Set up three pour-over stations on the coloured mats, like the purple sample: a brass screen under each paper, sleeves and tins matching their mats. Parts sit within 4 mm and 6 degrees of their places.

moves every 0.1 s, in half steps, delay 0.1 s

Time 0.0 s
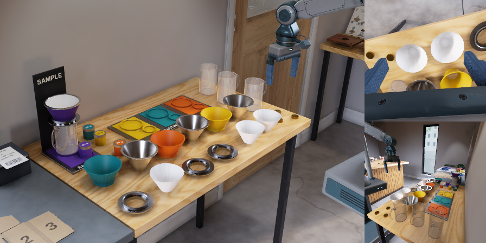C528 R588671648500600500421500439110e659586603

hold
R500496500
R500482500e500482500
R500466500e500464500
R501452502e500454500
R501446502e502456499
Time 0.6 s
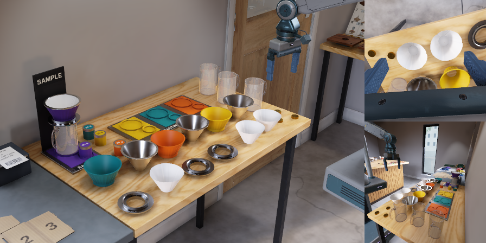C528 R588666648500600500421500439110e659582603

R500448500e502458499
R499458498e500458500
R500460500e500458500
R500460500e500458500
R500462500e500458500
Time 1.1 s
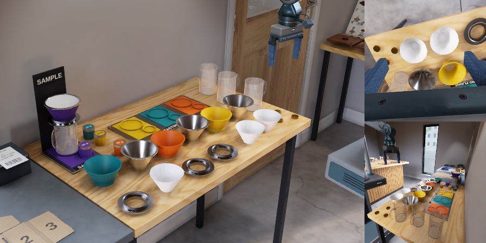C528 R588653648500600500421500439110e659570602

R500472500e497460502
hold
hold
hold
hold
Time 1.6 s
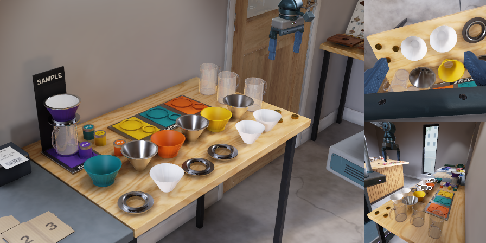C528 R588649648500600500421500439110e659563603

hold
B500500501
B500500506
B500500516
B500500528
R500500497 B500500539
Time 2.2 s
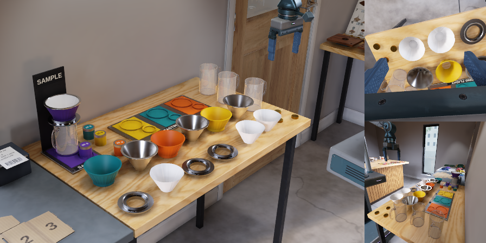C528 R586649645500600500423500437110e658563602

B500500548
B500500557
R499498498 B500500564
B500500570
B500500575
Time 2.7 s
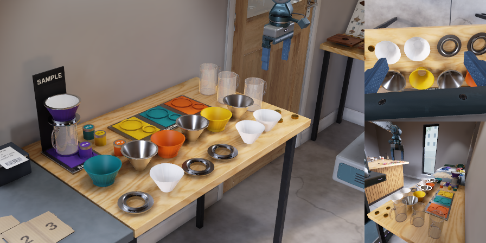C528 R576648624500600500437500423110e655563597

B500500580
R500500500 B500500582
B500500583
B500500582
B500500580
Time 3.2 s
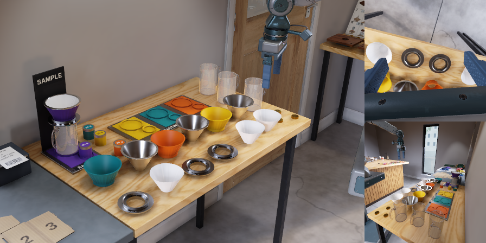C528 R568649590500600500462500408110e652563588

B500500576
B500500570
B500500564
B500500556
B500500547
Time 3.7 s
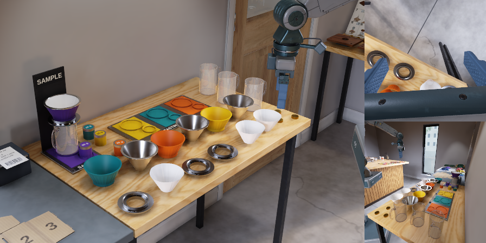C528 R570649559500600500487500401110e652563579

R500500503 B500500537
B500500527
B500500517
R500500503
B507500501
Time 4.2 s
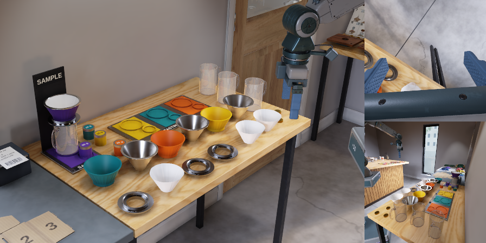C528 R573649547500600500498500400110e653563574

B518500501
B531500503
B542500505
B551500507
B558501509
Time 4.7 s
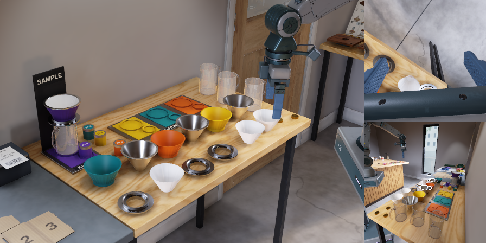C528 R559648547500600500499500400110e641563574

B563501509
B566501508
B567500507
B564500508
B560500508
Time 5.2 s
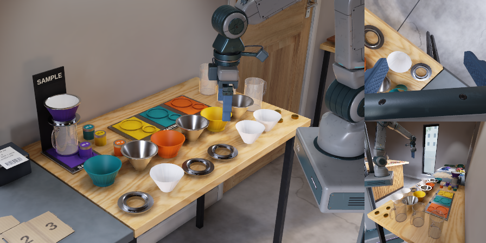C528 R526649543500600500502500400110e608563573

B553501508
B544500506
B534500504
B523500502
B511500502
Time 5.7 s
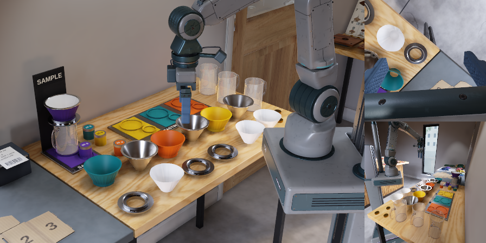C528 R503649539501600500504500400110e582563571

hold
hold
hold
hold
hold
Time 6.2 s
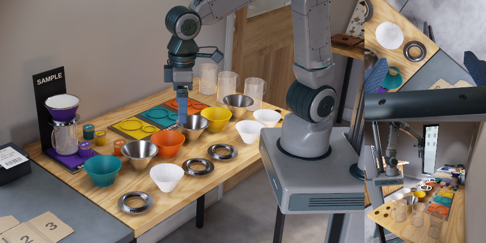C528 R502649539500600500505500400110e579563571

hold
R483512527500500500464
R464528551
R451538570
R446542576500500503500
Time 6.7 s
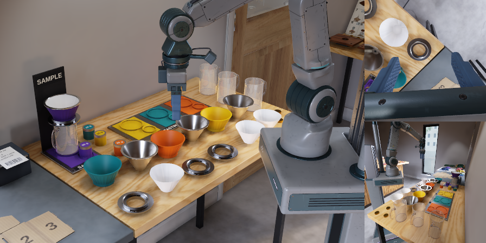C528 R497652546500600500505500400074e577564571

R444542581
R444542583
R444544583501502502500
R442544582
R445542582
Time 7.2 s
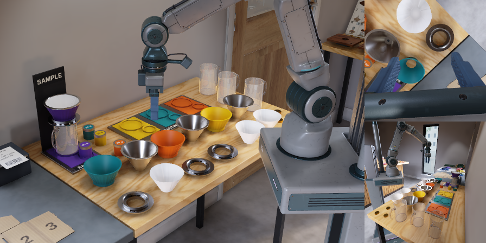C528 R482664568499600500504500400074e564567570

R444542583500500503500
R444544583
R444544581
R444544581
R444542581501500502500
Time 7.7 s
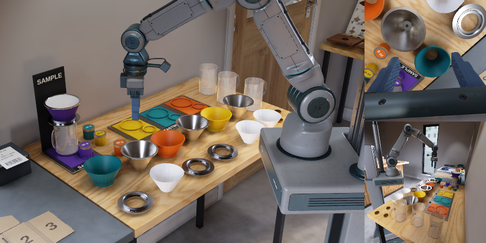C528 R467676589498600500504500400074e546575575

R445542582500502503500
R445542582
R442544582
R442544582502500503500
R444544581
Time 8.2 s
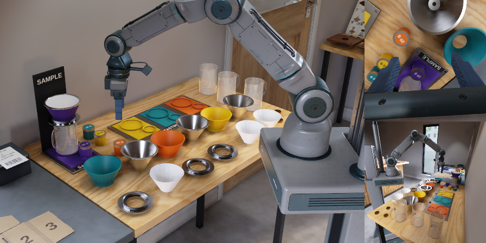C528 R452687611498600500503500400074e530588584

R445542582
R445544582500500503500
R444544581
R448538572
R456532563
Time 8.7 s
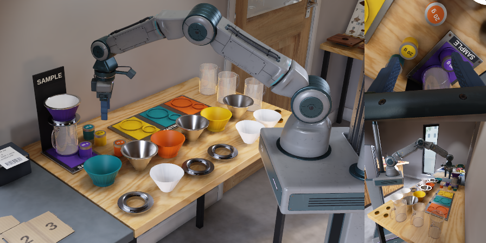C528 R437699633496600500503500400074e516608598

R468524546500502503500
R481516531
R491506515
hold
hold
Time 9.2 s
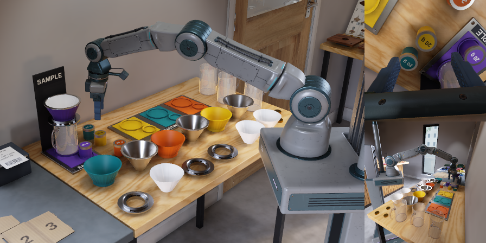C528 R431704642495600500502500400074e511623606

R500500500
R500504500
R499528498
R500556497502500499500
R500578497
R499580498
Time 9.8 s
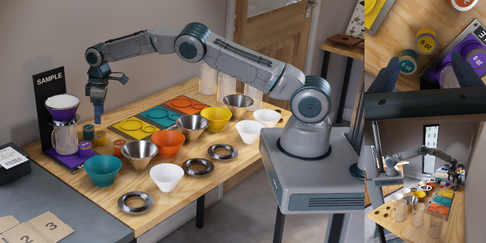C528 R431709642495600500502500400074e510625606

R500570500
R500556500
R500540500
R500526500
R500512500
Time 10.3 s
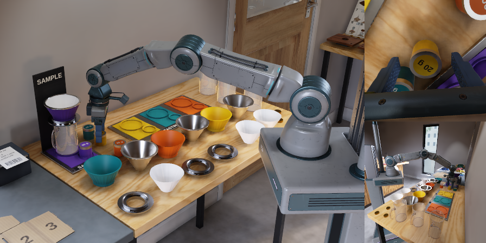C528 R431726642496600501502501400074e507635607

hold
hold
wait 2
R500500500500498500460
hold
R500500500500500500500
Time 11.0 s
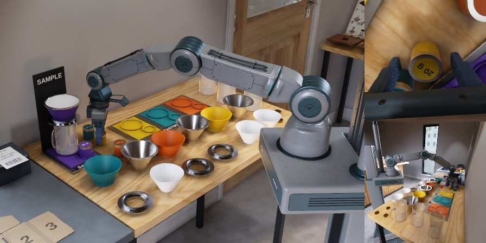C528 R431728642495600501503501400056e507636607

hold
hold
hold
R500480500
R503448500
R523432510500502500500e517438492
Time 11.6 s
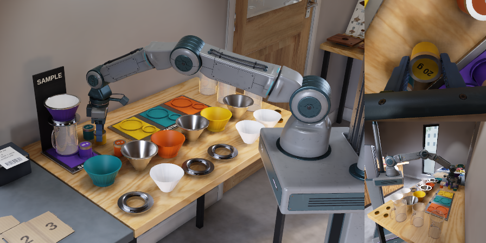C528 R430725642495600501503501400043e507635607

R556442529e529416498
R585466545500504500500
R598488552500504500500
R601506553500504500500
R600512551500504497500
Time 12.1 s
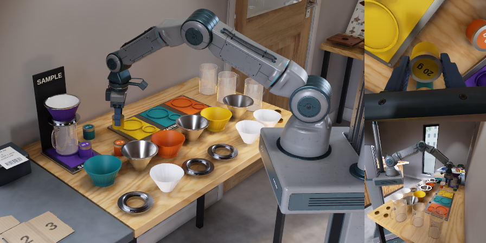C528 R449716651495600501500501400043e515615608

R596512549500504497500
R587510545500504500500
R570508536500504500500
R548506525
R527504514
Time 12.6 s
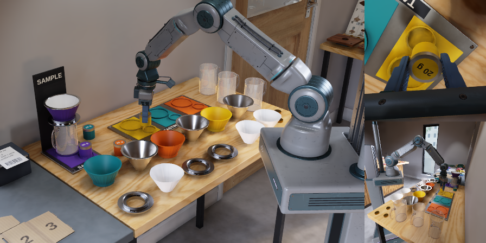C528 R471718663495600501496501400043e524605616

R512502506
hold
hold
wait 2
R499512498
R499524498500502500500
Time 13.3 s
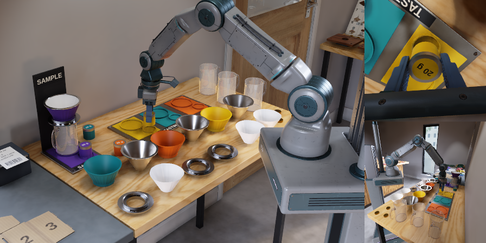C528 R474719664496600501496501400043e526604617

R499526498
R500520500
R500514500
R500510500
R500506500
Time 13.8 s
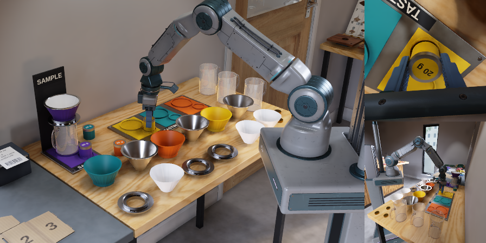C528 R473724664496600501495501400043e524607618

hold
hold
hold
R500500500500500500517
hold
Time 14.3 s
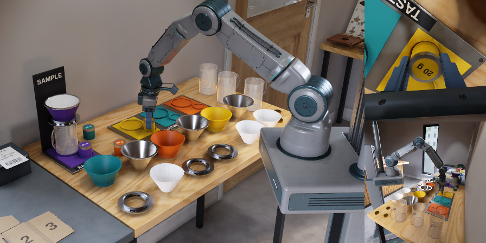C528 R473725664496600501495501400046e524607618

hold
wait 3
R500468500498498501500
R492440499500496503500
R460436491500492510500
R423456484500486513514
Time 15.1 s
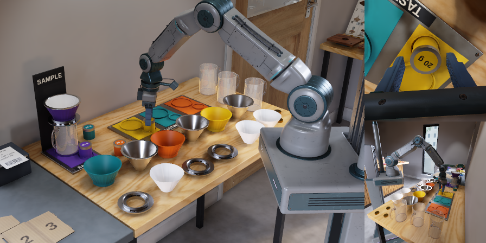C528 R473719664494600501497501400060e526604618

R401476482500484516500
R396492478498482517500
R394500477498482520500
R393504478498482520500
R394506480497484518500e468562505
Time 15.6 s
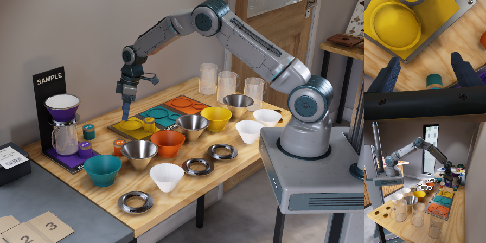C528 R448713659480598498511500401074e522609618

R396506478497484518500
R404506479498484517500
R419506482498486514500
R442504488497490510500
R463502492498494507500
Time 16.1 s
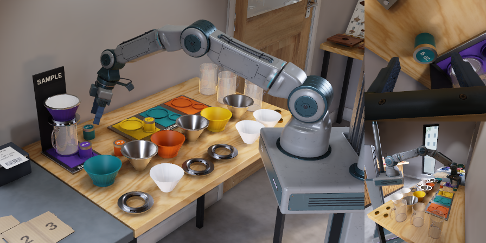C528 R423714653467594492526500403074e514627620

R482500497
hold
hold
hold
R500524500
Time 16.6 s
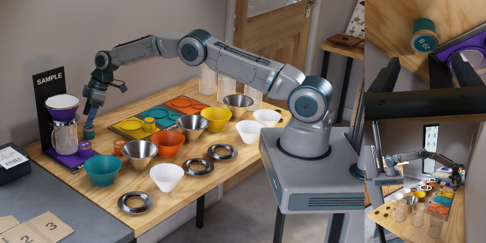C528 R417715652465593490528500404074e513633620

R500546500
R500556500498500501500
R500548500
R503536500
R500524500
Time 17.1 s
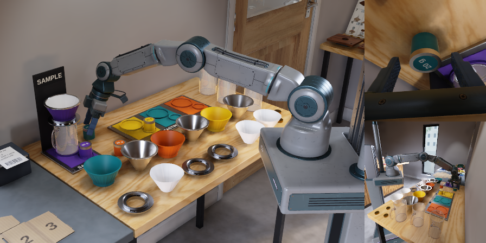C528 R418726652464593489528500404074e512639621

R500510500
hold
hold
R500500500
R500500500500500500460
hold
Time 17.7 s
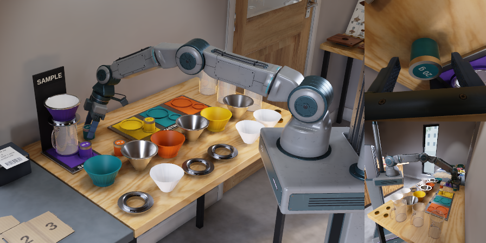C528 R418728652464593489528500404074e512641622

hold
hold
R500494500
R500466500
R507436502
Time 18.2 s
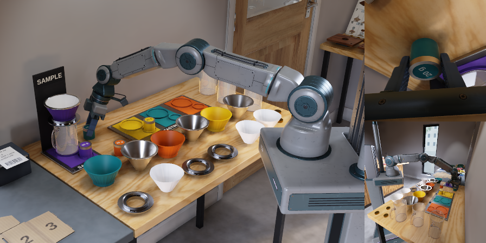C528 R418728652464593489528500404043e512641622

R531420513
R557426526
R578446537
R592468542500502500500
R597484545
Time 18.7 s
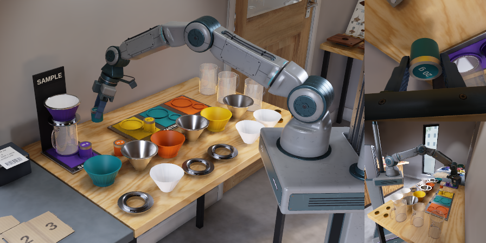C528 R428711657464593489528500404043e519621624

R600490545
R600496545
R600498548
R599500547499502498500
R599502547
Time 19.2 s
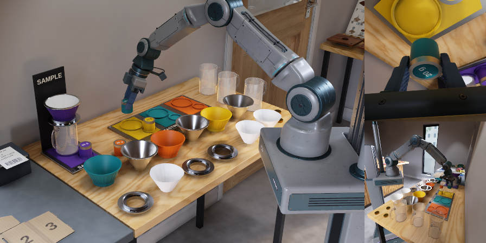C528 R454708669463593490527500404043e535605632

R600504545e553474524
R601506547
R599510547500502500500
R595518545
R585528539
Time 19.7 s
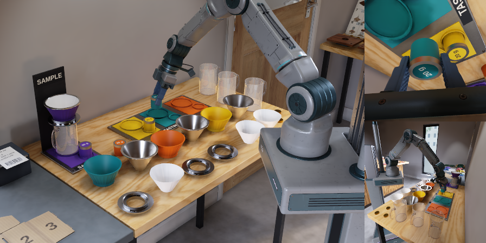C528 R481710682464593490526500403043e550599640

R569534532
R543536519
R520530509
R505518503
hold
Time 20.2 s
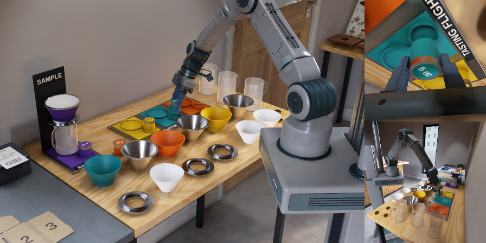C528 R496718689464593490526500403043e558601648

hold
hold
hold
R500512497
R502522496500502500500
R502526499
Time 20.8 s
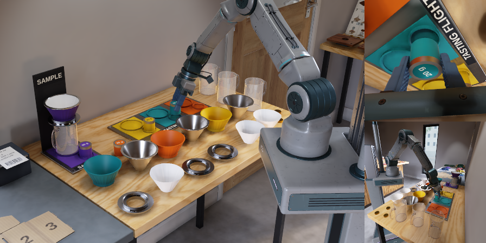C528 R496721689464593490526500403043e558602648

R501520502
R500516500
R500510500
R500506500
hold
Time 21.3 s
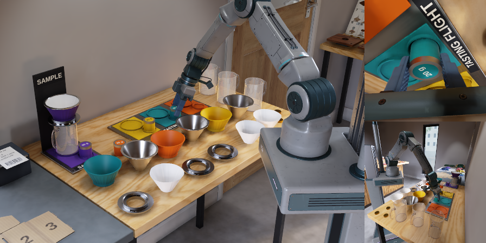C528 R496725689464593490525500403043e558605650

hold
R502500499500500500517
hold
hold
hold
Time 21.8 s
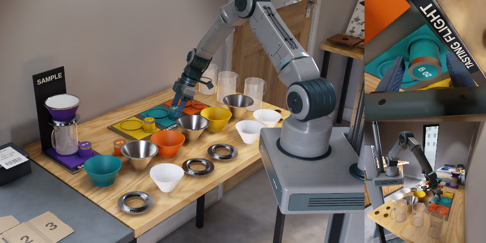C528 R497725689463593490525500403060e558605651

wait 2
R500466500
R495436494500502497500
R475434466502508493500
R453456435503514488515
R439478421503518485500
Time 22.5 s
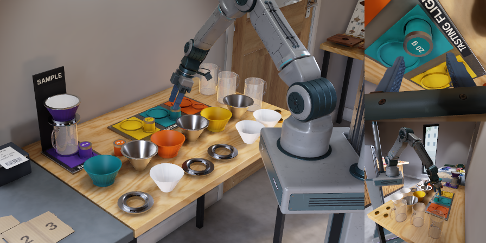C528 R494714684466594493521500402060e557598644

R437490415502518486500
R437498415502520486500
R437502415500520484500
R436504413500518484500
R437506415500518484500
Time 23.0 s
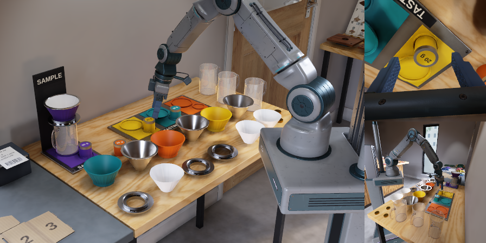C528 R477713662479598499503500400075e539594623

R437506415499518486500
R439506413499518486500
R439504413499518486500
R440506415499518486500
R443506422498516488500e457538437
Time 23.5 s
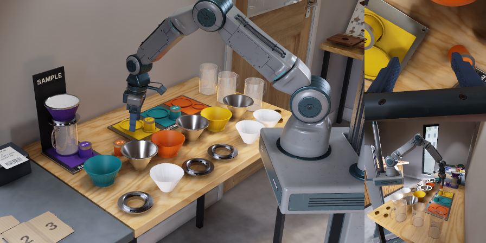C528 R460714639492600501487500401075e523599602

R451504432498514488500e463536447
R464502449498510491500
R477502467499508496500
R489502486
hold
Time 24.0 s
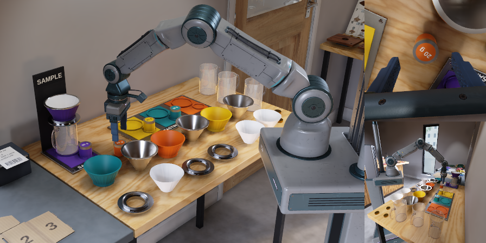C528 R450715625500600500476500403075e515607591

hold
hold
R501522502
R501546504
R501556504499500498500
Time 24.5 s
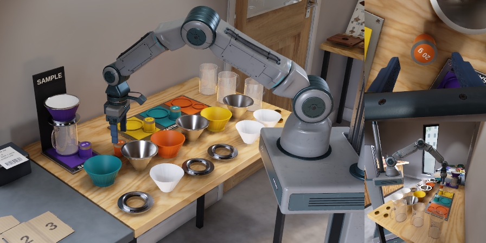C528 R450718625500600500476500403075e514608591

R500550503
R502536499
R502524499
hold
R500504500
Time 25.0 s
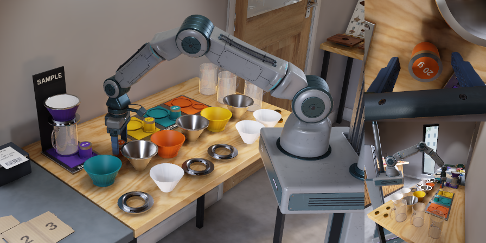C528 R450728625501600500476500403075e511615592

hold
hold
R500498500500500500460
hold
hold
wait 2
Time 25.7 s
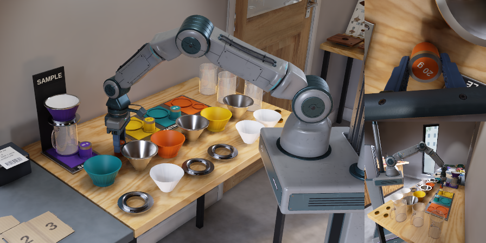C528 R450728625501600500476500403043e511615593

hold
R501482502
R501448502
R512424516500496500500
R531420539500494500500
R551436564500494500500
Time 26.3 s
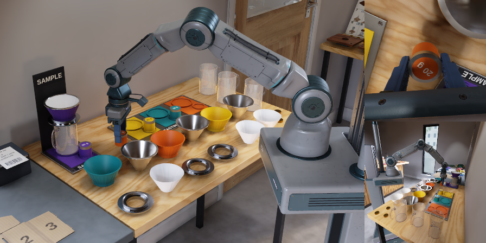C528 R452717627500600500478500402043e514609592

R564458580500494500500
R567478584500492500500
R570490588500492500500
R571496589500492500500
R571498589499492498500e525492547
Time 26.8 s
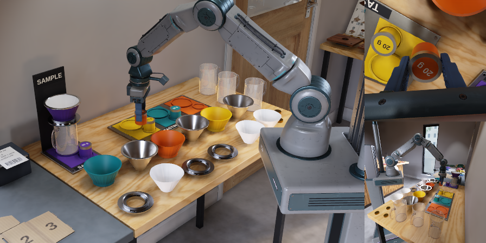C528 R469709649500600500485500401043e524599603

R568500589502494499500
R570502588502494499500
R571500589500492500500
R571500589500492500500
R571500589500494500500
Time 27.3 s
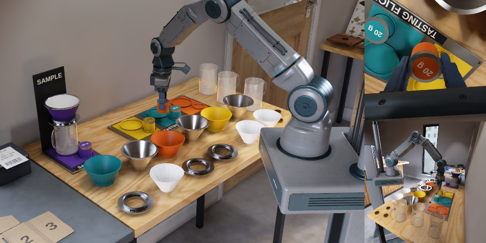C528 R488709673500600499492499400043e531597617

R570502588500494500500
R571502589500492500500
R571504589502492499500
R570506588502494499500
R569512586500494500500
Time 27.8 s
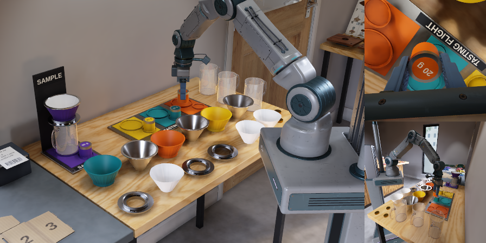C528 R507710696501600499498499400043e540600632

R565522581500492500500
R557534572500492500500
R541536552
R522534528501498502500
R507524509
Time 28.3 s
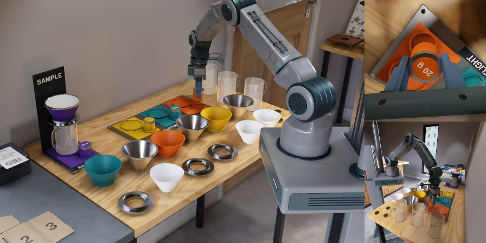C528 R521717714501600499504499400043e547608646

R501512502502498499500
hold
R500498500500500500500
hold
R500504500
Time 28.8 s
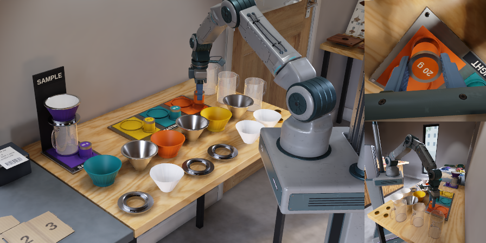C528 R522720715501600500505500400043e547611648

R499516496
R499522496
R499522498
R500516500
R500512500
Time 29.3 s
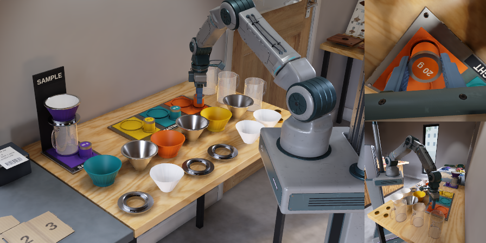C528 R521724715501600499505499400043e547612648

R500506500
hold
hold
R502500499500500500517
hold
hold
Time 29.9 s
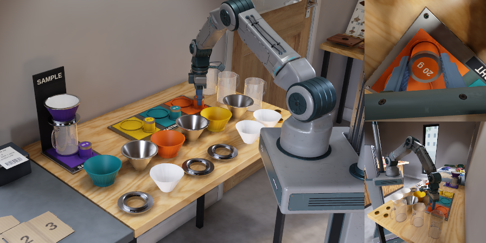C528 R521725714501600499504499400055e546614649

hold
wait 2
R500468500
R503434500500498500500
R511408501500492500500e516450475
R524404501500486500540e524446476
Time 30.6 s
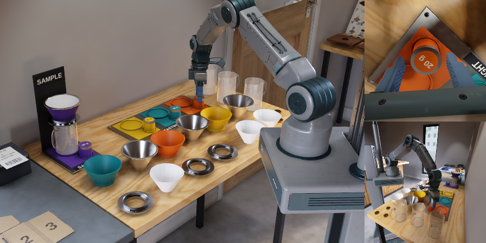C528 R522719715501600500505500400060e548609647

R544410504498482501540e538444480
R566422506498482501536
R585442507500482500500
R597464507500484500500
R603482507500484500500
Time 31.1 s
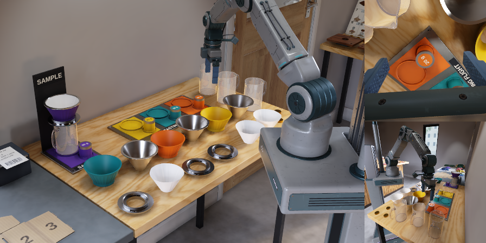C528 R535697716500600500520500402108e558595642

R607494509500484500500
R606500508499482498500
R604502509499484498500
R596504508500486500500
R583504505500486500500
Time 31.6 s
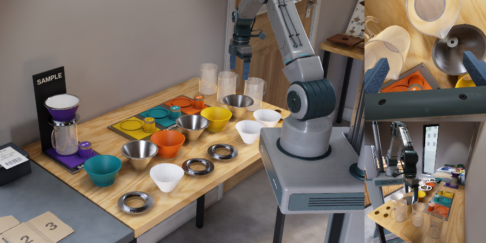C528 R563695718500600499535499406108e573590644

R559500504500490500500
R538500503500494500500
R518500501
hold
hold
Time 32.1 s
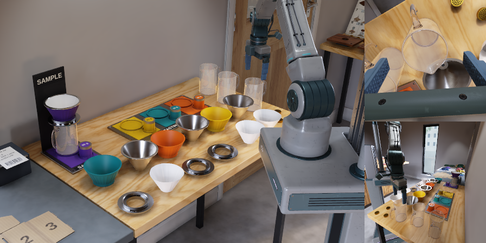C528 R578695719500600499542499409108e580589645

hold
hold
R500528500502500499500
R498554501
R498564501
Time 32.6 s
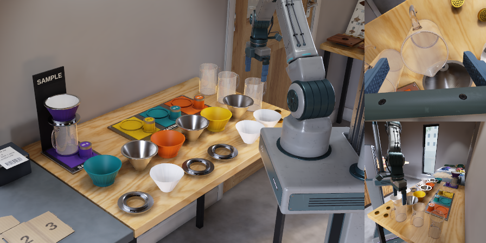C528 R578699719500600500542500409108e580590646

R498556501
R500542500
R500528500
R500514500
hold
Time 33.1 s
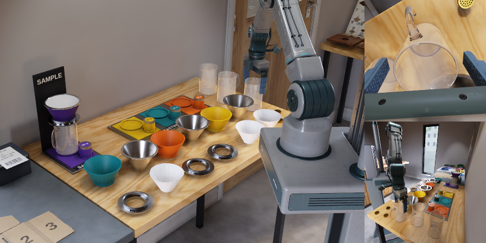C528 R577711719500600500542500409108e579596651

hold
R502498499500500500460
hold
R500500500
hold
R500494500
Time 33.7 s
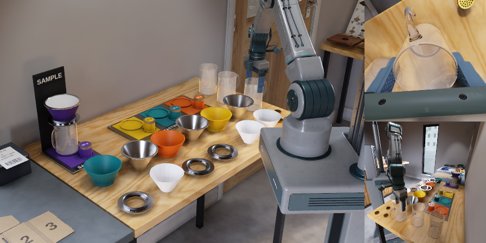C528 R578711719500600500542500409076e579596651

R500466500500502500500
R499430498500508500500
R489400493500526500500
R476388489500542500500
R451400477502550499500
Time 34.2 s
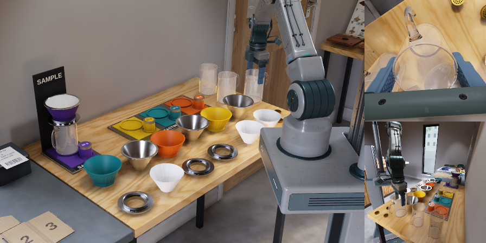C528 R577698718500600499534499406076e579590646

R430420464500550500500
R411450453500550500500
R404476451500550500500e447484453
R404496454500552500500
R406502460500552500500
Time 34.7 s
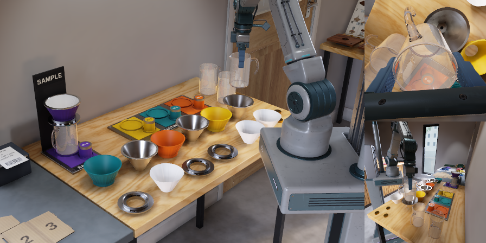C528 R558680709501600500488500401076e569581631

R402506463500550500500
R391508466498550501500
R382508471498552501500
R382508477500552500500
R382506484500550500500
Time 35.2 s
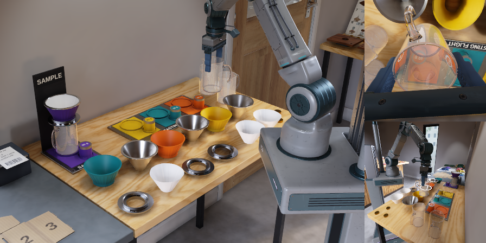C528 R530682700501600499444500417076e554584625

R381506492500550500500
R381510498500552500500
R382516500501552502500
R386530499501552502500
R396546498501550502500
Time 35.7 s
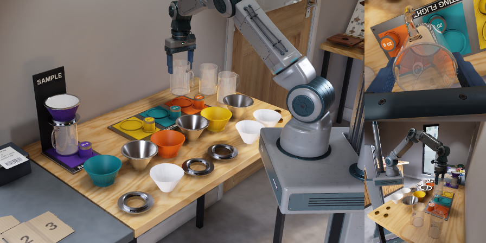C528 R498685697501600499412501452076e537596624

R422562501500546500500
R450568501500540500500
R477558500501528502500
R493540501501518502500
R501518502
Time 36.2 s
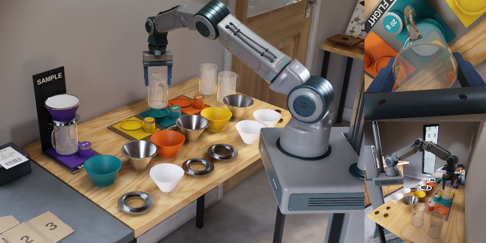C528 R480700697501600500401501488076e525614627

R501506502498504501500
hold
R502498499500500500500
R502500499
R500512500
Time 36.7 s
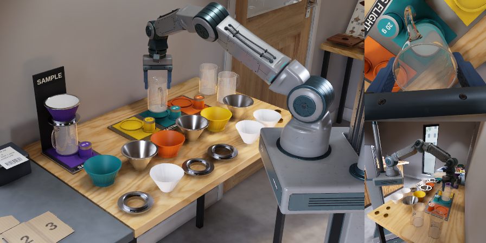C528 R480703697500600499400500492076e525615627

R501524502
R500526500502500499500
R500518500
hold
R500502500
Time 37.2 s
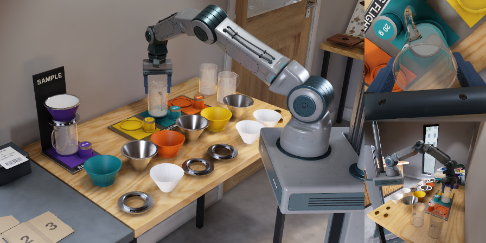C528 R480708697501600500400501492076e524617628

hold
hold
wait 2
R502500499500500500522
hold
hold
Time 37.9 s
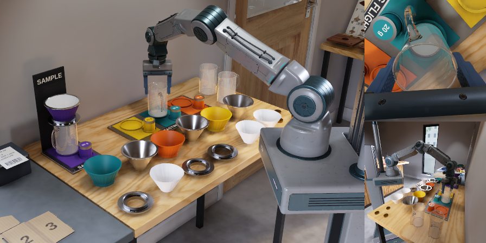C528 R480708697501600500400501492085e524617628

R500500500
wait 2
R500468500
R505436503500496500500
R534428517500476500500
R565442533500454500500
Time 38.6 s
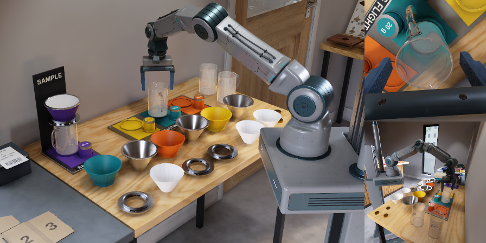C528 R480702697501600500400501491098e525614627

R586464547498442501500e544462523
R595482552500440500510
R600496551500438500500
R600500551500438500500
R601502553499438498500
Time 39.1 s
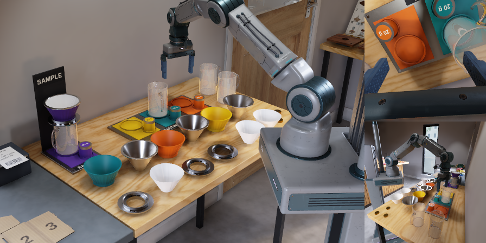C528 R502693709500600500417500444108e537604634

R599504554500440497500
R598504552502440499500
R600504551500438500500
R600504551500438500500
R598504552500440500500
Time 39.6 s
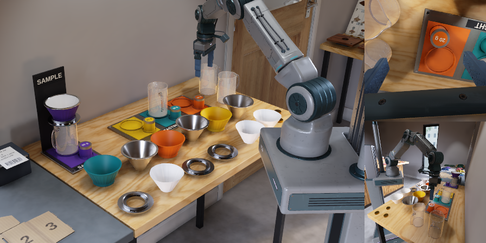C528 R529694723501600500460500408108e552602645

R587504545500448500500
R573502537500456500500
R551502526500468500500
R532502518500478500500
R515500509
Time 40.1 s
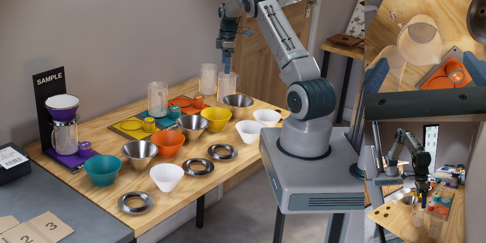C528 R550695734500600500503500400108e565604653

hold
R500500500502500499500
hold
hold
R502528499
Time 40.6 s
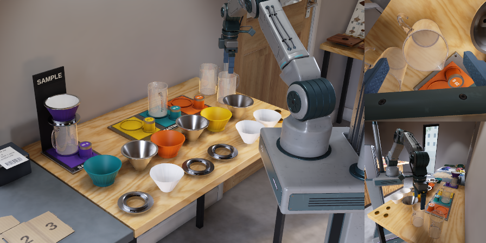C528 R551695735501600500508500400108e566605654

R499554498498502501500
R499566498
R500556500500500500500
R500542500
R500528500
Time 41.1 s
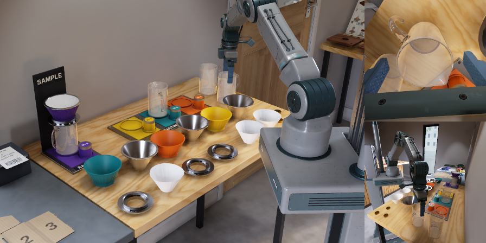C528 R552707735500600499507499400108e566610657

R500514500
hold
hold
R500500500500500500460
hold
hold
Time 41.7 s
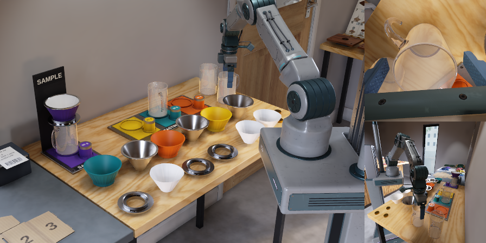C528 R552711735500600500507500400108e565611658

hold
hold
hold
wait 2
R499494498
R499466498500504500500
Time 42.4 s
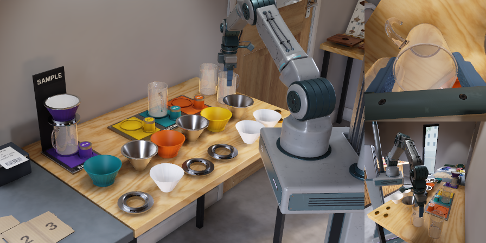C528 R552711735500600500507500400077e565612658

R497436500500510500500
R488426497500530500500
R477436493500554500500
R458450490500564500500
R446464484500566500500
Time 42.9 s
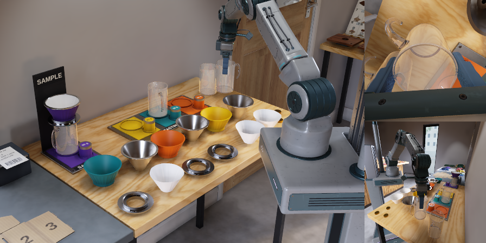C528 R548696734500600500479500402077e564606654

R438476483500566500500
R435484483500566500500
R433492484500566500500e451514480
R432496482500564500500
R432500482500564500500
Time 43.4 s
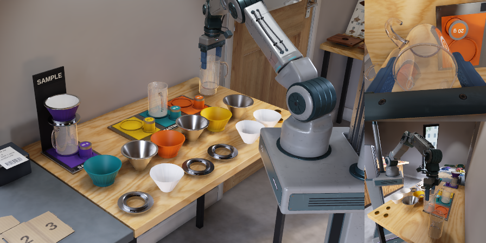C528 R531691730500600500427500432077e553606648

R434502481500566500500
R435506483500566500500
R435510483500566500500
R438516483500566500500
R441524483501564502500
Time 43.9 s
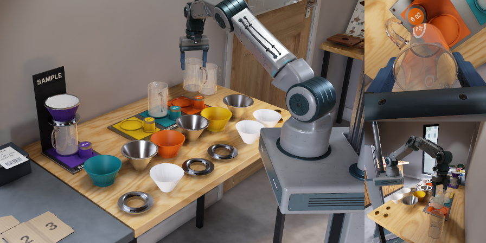C528 R513693725500600499401500486077e542612644

R452530487501558502500
R465534492500550500500
R483530495500536500500
R493520498500524500500
R499508498
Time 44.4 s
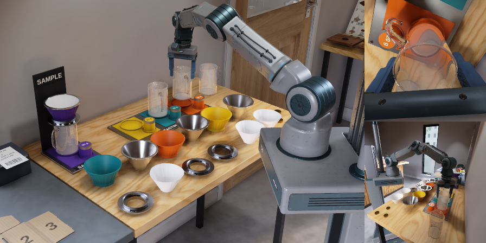C528 R504701723500600500405500530077e535620643

R499502498500504500500
hold
hold
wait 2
R501510502
R501520502
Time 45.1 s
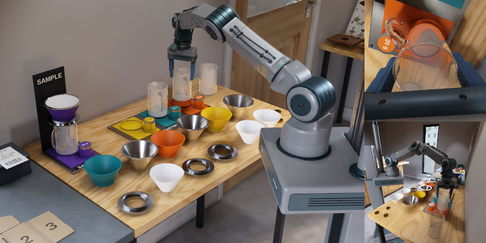C528 R504702722500600500406500533077e534621643

R501524502498502501500
R500518500
R502514499500500500500
R502510499
R500504500
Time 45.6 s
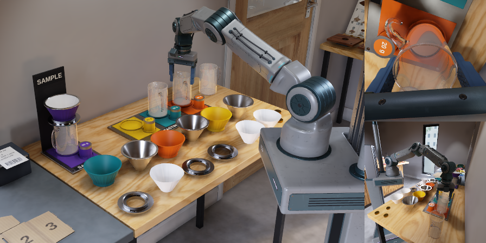C528 R504707723500600499406500534077e534623644

hold
hold
hold
hold
R500500500500500500521
hold
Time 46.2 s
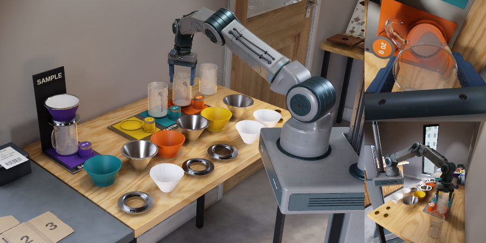C528 R504708723500600499406500534080e534624644

hold
hold
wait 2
R502464499
R504432502502492499500
R512430516507470499500
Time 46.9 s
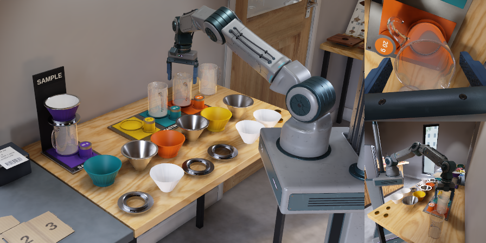C528 R504703723500600499406500533098e534622644

R524452530512448498510
R535472544514438499500
R540484550516434500500
R541492552514434502500
R540498550515434503500
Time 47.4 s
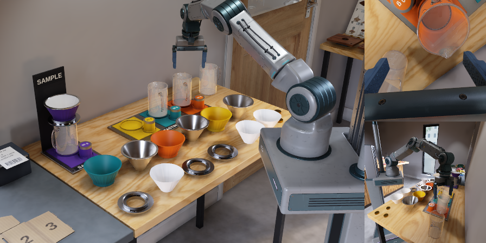C528 R512693733498599511401500483108e540615645

R540502550514434504500e540492524
R539502548513434507500
R537504550512434508500
R537504550512434511500
R539504548510434513500
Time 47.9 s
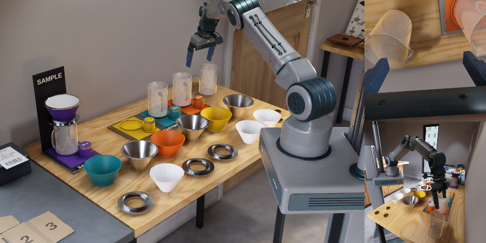C528 R522694746483597517429499430108e552613653

R537504547510436513500
R532504541507442512500
R529502533506450511500
R522502524503464508500
R514502514502476506500
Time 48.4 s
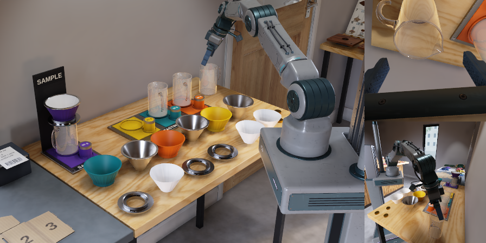C528 R531695757465593509474500404108e569624665

R505502506500488503500
hold
R500498500500500500500
hold
R500504500
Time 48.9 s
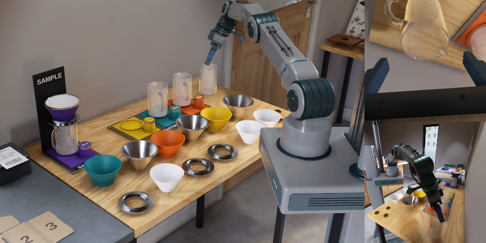C528 R532695758463593506481499402108e572631669

R497528500
R496552498
R496562498
R499556498
R500540500
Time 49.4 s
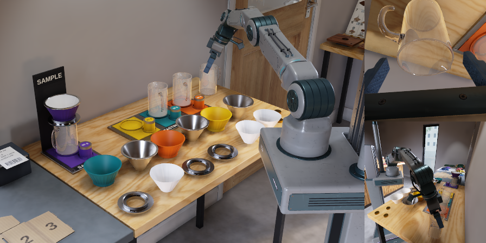C528 R531706758463593506481499402108e572634669

R502528499
hold
R500504500
hold
hold
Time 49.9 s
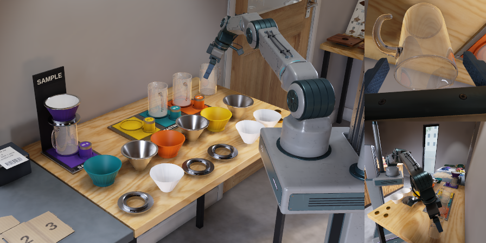C528 R531711758463593507481499402108e572637670

R502500499502500499460
hold
hold
R498498501
R498492501
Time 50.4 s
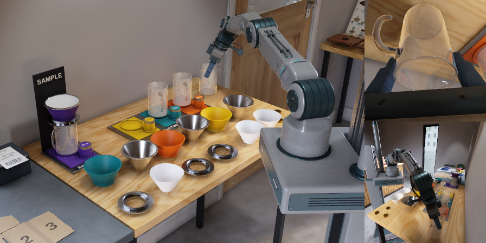C528 R532711758464593507481500402078e571636670

R500466500
R500432500500504500500
R498406497500518500500
R493398491500530500500
R481398479500534500500
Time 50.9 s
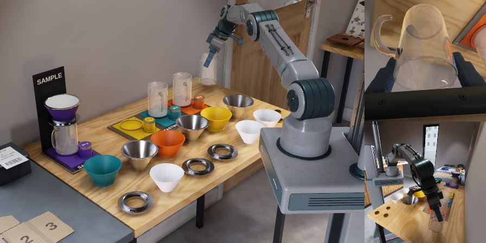C528 R531696758464593510472500404078e571629668

R472404468500536500500
R461416457500536500500
R450430447500536500500e455420431
R443446438500536500500e449430426
R437462430500536500500
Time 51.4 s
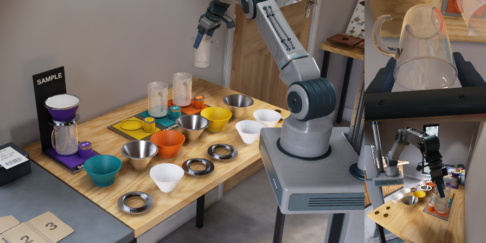C528 R521674747470593522442500418078e563605653

R434474427500536500500
R433484426500536500500
R430492425500536500500
R432496424498536501500
R432496424498538501500
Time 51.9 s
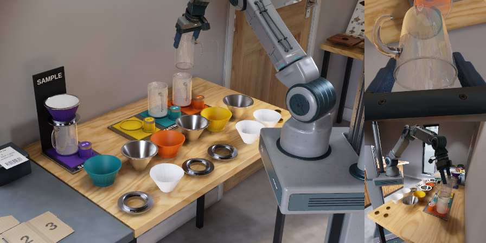C528 R503669728478593531419500442078e550592633

R432496424500538500500
R430496422500536500500
R432496424500536500500
R435496424500536500500
R432496424500536500500
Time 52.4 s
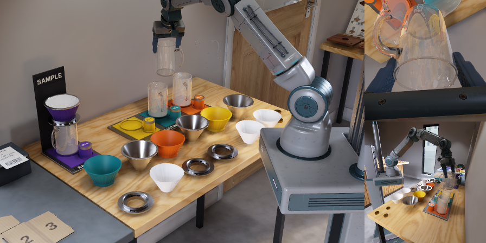C528 R485668708490593536404500473078e536591614

R432500421500538500500
R433504423500538500500
R435516424500536500500
R435530429500536500500
R442548434498536501500
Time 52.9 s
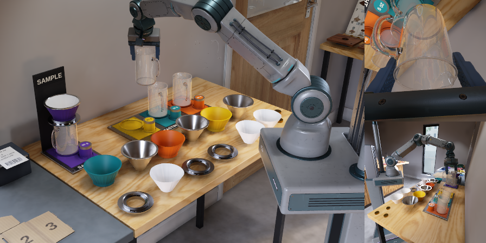C528 R468670687503592538400500506078e523599599

R450564440498536501500
R464580455500538500500
R473590466500536500500
R484590480500532500500
R491578489500528500500
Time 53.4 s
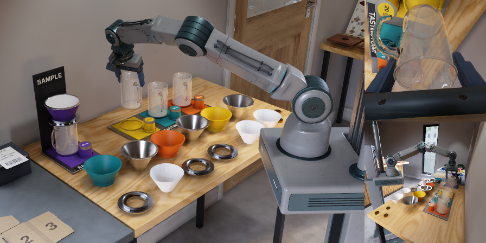C528 R457690674515593535408500539078e511616594

R498558494500522500500
R500538497500514500500
R502518499
hold
R500498500
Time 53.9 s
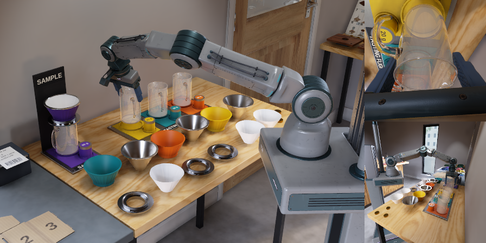C528 R456702673520592532414500552078e507626596

hold
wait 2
R502510499501502502500e495508494
R502520499e492514493
R500522500
R500518500
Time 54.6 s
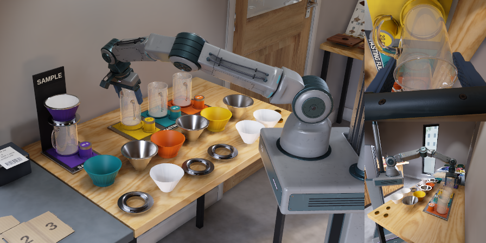C528 R456705673520592533415500552078e506628595

R501514502
R500510500
hold
R502500499
hold
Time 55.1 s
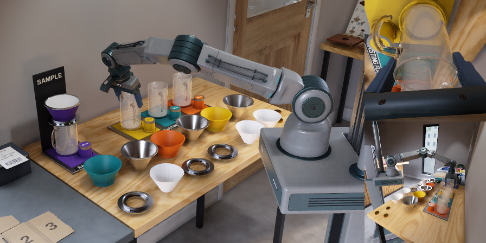C528 R456708673519592533415499552078e506630595

hold
R500500500500500500521
hold
hold
hold
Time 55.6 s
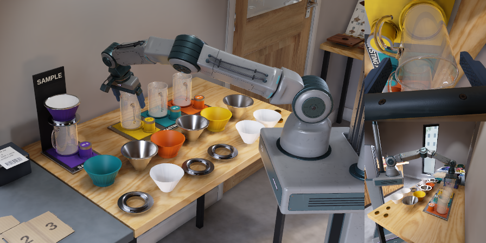C528 R456708673519592533415499552099e506629595

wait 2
R500466500
R501436494498500501500
R504432466497496502500
R508452433494490502500
R506476405492486503500
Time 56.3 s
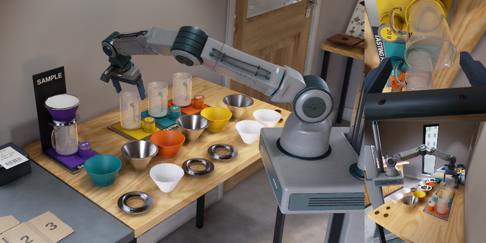C528 R457697669518593532414499550099e508623592

R509496396491486505504
R510510394491486505500
R510514394491486502500
R512518393491486502500
R509520393490486503500
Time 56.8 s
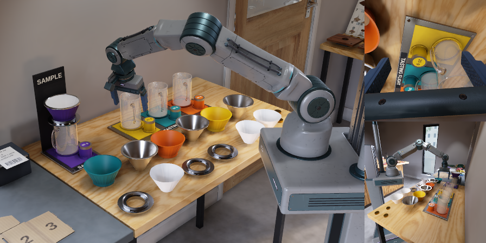C528 R459697641510596526408500538103e514608574

R510520394490486503500e525474444
R510520394491486502500e526478446
R511520392491486502500
R511520392490486503500
R510518394490486503500
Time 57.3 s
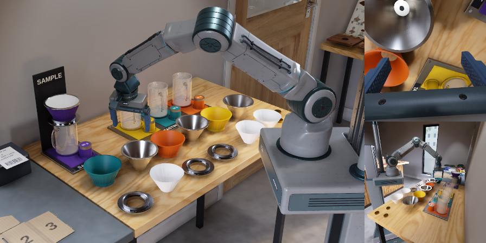C528 R462702612505598519403500526103e522600560

R510520394491486502500
R510520394490486500500
R510520394490486500500
R512520393490486500500
R512520393490488500500
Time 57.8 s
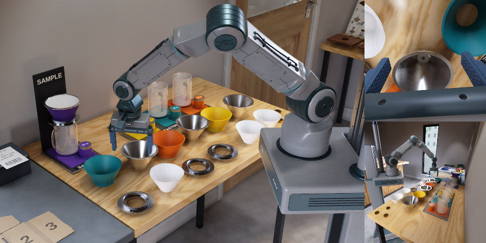C528 R465708584501599511401500513103e528596551

R510524394490486500500
R511526399490486500500
R512528409491488502500
R510530423493490501500
R506528447494492499500
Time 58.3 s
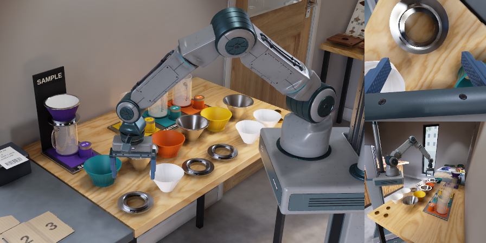C528 R468715558500600503400500501103e532596543

R502522470494494499500
R501512489
R500504497
hold
hold
R502520503
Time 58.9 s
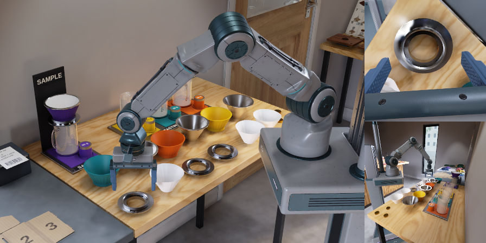C528 R468719552500600500400500498103e531598541

R504540502
R502548503
R501542502
R501532502
R500520500
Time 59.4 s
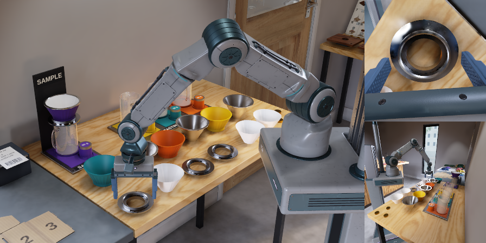C528 R469727552500600500400500498103e527603541

hold
R500502500
R500500500
hold
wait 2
R500500500500500500469
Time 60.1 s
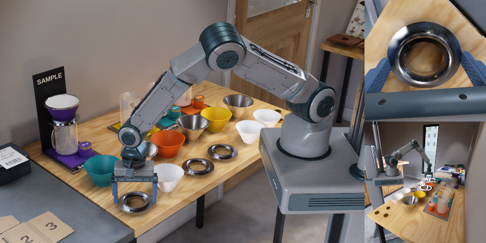C528 R469730552500600500400500498103e526605541

hold
hold
hold
R501480502
R501448502500498500500e525472493
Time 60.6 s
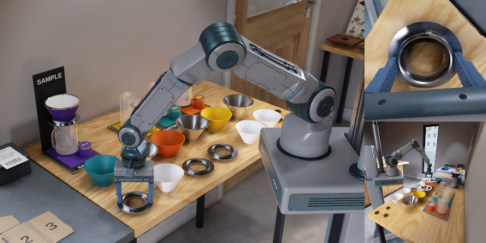C528 R469730552500600500400500498080e526605541

R500424516500496500500e532458502
R496416539500492500500e527452524
R491424569500488500500
R490440590500488500500
R490456600502488499500
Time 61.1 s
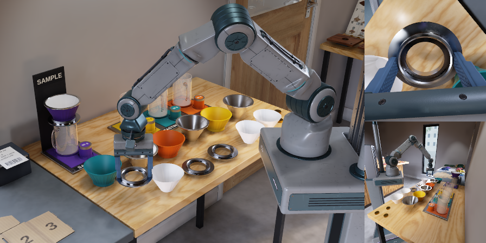C528 R468711562500600500400500491080e532595545

R490466603502488499500
R487472605500486500500
R488476607500488500500
R488478607500488500500
R488480607501488502500
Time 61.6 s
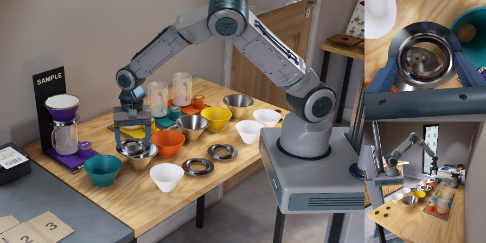C528 R465703590500600500402500480080e530591561

R489480608501488502500
R488480607500488500500
R488480607500488500500
R488480607500488500500
R488480607500486500500
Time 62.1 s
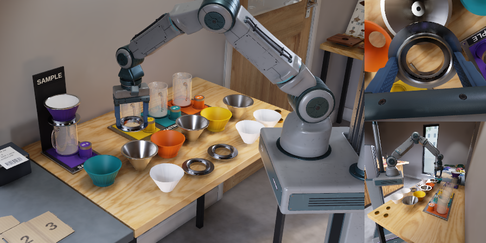C528 R462698619500600500405500468080e526592577

R488480607501486502500
R488480607501488502500
R489480608500488500500
R489482608500488500500
R488486607500488500500
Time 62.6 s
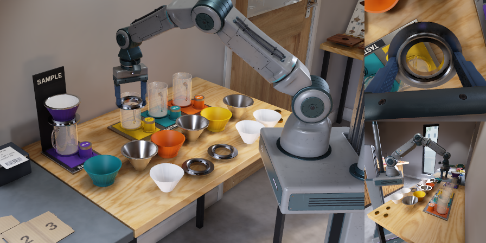C528 R459692648500600500410500457080e522598595

R489490601501488502500
R490496593501490502500
R492502573500492500500
R495510548500494500500
R496512524
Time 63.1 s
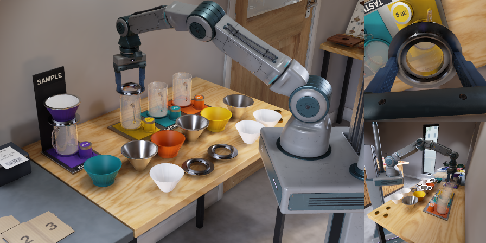C528 R456691671500600500414500449080e520610613

hold
hold
hold
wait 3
R502500499500498500500
hold
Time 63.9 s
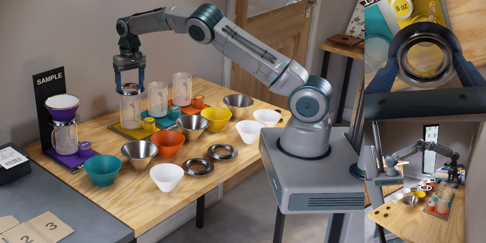C528 R456693673500600500414500448080e519613615

hold
R500498500
R500500500
R499510498
R500522497
R500524497499502498500
R499520498e492514493
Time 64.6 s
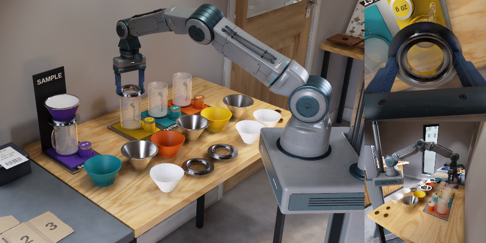C528 R456695672500600500415500448080e519613615

R500514500
R500510500
R500504500
hold
hold
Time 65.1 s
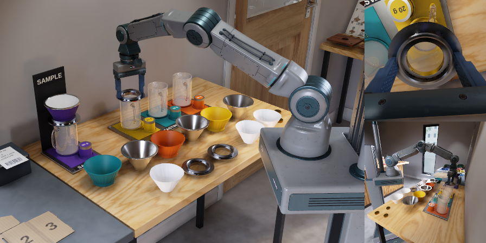C528 R456699672500600499414500448080e517616615

hold
R500500500500500500516
hold
hold
hold
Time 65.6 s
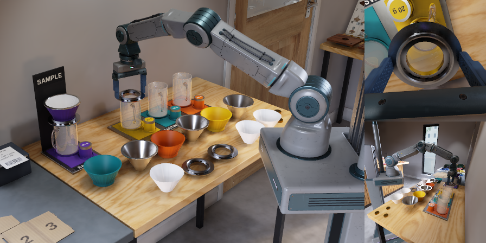C528 R456699672500600499414500448096e517616615

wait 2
R513478487500498500500
R528462470500496500500
R548472444501494502500
R562500427502492499506
R569516420502492499500
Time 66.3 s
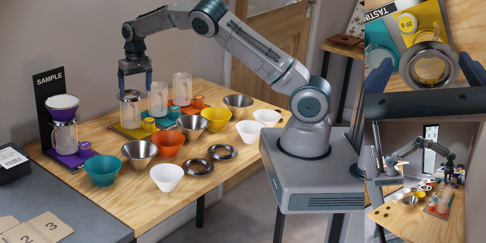C528 R463694664499600500416499445096e521605609

R569522420500492500500
R570528421499492498500
R569532422499492498500
R567532421499492498500
R567530421499492498500
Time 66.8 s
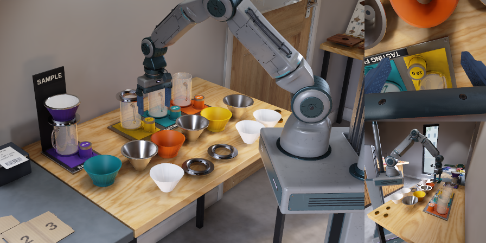C528 R481701643500600500420500439102e530589596

R569532422500492500500
R567532424500492500500
R569532422499492498500
R567532421499492498500
R566532422502492499500
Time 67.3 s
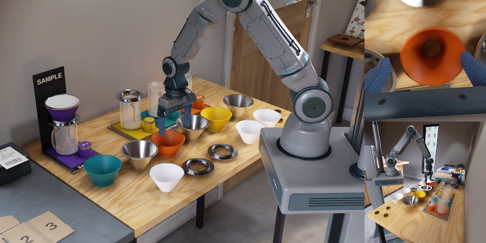C528 R499710622500600500425500433102e538581588

R566530422502492499500
R561528429500492500500
R552524440499494498500
R538518457499494498500
R526512472
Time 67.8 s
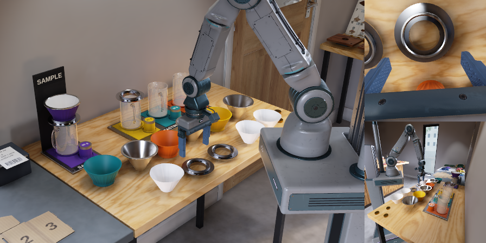C528 R515717604501600501430501429102e543578583

R514506486
hold
hold
hold
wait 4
R500522503
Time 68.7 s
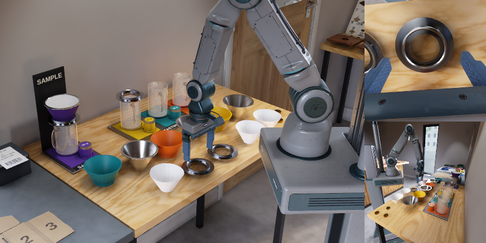C528 R517718601501600500431501428102e543577583

R500542503
R500548503498500501500
R501542502
R501532502
R500522500
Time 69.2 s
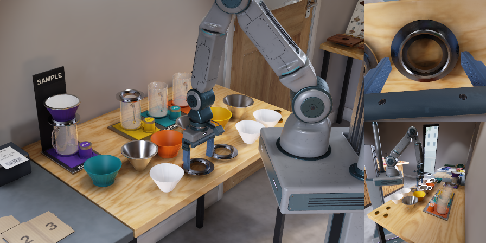C528 R517727602500600500431500428102e536583590

R499510498
hold
hold
hold
R501500502500500500469
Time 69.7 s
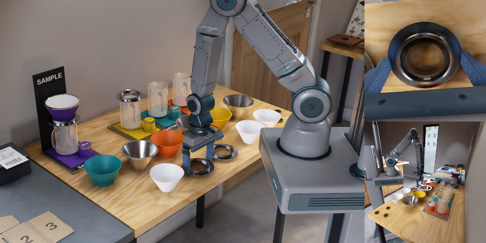C528 R517730602500600500431500428102e534585592

hold
R500500500
hold
R500480500
R500448500
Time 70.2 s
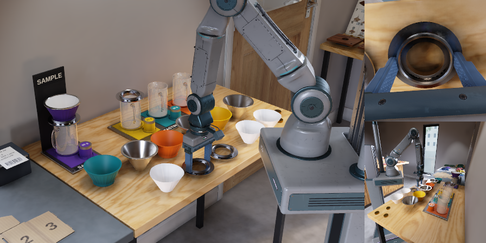C528 R517730602500600500431500428080e534585592

R499418511
R497404528
R494410553
R493426577
R491444594
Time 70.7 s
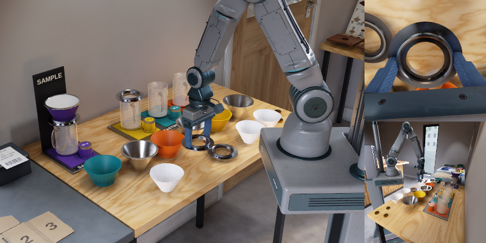C528 R516709610500600499431499428080e549574584

R488458604
R488470607e491508533
R488480610
R488484610
R487486612
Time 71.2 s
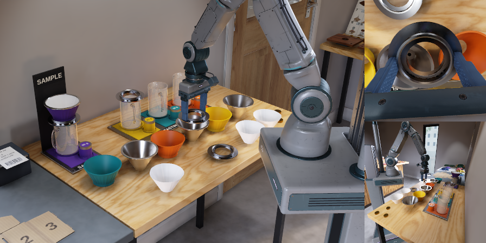C528 R513699637500600499431500428080e551573592

R487486612
R489486611
R489484611
R489484611
R488486610
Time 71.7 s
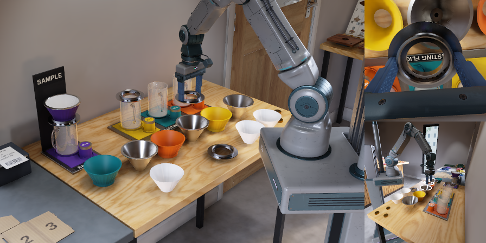C528 R510695667500600499431499428080e545581607

R488486610
R488486610
R488486610
R487488612
R487490612
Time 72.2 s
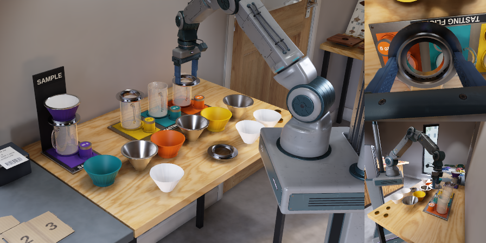C528 R507692697500600499431499428080e541592624

R488494607
R489500596
R491506576
R493512549
R496512527
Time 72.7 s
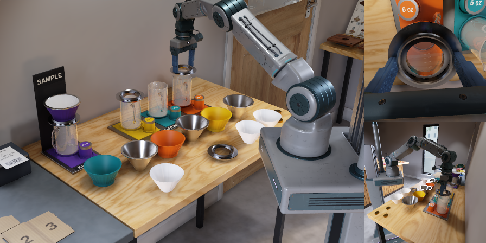C528 R505692721500600499431500428080e540612643

hold
hold
hold
hold
hold
R499510498
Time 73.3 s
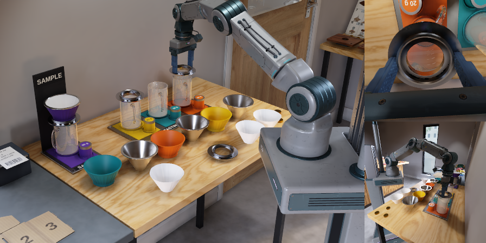C528 R504693723500600499431500428080e540616646

R499520496
R500524497
R500518500
R500514500
R500510500
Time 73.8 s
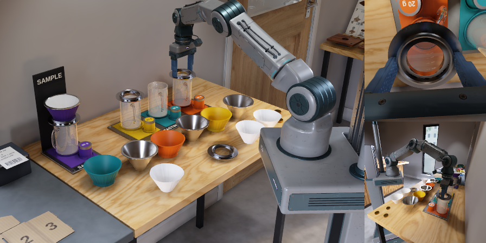C528 R504698723500600499431500428080e540617646

hold
hold
hold
R500500500500500500516
hold
hold
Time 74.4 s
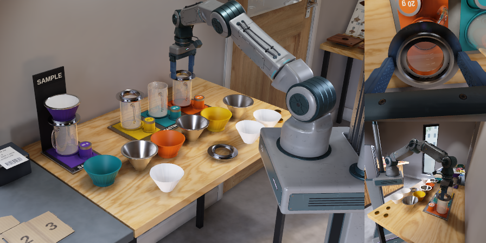C528 R504699723500600499431500428096e539618646

hold
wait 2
R506476482
R514456463
R524462434e501420440
R533488410500498500506
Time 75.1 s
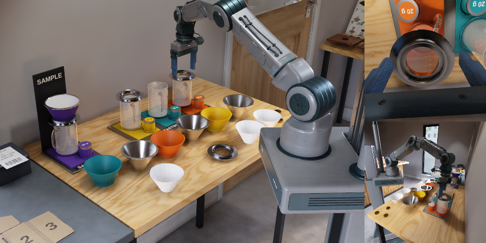C528 R506693718500600500431500428096e540611642

R536504397
R539510398
R539516398
R537518399
R537520399
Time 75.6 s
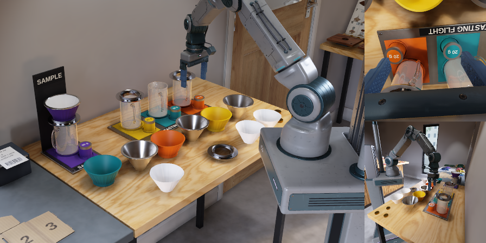C528 R516696691500600500432500427102e543591624

R537520399
R537520399
R537520399
R538520400
R538520400
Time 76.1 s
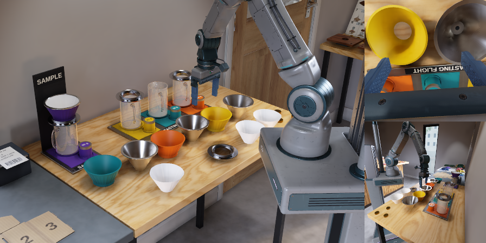C528 R525701665500600500432500427102e550579611

R537522402
R535526400
R535530403
R535536406
R530542419
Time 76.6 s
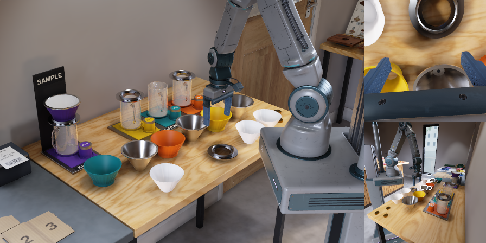C528 R535708638500600500431500427102e556573601

R523546436
R514542460
R506534482
R503518495
hold
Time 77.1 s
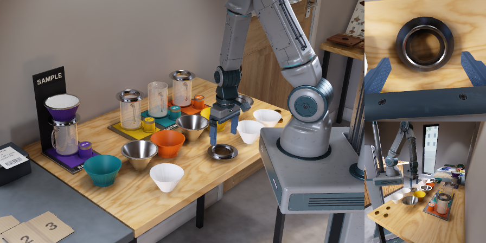C528 R540718626500600500431500427102e553575604

R500500500
hold
R498504501
R500520500
R500540500500502500500
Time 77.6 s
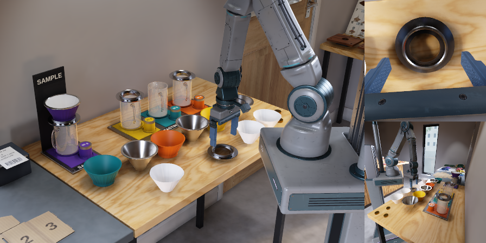C528 R540719626500600500432500427102e553575605

R500546503
R500542503
R500530500
R500520500
R500510500
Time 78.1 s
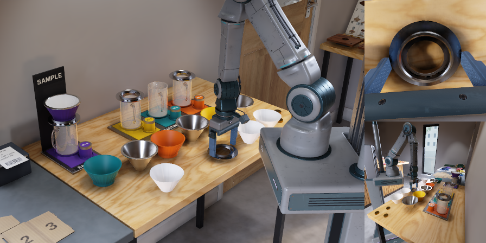C528 R540729626500600499431500428102e548583617

hold
hold
R499500498500500500469
hold
hold
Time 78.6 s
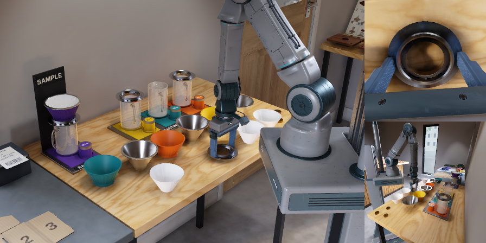C528 R540730626500600500431500428080e548584619

hold
R500494500
R500466500
R500434503
R492412512
R479406525
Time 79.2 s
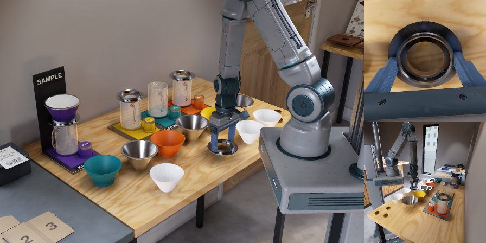C528 R539723627500600500431499428080e550579610

R462416546e522472429
R449432561
R438448573
R436460580
R434470581
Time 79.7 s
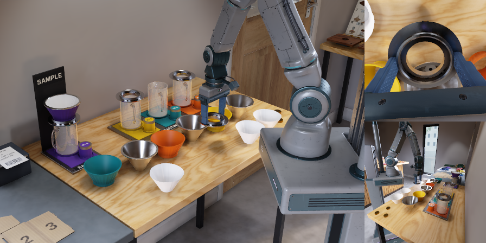C528 R529703639500600499431500428080e555572596

R431476580
R432478582
R432480582
R431482583
R430484582
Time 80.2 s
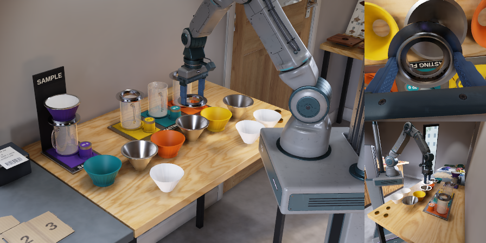C528 R511696661500600499431500428080e545580603

R430484582
R432482582
R434484584
R432488582
R436494577
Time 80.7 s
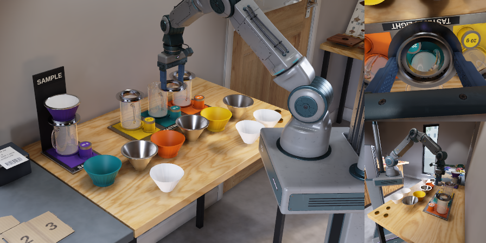C528 R493692683501600499431500428080e534594616

R444500565
R461506547
R477512526
R490508510
hold
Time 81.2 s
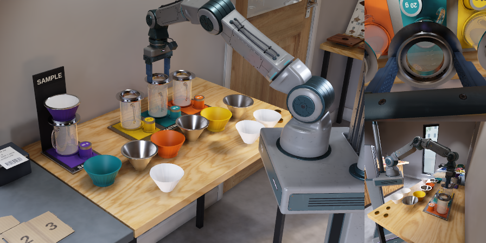C528 R480693698500600499431500428080e528610628

hold
hold
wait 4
R499510498
R498520497
R498524497
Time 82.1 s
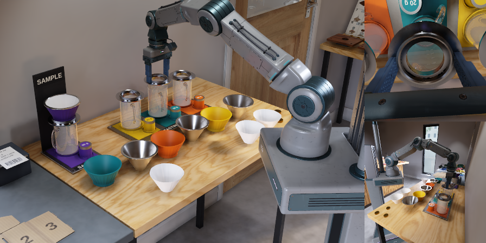C528 R480694698500600500431500428080e528611628

R500520500
R500516500
R500510500
R502504499
hold
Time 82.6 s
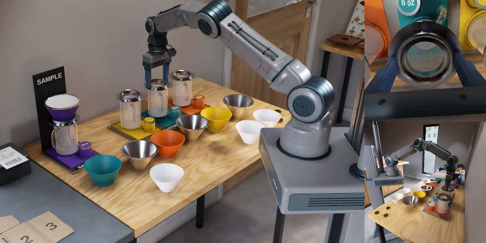C528 R479699698500600500431500428080e527613629

hold
hold
R500500500500500500516
hold
hold
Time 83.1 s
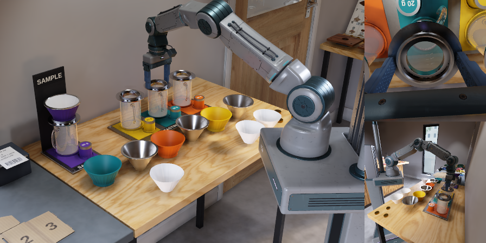C528 R480699698500600500431500428096e527613629

hold
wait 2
R503476482
R508456458
R511460424
R515486401500500500460e507432423
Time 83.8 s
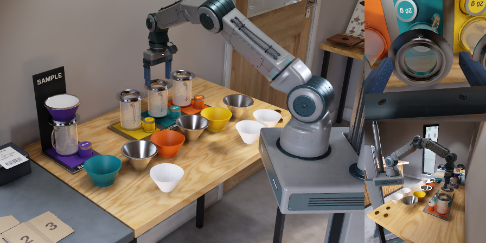C528 R481693692500600500431500428096e528607625

R517502389500500500460
R517508389502500499460
R520512390500500500489
R518518391
R518520391499500498500
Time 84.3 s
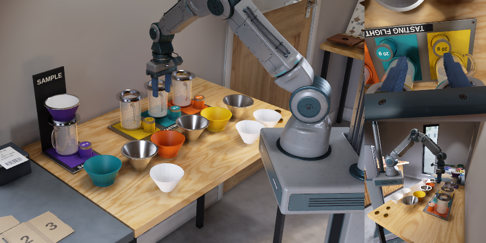C528 R485695663499600500431500428052e532591605

R517522389
R518528391
R517534397
R515540409
R511546427
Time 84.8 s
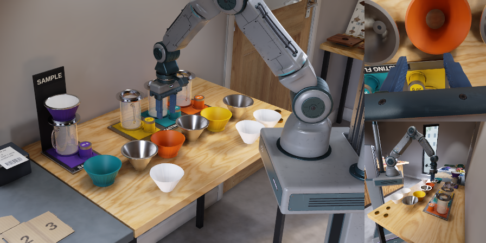C528 R490702634500600500431500428052e536583591

R507542454
R503534478
R502520493
hold
hold
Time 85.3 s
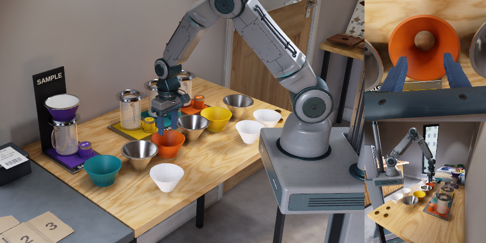C528 R491711626500600500431500428052e534585587

hold
R498520501
R500542503
R501550502
R500542500
R502532499
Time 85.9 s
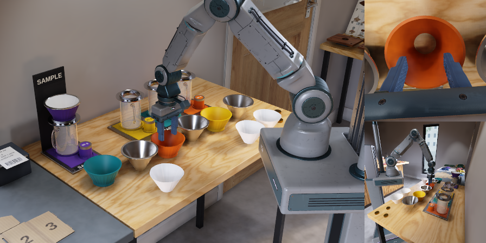C528 R491718626500600500431500428052e530589590

R500522500
hold
R500502500
hold
hold
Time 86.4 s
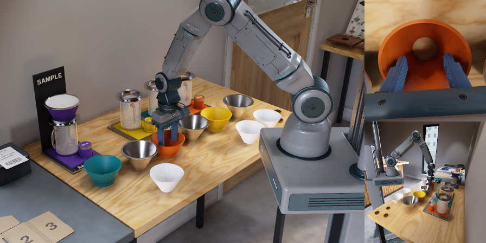C528 R492723626500600500431500428052e527591591

R500500500500498500519
hold
hold
hold
R500494500
R500466500
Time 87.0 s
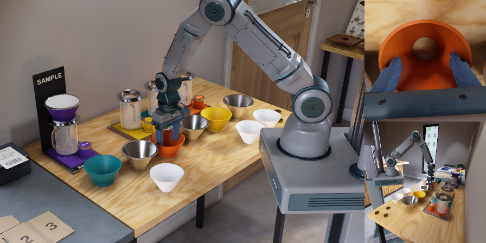C528 R492723626500600500432500427069e528591591

R500434503e531466475
R502410506e544456472
R503398513e552454479
R504398530e552458492
R506404546e544468504
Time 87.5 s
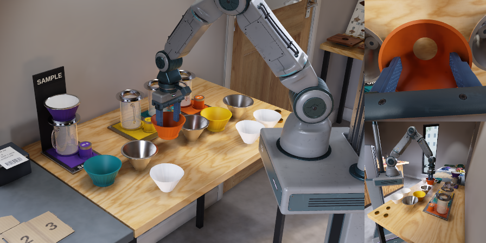C528 R492702628500600500432500427069e537582587

R508420565
R509434582
R512452595
R511468601
R514484604
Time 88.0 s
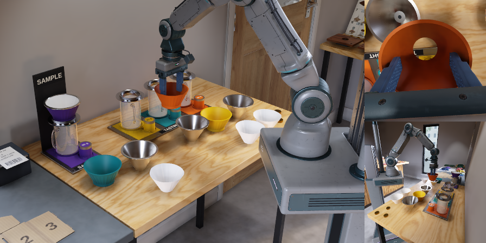C528 R494684648500600500432500427069e544578592

R514492607
R514496607
R514500607
R514500607
R513500610
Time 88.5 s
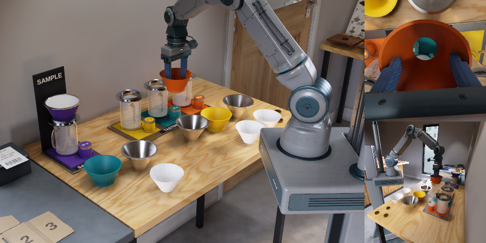C528 R498683677500600500432500427069e540585607

R515500608
R514500607
R514498607
R512498605
R513500597
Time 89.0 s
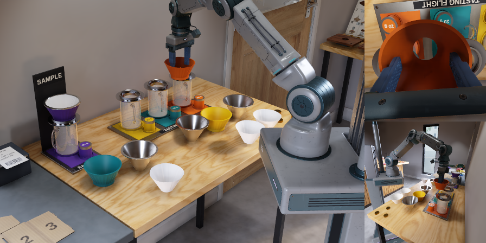C528 R502682706500600500432500427069e538598627

R510500584
R507500561
R504500540
R502498519
hold
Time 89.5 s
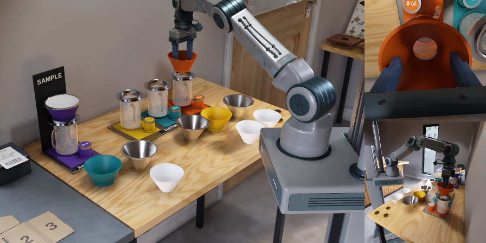C528 R504683723500600500432500427069e540612643

hold
hold
hold
R500512500500502500500
R499522498
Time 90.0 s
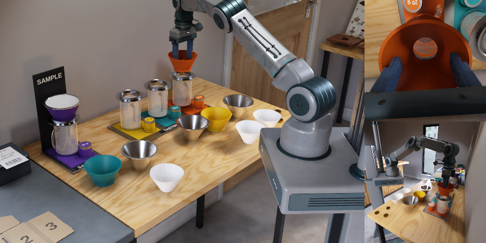C528 R504683723500600500431500427069e540613644

R499526498
R500520500
R500516500
R500512500
hold
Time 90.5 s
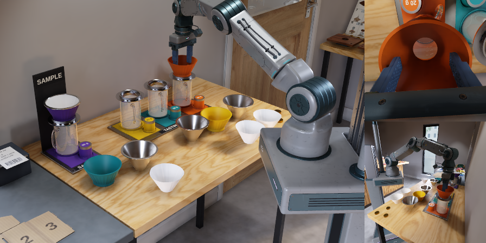C528 R504688723500600500431500428069e540614644

hold
hold
R500498500500500500490
R500500500500500500490
R500500500500500500492
R500500500500500500495
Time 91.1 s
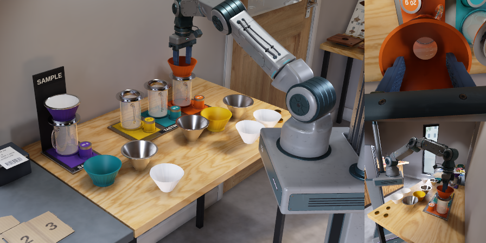C528 R504689723500600500431500428059e540615644

hold
hold
hold
hold
R505466493
R512438483e504460476
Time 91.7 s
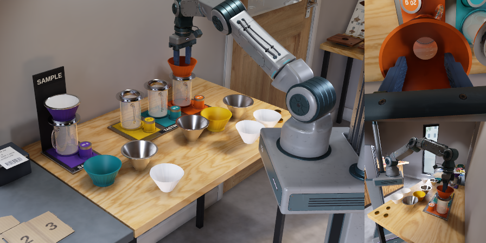C528 R504688723500600500431500428054e540615644

R531444452e505426445
R550474422
R560494406
R565506405
R563518406
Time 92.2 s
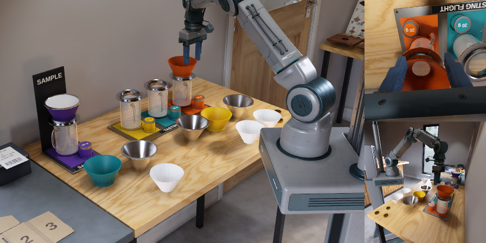C528 R515679706499600500431500428054e543595629

R560526406
R560536409
R557548414
R549566427
R541580439
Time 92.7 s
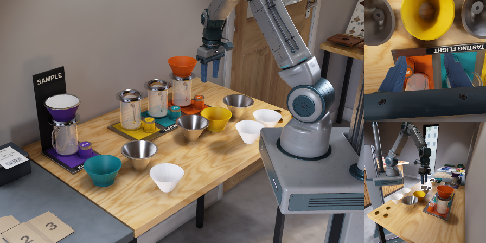C528 R530689683500600500431500428054e551580614

R528588458
R517584473
R508566488
R503544495
R502520499
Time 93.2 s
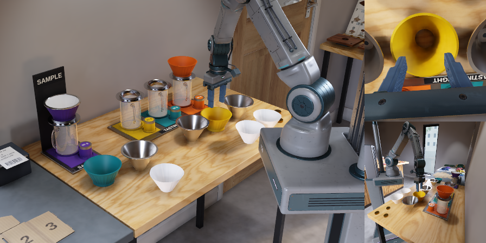C528 R536709674500600500431500428054e549583618

R500506500
hold
hold
R500522500
R500542500
R501550502
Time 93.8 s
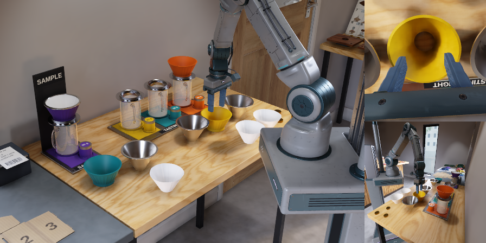C528 R536714674500600500431500428054e548585620

R500542500
R500532500
R500522500
hold
hold
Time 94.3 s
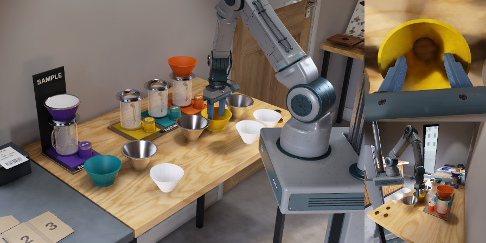C528 R536723674500600500431500428054e545590626

hold
R500500500
hold
hold
R500500500500500500517
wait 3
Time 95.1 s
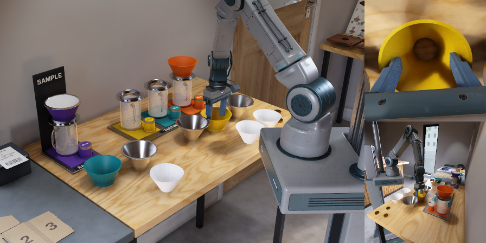C528 R536723674500600500431500428069e545591626

R500480500
R500446500
R496414498e513458446
R488398497e517454438
R472394500
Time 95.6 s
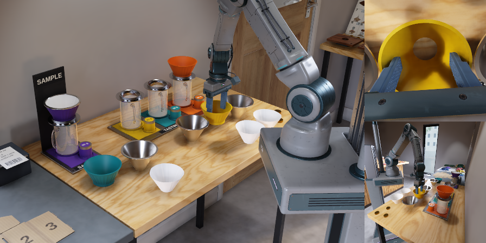C528 R536713674500600500431500428069e548585620

R457398501
R438412499
R418428496
R402448496
R393466498
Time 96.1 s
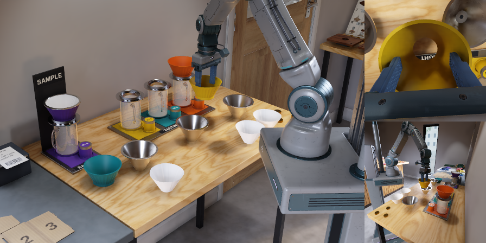C528 R522688674500600500431500428069e550578608

R388480497
R386490499
R385498497
R387500496
R387500496
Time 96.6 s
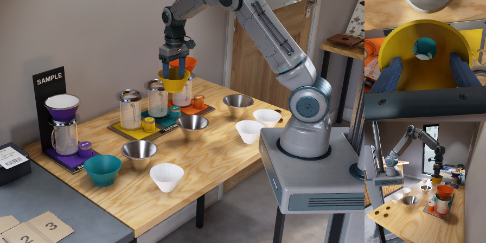C528 R493683673500600500431500428069e538586607

R385500497
R391500498
R402500499
R420498500
R443498499
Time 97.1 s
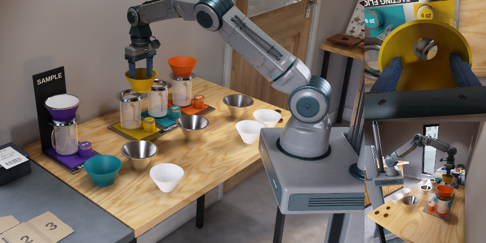C528 R464683672501600500431500428069e524603612

R469498499
R487498500
hold
hold
hold
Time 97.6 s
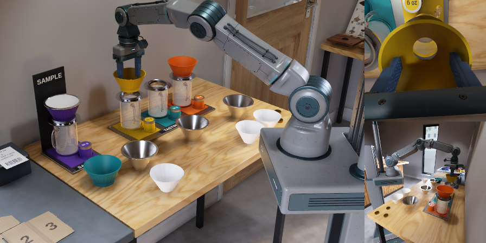C528 R455682672500600500431500428069e520610614

hold
R503512500
R503524500
R502526499
R500520500
R500514500
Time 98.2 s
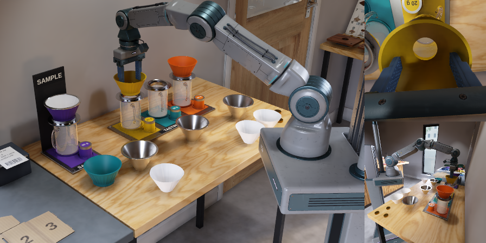C528 R456686672500600500431500428069e520611614

R500512500
hold
hold
hold
R500500500501500502490
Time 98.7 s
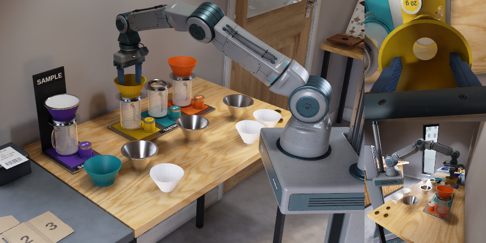C528 R456689672500600500431500428069e519611614

R500500500501500502490
R502498499500500500495
hold
R500500500
hold
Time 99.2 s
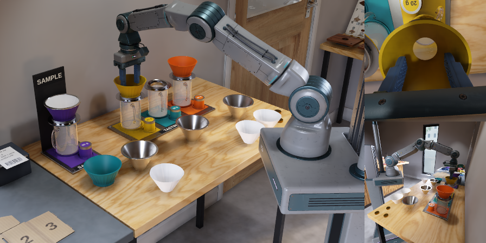C528 R456689672500600500431500428054e520611614

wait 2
R499468498
R498438491e506482488
R494436461
R490456426
R485482404
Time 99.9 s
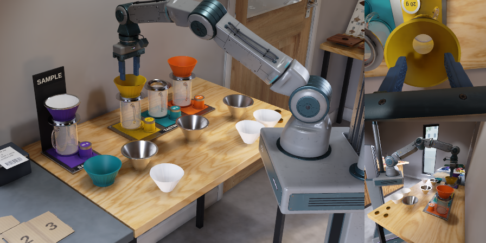C528 R455679669499600500431500428054e521607611

R484504400
R483522398
R481528400
R484530400
R485532402
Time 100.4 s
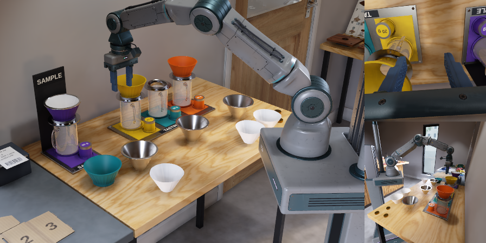C528 R451681643500600500431500428054e521599594

R485534402
R483532401
R483532401e493506447
R484534403e492510445
R484538403
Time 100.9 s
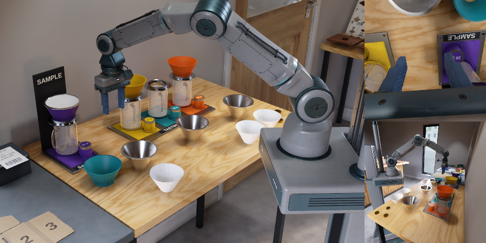C528 R447689617500600501431500428054e521598580

R485540404
R485544407
R485548410
R487552423
R489552442
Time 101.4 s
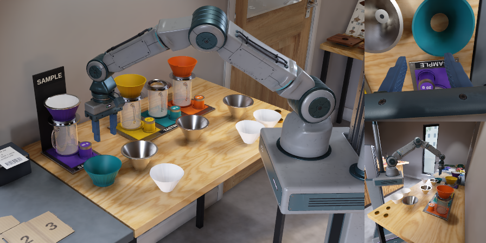C528 R443701591500600501431500428054e518603567

R494544467
R498532484
R501518494
hold
hold
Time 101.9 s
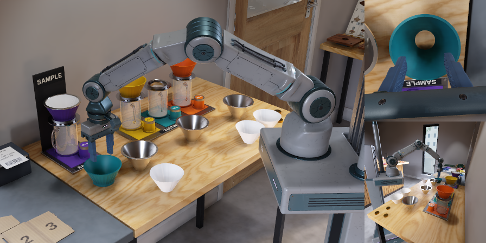C528 R441711582500600501431500428054e516608563

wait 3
R500498503
hold
R501500502
hold
R500500500
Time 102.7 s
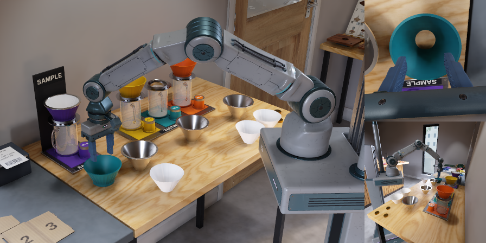C528 R441711583500600500431500428054e516608563

R500502500499500498500
R500522500
R500542500
R500548500
R502542499
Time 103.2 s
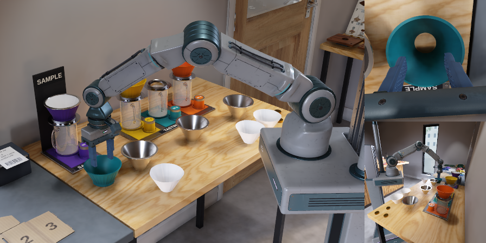C528 R441717583501600500431500428054e514611564

R502532499
R500522500
R500510500
hold
hold
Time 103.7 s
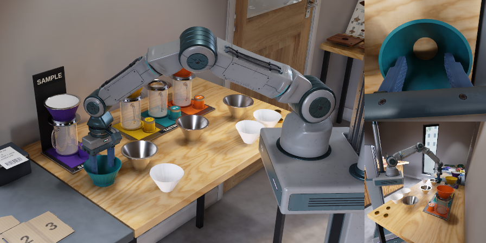C528 R441723583500600500431500428054e512615564

hold
R500500500500498500516
hold
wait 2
R500494500
R500466500
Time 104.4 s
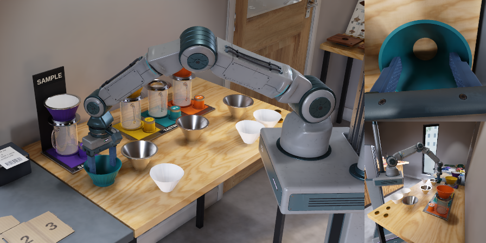C528 R441723583500600500432500427069e512615564

R500434503
R501408504
R505398509e529452498
R505394516
R508396527
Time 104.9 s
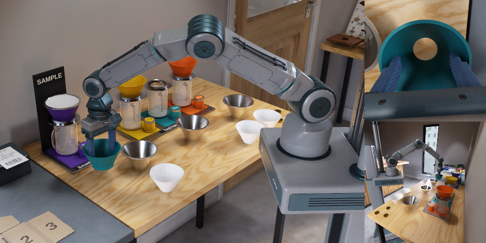C528 R442705584500600500432500427069e517605564

R512402541
R517410553
R521420565
R525430577
R529446587
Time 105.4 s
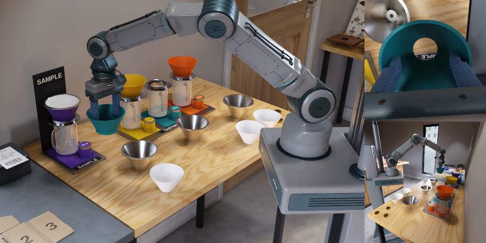C528 R445680595500600500432500427069e525594570

R531460593
R533472596
R534478601
R534482601
R533482602
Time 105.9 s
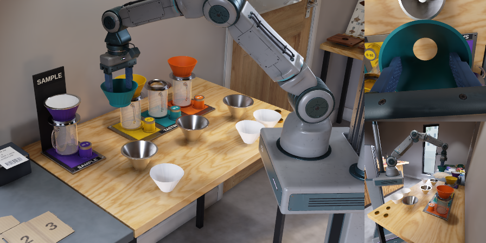C528 R454670620500600500432500427069e529588581

R534484601
R534484601
R534484601e498510545
R533484602
R533484602
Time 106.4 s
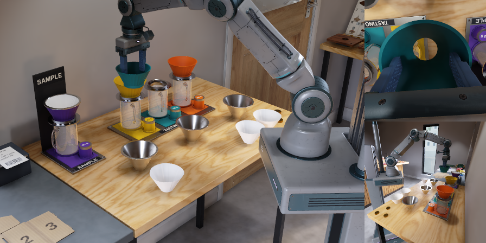C528 R463665647500600499432500427069e531589594

R535486602
R534488601
R534492601
R534504601
R533516599
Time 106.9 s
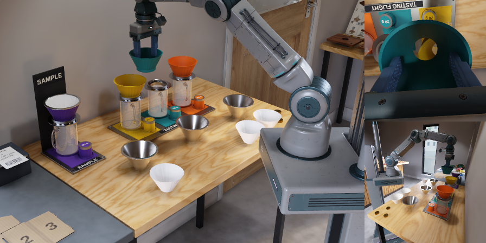C528 R472662674500600499432500427069e531594610

R528538590
R525556580
R518570555
R511572533
R504558512
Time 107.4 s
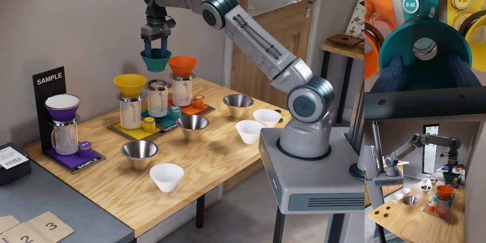C528 R479673696500600499432500427069e530605625

R502538503
R503518500
hold
hold
hold
hold
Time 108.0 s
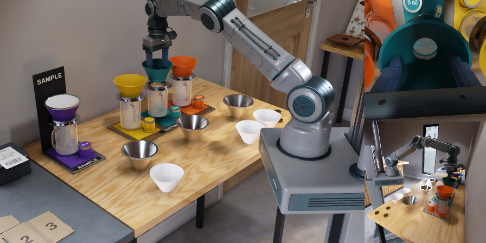C528 R480683698500600500432500427069e529608627

R500510500500502500500
R500522497
R500526497
R500522500
R500516500
R500512500
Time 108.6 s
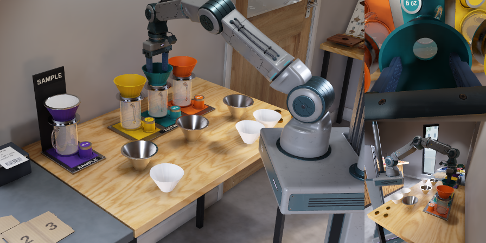C528 R480687698500600500431500428069e528609627

hold
hold
hold
R502500499500500500490
R502500499500500500490
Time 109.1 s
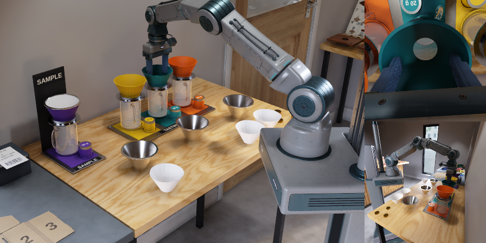C528 R480689698500600500431500428069e528609627

R500500500500500500496
hold
R500500500
hold
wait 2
R499466493
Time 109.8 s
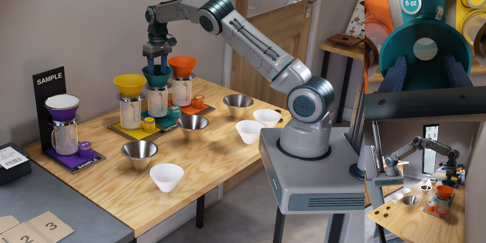C528 R480689698500600500431500428055e528609627

R498438481
R495440445e503452449
R489464409500500500497
R485484389
R487494388
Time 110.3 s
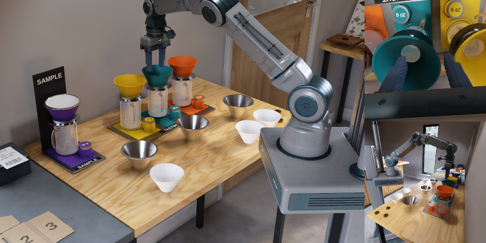C528 R478678684500600500431500428052e529600617

R488502389
R487506388
R486508386
R487506388
R485508389
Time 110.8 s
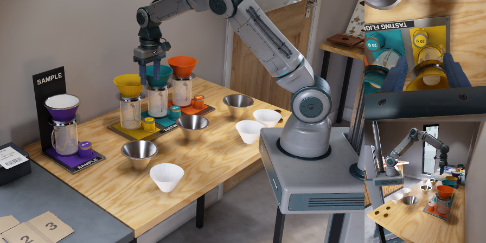C528 R475679654500600500431500428052e532588598

R485508389
R487512388e508486440
R488516389
R488528392
R487538398
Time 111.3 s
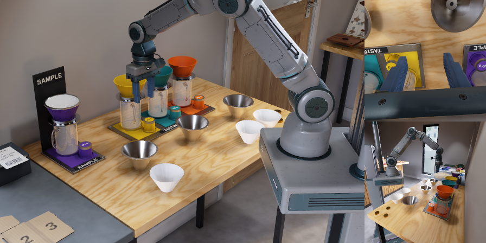C528 R471682624500600500431500428052e536583582

R488556408
R489572419
R492582442
R497580464
R500564484
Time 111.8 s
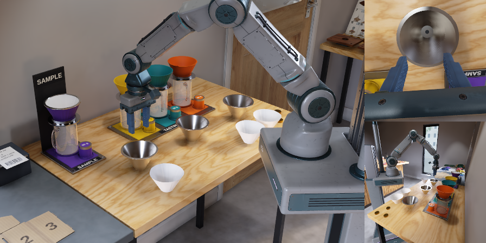C528 R469700603500600500431500428052e532587572

R501542494
R500520500
hold
hold
hold
R502522499
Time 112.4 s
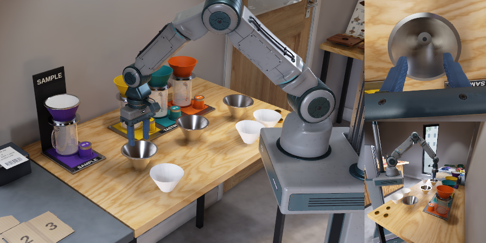C528 R469708602500600500431500428052e527591572

R503542500
R503550500
R500542500
R500532500
R500522500
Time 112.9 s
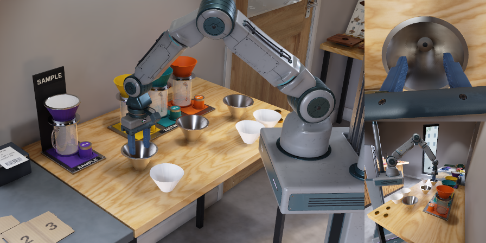C528 R469717602500600500431500428052e523595573

R500510500
hold
hold
R500500500500500500516
hold
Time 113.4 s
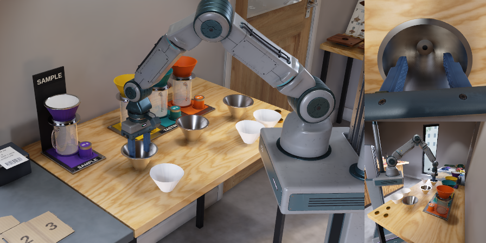C528 R469720602500600500431500428052e522597573

hold
hold
R500480500
R501448502
R499414506
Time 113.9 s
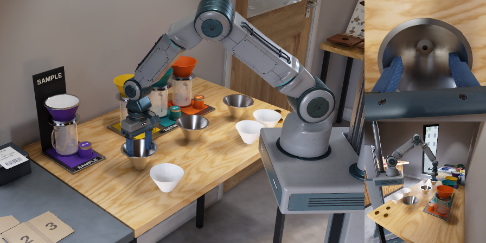C528 R469717602500600500431500428066e523596573

R499396508e542456489
R496392521
R493394533
R491400553
R487410567
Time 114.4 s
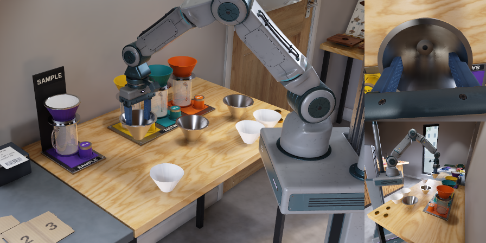C528 R468690607500600500431500428066e533585573

R484422579
R483434588
R483444598
R483454603
R480464606
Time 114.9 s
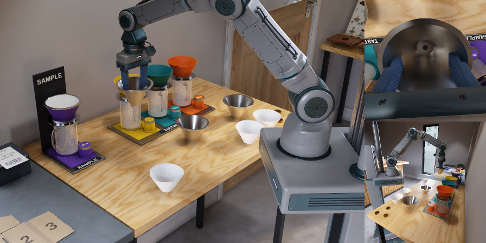C528 R464671630500600500431500428066e534584583

R478468607
R479472609
R479476609
R481488605
R484502595
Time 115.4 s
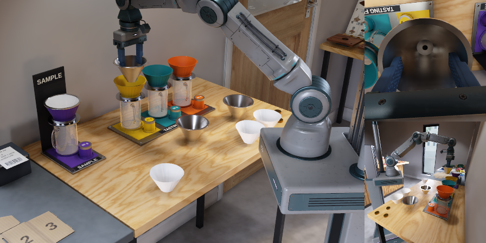C528 R458664659500600499431500428066e526595601

R486514572
R491524540
R496522514
R500510503
hold
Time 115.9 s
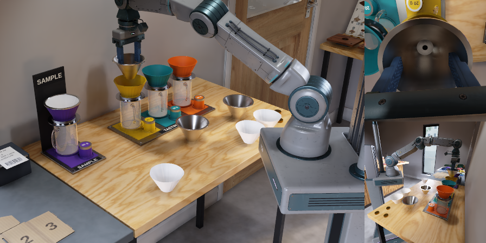C528 R456668672500600499431500428066e522608615

hold
hold
R499526498
R502552499
R502564499
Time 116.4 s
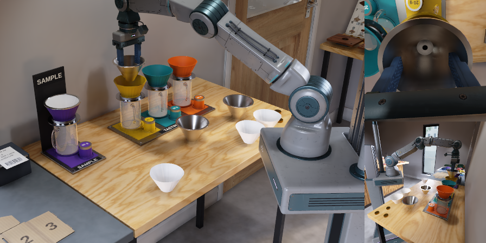C528 R456672672500600500431500428066e522608614

R500560500e487516493
R500554500
R499544498
R500528500
R502520499
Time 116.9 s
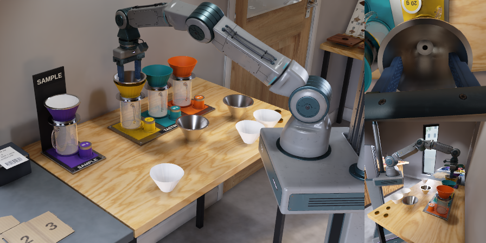C528 R456686672500600500431500428066e519611613

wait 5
R500500500500500500490
R500500500500500500490
R500500500500500500490
hold
hold
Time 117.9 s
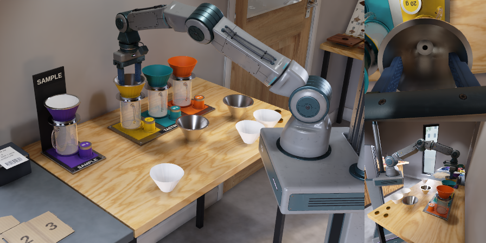C528 R456688672500600500431500428066e519612613

hold
R500500500500500500497
hold
hold
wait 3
R504470499
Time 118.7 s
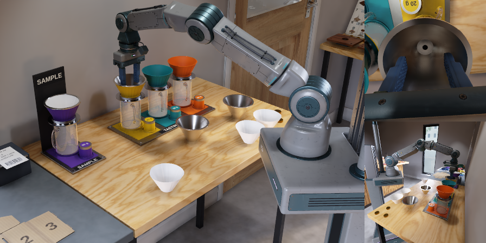C528 R456688672500600500431500428053e519612613

R515442496
R544442485
R574466471
R592486465
R597498464
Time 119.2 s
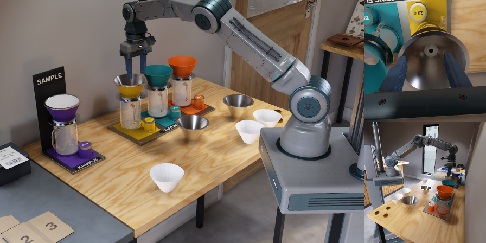C528 R464678669500600500431500428053e525600608

R597506464
R597512464
R597518464
R593524466e544460472
R589536467
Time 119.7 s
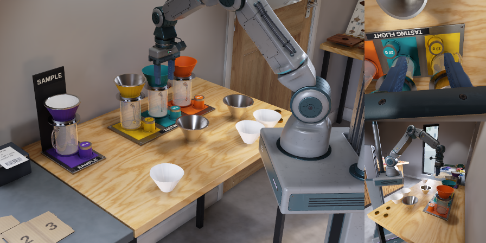C528 R490680659500600500431500428053e540582598

R582550468
R570566475
R556576481
R537578486
R522572493
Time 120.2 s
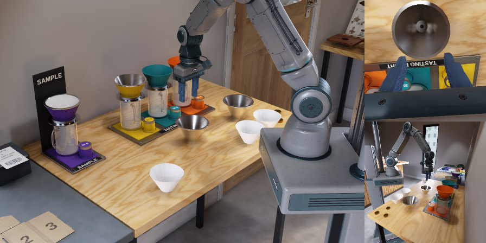C528 R510695652500600500431500428053e546577597

R510556497
R504536499
R500516500
R500504500
hold
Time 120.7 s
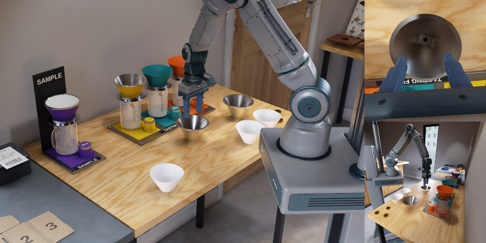C528 R513707651500600500431500428053e541582601

R500500500
R500504500
R500522500502498499500
R500542500
R500548500
R500544500
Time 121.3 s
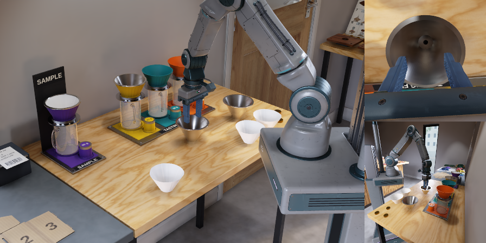C528 R513713651501600500432501427053e539584603

R500532500
R500522500
R500510500
hold
hold
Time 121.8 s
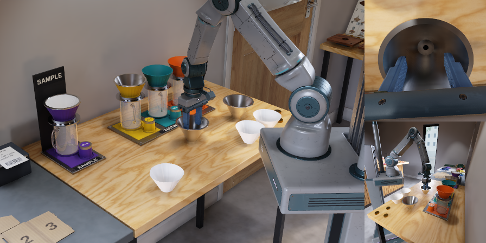C528 R513720651501600500431501427053e535588606

hold
R500500500500500500514
hold
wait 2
R500480500
R500446500
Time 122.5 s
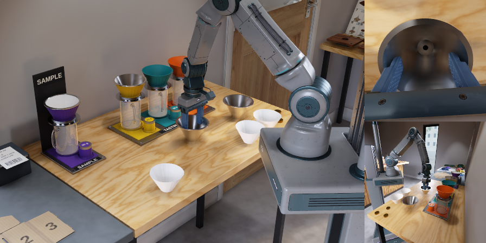C528 R513720651501600500432501427066e535588606

R498414501
R495396507
R490390516
R482392525
R475398536
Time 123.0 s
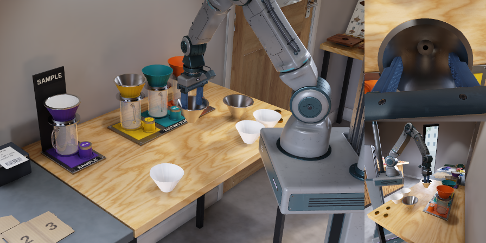C528 R512698653500600500432501427066e545578598

R465404549
R456416561
R449430571e470524524
R443442579
R438452583
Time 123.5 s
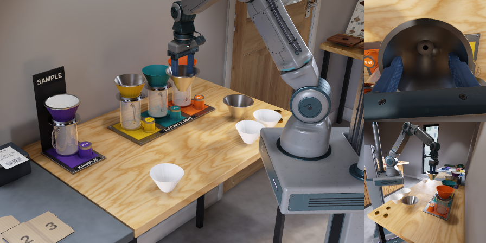C528 R502674666501600500431501427066e546578600

R439460587
R437468588
R438480585
R441496580
R456510561
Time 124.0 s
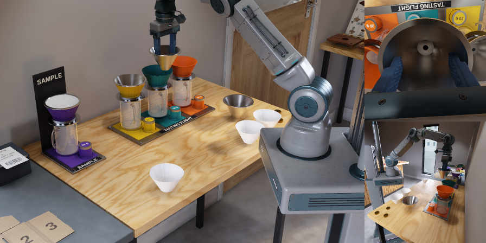C528 R486664689501600500432501427066e534594616

R475522533
R490520513
R497510502
hold
hold
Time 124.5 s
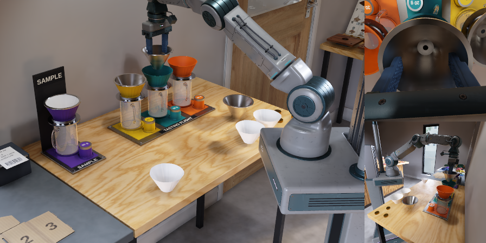C528 R480668698501600500431501427066e531605626

hold
hold
hold
R499498498
hold
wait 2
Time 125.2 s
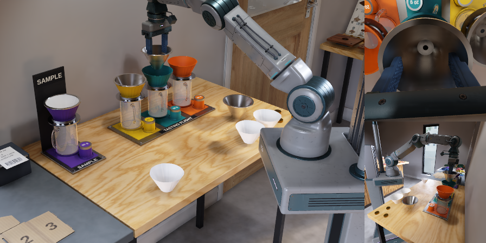C528 R479668697501600500432501427066e531605626

R503526500
R503552500
R502564499
R500562500
R503554500500502500500
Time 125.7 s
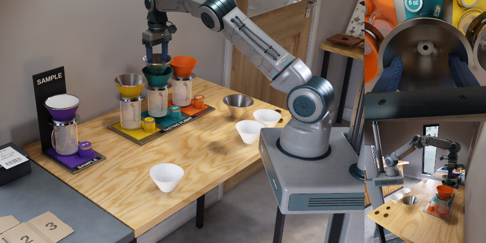C528 R480678697501600500432501427066e529606626

R501544502
R500530500
R500520500
hold
hold
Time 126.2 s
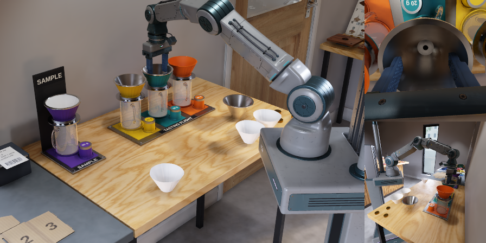C528 R480688698501600500431501428066e528609626

hold
R502500499500500500490
R502500499500500500490
R500498500500500500490
R500500500500500500497
hold
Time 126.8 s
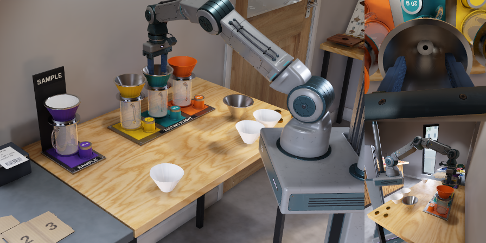C528 R480688697501600500431501428054e528609626

R500500500
hold
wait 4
R502468499
R510440500
R541436500
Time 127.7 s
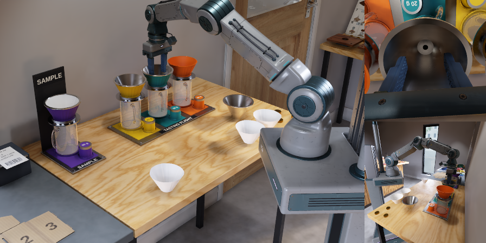C528 R480686698501600500431501428053e528608626

R574456500e530444476
R595484501
R601506499
R602522500
R602528500
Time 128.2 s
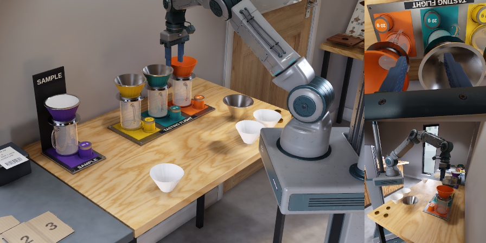C528 R499677697500600500431500428053e537595621

R600532500
R600534500
R601534501
R598534501
R597536500
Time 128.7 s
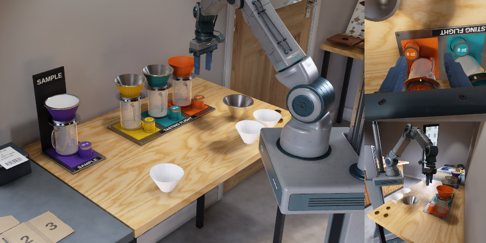C528 R526686698500600500431500428053e546587622

R597540500
R595546501
R590550500
R575552501e515510529
R557552501
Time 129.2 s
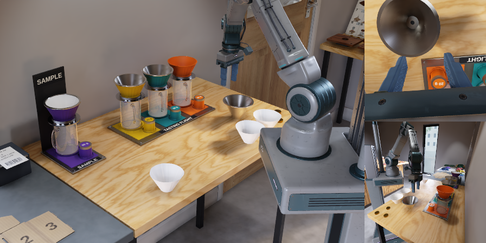C528 R551697698500600500431500428053e555585627

R534546501
R516534500
R504518499
hold
R500498500
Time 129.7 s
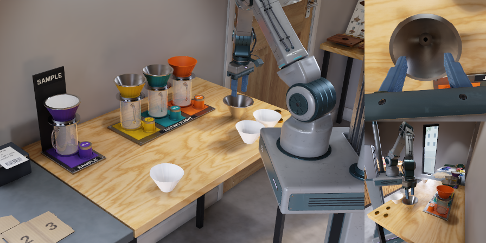C528 R560708698500600500431500428053e556589633

hold
R500502500
R500522500
R500542500
R500548500
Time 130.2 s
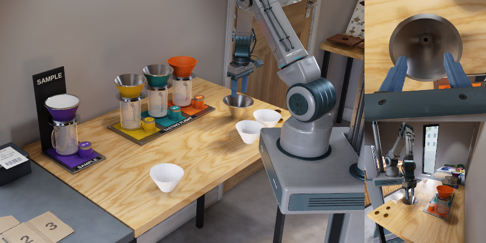C528 R560709698500600500431500428053e556589634

R499544498
R500532500
R500522500
R500510500
hold
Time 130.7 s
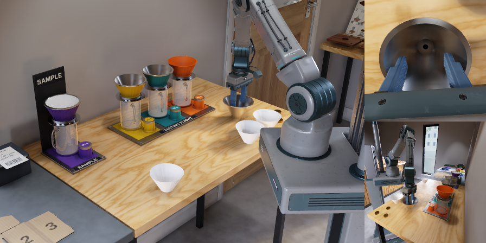C528 R560719698501600500431500428053e555595639

hold
hold
R500500500498498501516
hold
R500500500500500500500
hold
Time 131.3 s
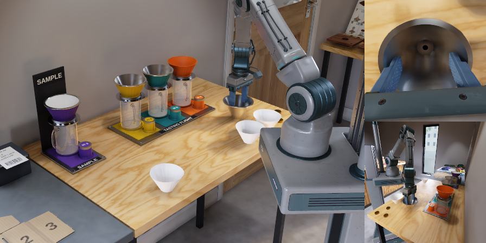C528 R560720698500600500432500427067e555595640

R500494500
R500468500
R500436500
R497412502
R491400505
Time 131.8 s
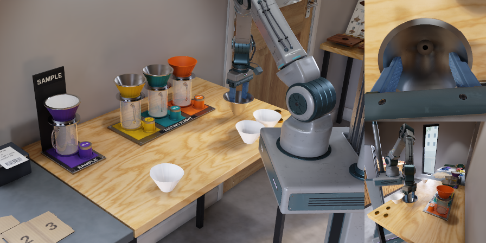C528 R560713698500600500431500427067e556591636

R482398509
R473400511e500472459
R460406517
R446412522
R436422528
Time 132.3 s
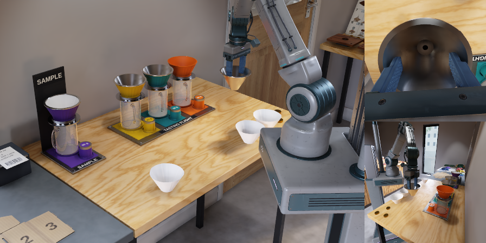C528 R554687700500600500431500427067e557582625

R428432532
R420446538
R414454540
R410462541
R409466540
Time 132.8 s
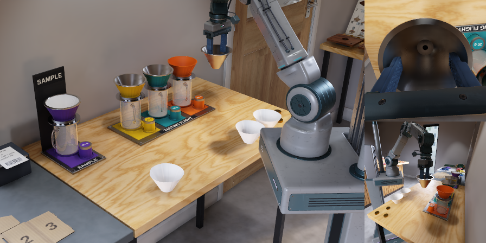C528 R534669710501600500431500427067e552586627

R407472541
R408480542
R416496539
R431508532
R457518519
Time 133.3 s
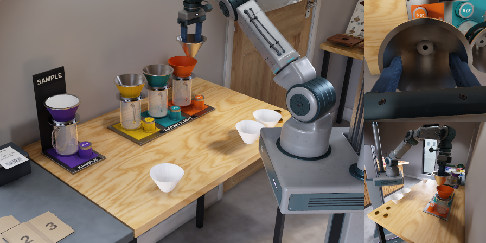C528 R510664720501600499431500427067e544603639

R479522509
R492514503
R498504501
hold
hold
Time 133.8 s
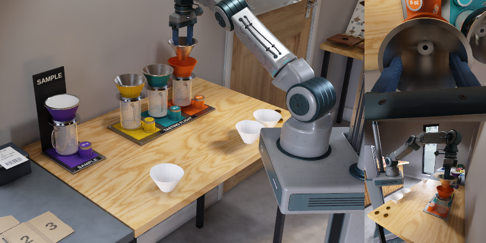C528 R504668723500600500431500427067e542611644

R502526499502500499500
R502552499
R500564500
R500562500
R502554499
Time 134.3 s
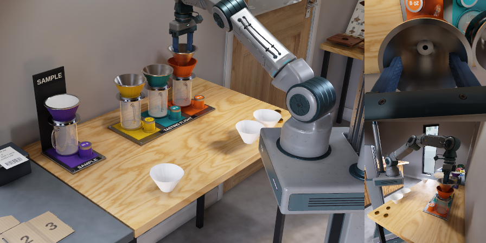C528 R504677723501600500431501427067e540612643

R500542500
R500528500e490510497
R500520500
hold
R499502498
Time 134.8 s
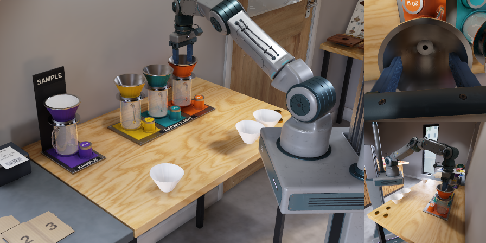C528 R504687723501600500431501427067e538615643

hold
hold
R500498500501500502490
R500498500501500502490
R502498499500500500496
hold
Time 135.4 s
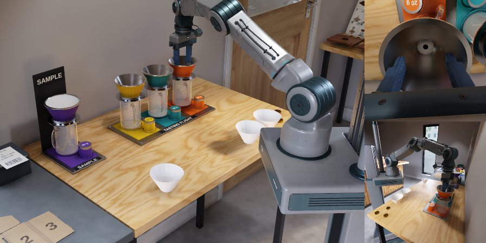C528 R504687723500600501431501427057e538614642

hold
hold
R500500500
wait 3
R502468499
R512438498
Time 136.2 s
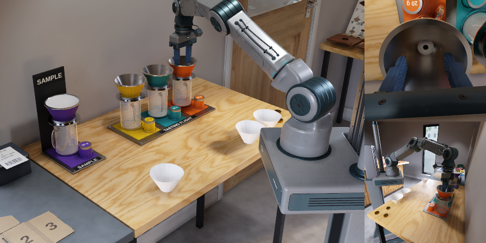C528 R504687723501600501431501427054e538614642

R545436492
R577458487
R598486485
R604508486
R606524485
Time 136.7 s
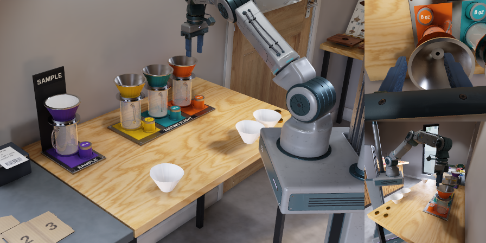C528 R518676721500600501431501427054e544601638

R603530485
R603532485e528472493
R601532486
R601534486
R601534486
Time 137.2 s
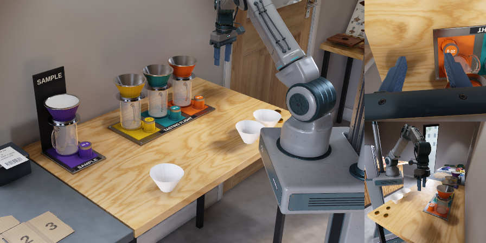C528 R546684717500600501431501427054e553592635

R601534486
R600534484
R600536484
R600538484
R597542487
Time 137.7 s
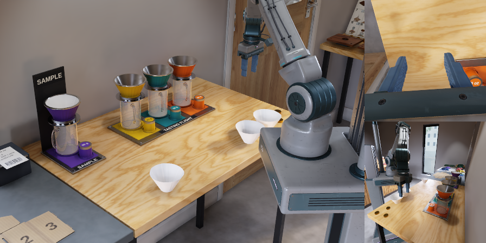C528 R573693713500600501431501427054e564588638

R594548486
R588560489e532520533
R578568489
R559572491
R542570495
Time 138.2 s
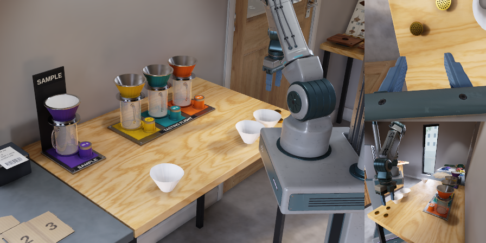C528 R597708709500600500431500427054e573592646

R523556497
R509538498
R500518500
R500506500
hold
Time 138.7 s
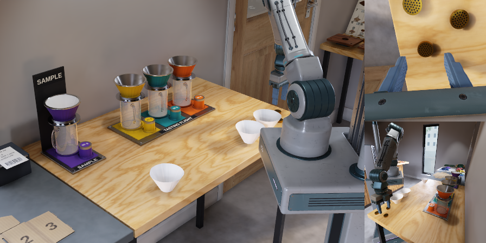C528 R602721708500600501431501427054e577598653

hold
R499518498
R497538500498500501500
R498546501
R498542501
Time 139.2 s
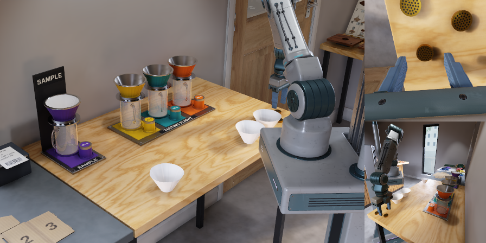C528 R602726708500600500431500427054e578600655

R502530499
R500518500
R500510500
hold
hold
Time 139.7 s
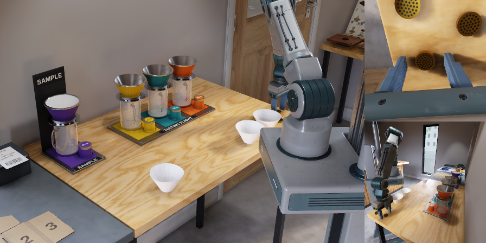C528 R602732709500600500431500427054e579605658

R500498500
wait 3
R498500501
hold
R500500500
hold
hold
R500500500500500500466
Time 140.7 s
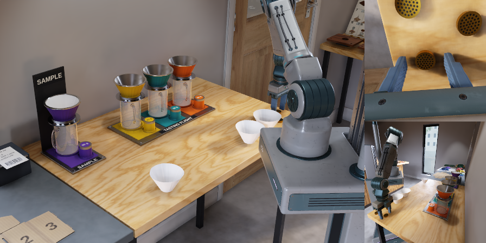C528 R602732709500600500431500427054e579605658

hold
hold
hold
R500482500
R500448500
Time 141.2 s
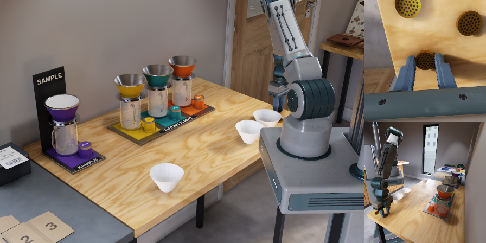C528 R602732709500600500431500427028e579605658

R491420502
R477404503
R458404505
R438412509e457466455
R422426511e453478461
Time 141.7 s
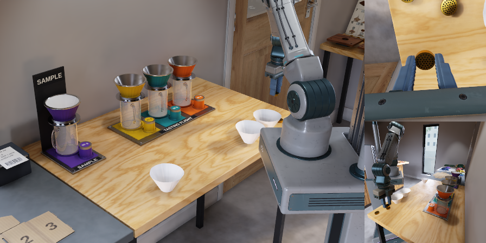C528 R596710710500600500431500427028e575594648

R410438513
R406446514
R402452515
R400458516
R397462515
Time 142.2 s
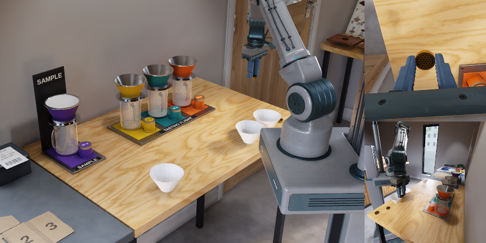C528 R571694713500600500431500427028e564589639

R397464515
R397464515
R397462515
R397462515
R397464515
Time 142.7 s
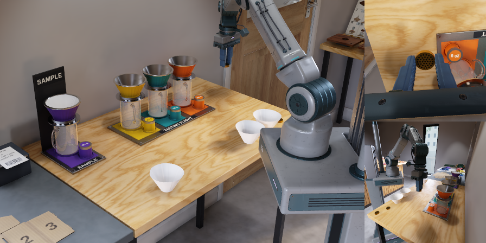C528 R544684718500600500431500427028e554592636

R397464515
R397468515
R396472517
R400484516
R409498514
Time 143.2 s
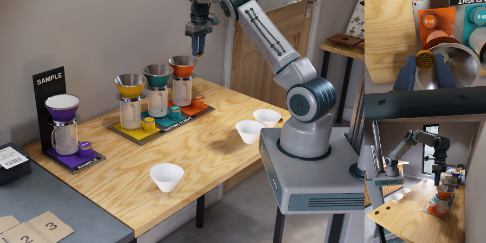C528 R516675722500600500431500427028e545602639

R432512511
R461522506
R484520502
R494510499
hold
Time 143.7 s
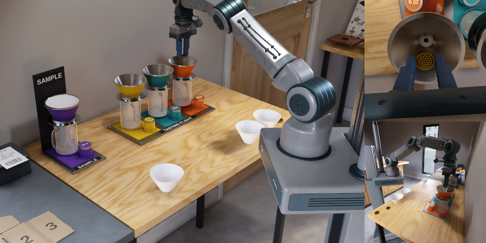C528 R504679724500600500431500427028e540613644

hold
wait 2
R502530499e489506496
R502558496
R502566496
R502554499
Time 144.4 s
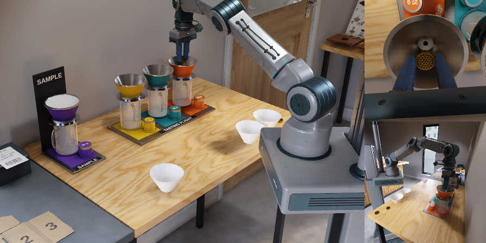C528 R504685723500600500431500427028e538614643

R502540499
R500528500
R500514500
hold
hold
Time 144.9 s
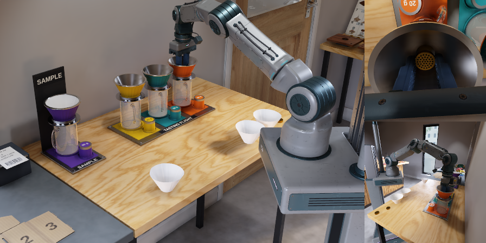C528 R504695723500600500431500427028e537617644

hold
R500500500500502500510
R500500500500502500504
hold
hold
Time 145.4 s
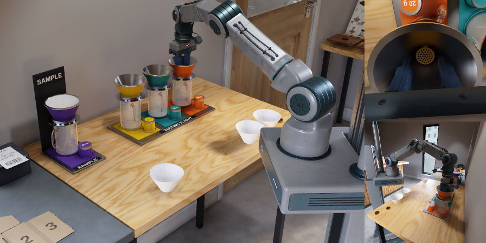C528 R504695723500600500431500428035e537617644

R500500500500500500495
hold
R500500500
hold
hold
R500500500500500500496
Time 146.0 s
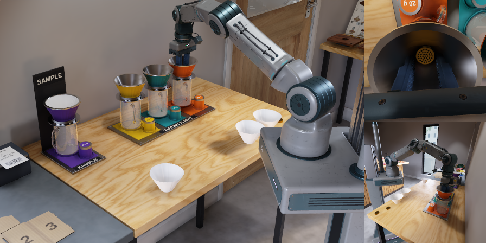C528 R504695723500600500431500428030e537617644

hold
hold
hold
R500466500
R502432499
R513410497
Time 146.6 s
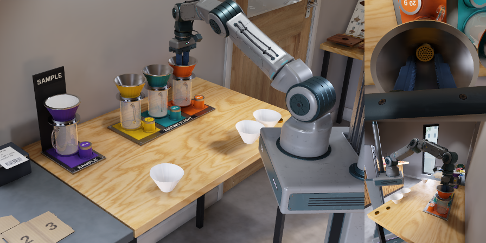C528 R504691723500600500431500428026e538616644

R529410492500500500526
R557428488
R583456482
R596490480
R598516478e527450473
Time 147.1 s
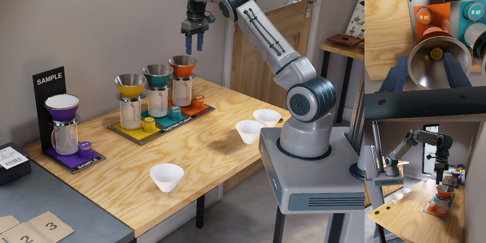C528 R518673720500600500431500428052e544602638

R598534478e524462478
R595540478
R595544478
R593546479
R593548479
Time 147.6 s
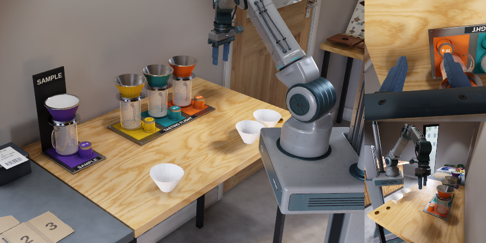C528 R544683714500600500431500428052e552591633

R593546479
R593548479
R592546480
R592546480
R593546479
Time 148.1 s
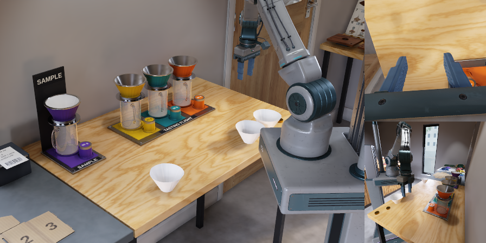C528 R568696709500600500431500428052e561588636

R593548479
R593548479e533508525
R593546479
R593546479
R593546479
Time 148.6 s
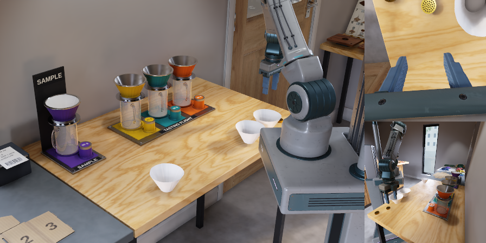C528 R593708703500600500431500428052e571589642

R592546480
R582542481
R572536484
R552526489
R535516493
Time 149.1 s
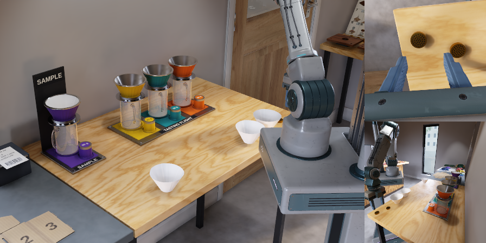C528 R615720699500600500431500428052e584593650

R515508496
hold
hold
R500498500
R500502500
R500520500
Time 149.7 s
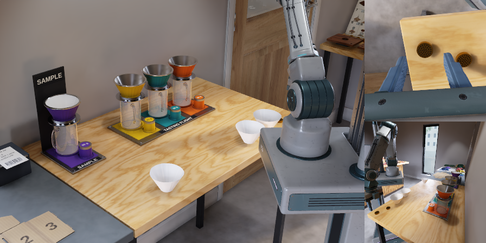C528 R618721698500600500431500428052e588594651

R498538501499498498500
R500544503
R500538503500500500500
R500528500
R502518499
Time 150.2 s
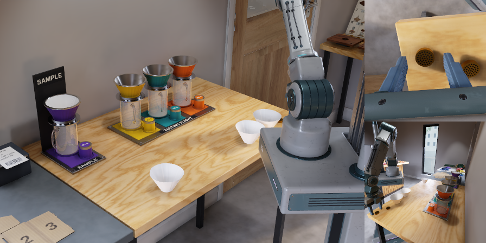C528 R618730698500600499431500428052e589599656

R499510498
hold
R500500500
hold
R500500500500500500467
hold
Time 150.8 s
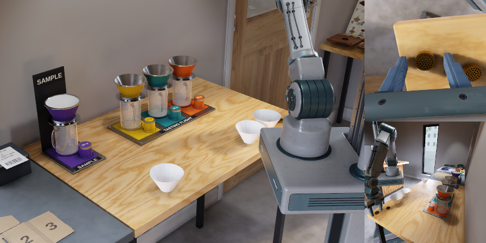C528 R618732698500600499431500427052e590601657

hold
hold
R500494500
R500466500
R496434501
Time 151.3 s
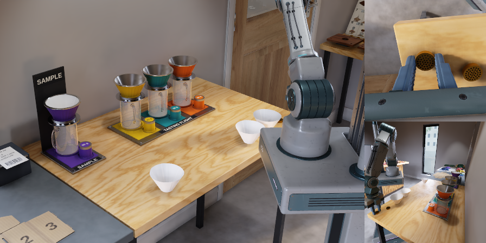C528 R618731698500600499431500428028e589601657

R474416500
R450414499e450452450
R426426497
R412440499
R403452500
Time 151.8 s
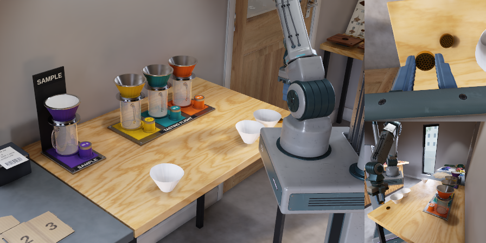C528 R606711698500600500431500427028e580589645

R399458501
R398462500
R396466498
R396466498
R395468500
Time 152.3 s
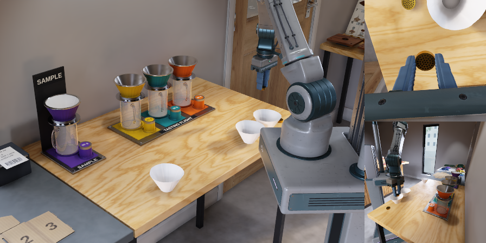C528 R579700698500600500431500427028e567583634

R396468501
R395468500
R395468500
R395468500e458510477
R398470500e458512480
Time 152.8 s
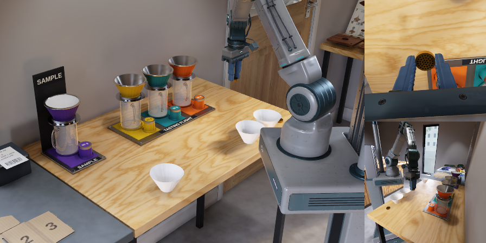C528 R551691698501600500431500428028e557583626

R396470498
R395468500
R395468500
R396468501
R396468501
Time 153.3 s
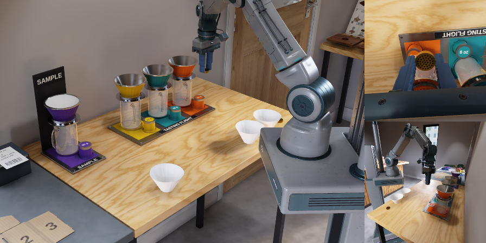C528 R523683698501600499431500427028e546587621

R396470498
R395472500
R395476500
R395484500498500501500
R405498499
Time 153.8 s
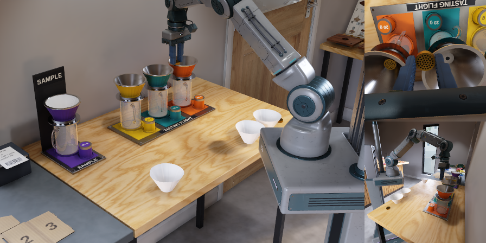C528 R495675698501600499431500427028e537595622

R419512501
R446520500
R474524500
R494516499
R500506500
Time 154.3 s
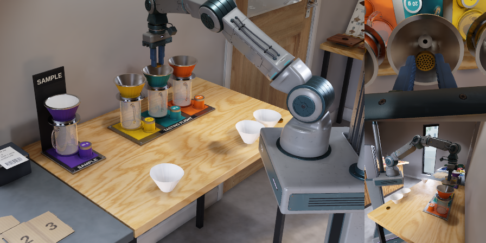C528 R480679698501600499431499427028e529607627

hold
hold
R500528500
R502556499502500499500e483518495
R500566497
R499554498
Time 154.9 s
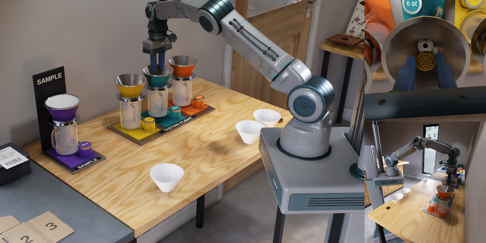C528 R480687698501600499431500427028e528609626

R501538502
R501528502
R500514500
hold
hold
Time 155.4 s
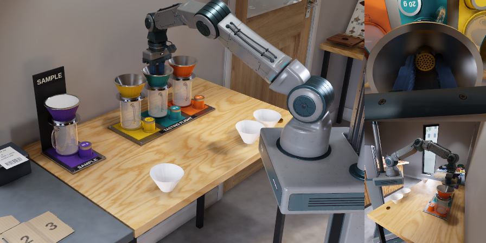C528 R480695697501600499431500427028e526613627

hold
R500500500500500500510
R500500500500500500504
hold
hold
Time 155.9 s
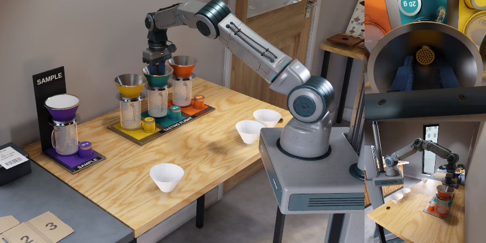C528 R480695698501600499431500427032e526612627

hold
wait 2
R500466500
R503428500
R514402499
R529404498500498500521
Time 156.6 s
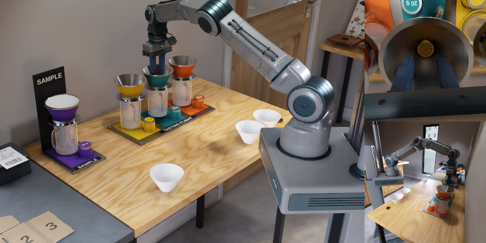C528 R480685698501600499431500427032e527610626

R557436495500492500500
R587474494500484500500
R603508492500478500500
R606528492499476498500
R605536493499474498500e538460490
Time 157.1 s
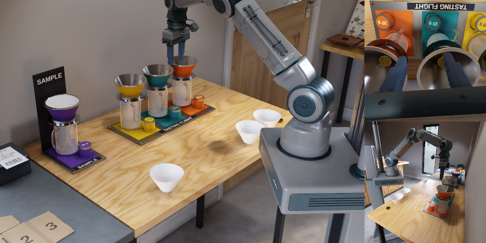C528 R500676696500600500441500419053e538594621

R606536495500474500500
R607536494500474500500
R605536493500474500500
R605536493502474499500
R606536495502474499500
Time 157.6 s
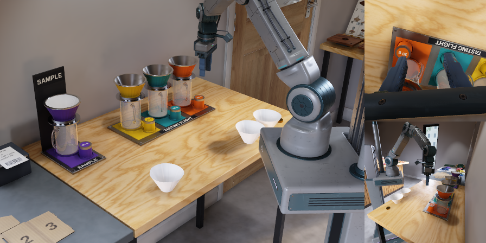C528 R528686695500600500462500408053e549584621

R606534495499474498500
R606534495499474498500
R605536493500474500500
R605536493500474500500
R606536495500474500500
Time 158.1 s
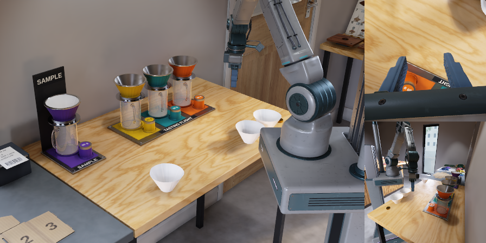C528 R556696693500600500485500401053e562580625

R606536495500474500500
R605534493500474500500e544502526
R606534492500476500500
R605540493502474499500
R600544494502474499500
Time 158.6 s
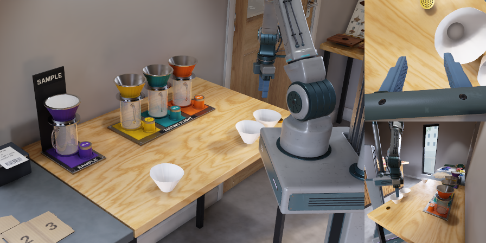C528 R585705691500600500509500400053e574580633

R580554495499476498500
R556560496499480498500
R530554499500486500500
R513538500500490500500
R504520499
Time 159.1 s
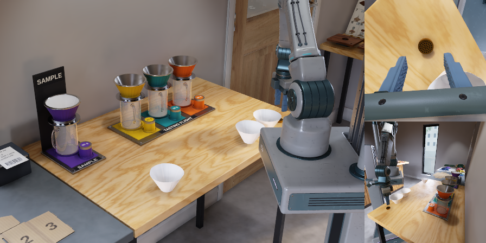C528 R601719690500600499527499404053e586586643

hold
hold
hold
R499520498
R497540500501500502500
R498546501
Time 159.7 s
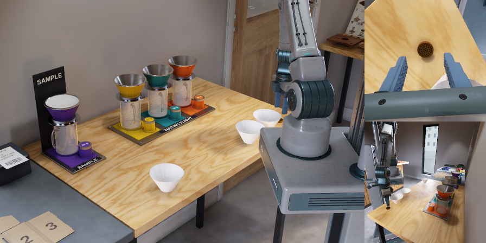C528 R601722690501600500528499404053e587588646

R500538500
R499528498
R500520500
hold
hold
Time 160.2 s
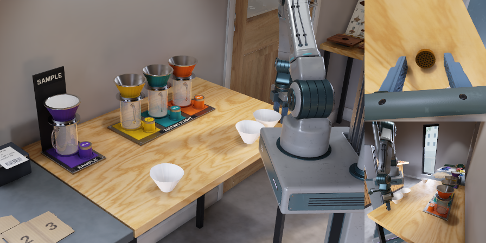C528 R601732690500600500528500404053e589594652

R500500500
hold
hold
hold
R499500498500500500467
hold
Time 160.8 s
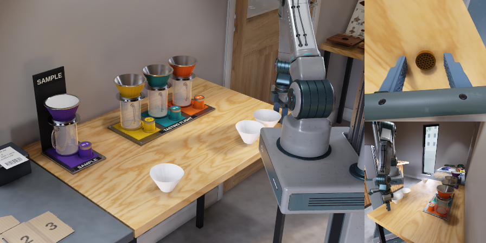C528 R601732690500600500528500404053e589594652

hold
hold
R500480500
R500448500
R494418499500500500490
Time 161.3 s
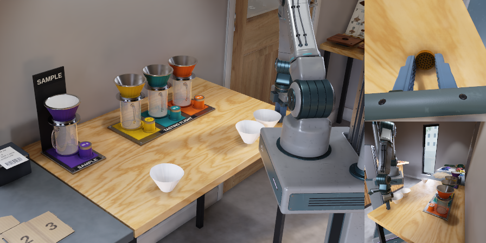C528 R601731690500600500528500404028e589594651

R485402497e473444434
R468400495
R447406494
R430418492
R414434489
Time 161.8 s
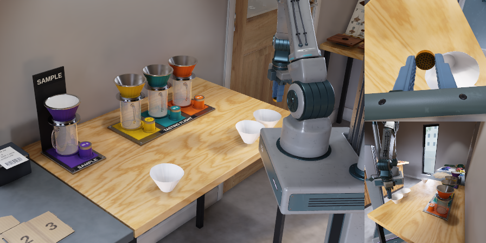C528 R594707689500600500528500404027e583580634

R403448488
R399458489
R396468488
R395474487
R392476486
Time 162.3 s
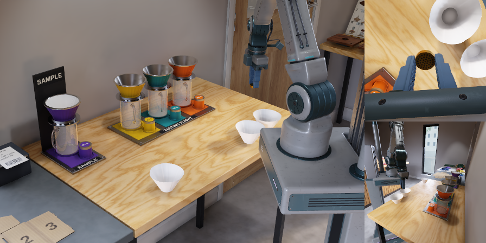C528 R569693686500600500528500404027e574574622

R392478486
R392478486
R392478486
R392478486
R392478486
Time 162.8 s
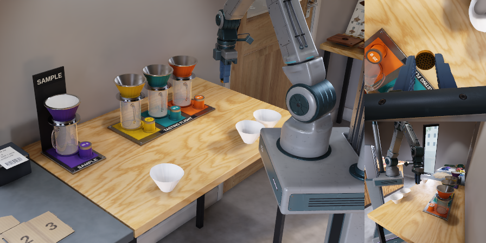C528 R540687683500600500528500404027e565575617

R392478486
R392478486e453518489
R392478486
R392478486
R393478488
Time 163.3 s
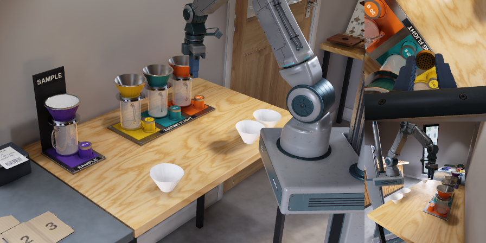C528 R511681679500600500528500404027e553579614

R393476488
R392478486
R392480486
R392484486
R390490488
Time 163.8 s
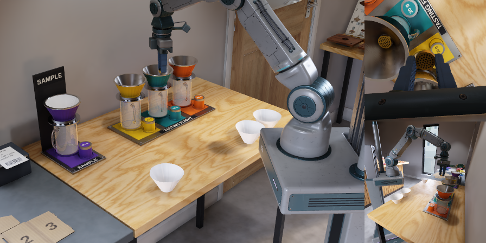C528 R482675676501600500528500404027e540588615

R398500487
R409512488
R433522492
R462528497
R484522500
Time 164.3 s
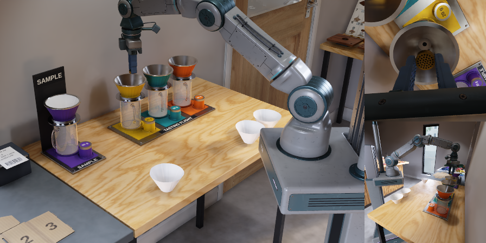C528 R457676672501600500528500404027e526605618

R497510500
R500502500
hold
hold
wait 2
R503500500
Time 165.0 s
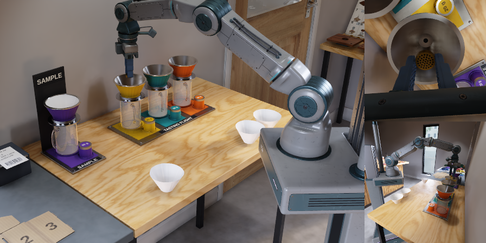C528 R455679672500600500528500404027e524608619

hold
hold
hold
R502530499
R502558499
R499568498
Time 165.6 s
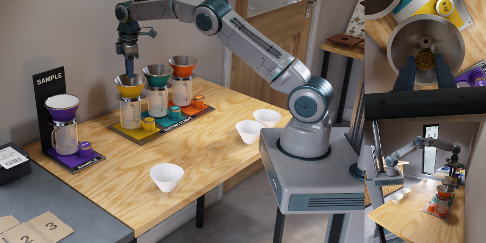C528 R456681672500600500528500404027e524608619

R499558498
R500542500
R500528500
R500512500
hold
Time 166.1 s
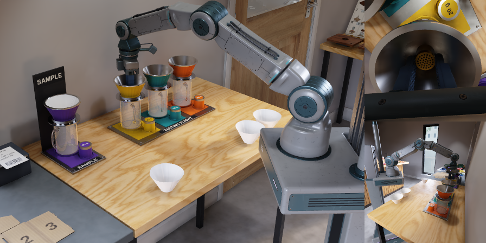C528 R456695672500600500528500404027e522612620

hold
hold
R500500500500500500510
R500500500500500500504
hold
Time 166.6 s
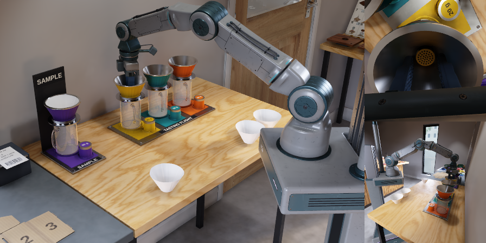C528 R456695672500600500528500404034e522612620

hold
hold
hold
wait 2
R500468500
R502434499500504500500
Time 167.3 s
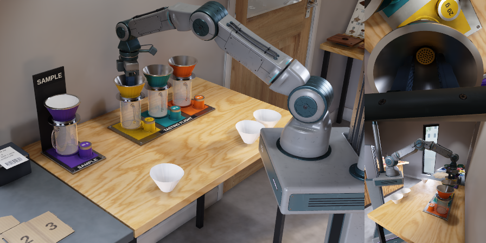C528 R456695672500600500528500404031e522612620

R504410489501512502500
R510408474500520500512
R519424447500524500500e520438448
R529448424500526500500
R533478407500526500500
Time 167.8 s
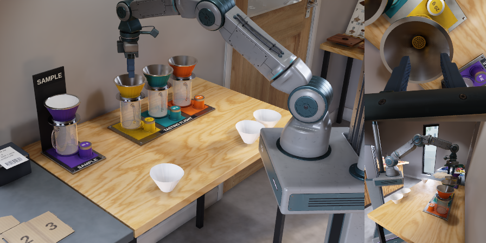C528 R458675667500600501516501401043e527600613

R535504406499526498500
R535524406499524498500
R535534406499524498500
R535538406500526500500
R534540409500526500500
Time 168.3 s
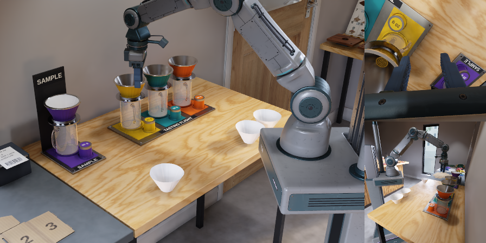C528 R467677642500600500492500400043e535585596

R532540408499524498500
R532540408499524498500
R533538410500526500500
R534540409500526500500
R533540407498524501500
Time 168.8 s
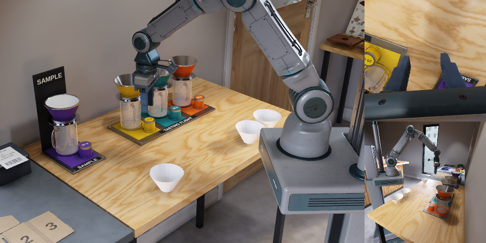C528 R476687617500600501469501405043e541579583

R533540407497524500500
R533540410499524498500
R533542410500526500500
R533544410500526500500e502502448
R533544413500524500500e499506447
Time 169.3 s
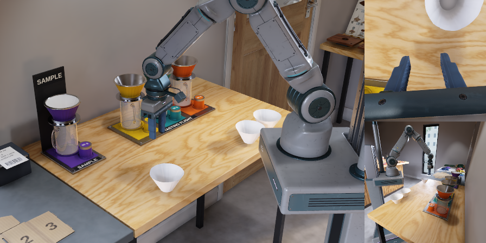C528 R485698593500600500448500415043e544578571

R527544422500522500500e495510455
R523544436500520500500e493514465
R515536458499514498500e488514476
R510528477497508500500e489512486
R504516492498504501500e493506495
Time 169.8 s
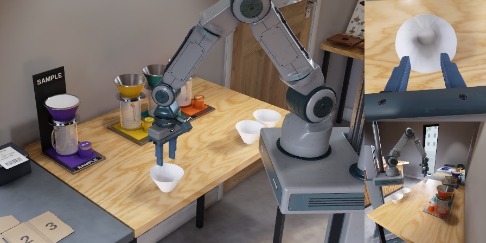C528 R491710574500600501433501426043e542580560

hold
hold
hold
R500520503
R500540503
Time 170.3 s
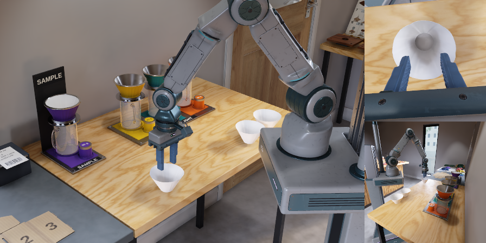C528 R492712573500600500431500427043e541581560

R500548503
R498542501
R501532502
R500522500
hold
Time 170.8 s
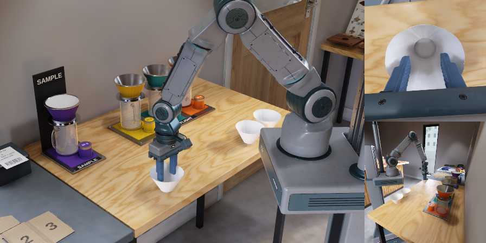C528 R492723574500600500431500427043e534587561

R500502500
hold
hold
R500500500502500499515
hold
hold
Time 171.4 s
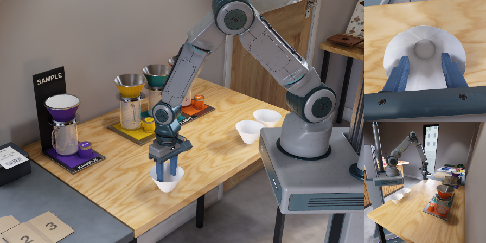C528 R492723573500600500431500427057e533588560

hold
R500494500
R500468500
R500438503
R497414512
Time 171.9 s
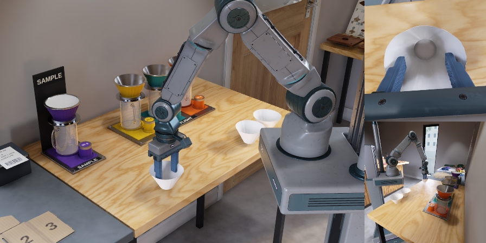C528 R492719573500600501431501427057e535586560

R491406527
R483410547
R476422563
R471434576
R469444583
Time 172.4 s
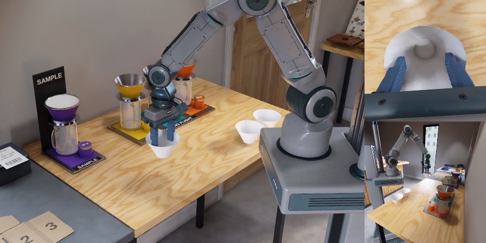C528 R488696585500600501431501427057e547576564

R469452589
R467458590
R466462591
R465464594
R465466594
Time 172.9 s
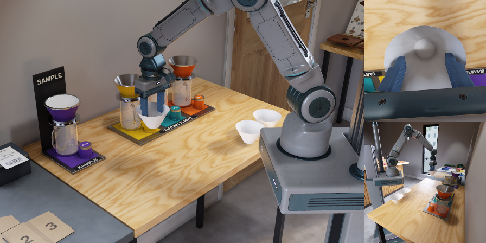C528 R479684608500600500431501427057e545576574

R465466594
R467466593
R467466593
R465466594
R465466594
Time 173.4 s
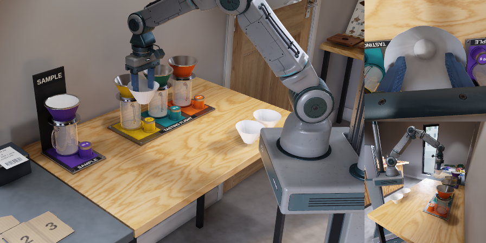C528 R470675633501600500431501427057e537582585

R465468594
R465470594
R464476596
R465482594
R469496586
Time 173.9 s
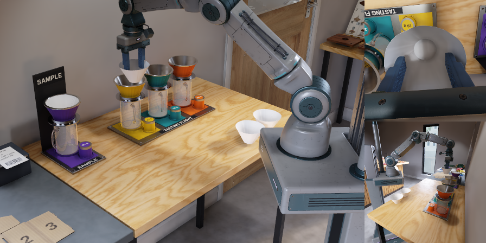C528 R460667659501600500431501427057e528593601

R475508574500500503500
R483520547
R492522522
R497514505
hold
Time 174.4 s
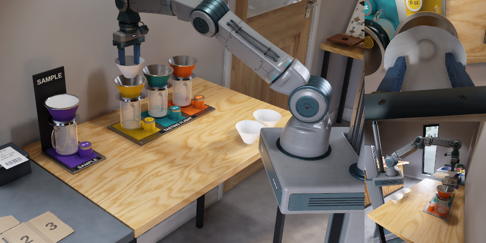C528 R456670672500600500431500427057e522607615

hold
hold
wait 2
R500524500
R500548500e487514493
R497560500e485518491
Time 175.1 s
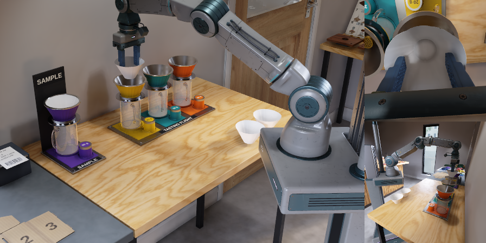C528 R456672672500600500431500427057e522607614

R499556498502502499500e488514497
R502548499e492510499
R500538500500500500500e493510501
R500528500
R500518500
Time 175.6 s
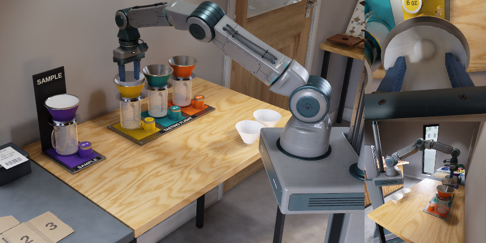C528 R456686672500600500431500428057e519611613

R500508500
hold
R500500500
hold
R500500500500500500490
R500500500500500500490
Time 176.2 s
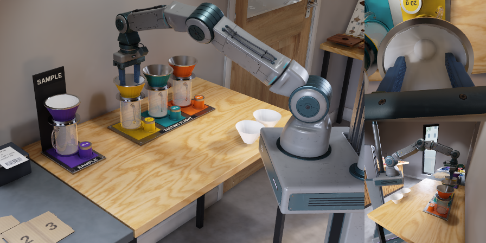C528 R456689672500600500431500428057e519612613

R500500500500500500492
hold
hold
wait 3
R502466499500500500503
R510434497
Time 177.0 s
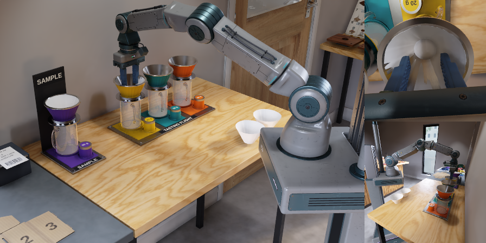C528 R456689672500600500431500428043e519612613

R544434491
R577458485500500500497
R599486480
R606510479
R605526478
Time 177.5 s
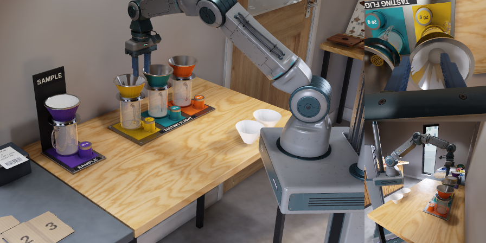C528 R469677669500600500431500428043e528595607

R603532479
R603536479
R603538479
R602538477e537470486
R602538477
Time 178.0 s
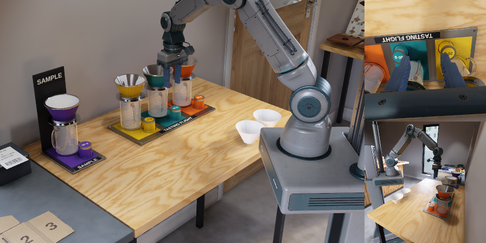C528 R497685664500600500431500428043e542581602

R602536477
R602536480
R602538480
R602538480
R603536479
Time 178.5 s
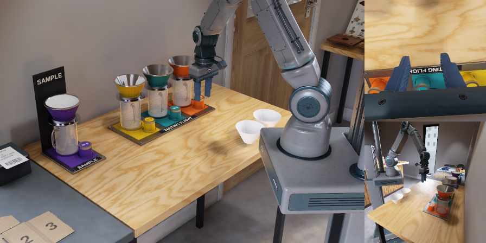C528 R524696658500600500431500428043e552575601

R603536479
R602538477
R599538480499500498500
R593534482
R582530484
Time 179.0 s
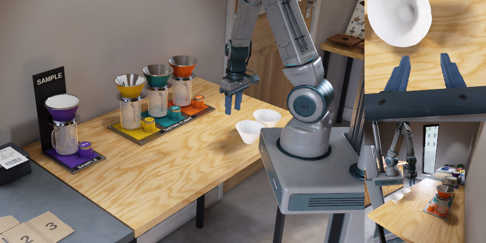C528 R552706652500600500431500428043e562572607

R560522488
R539514492
R517506496
R506502498
hold
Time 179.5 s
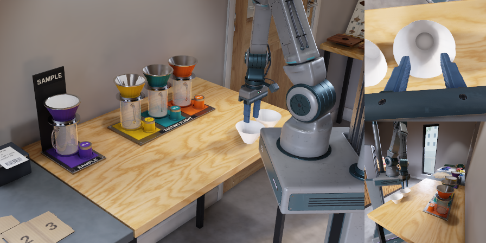C528 R566711649500600500431500428043e567572613

hold
hold
hold
R498500501
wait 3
R500522500
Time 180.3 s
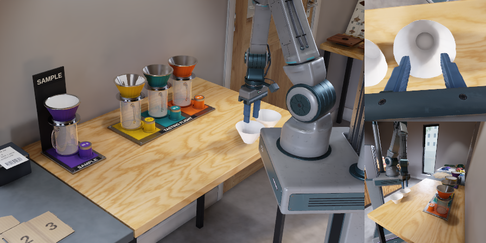C528 R566711649500600500431500428043e567572613

R500544500
R498552501
R500544500
R500532500
R500522500
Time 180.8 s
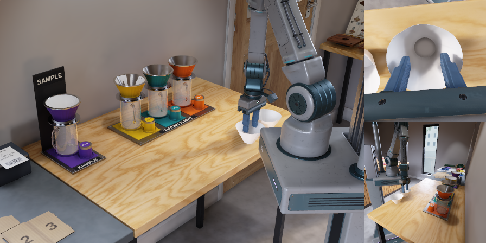C528 R566721649500600499431500428043e565578623

hold
hold
hold
R500500500
R500500500500500500517
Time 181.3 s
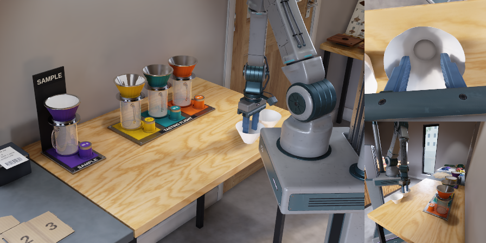C528 R566723650500600500431500428043e566579627

hold
hold
hold
R500494500
R500466500
R498434501
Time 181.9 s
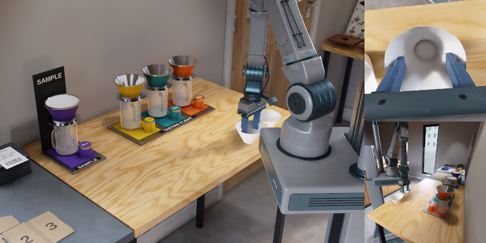C528 R566723650500600500431500428058e566579626

R492410506
R487400516
R475402530
R464408544
R452420556
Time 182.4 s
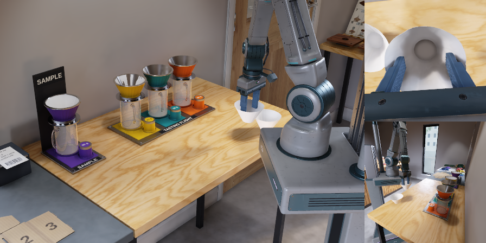C528 R563700653500600500431500428058e569568604

R446432566
R441444573
R436452577
R433460579e448526528
R431464580
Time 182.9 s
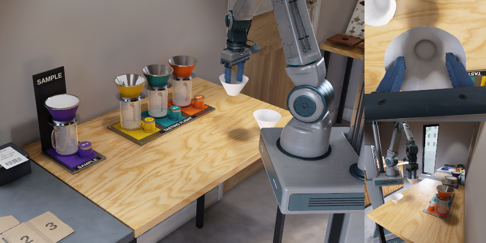C528 R548683670501600499431500428058e566569604

R431466580
R433468579
R434468581
R431468580
R432468582
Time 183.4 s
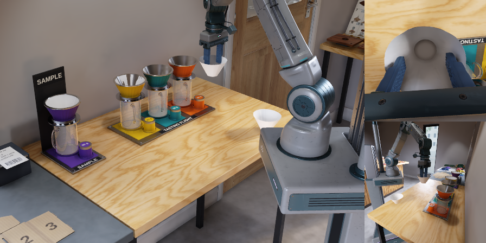C528 R530673692501600499431500428058e553579615

R432470582
R432474582
R430482582
R436496577
R447510565
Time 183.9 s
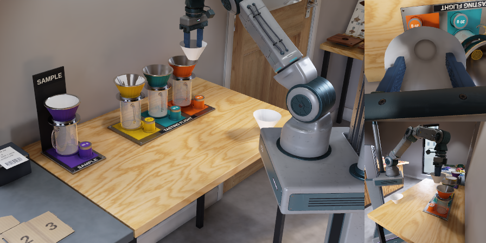C528 R512666713501600499431500428058e544597632

R466520540
R482524519
R494514505
R498504501
hold
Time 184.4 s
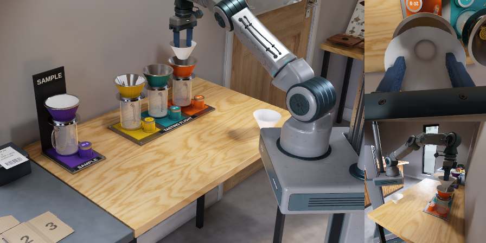C528 R504670723501600499431500428058e541611644

R500500500
R500504500
R500524500
R500546500
R500556500
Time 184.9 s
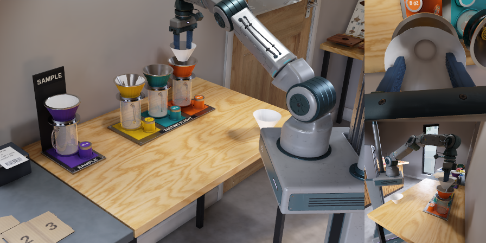C528 R504674723500600500431500428058e541611643

R500556500
R500548500
R500538500
R500528500
R500518500
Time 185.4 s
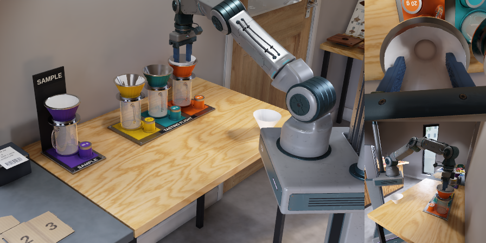C528 R504687723500600500431500428058e539614644

R500510500
hold
hold
hold
R502498499500500500490
R502498499500500500490
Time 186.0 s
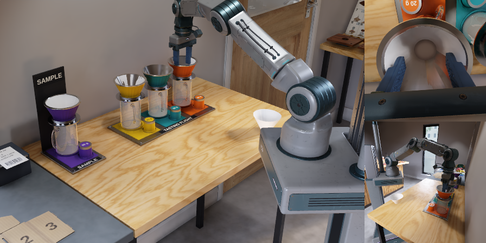C528 R504689723500600500431500428058e539615644

R500500500500500500497
hold
hold
hold
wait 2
R502468499
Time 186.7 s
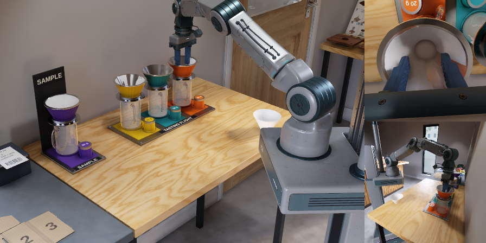C528 R504689723500600500431500428045e539615644

R508438497
R535436480
R563460460500500500497e516420449
R581488448
R586512444
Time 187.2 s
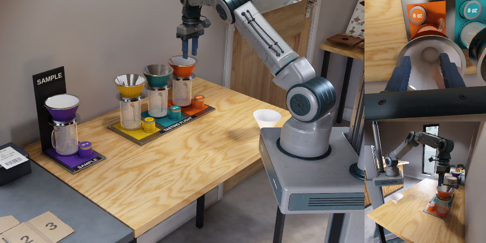C528 R513677718500600500431500428042e542604638

R586530447
R587538449
R587542449
R584542448
R583542450
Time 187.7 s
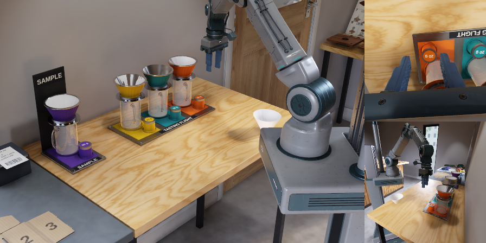C528 R536686704500600500431500428042e550588627

R583542450
R584542448
R584542448
R584542451
R583542450
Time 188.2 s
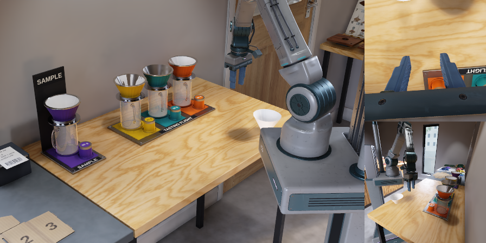C528 R558697690500600500431500428042e559581624

R583542450e527490504
R583540450
R576538455
R566532460
R548524470
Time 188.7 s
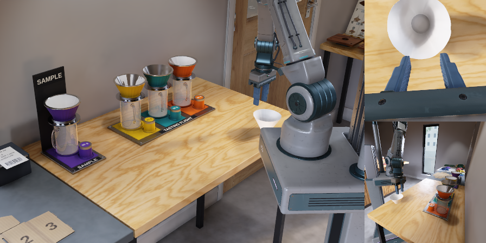C528 R579708677500600500431500428042e567578626

R529516482
R514508492
hold
hold
hold
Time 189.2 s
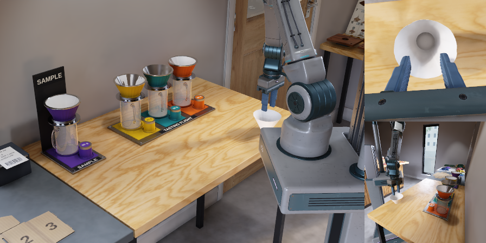C528 R585711674500600500431500428042e572578628

R500522500
R500542500
R500550500
R500544500
R499532498
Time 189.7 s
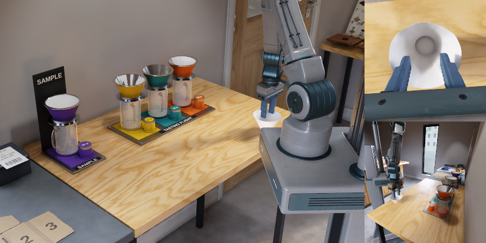C528 R585719674500600499431500428042e572582634

R500520500
R500510500
hold
hold
R500500500500500500517
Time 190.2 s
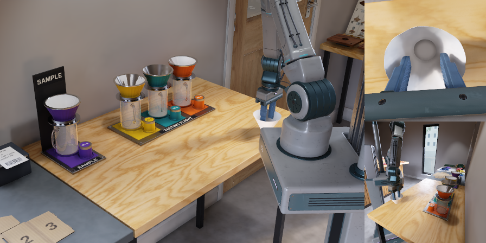C528 R585723674500600500431500428042e572585638

hold
hold
hold
R500494500
R500466500
R497436500
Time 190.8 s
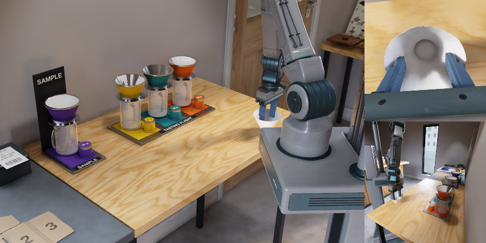C528 R585722674500600499431500428057e572585638

R486414501
R471406505
R450410511
R433422515
R420434518
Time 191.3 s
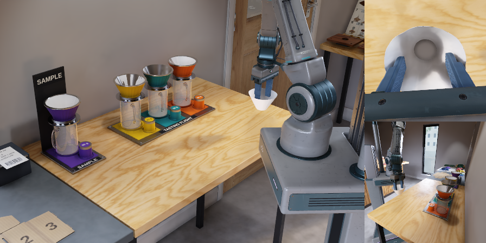C528 R577700675500600500431500428057e570574620

R411444520
R405452522
R402458522
R401464523
R401466523e458516495
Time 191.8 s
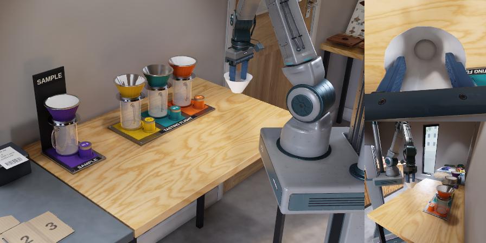C528 R553686681501600500431500428057e563573612

R401466523
R399466521
R402466522
R402466522
R401466523
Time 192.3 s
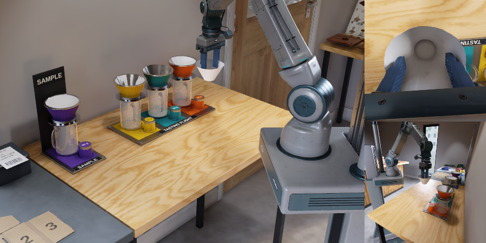C528 R526676687501600500431500428057e553578612

R401468523
R401468523
R399470521
R398474523
R399482524
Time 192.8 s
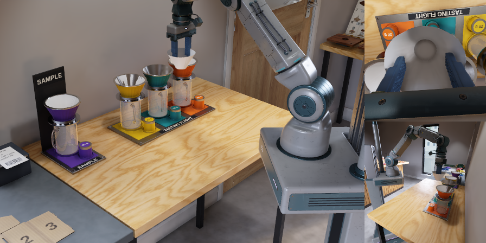C528 R499668693501600500431500428057e541588617

R408496522
R424510517
R450518511
R475522507
R492516503
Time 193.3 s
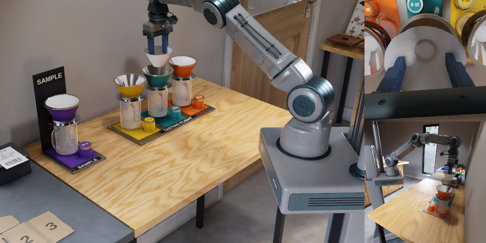C528 R480669697501600500431500428057e532604626

R500506500
hold
hold
hold
hold
R500522500
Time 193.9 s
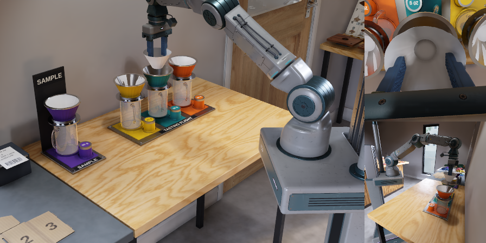C528 R480671697501600500431500428057e531605626

R500548500
R500560500
R500556500e486516496
R500548500
R498540501
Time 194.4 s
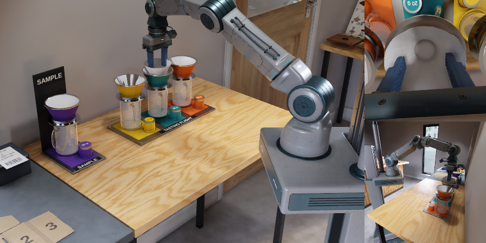C528 R480683697501600500431500428057e529607626

R501528502
R503518500
R499508498
hold
R500500500
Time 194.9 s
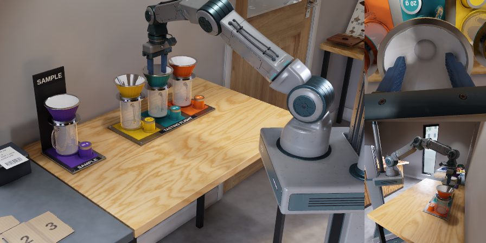C528 R480689698500600500431500428057e527610627

hold
hold
hold
R500500500500500500490
R500500500500500500490
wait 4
R502468499500500500497
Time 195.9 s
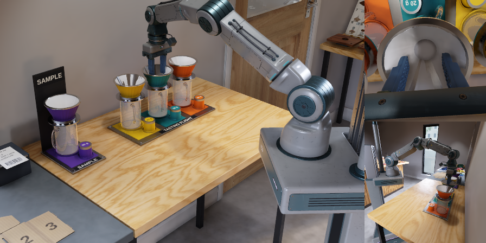C528 R480689698500600500431500428047e527610627

R506438495
R525426477
R545436457500500500536
R559450443
R569462435
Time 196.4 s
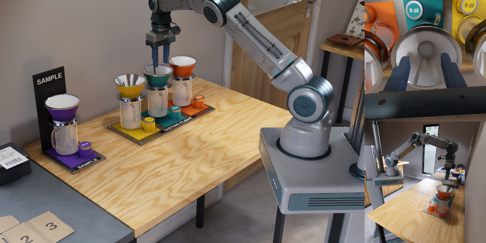C528 R485675693500600500431500428044e532599621

R572472433
R572476433
R564480439
R554484449
R540488463
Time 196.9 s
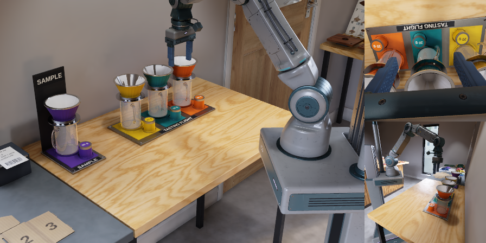C528 R503668676500600500431500428080e546579605

R524492476
R511496488
R505500496
hold
hold
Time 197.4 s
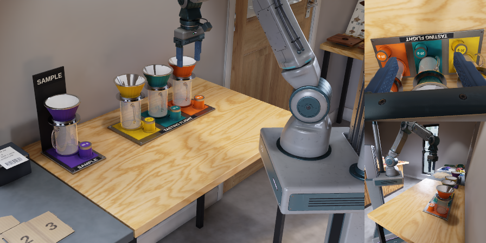C528 R509666670500600500431500428080e552575601

hold
hold
hold
hold
hold
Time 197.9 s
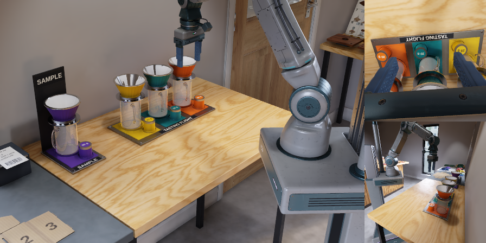C528 R509666670500600500431500428080e552575601

hold
hold
hold
hold
hold
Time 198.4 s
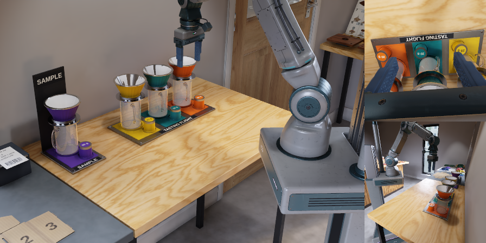C528 R509666670500600500431500428080e552575601

done
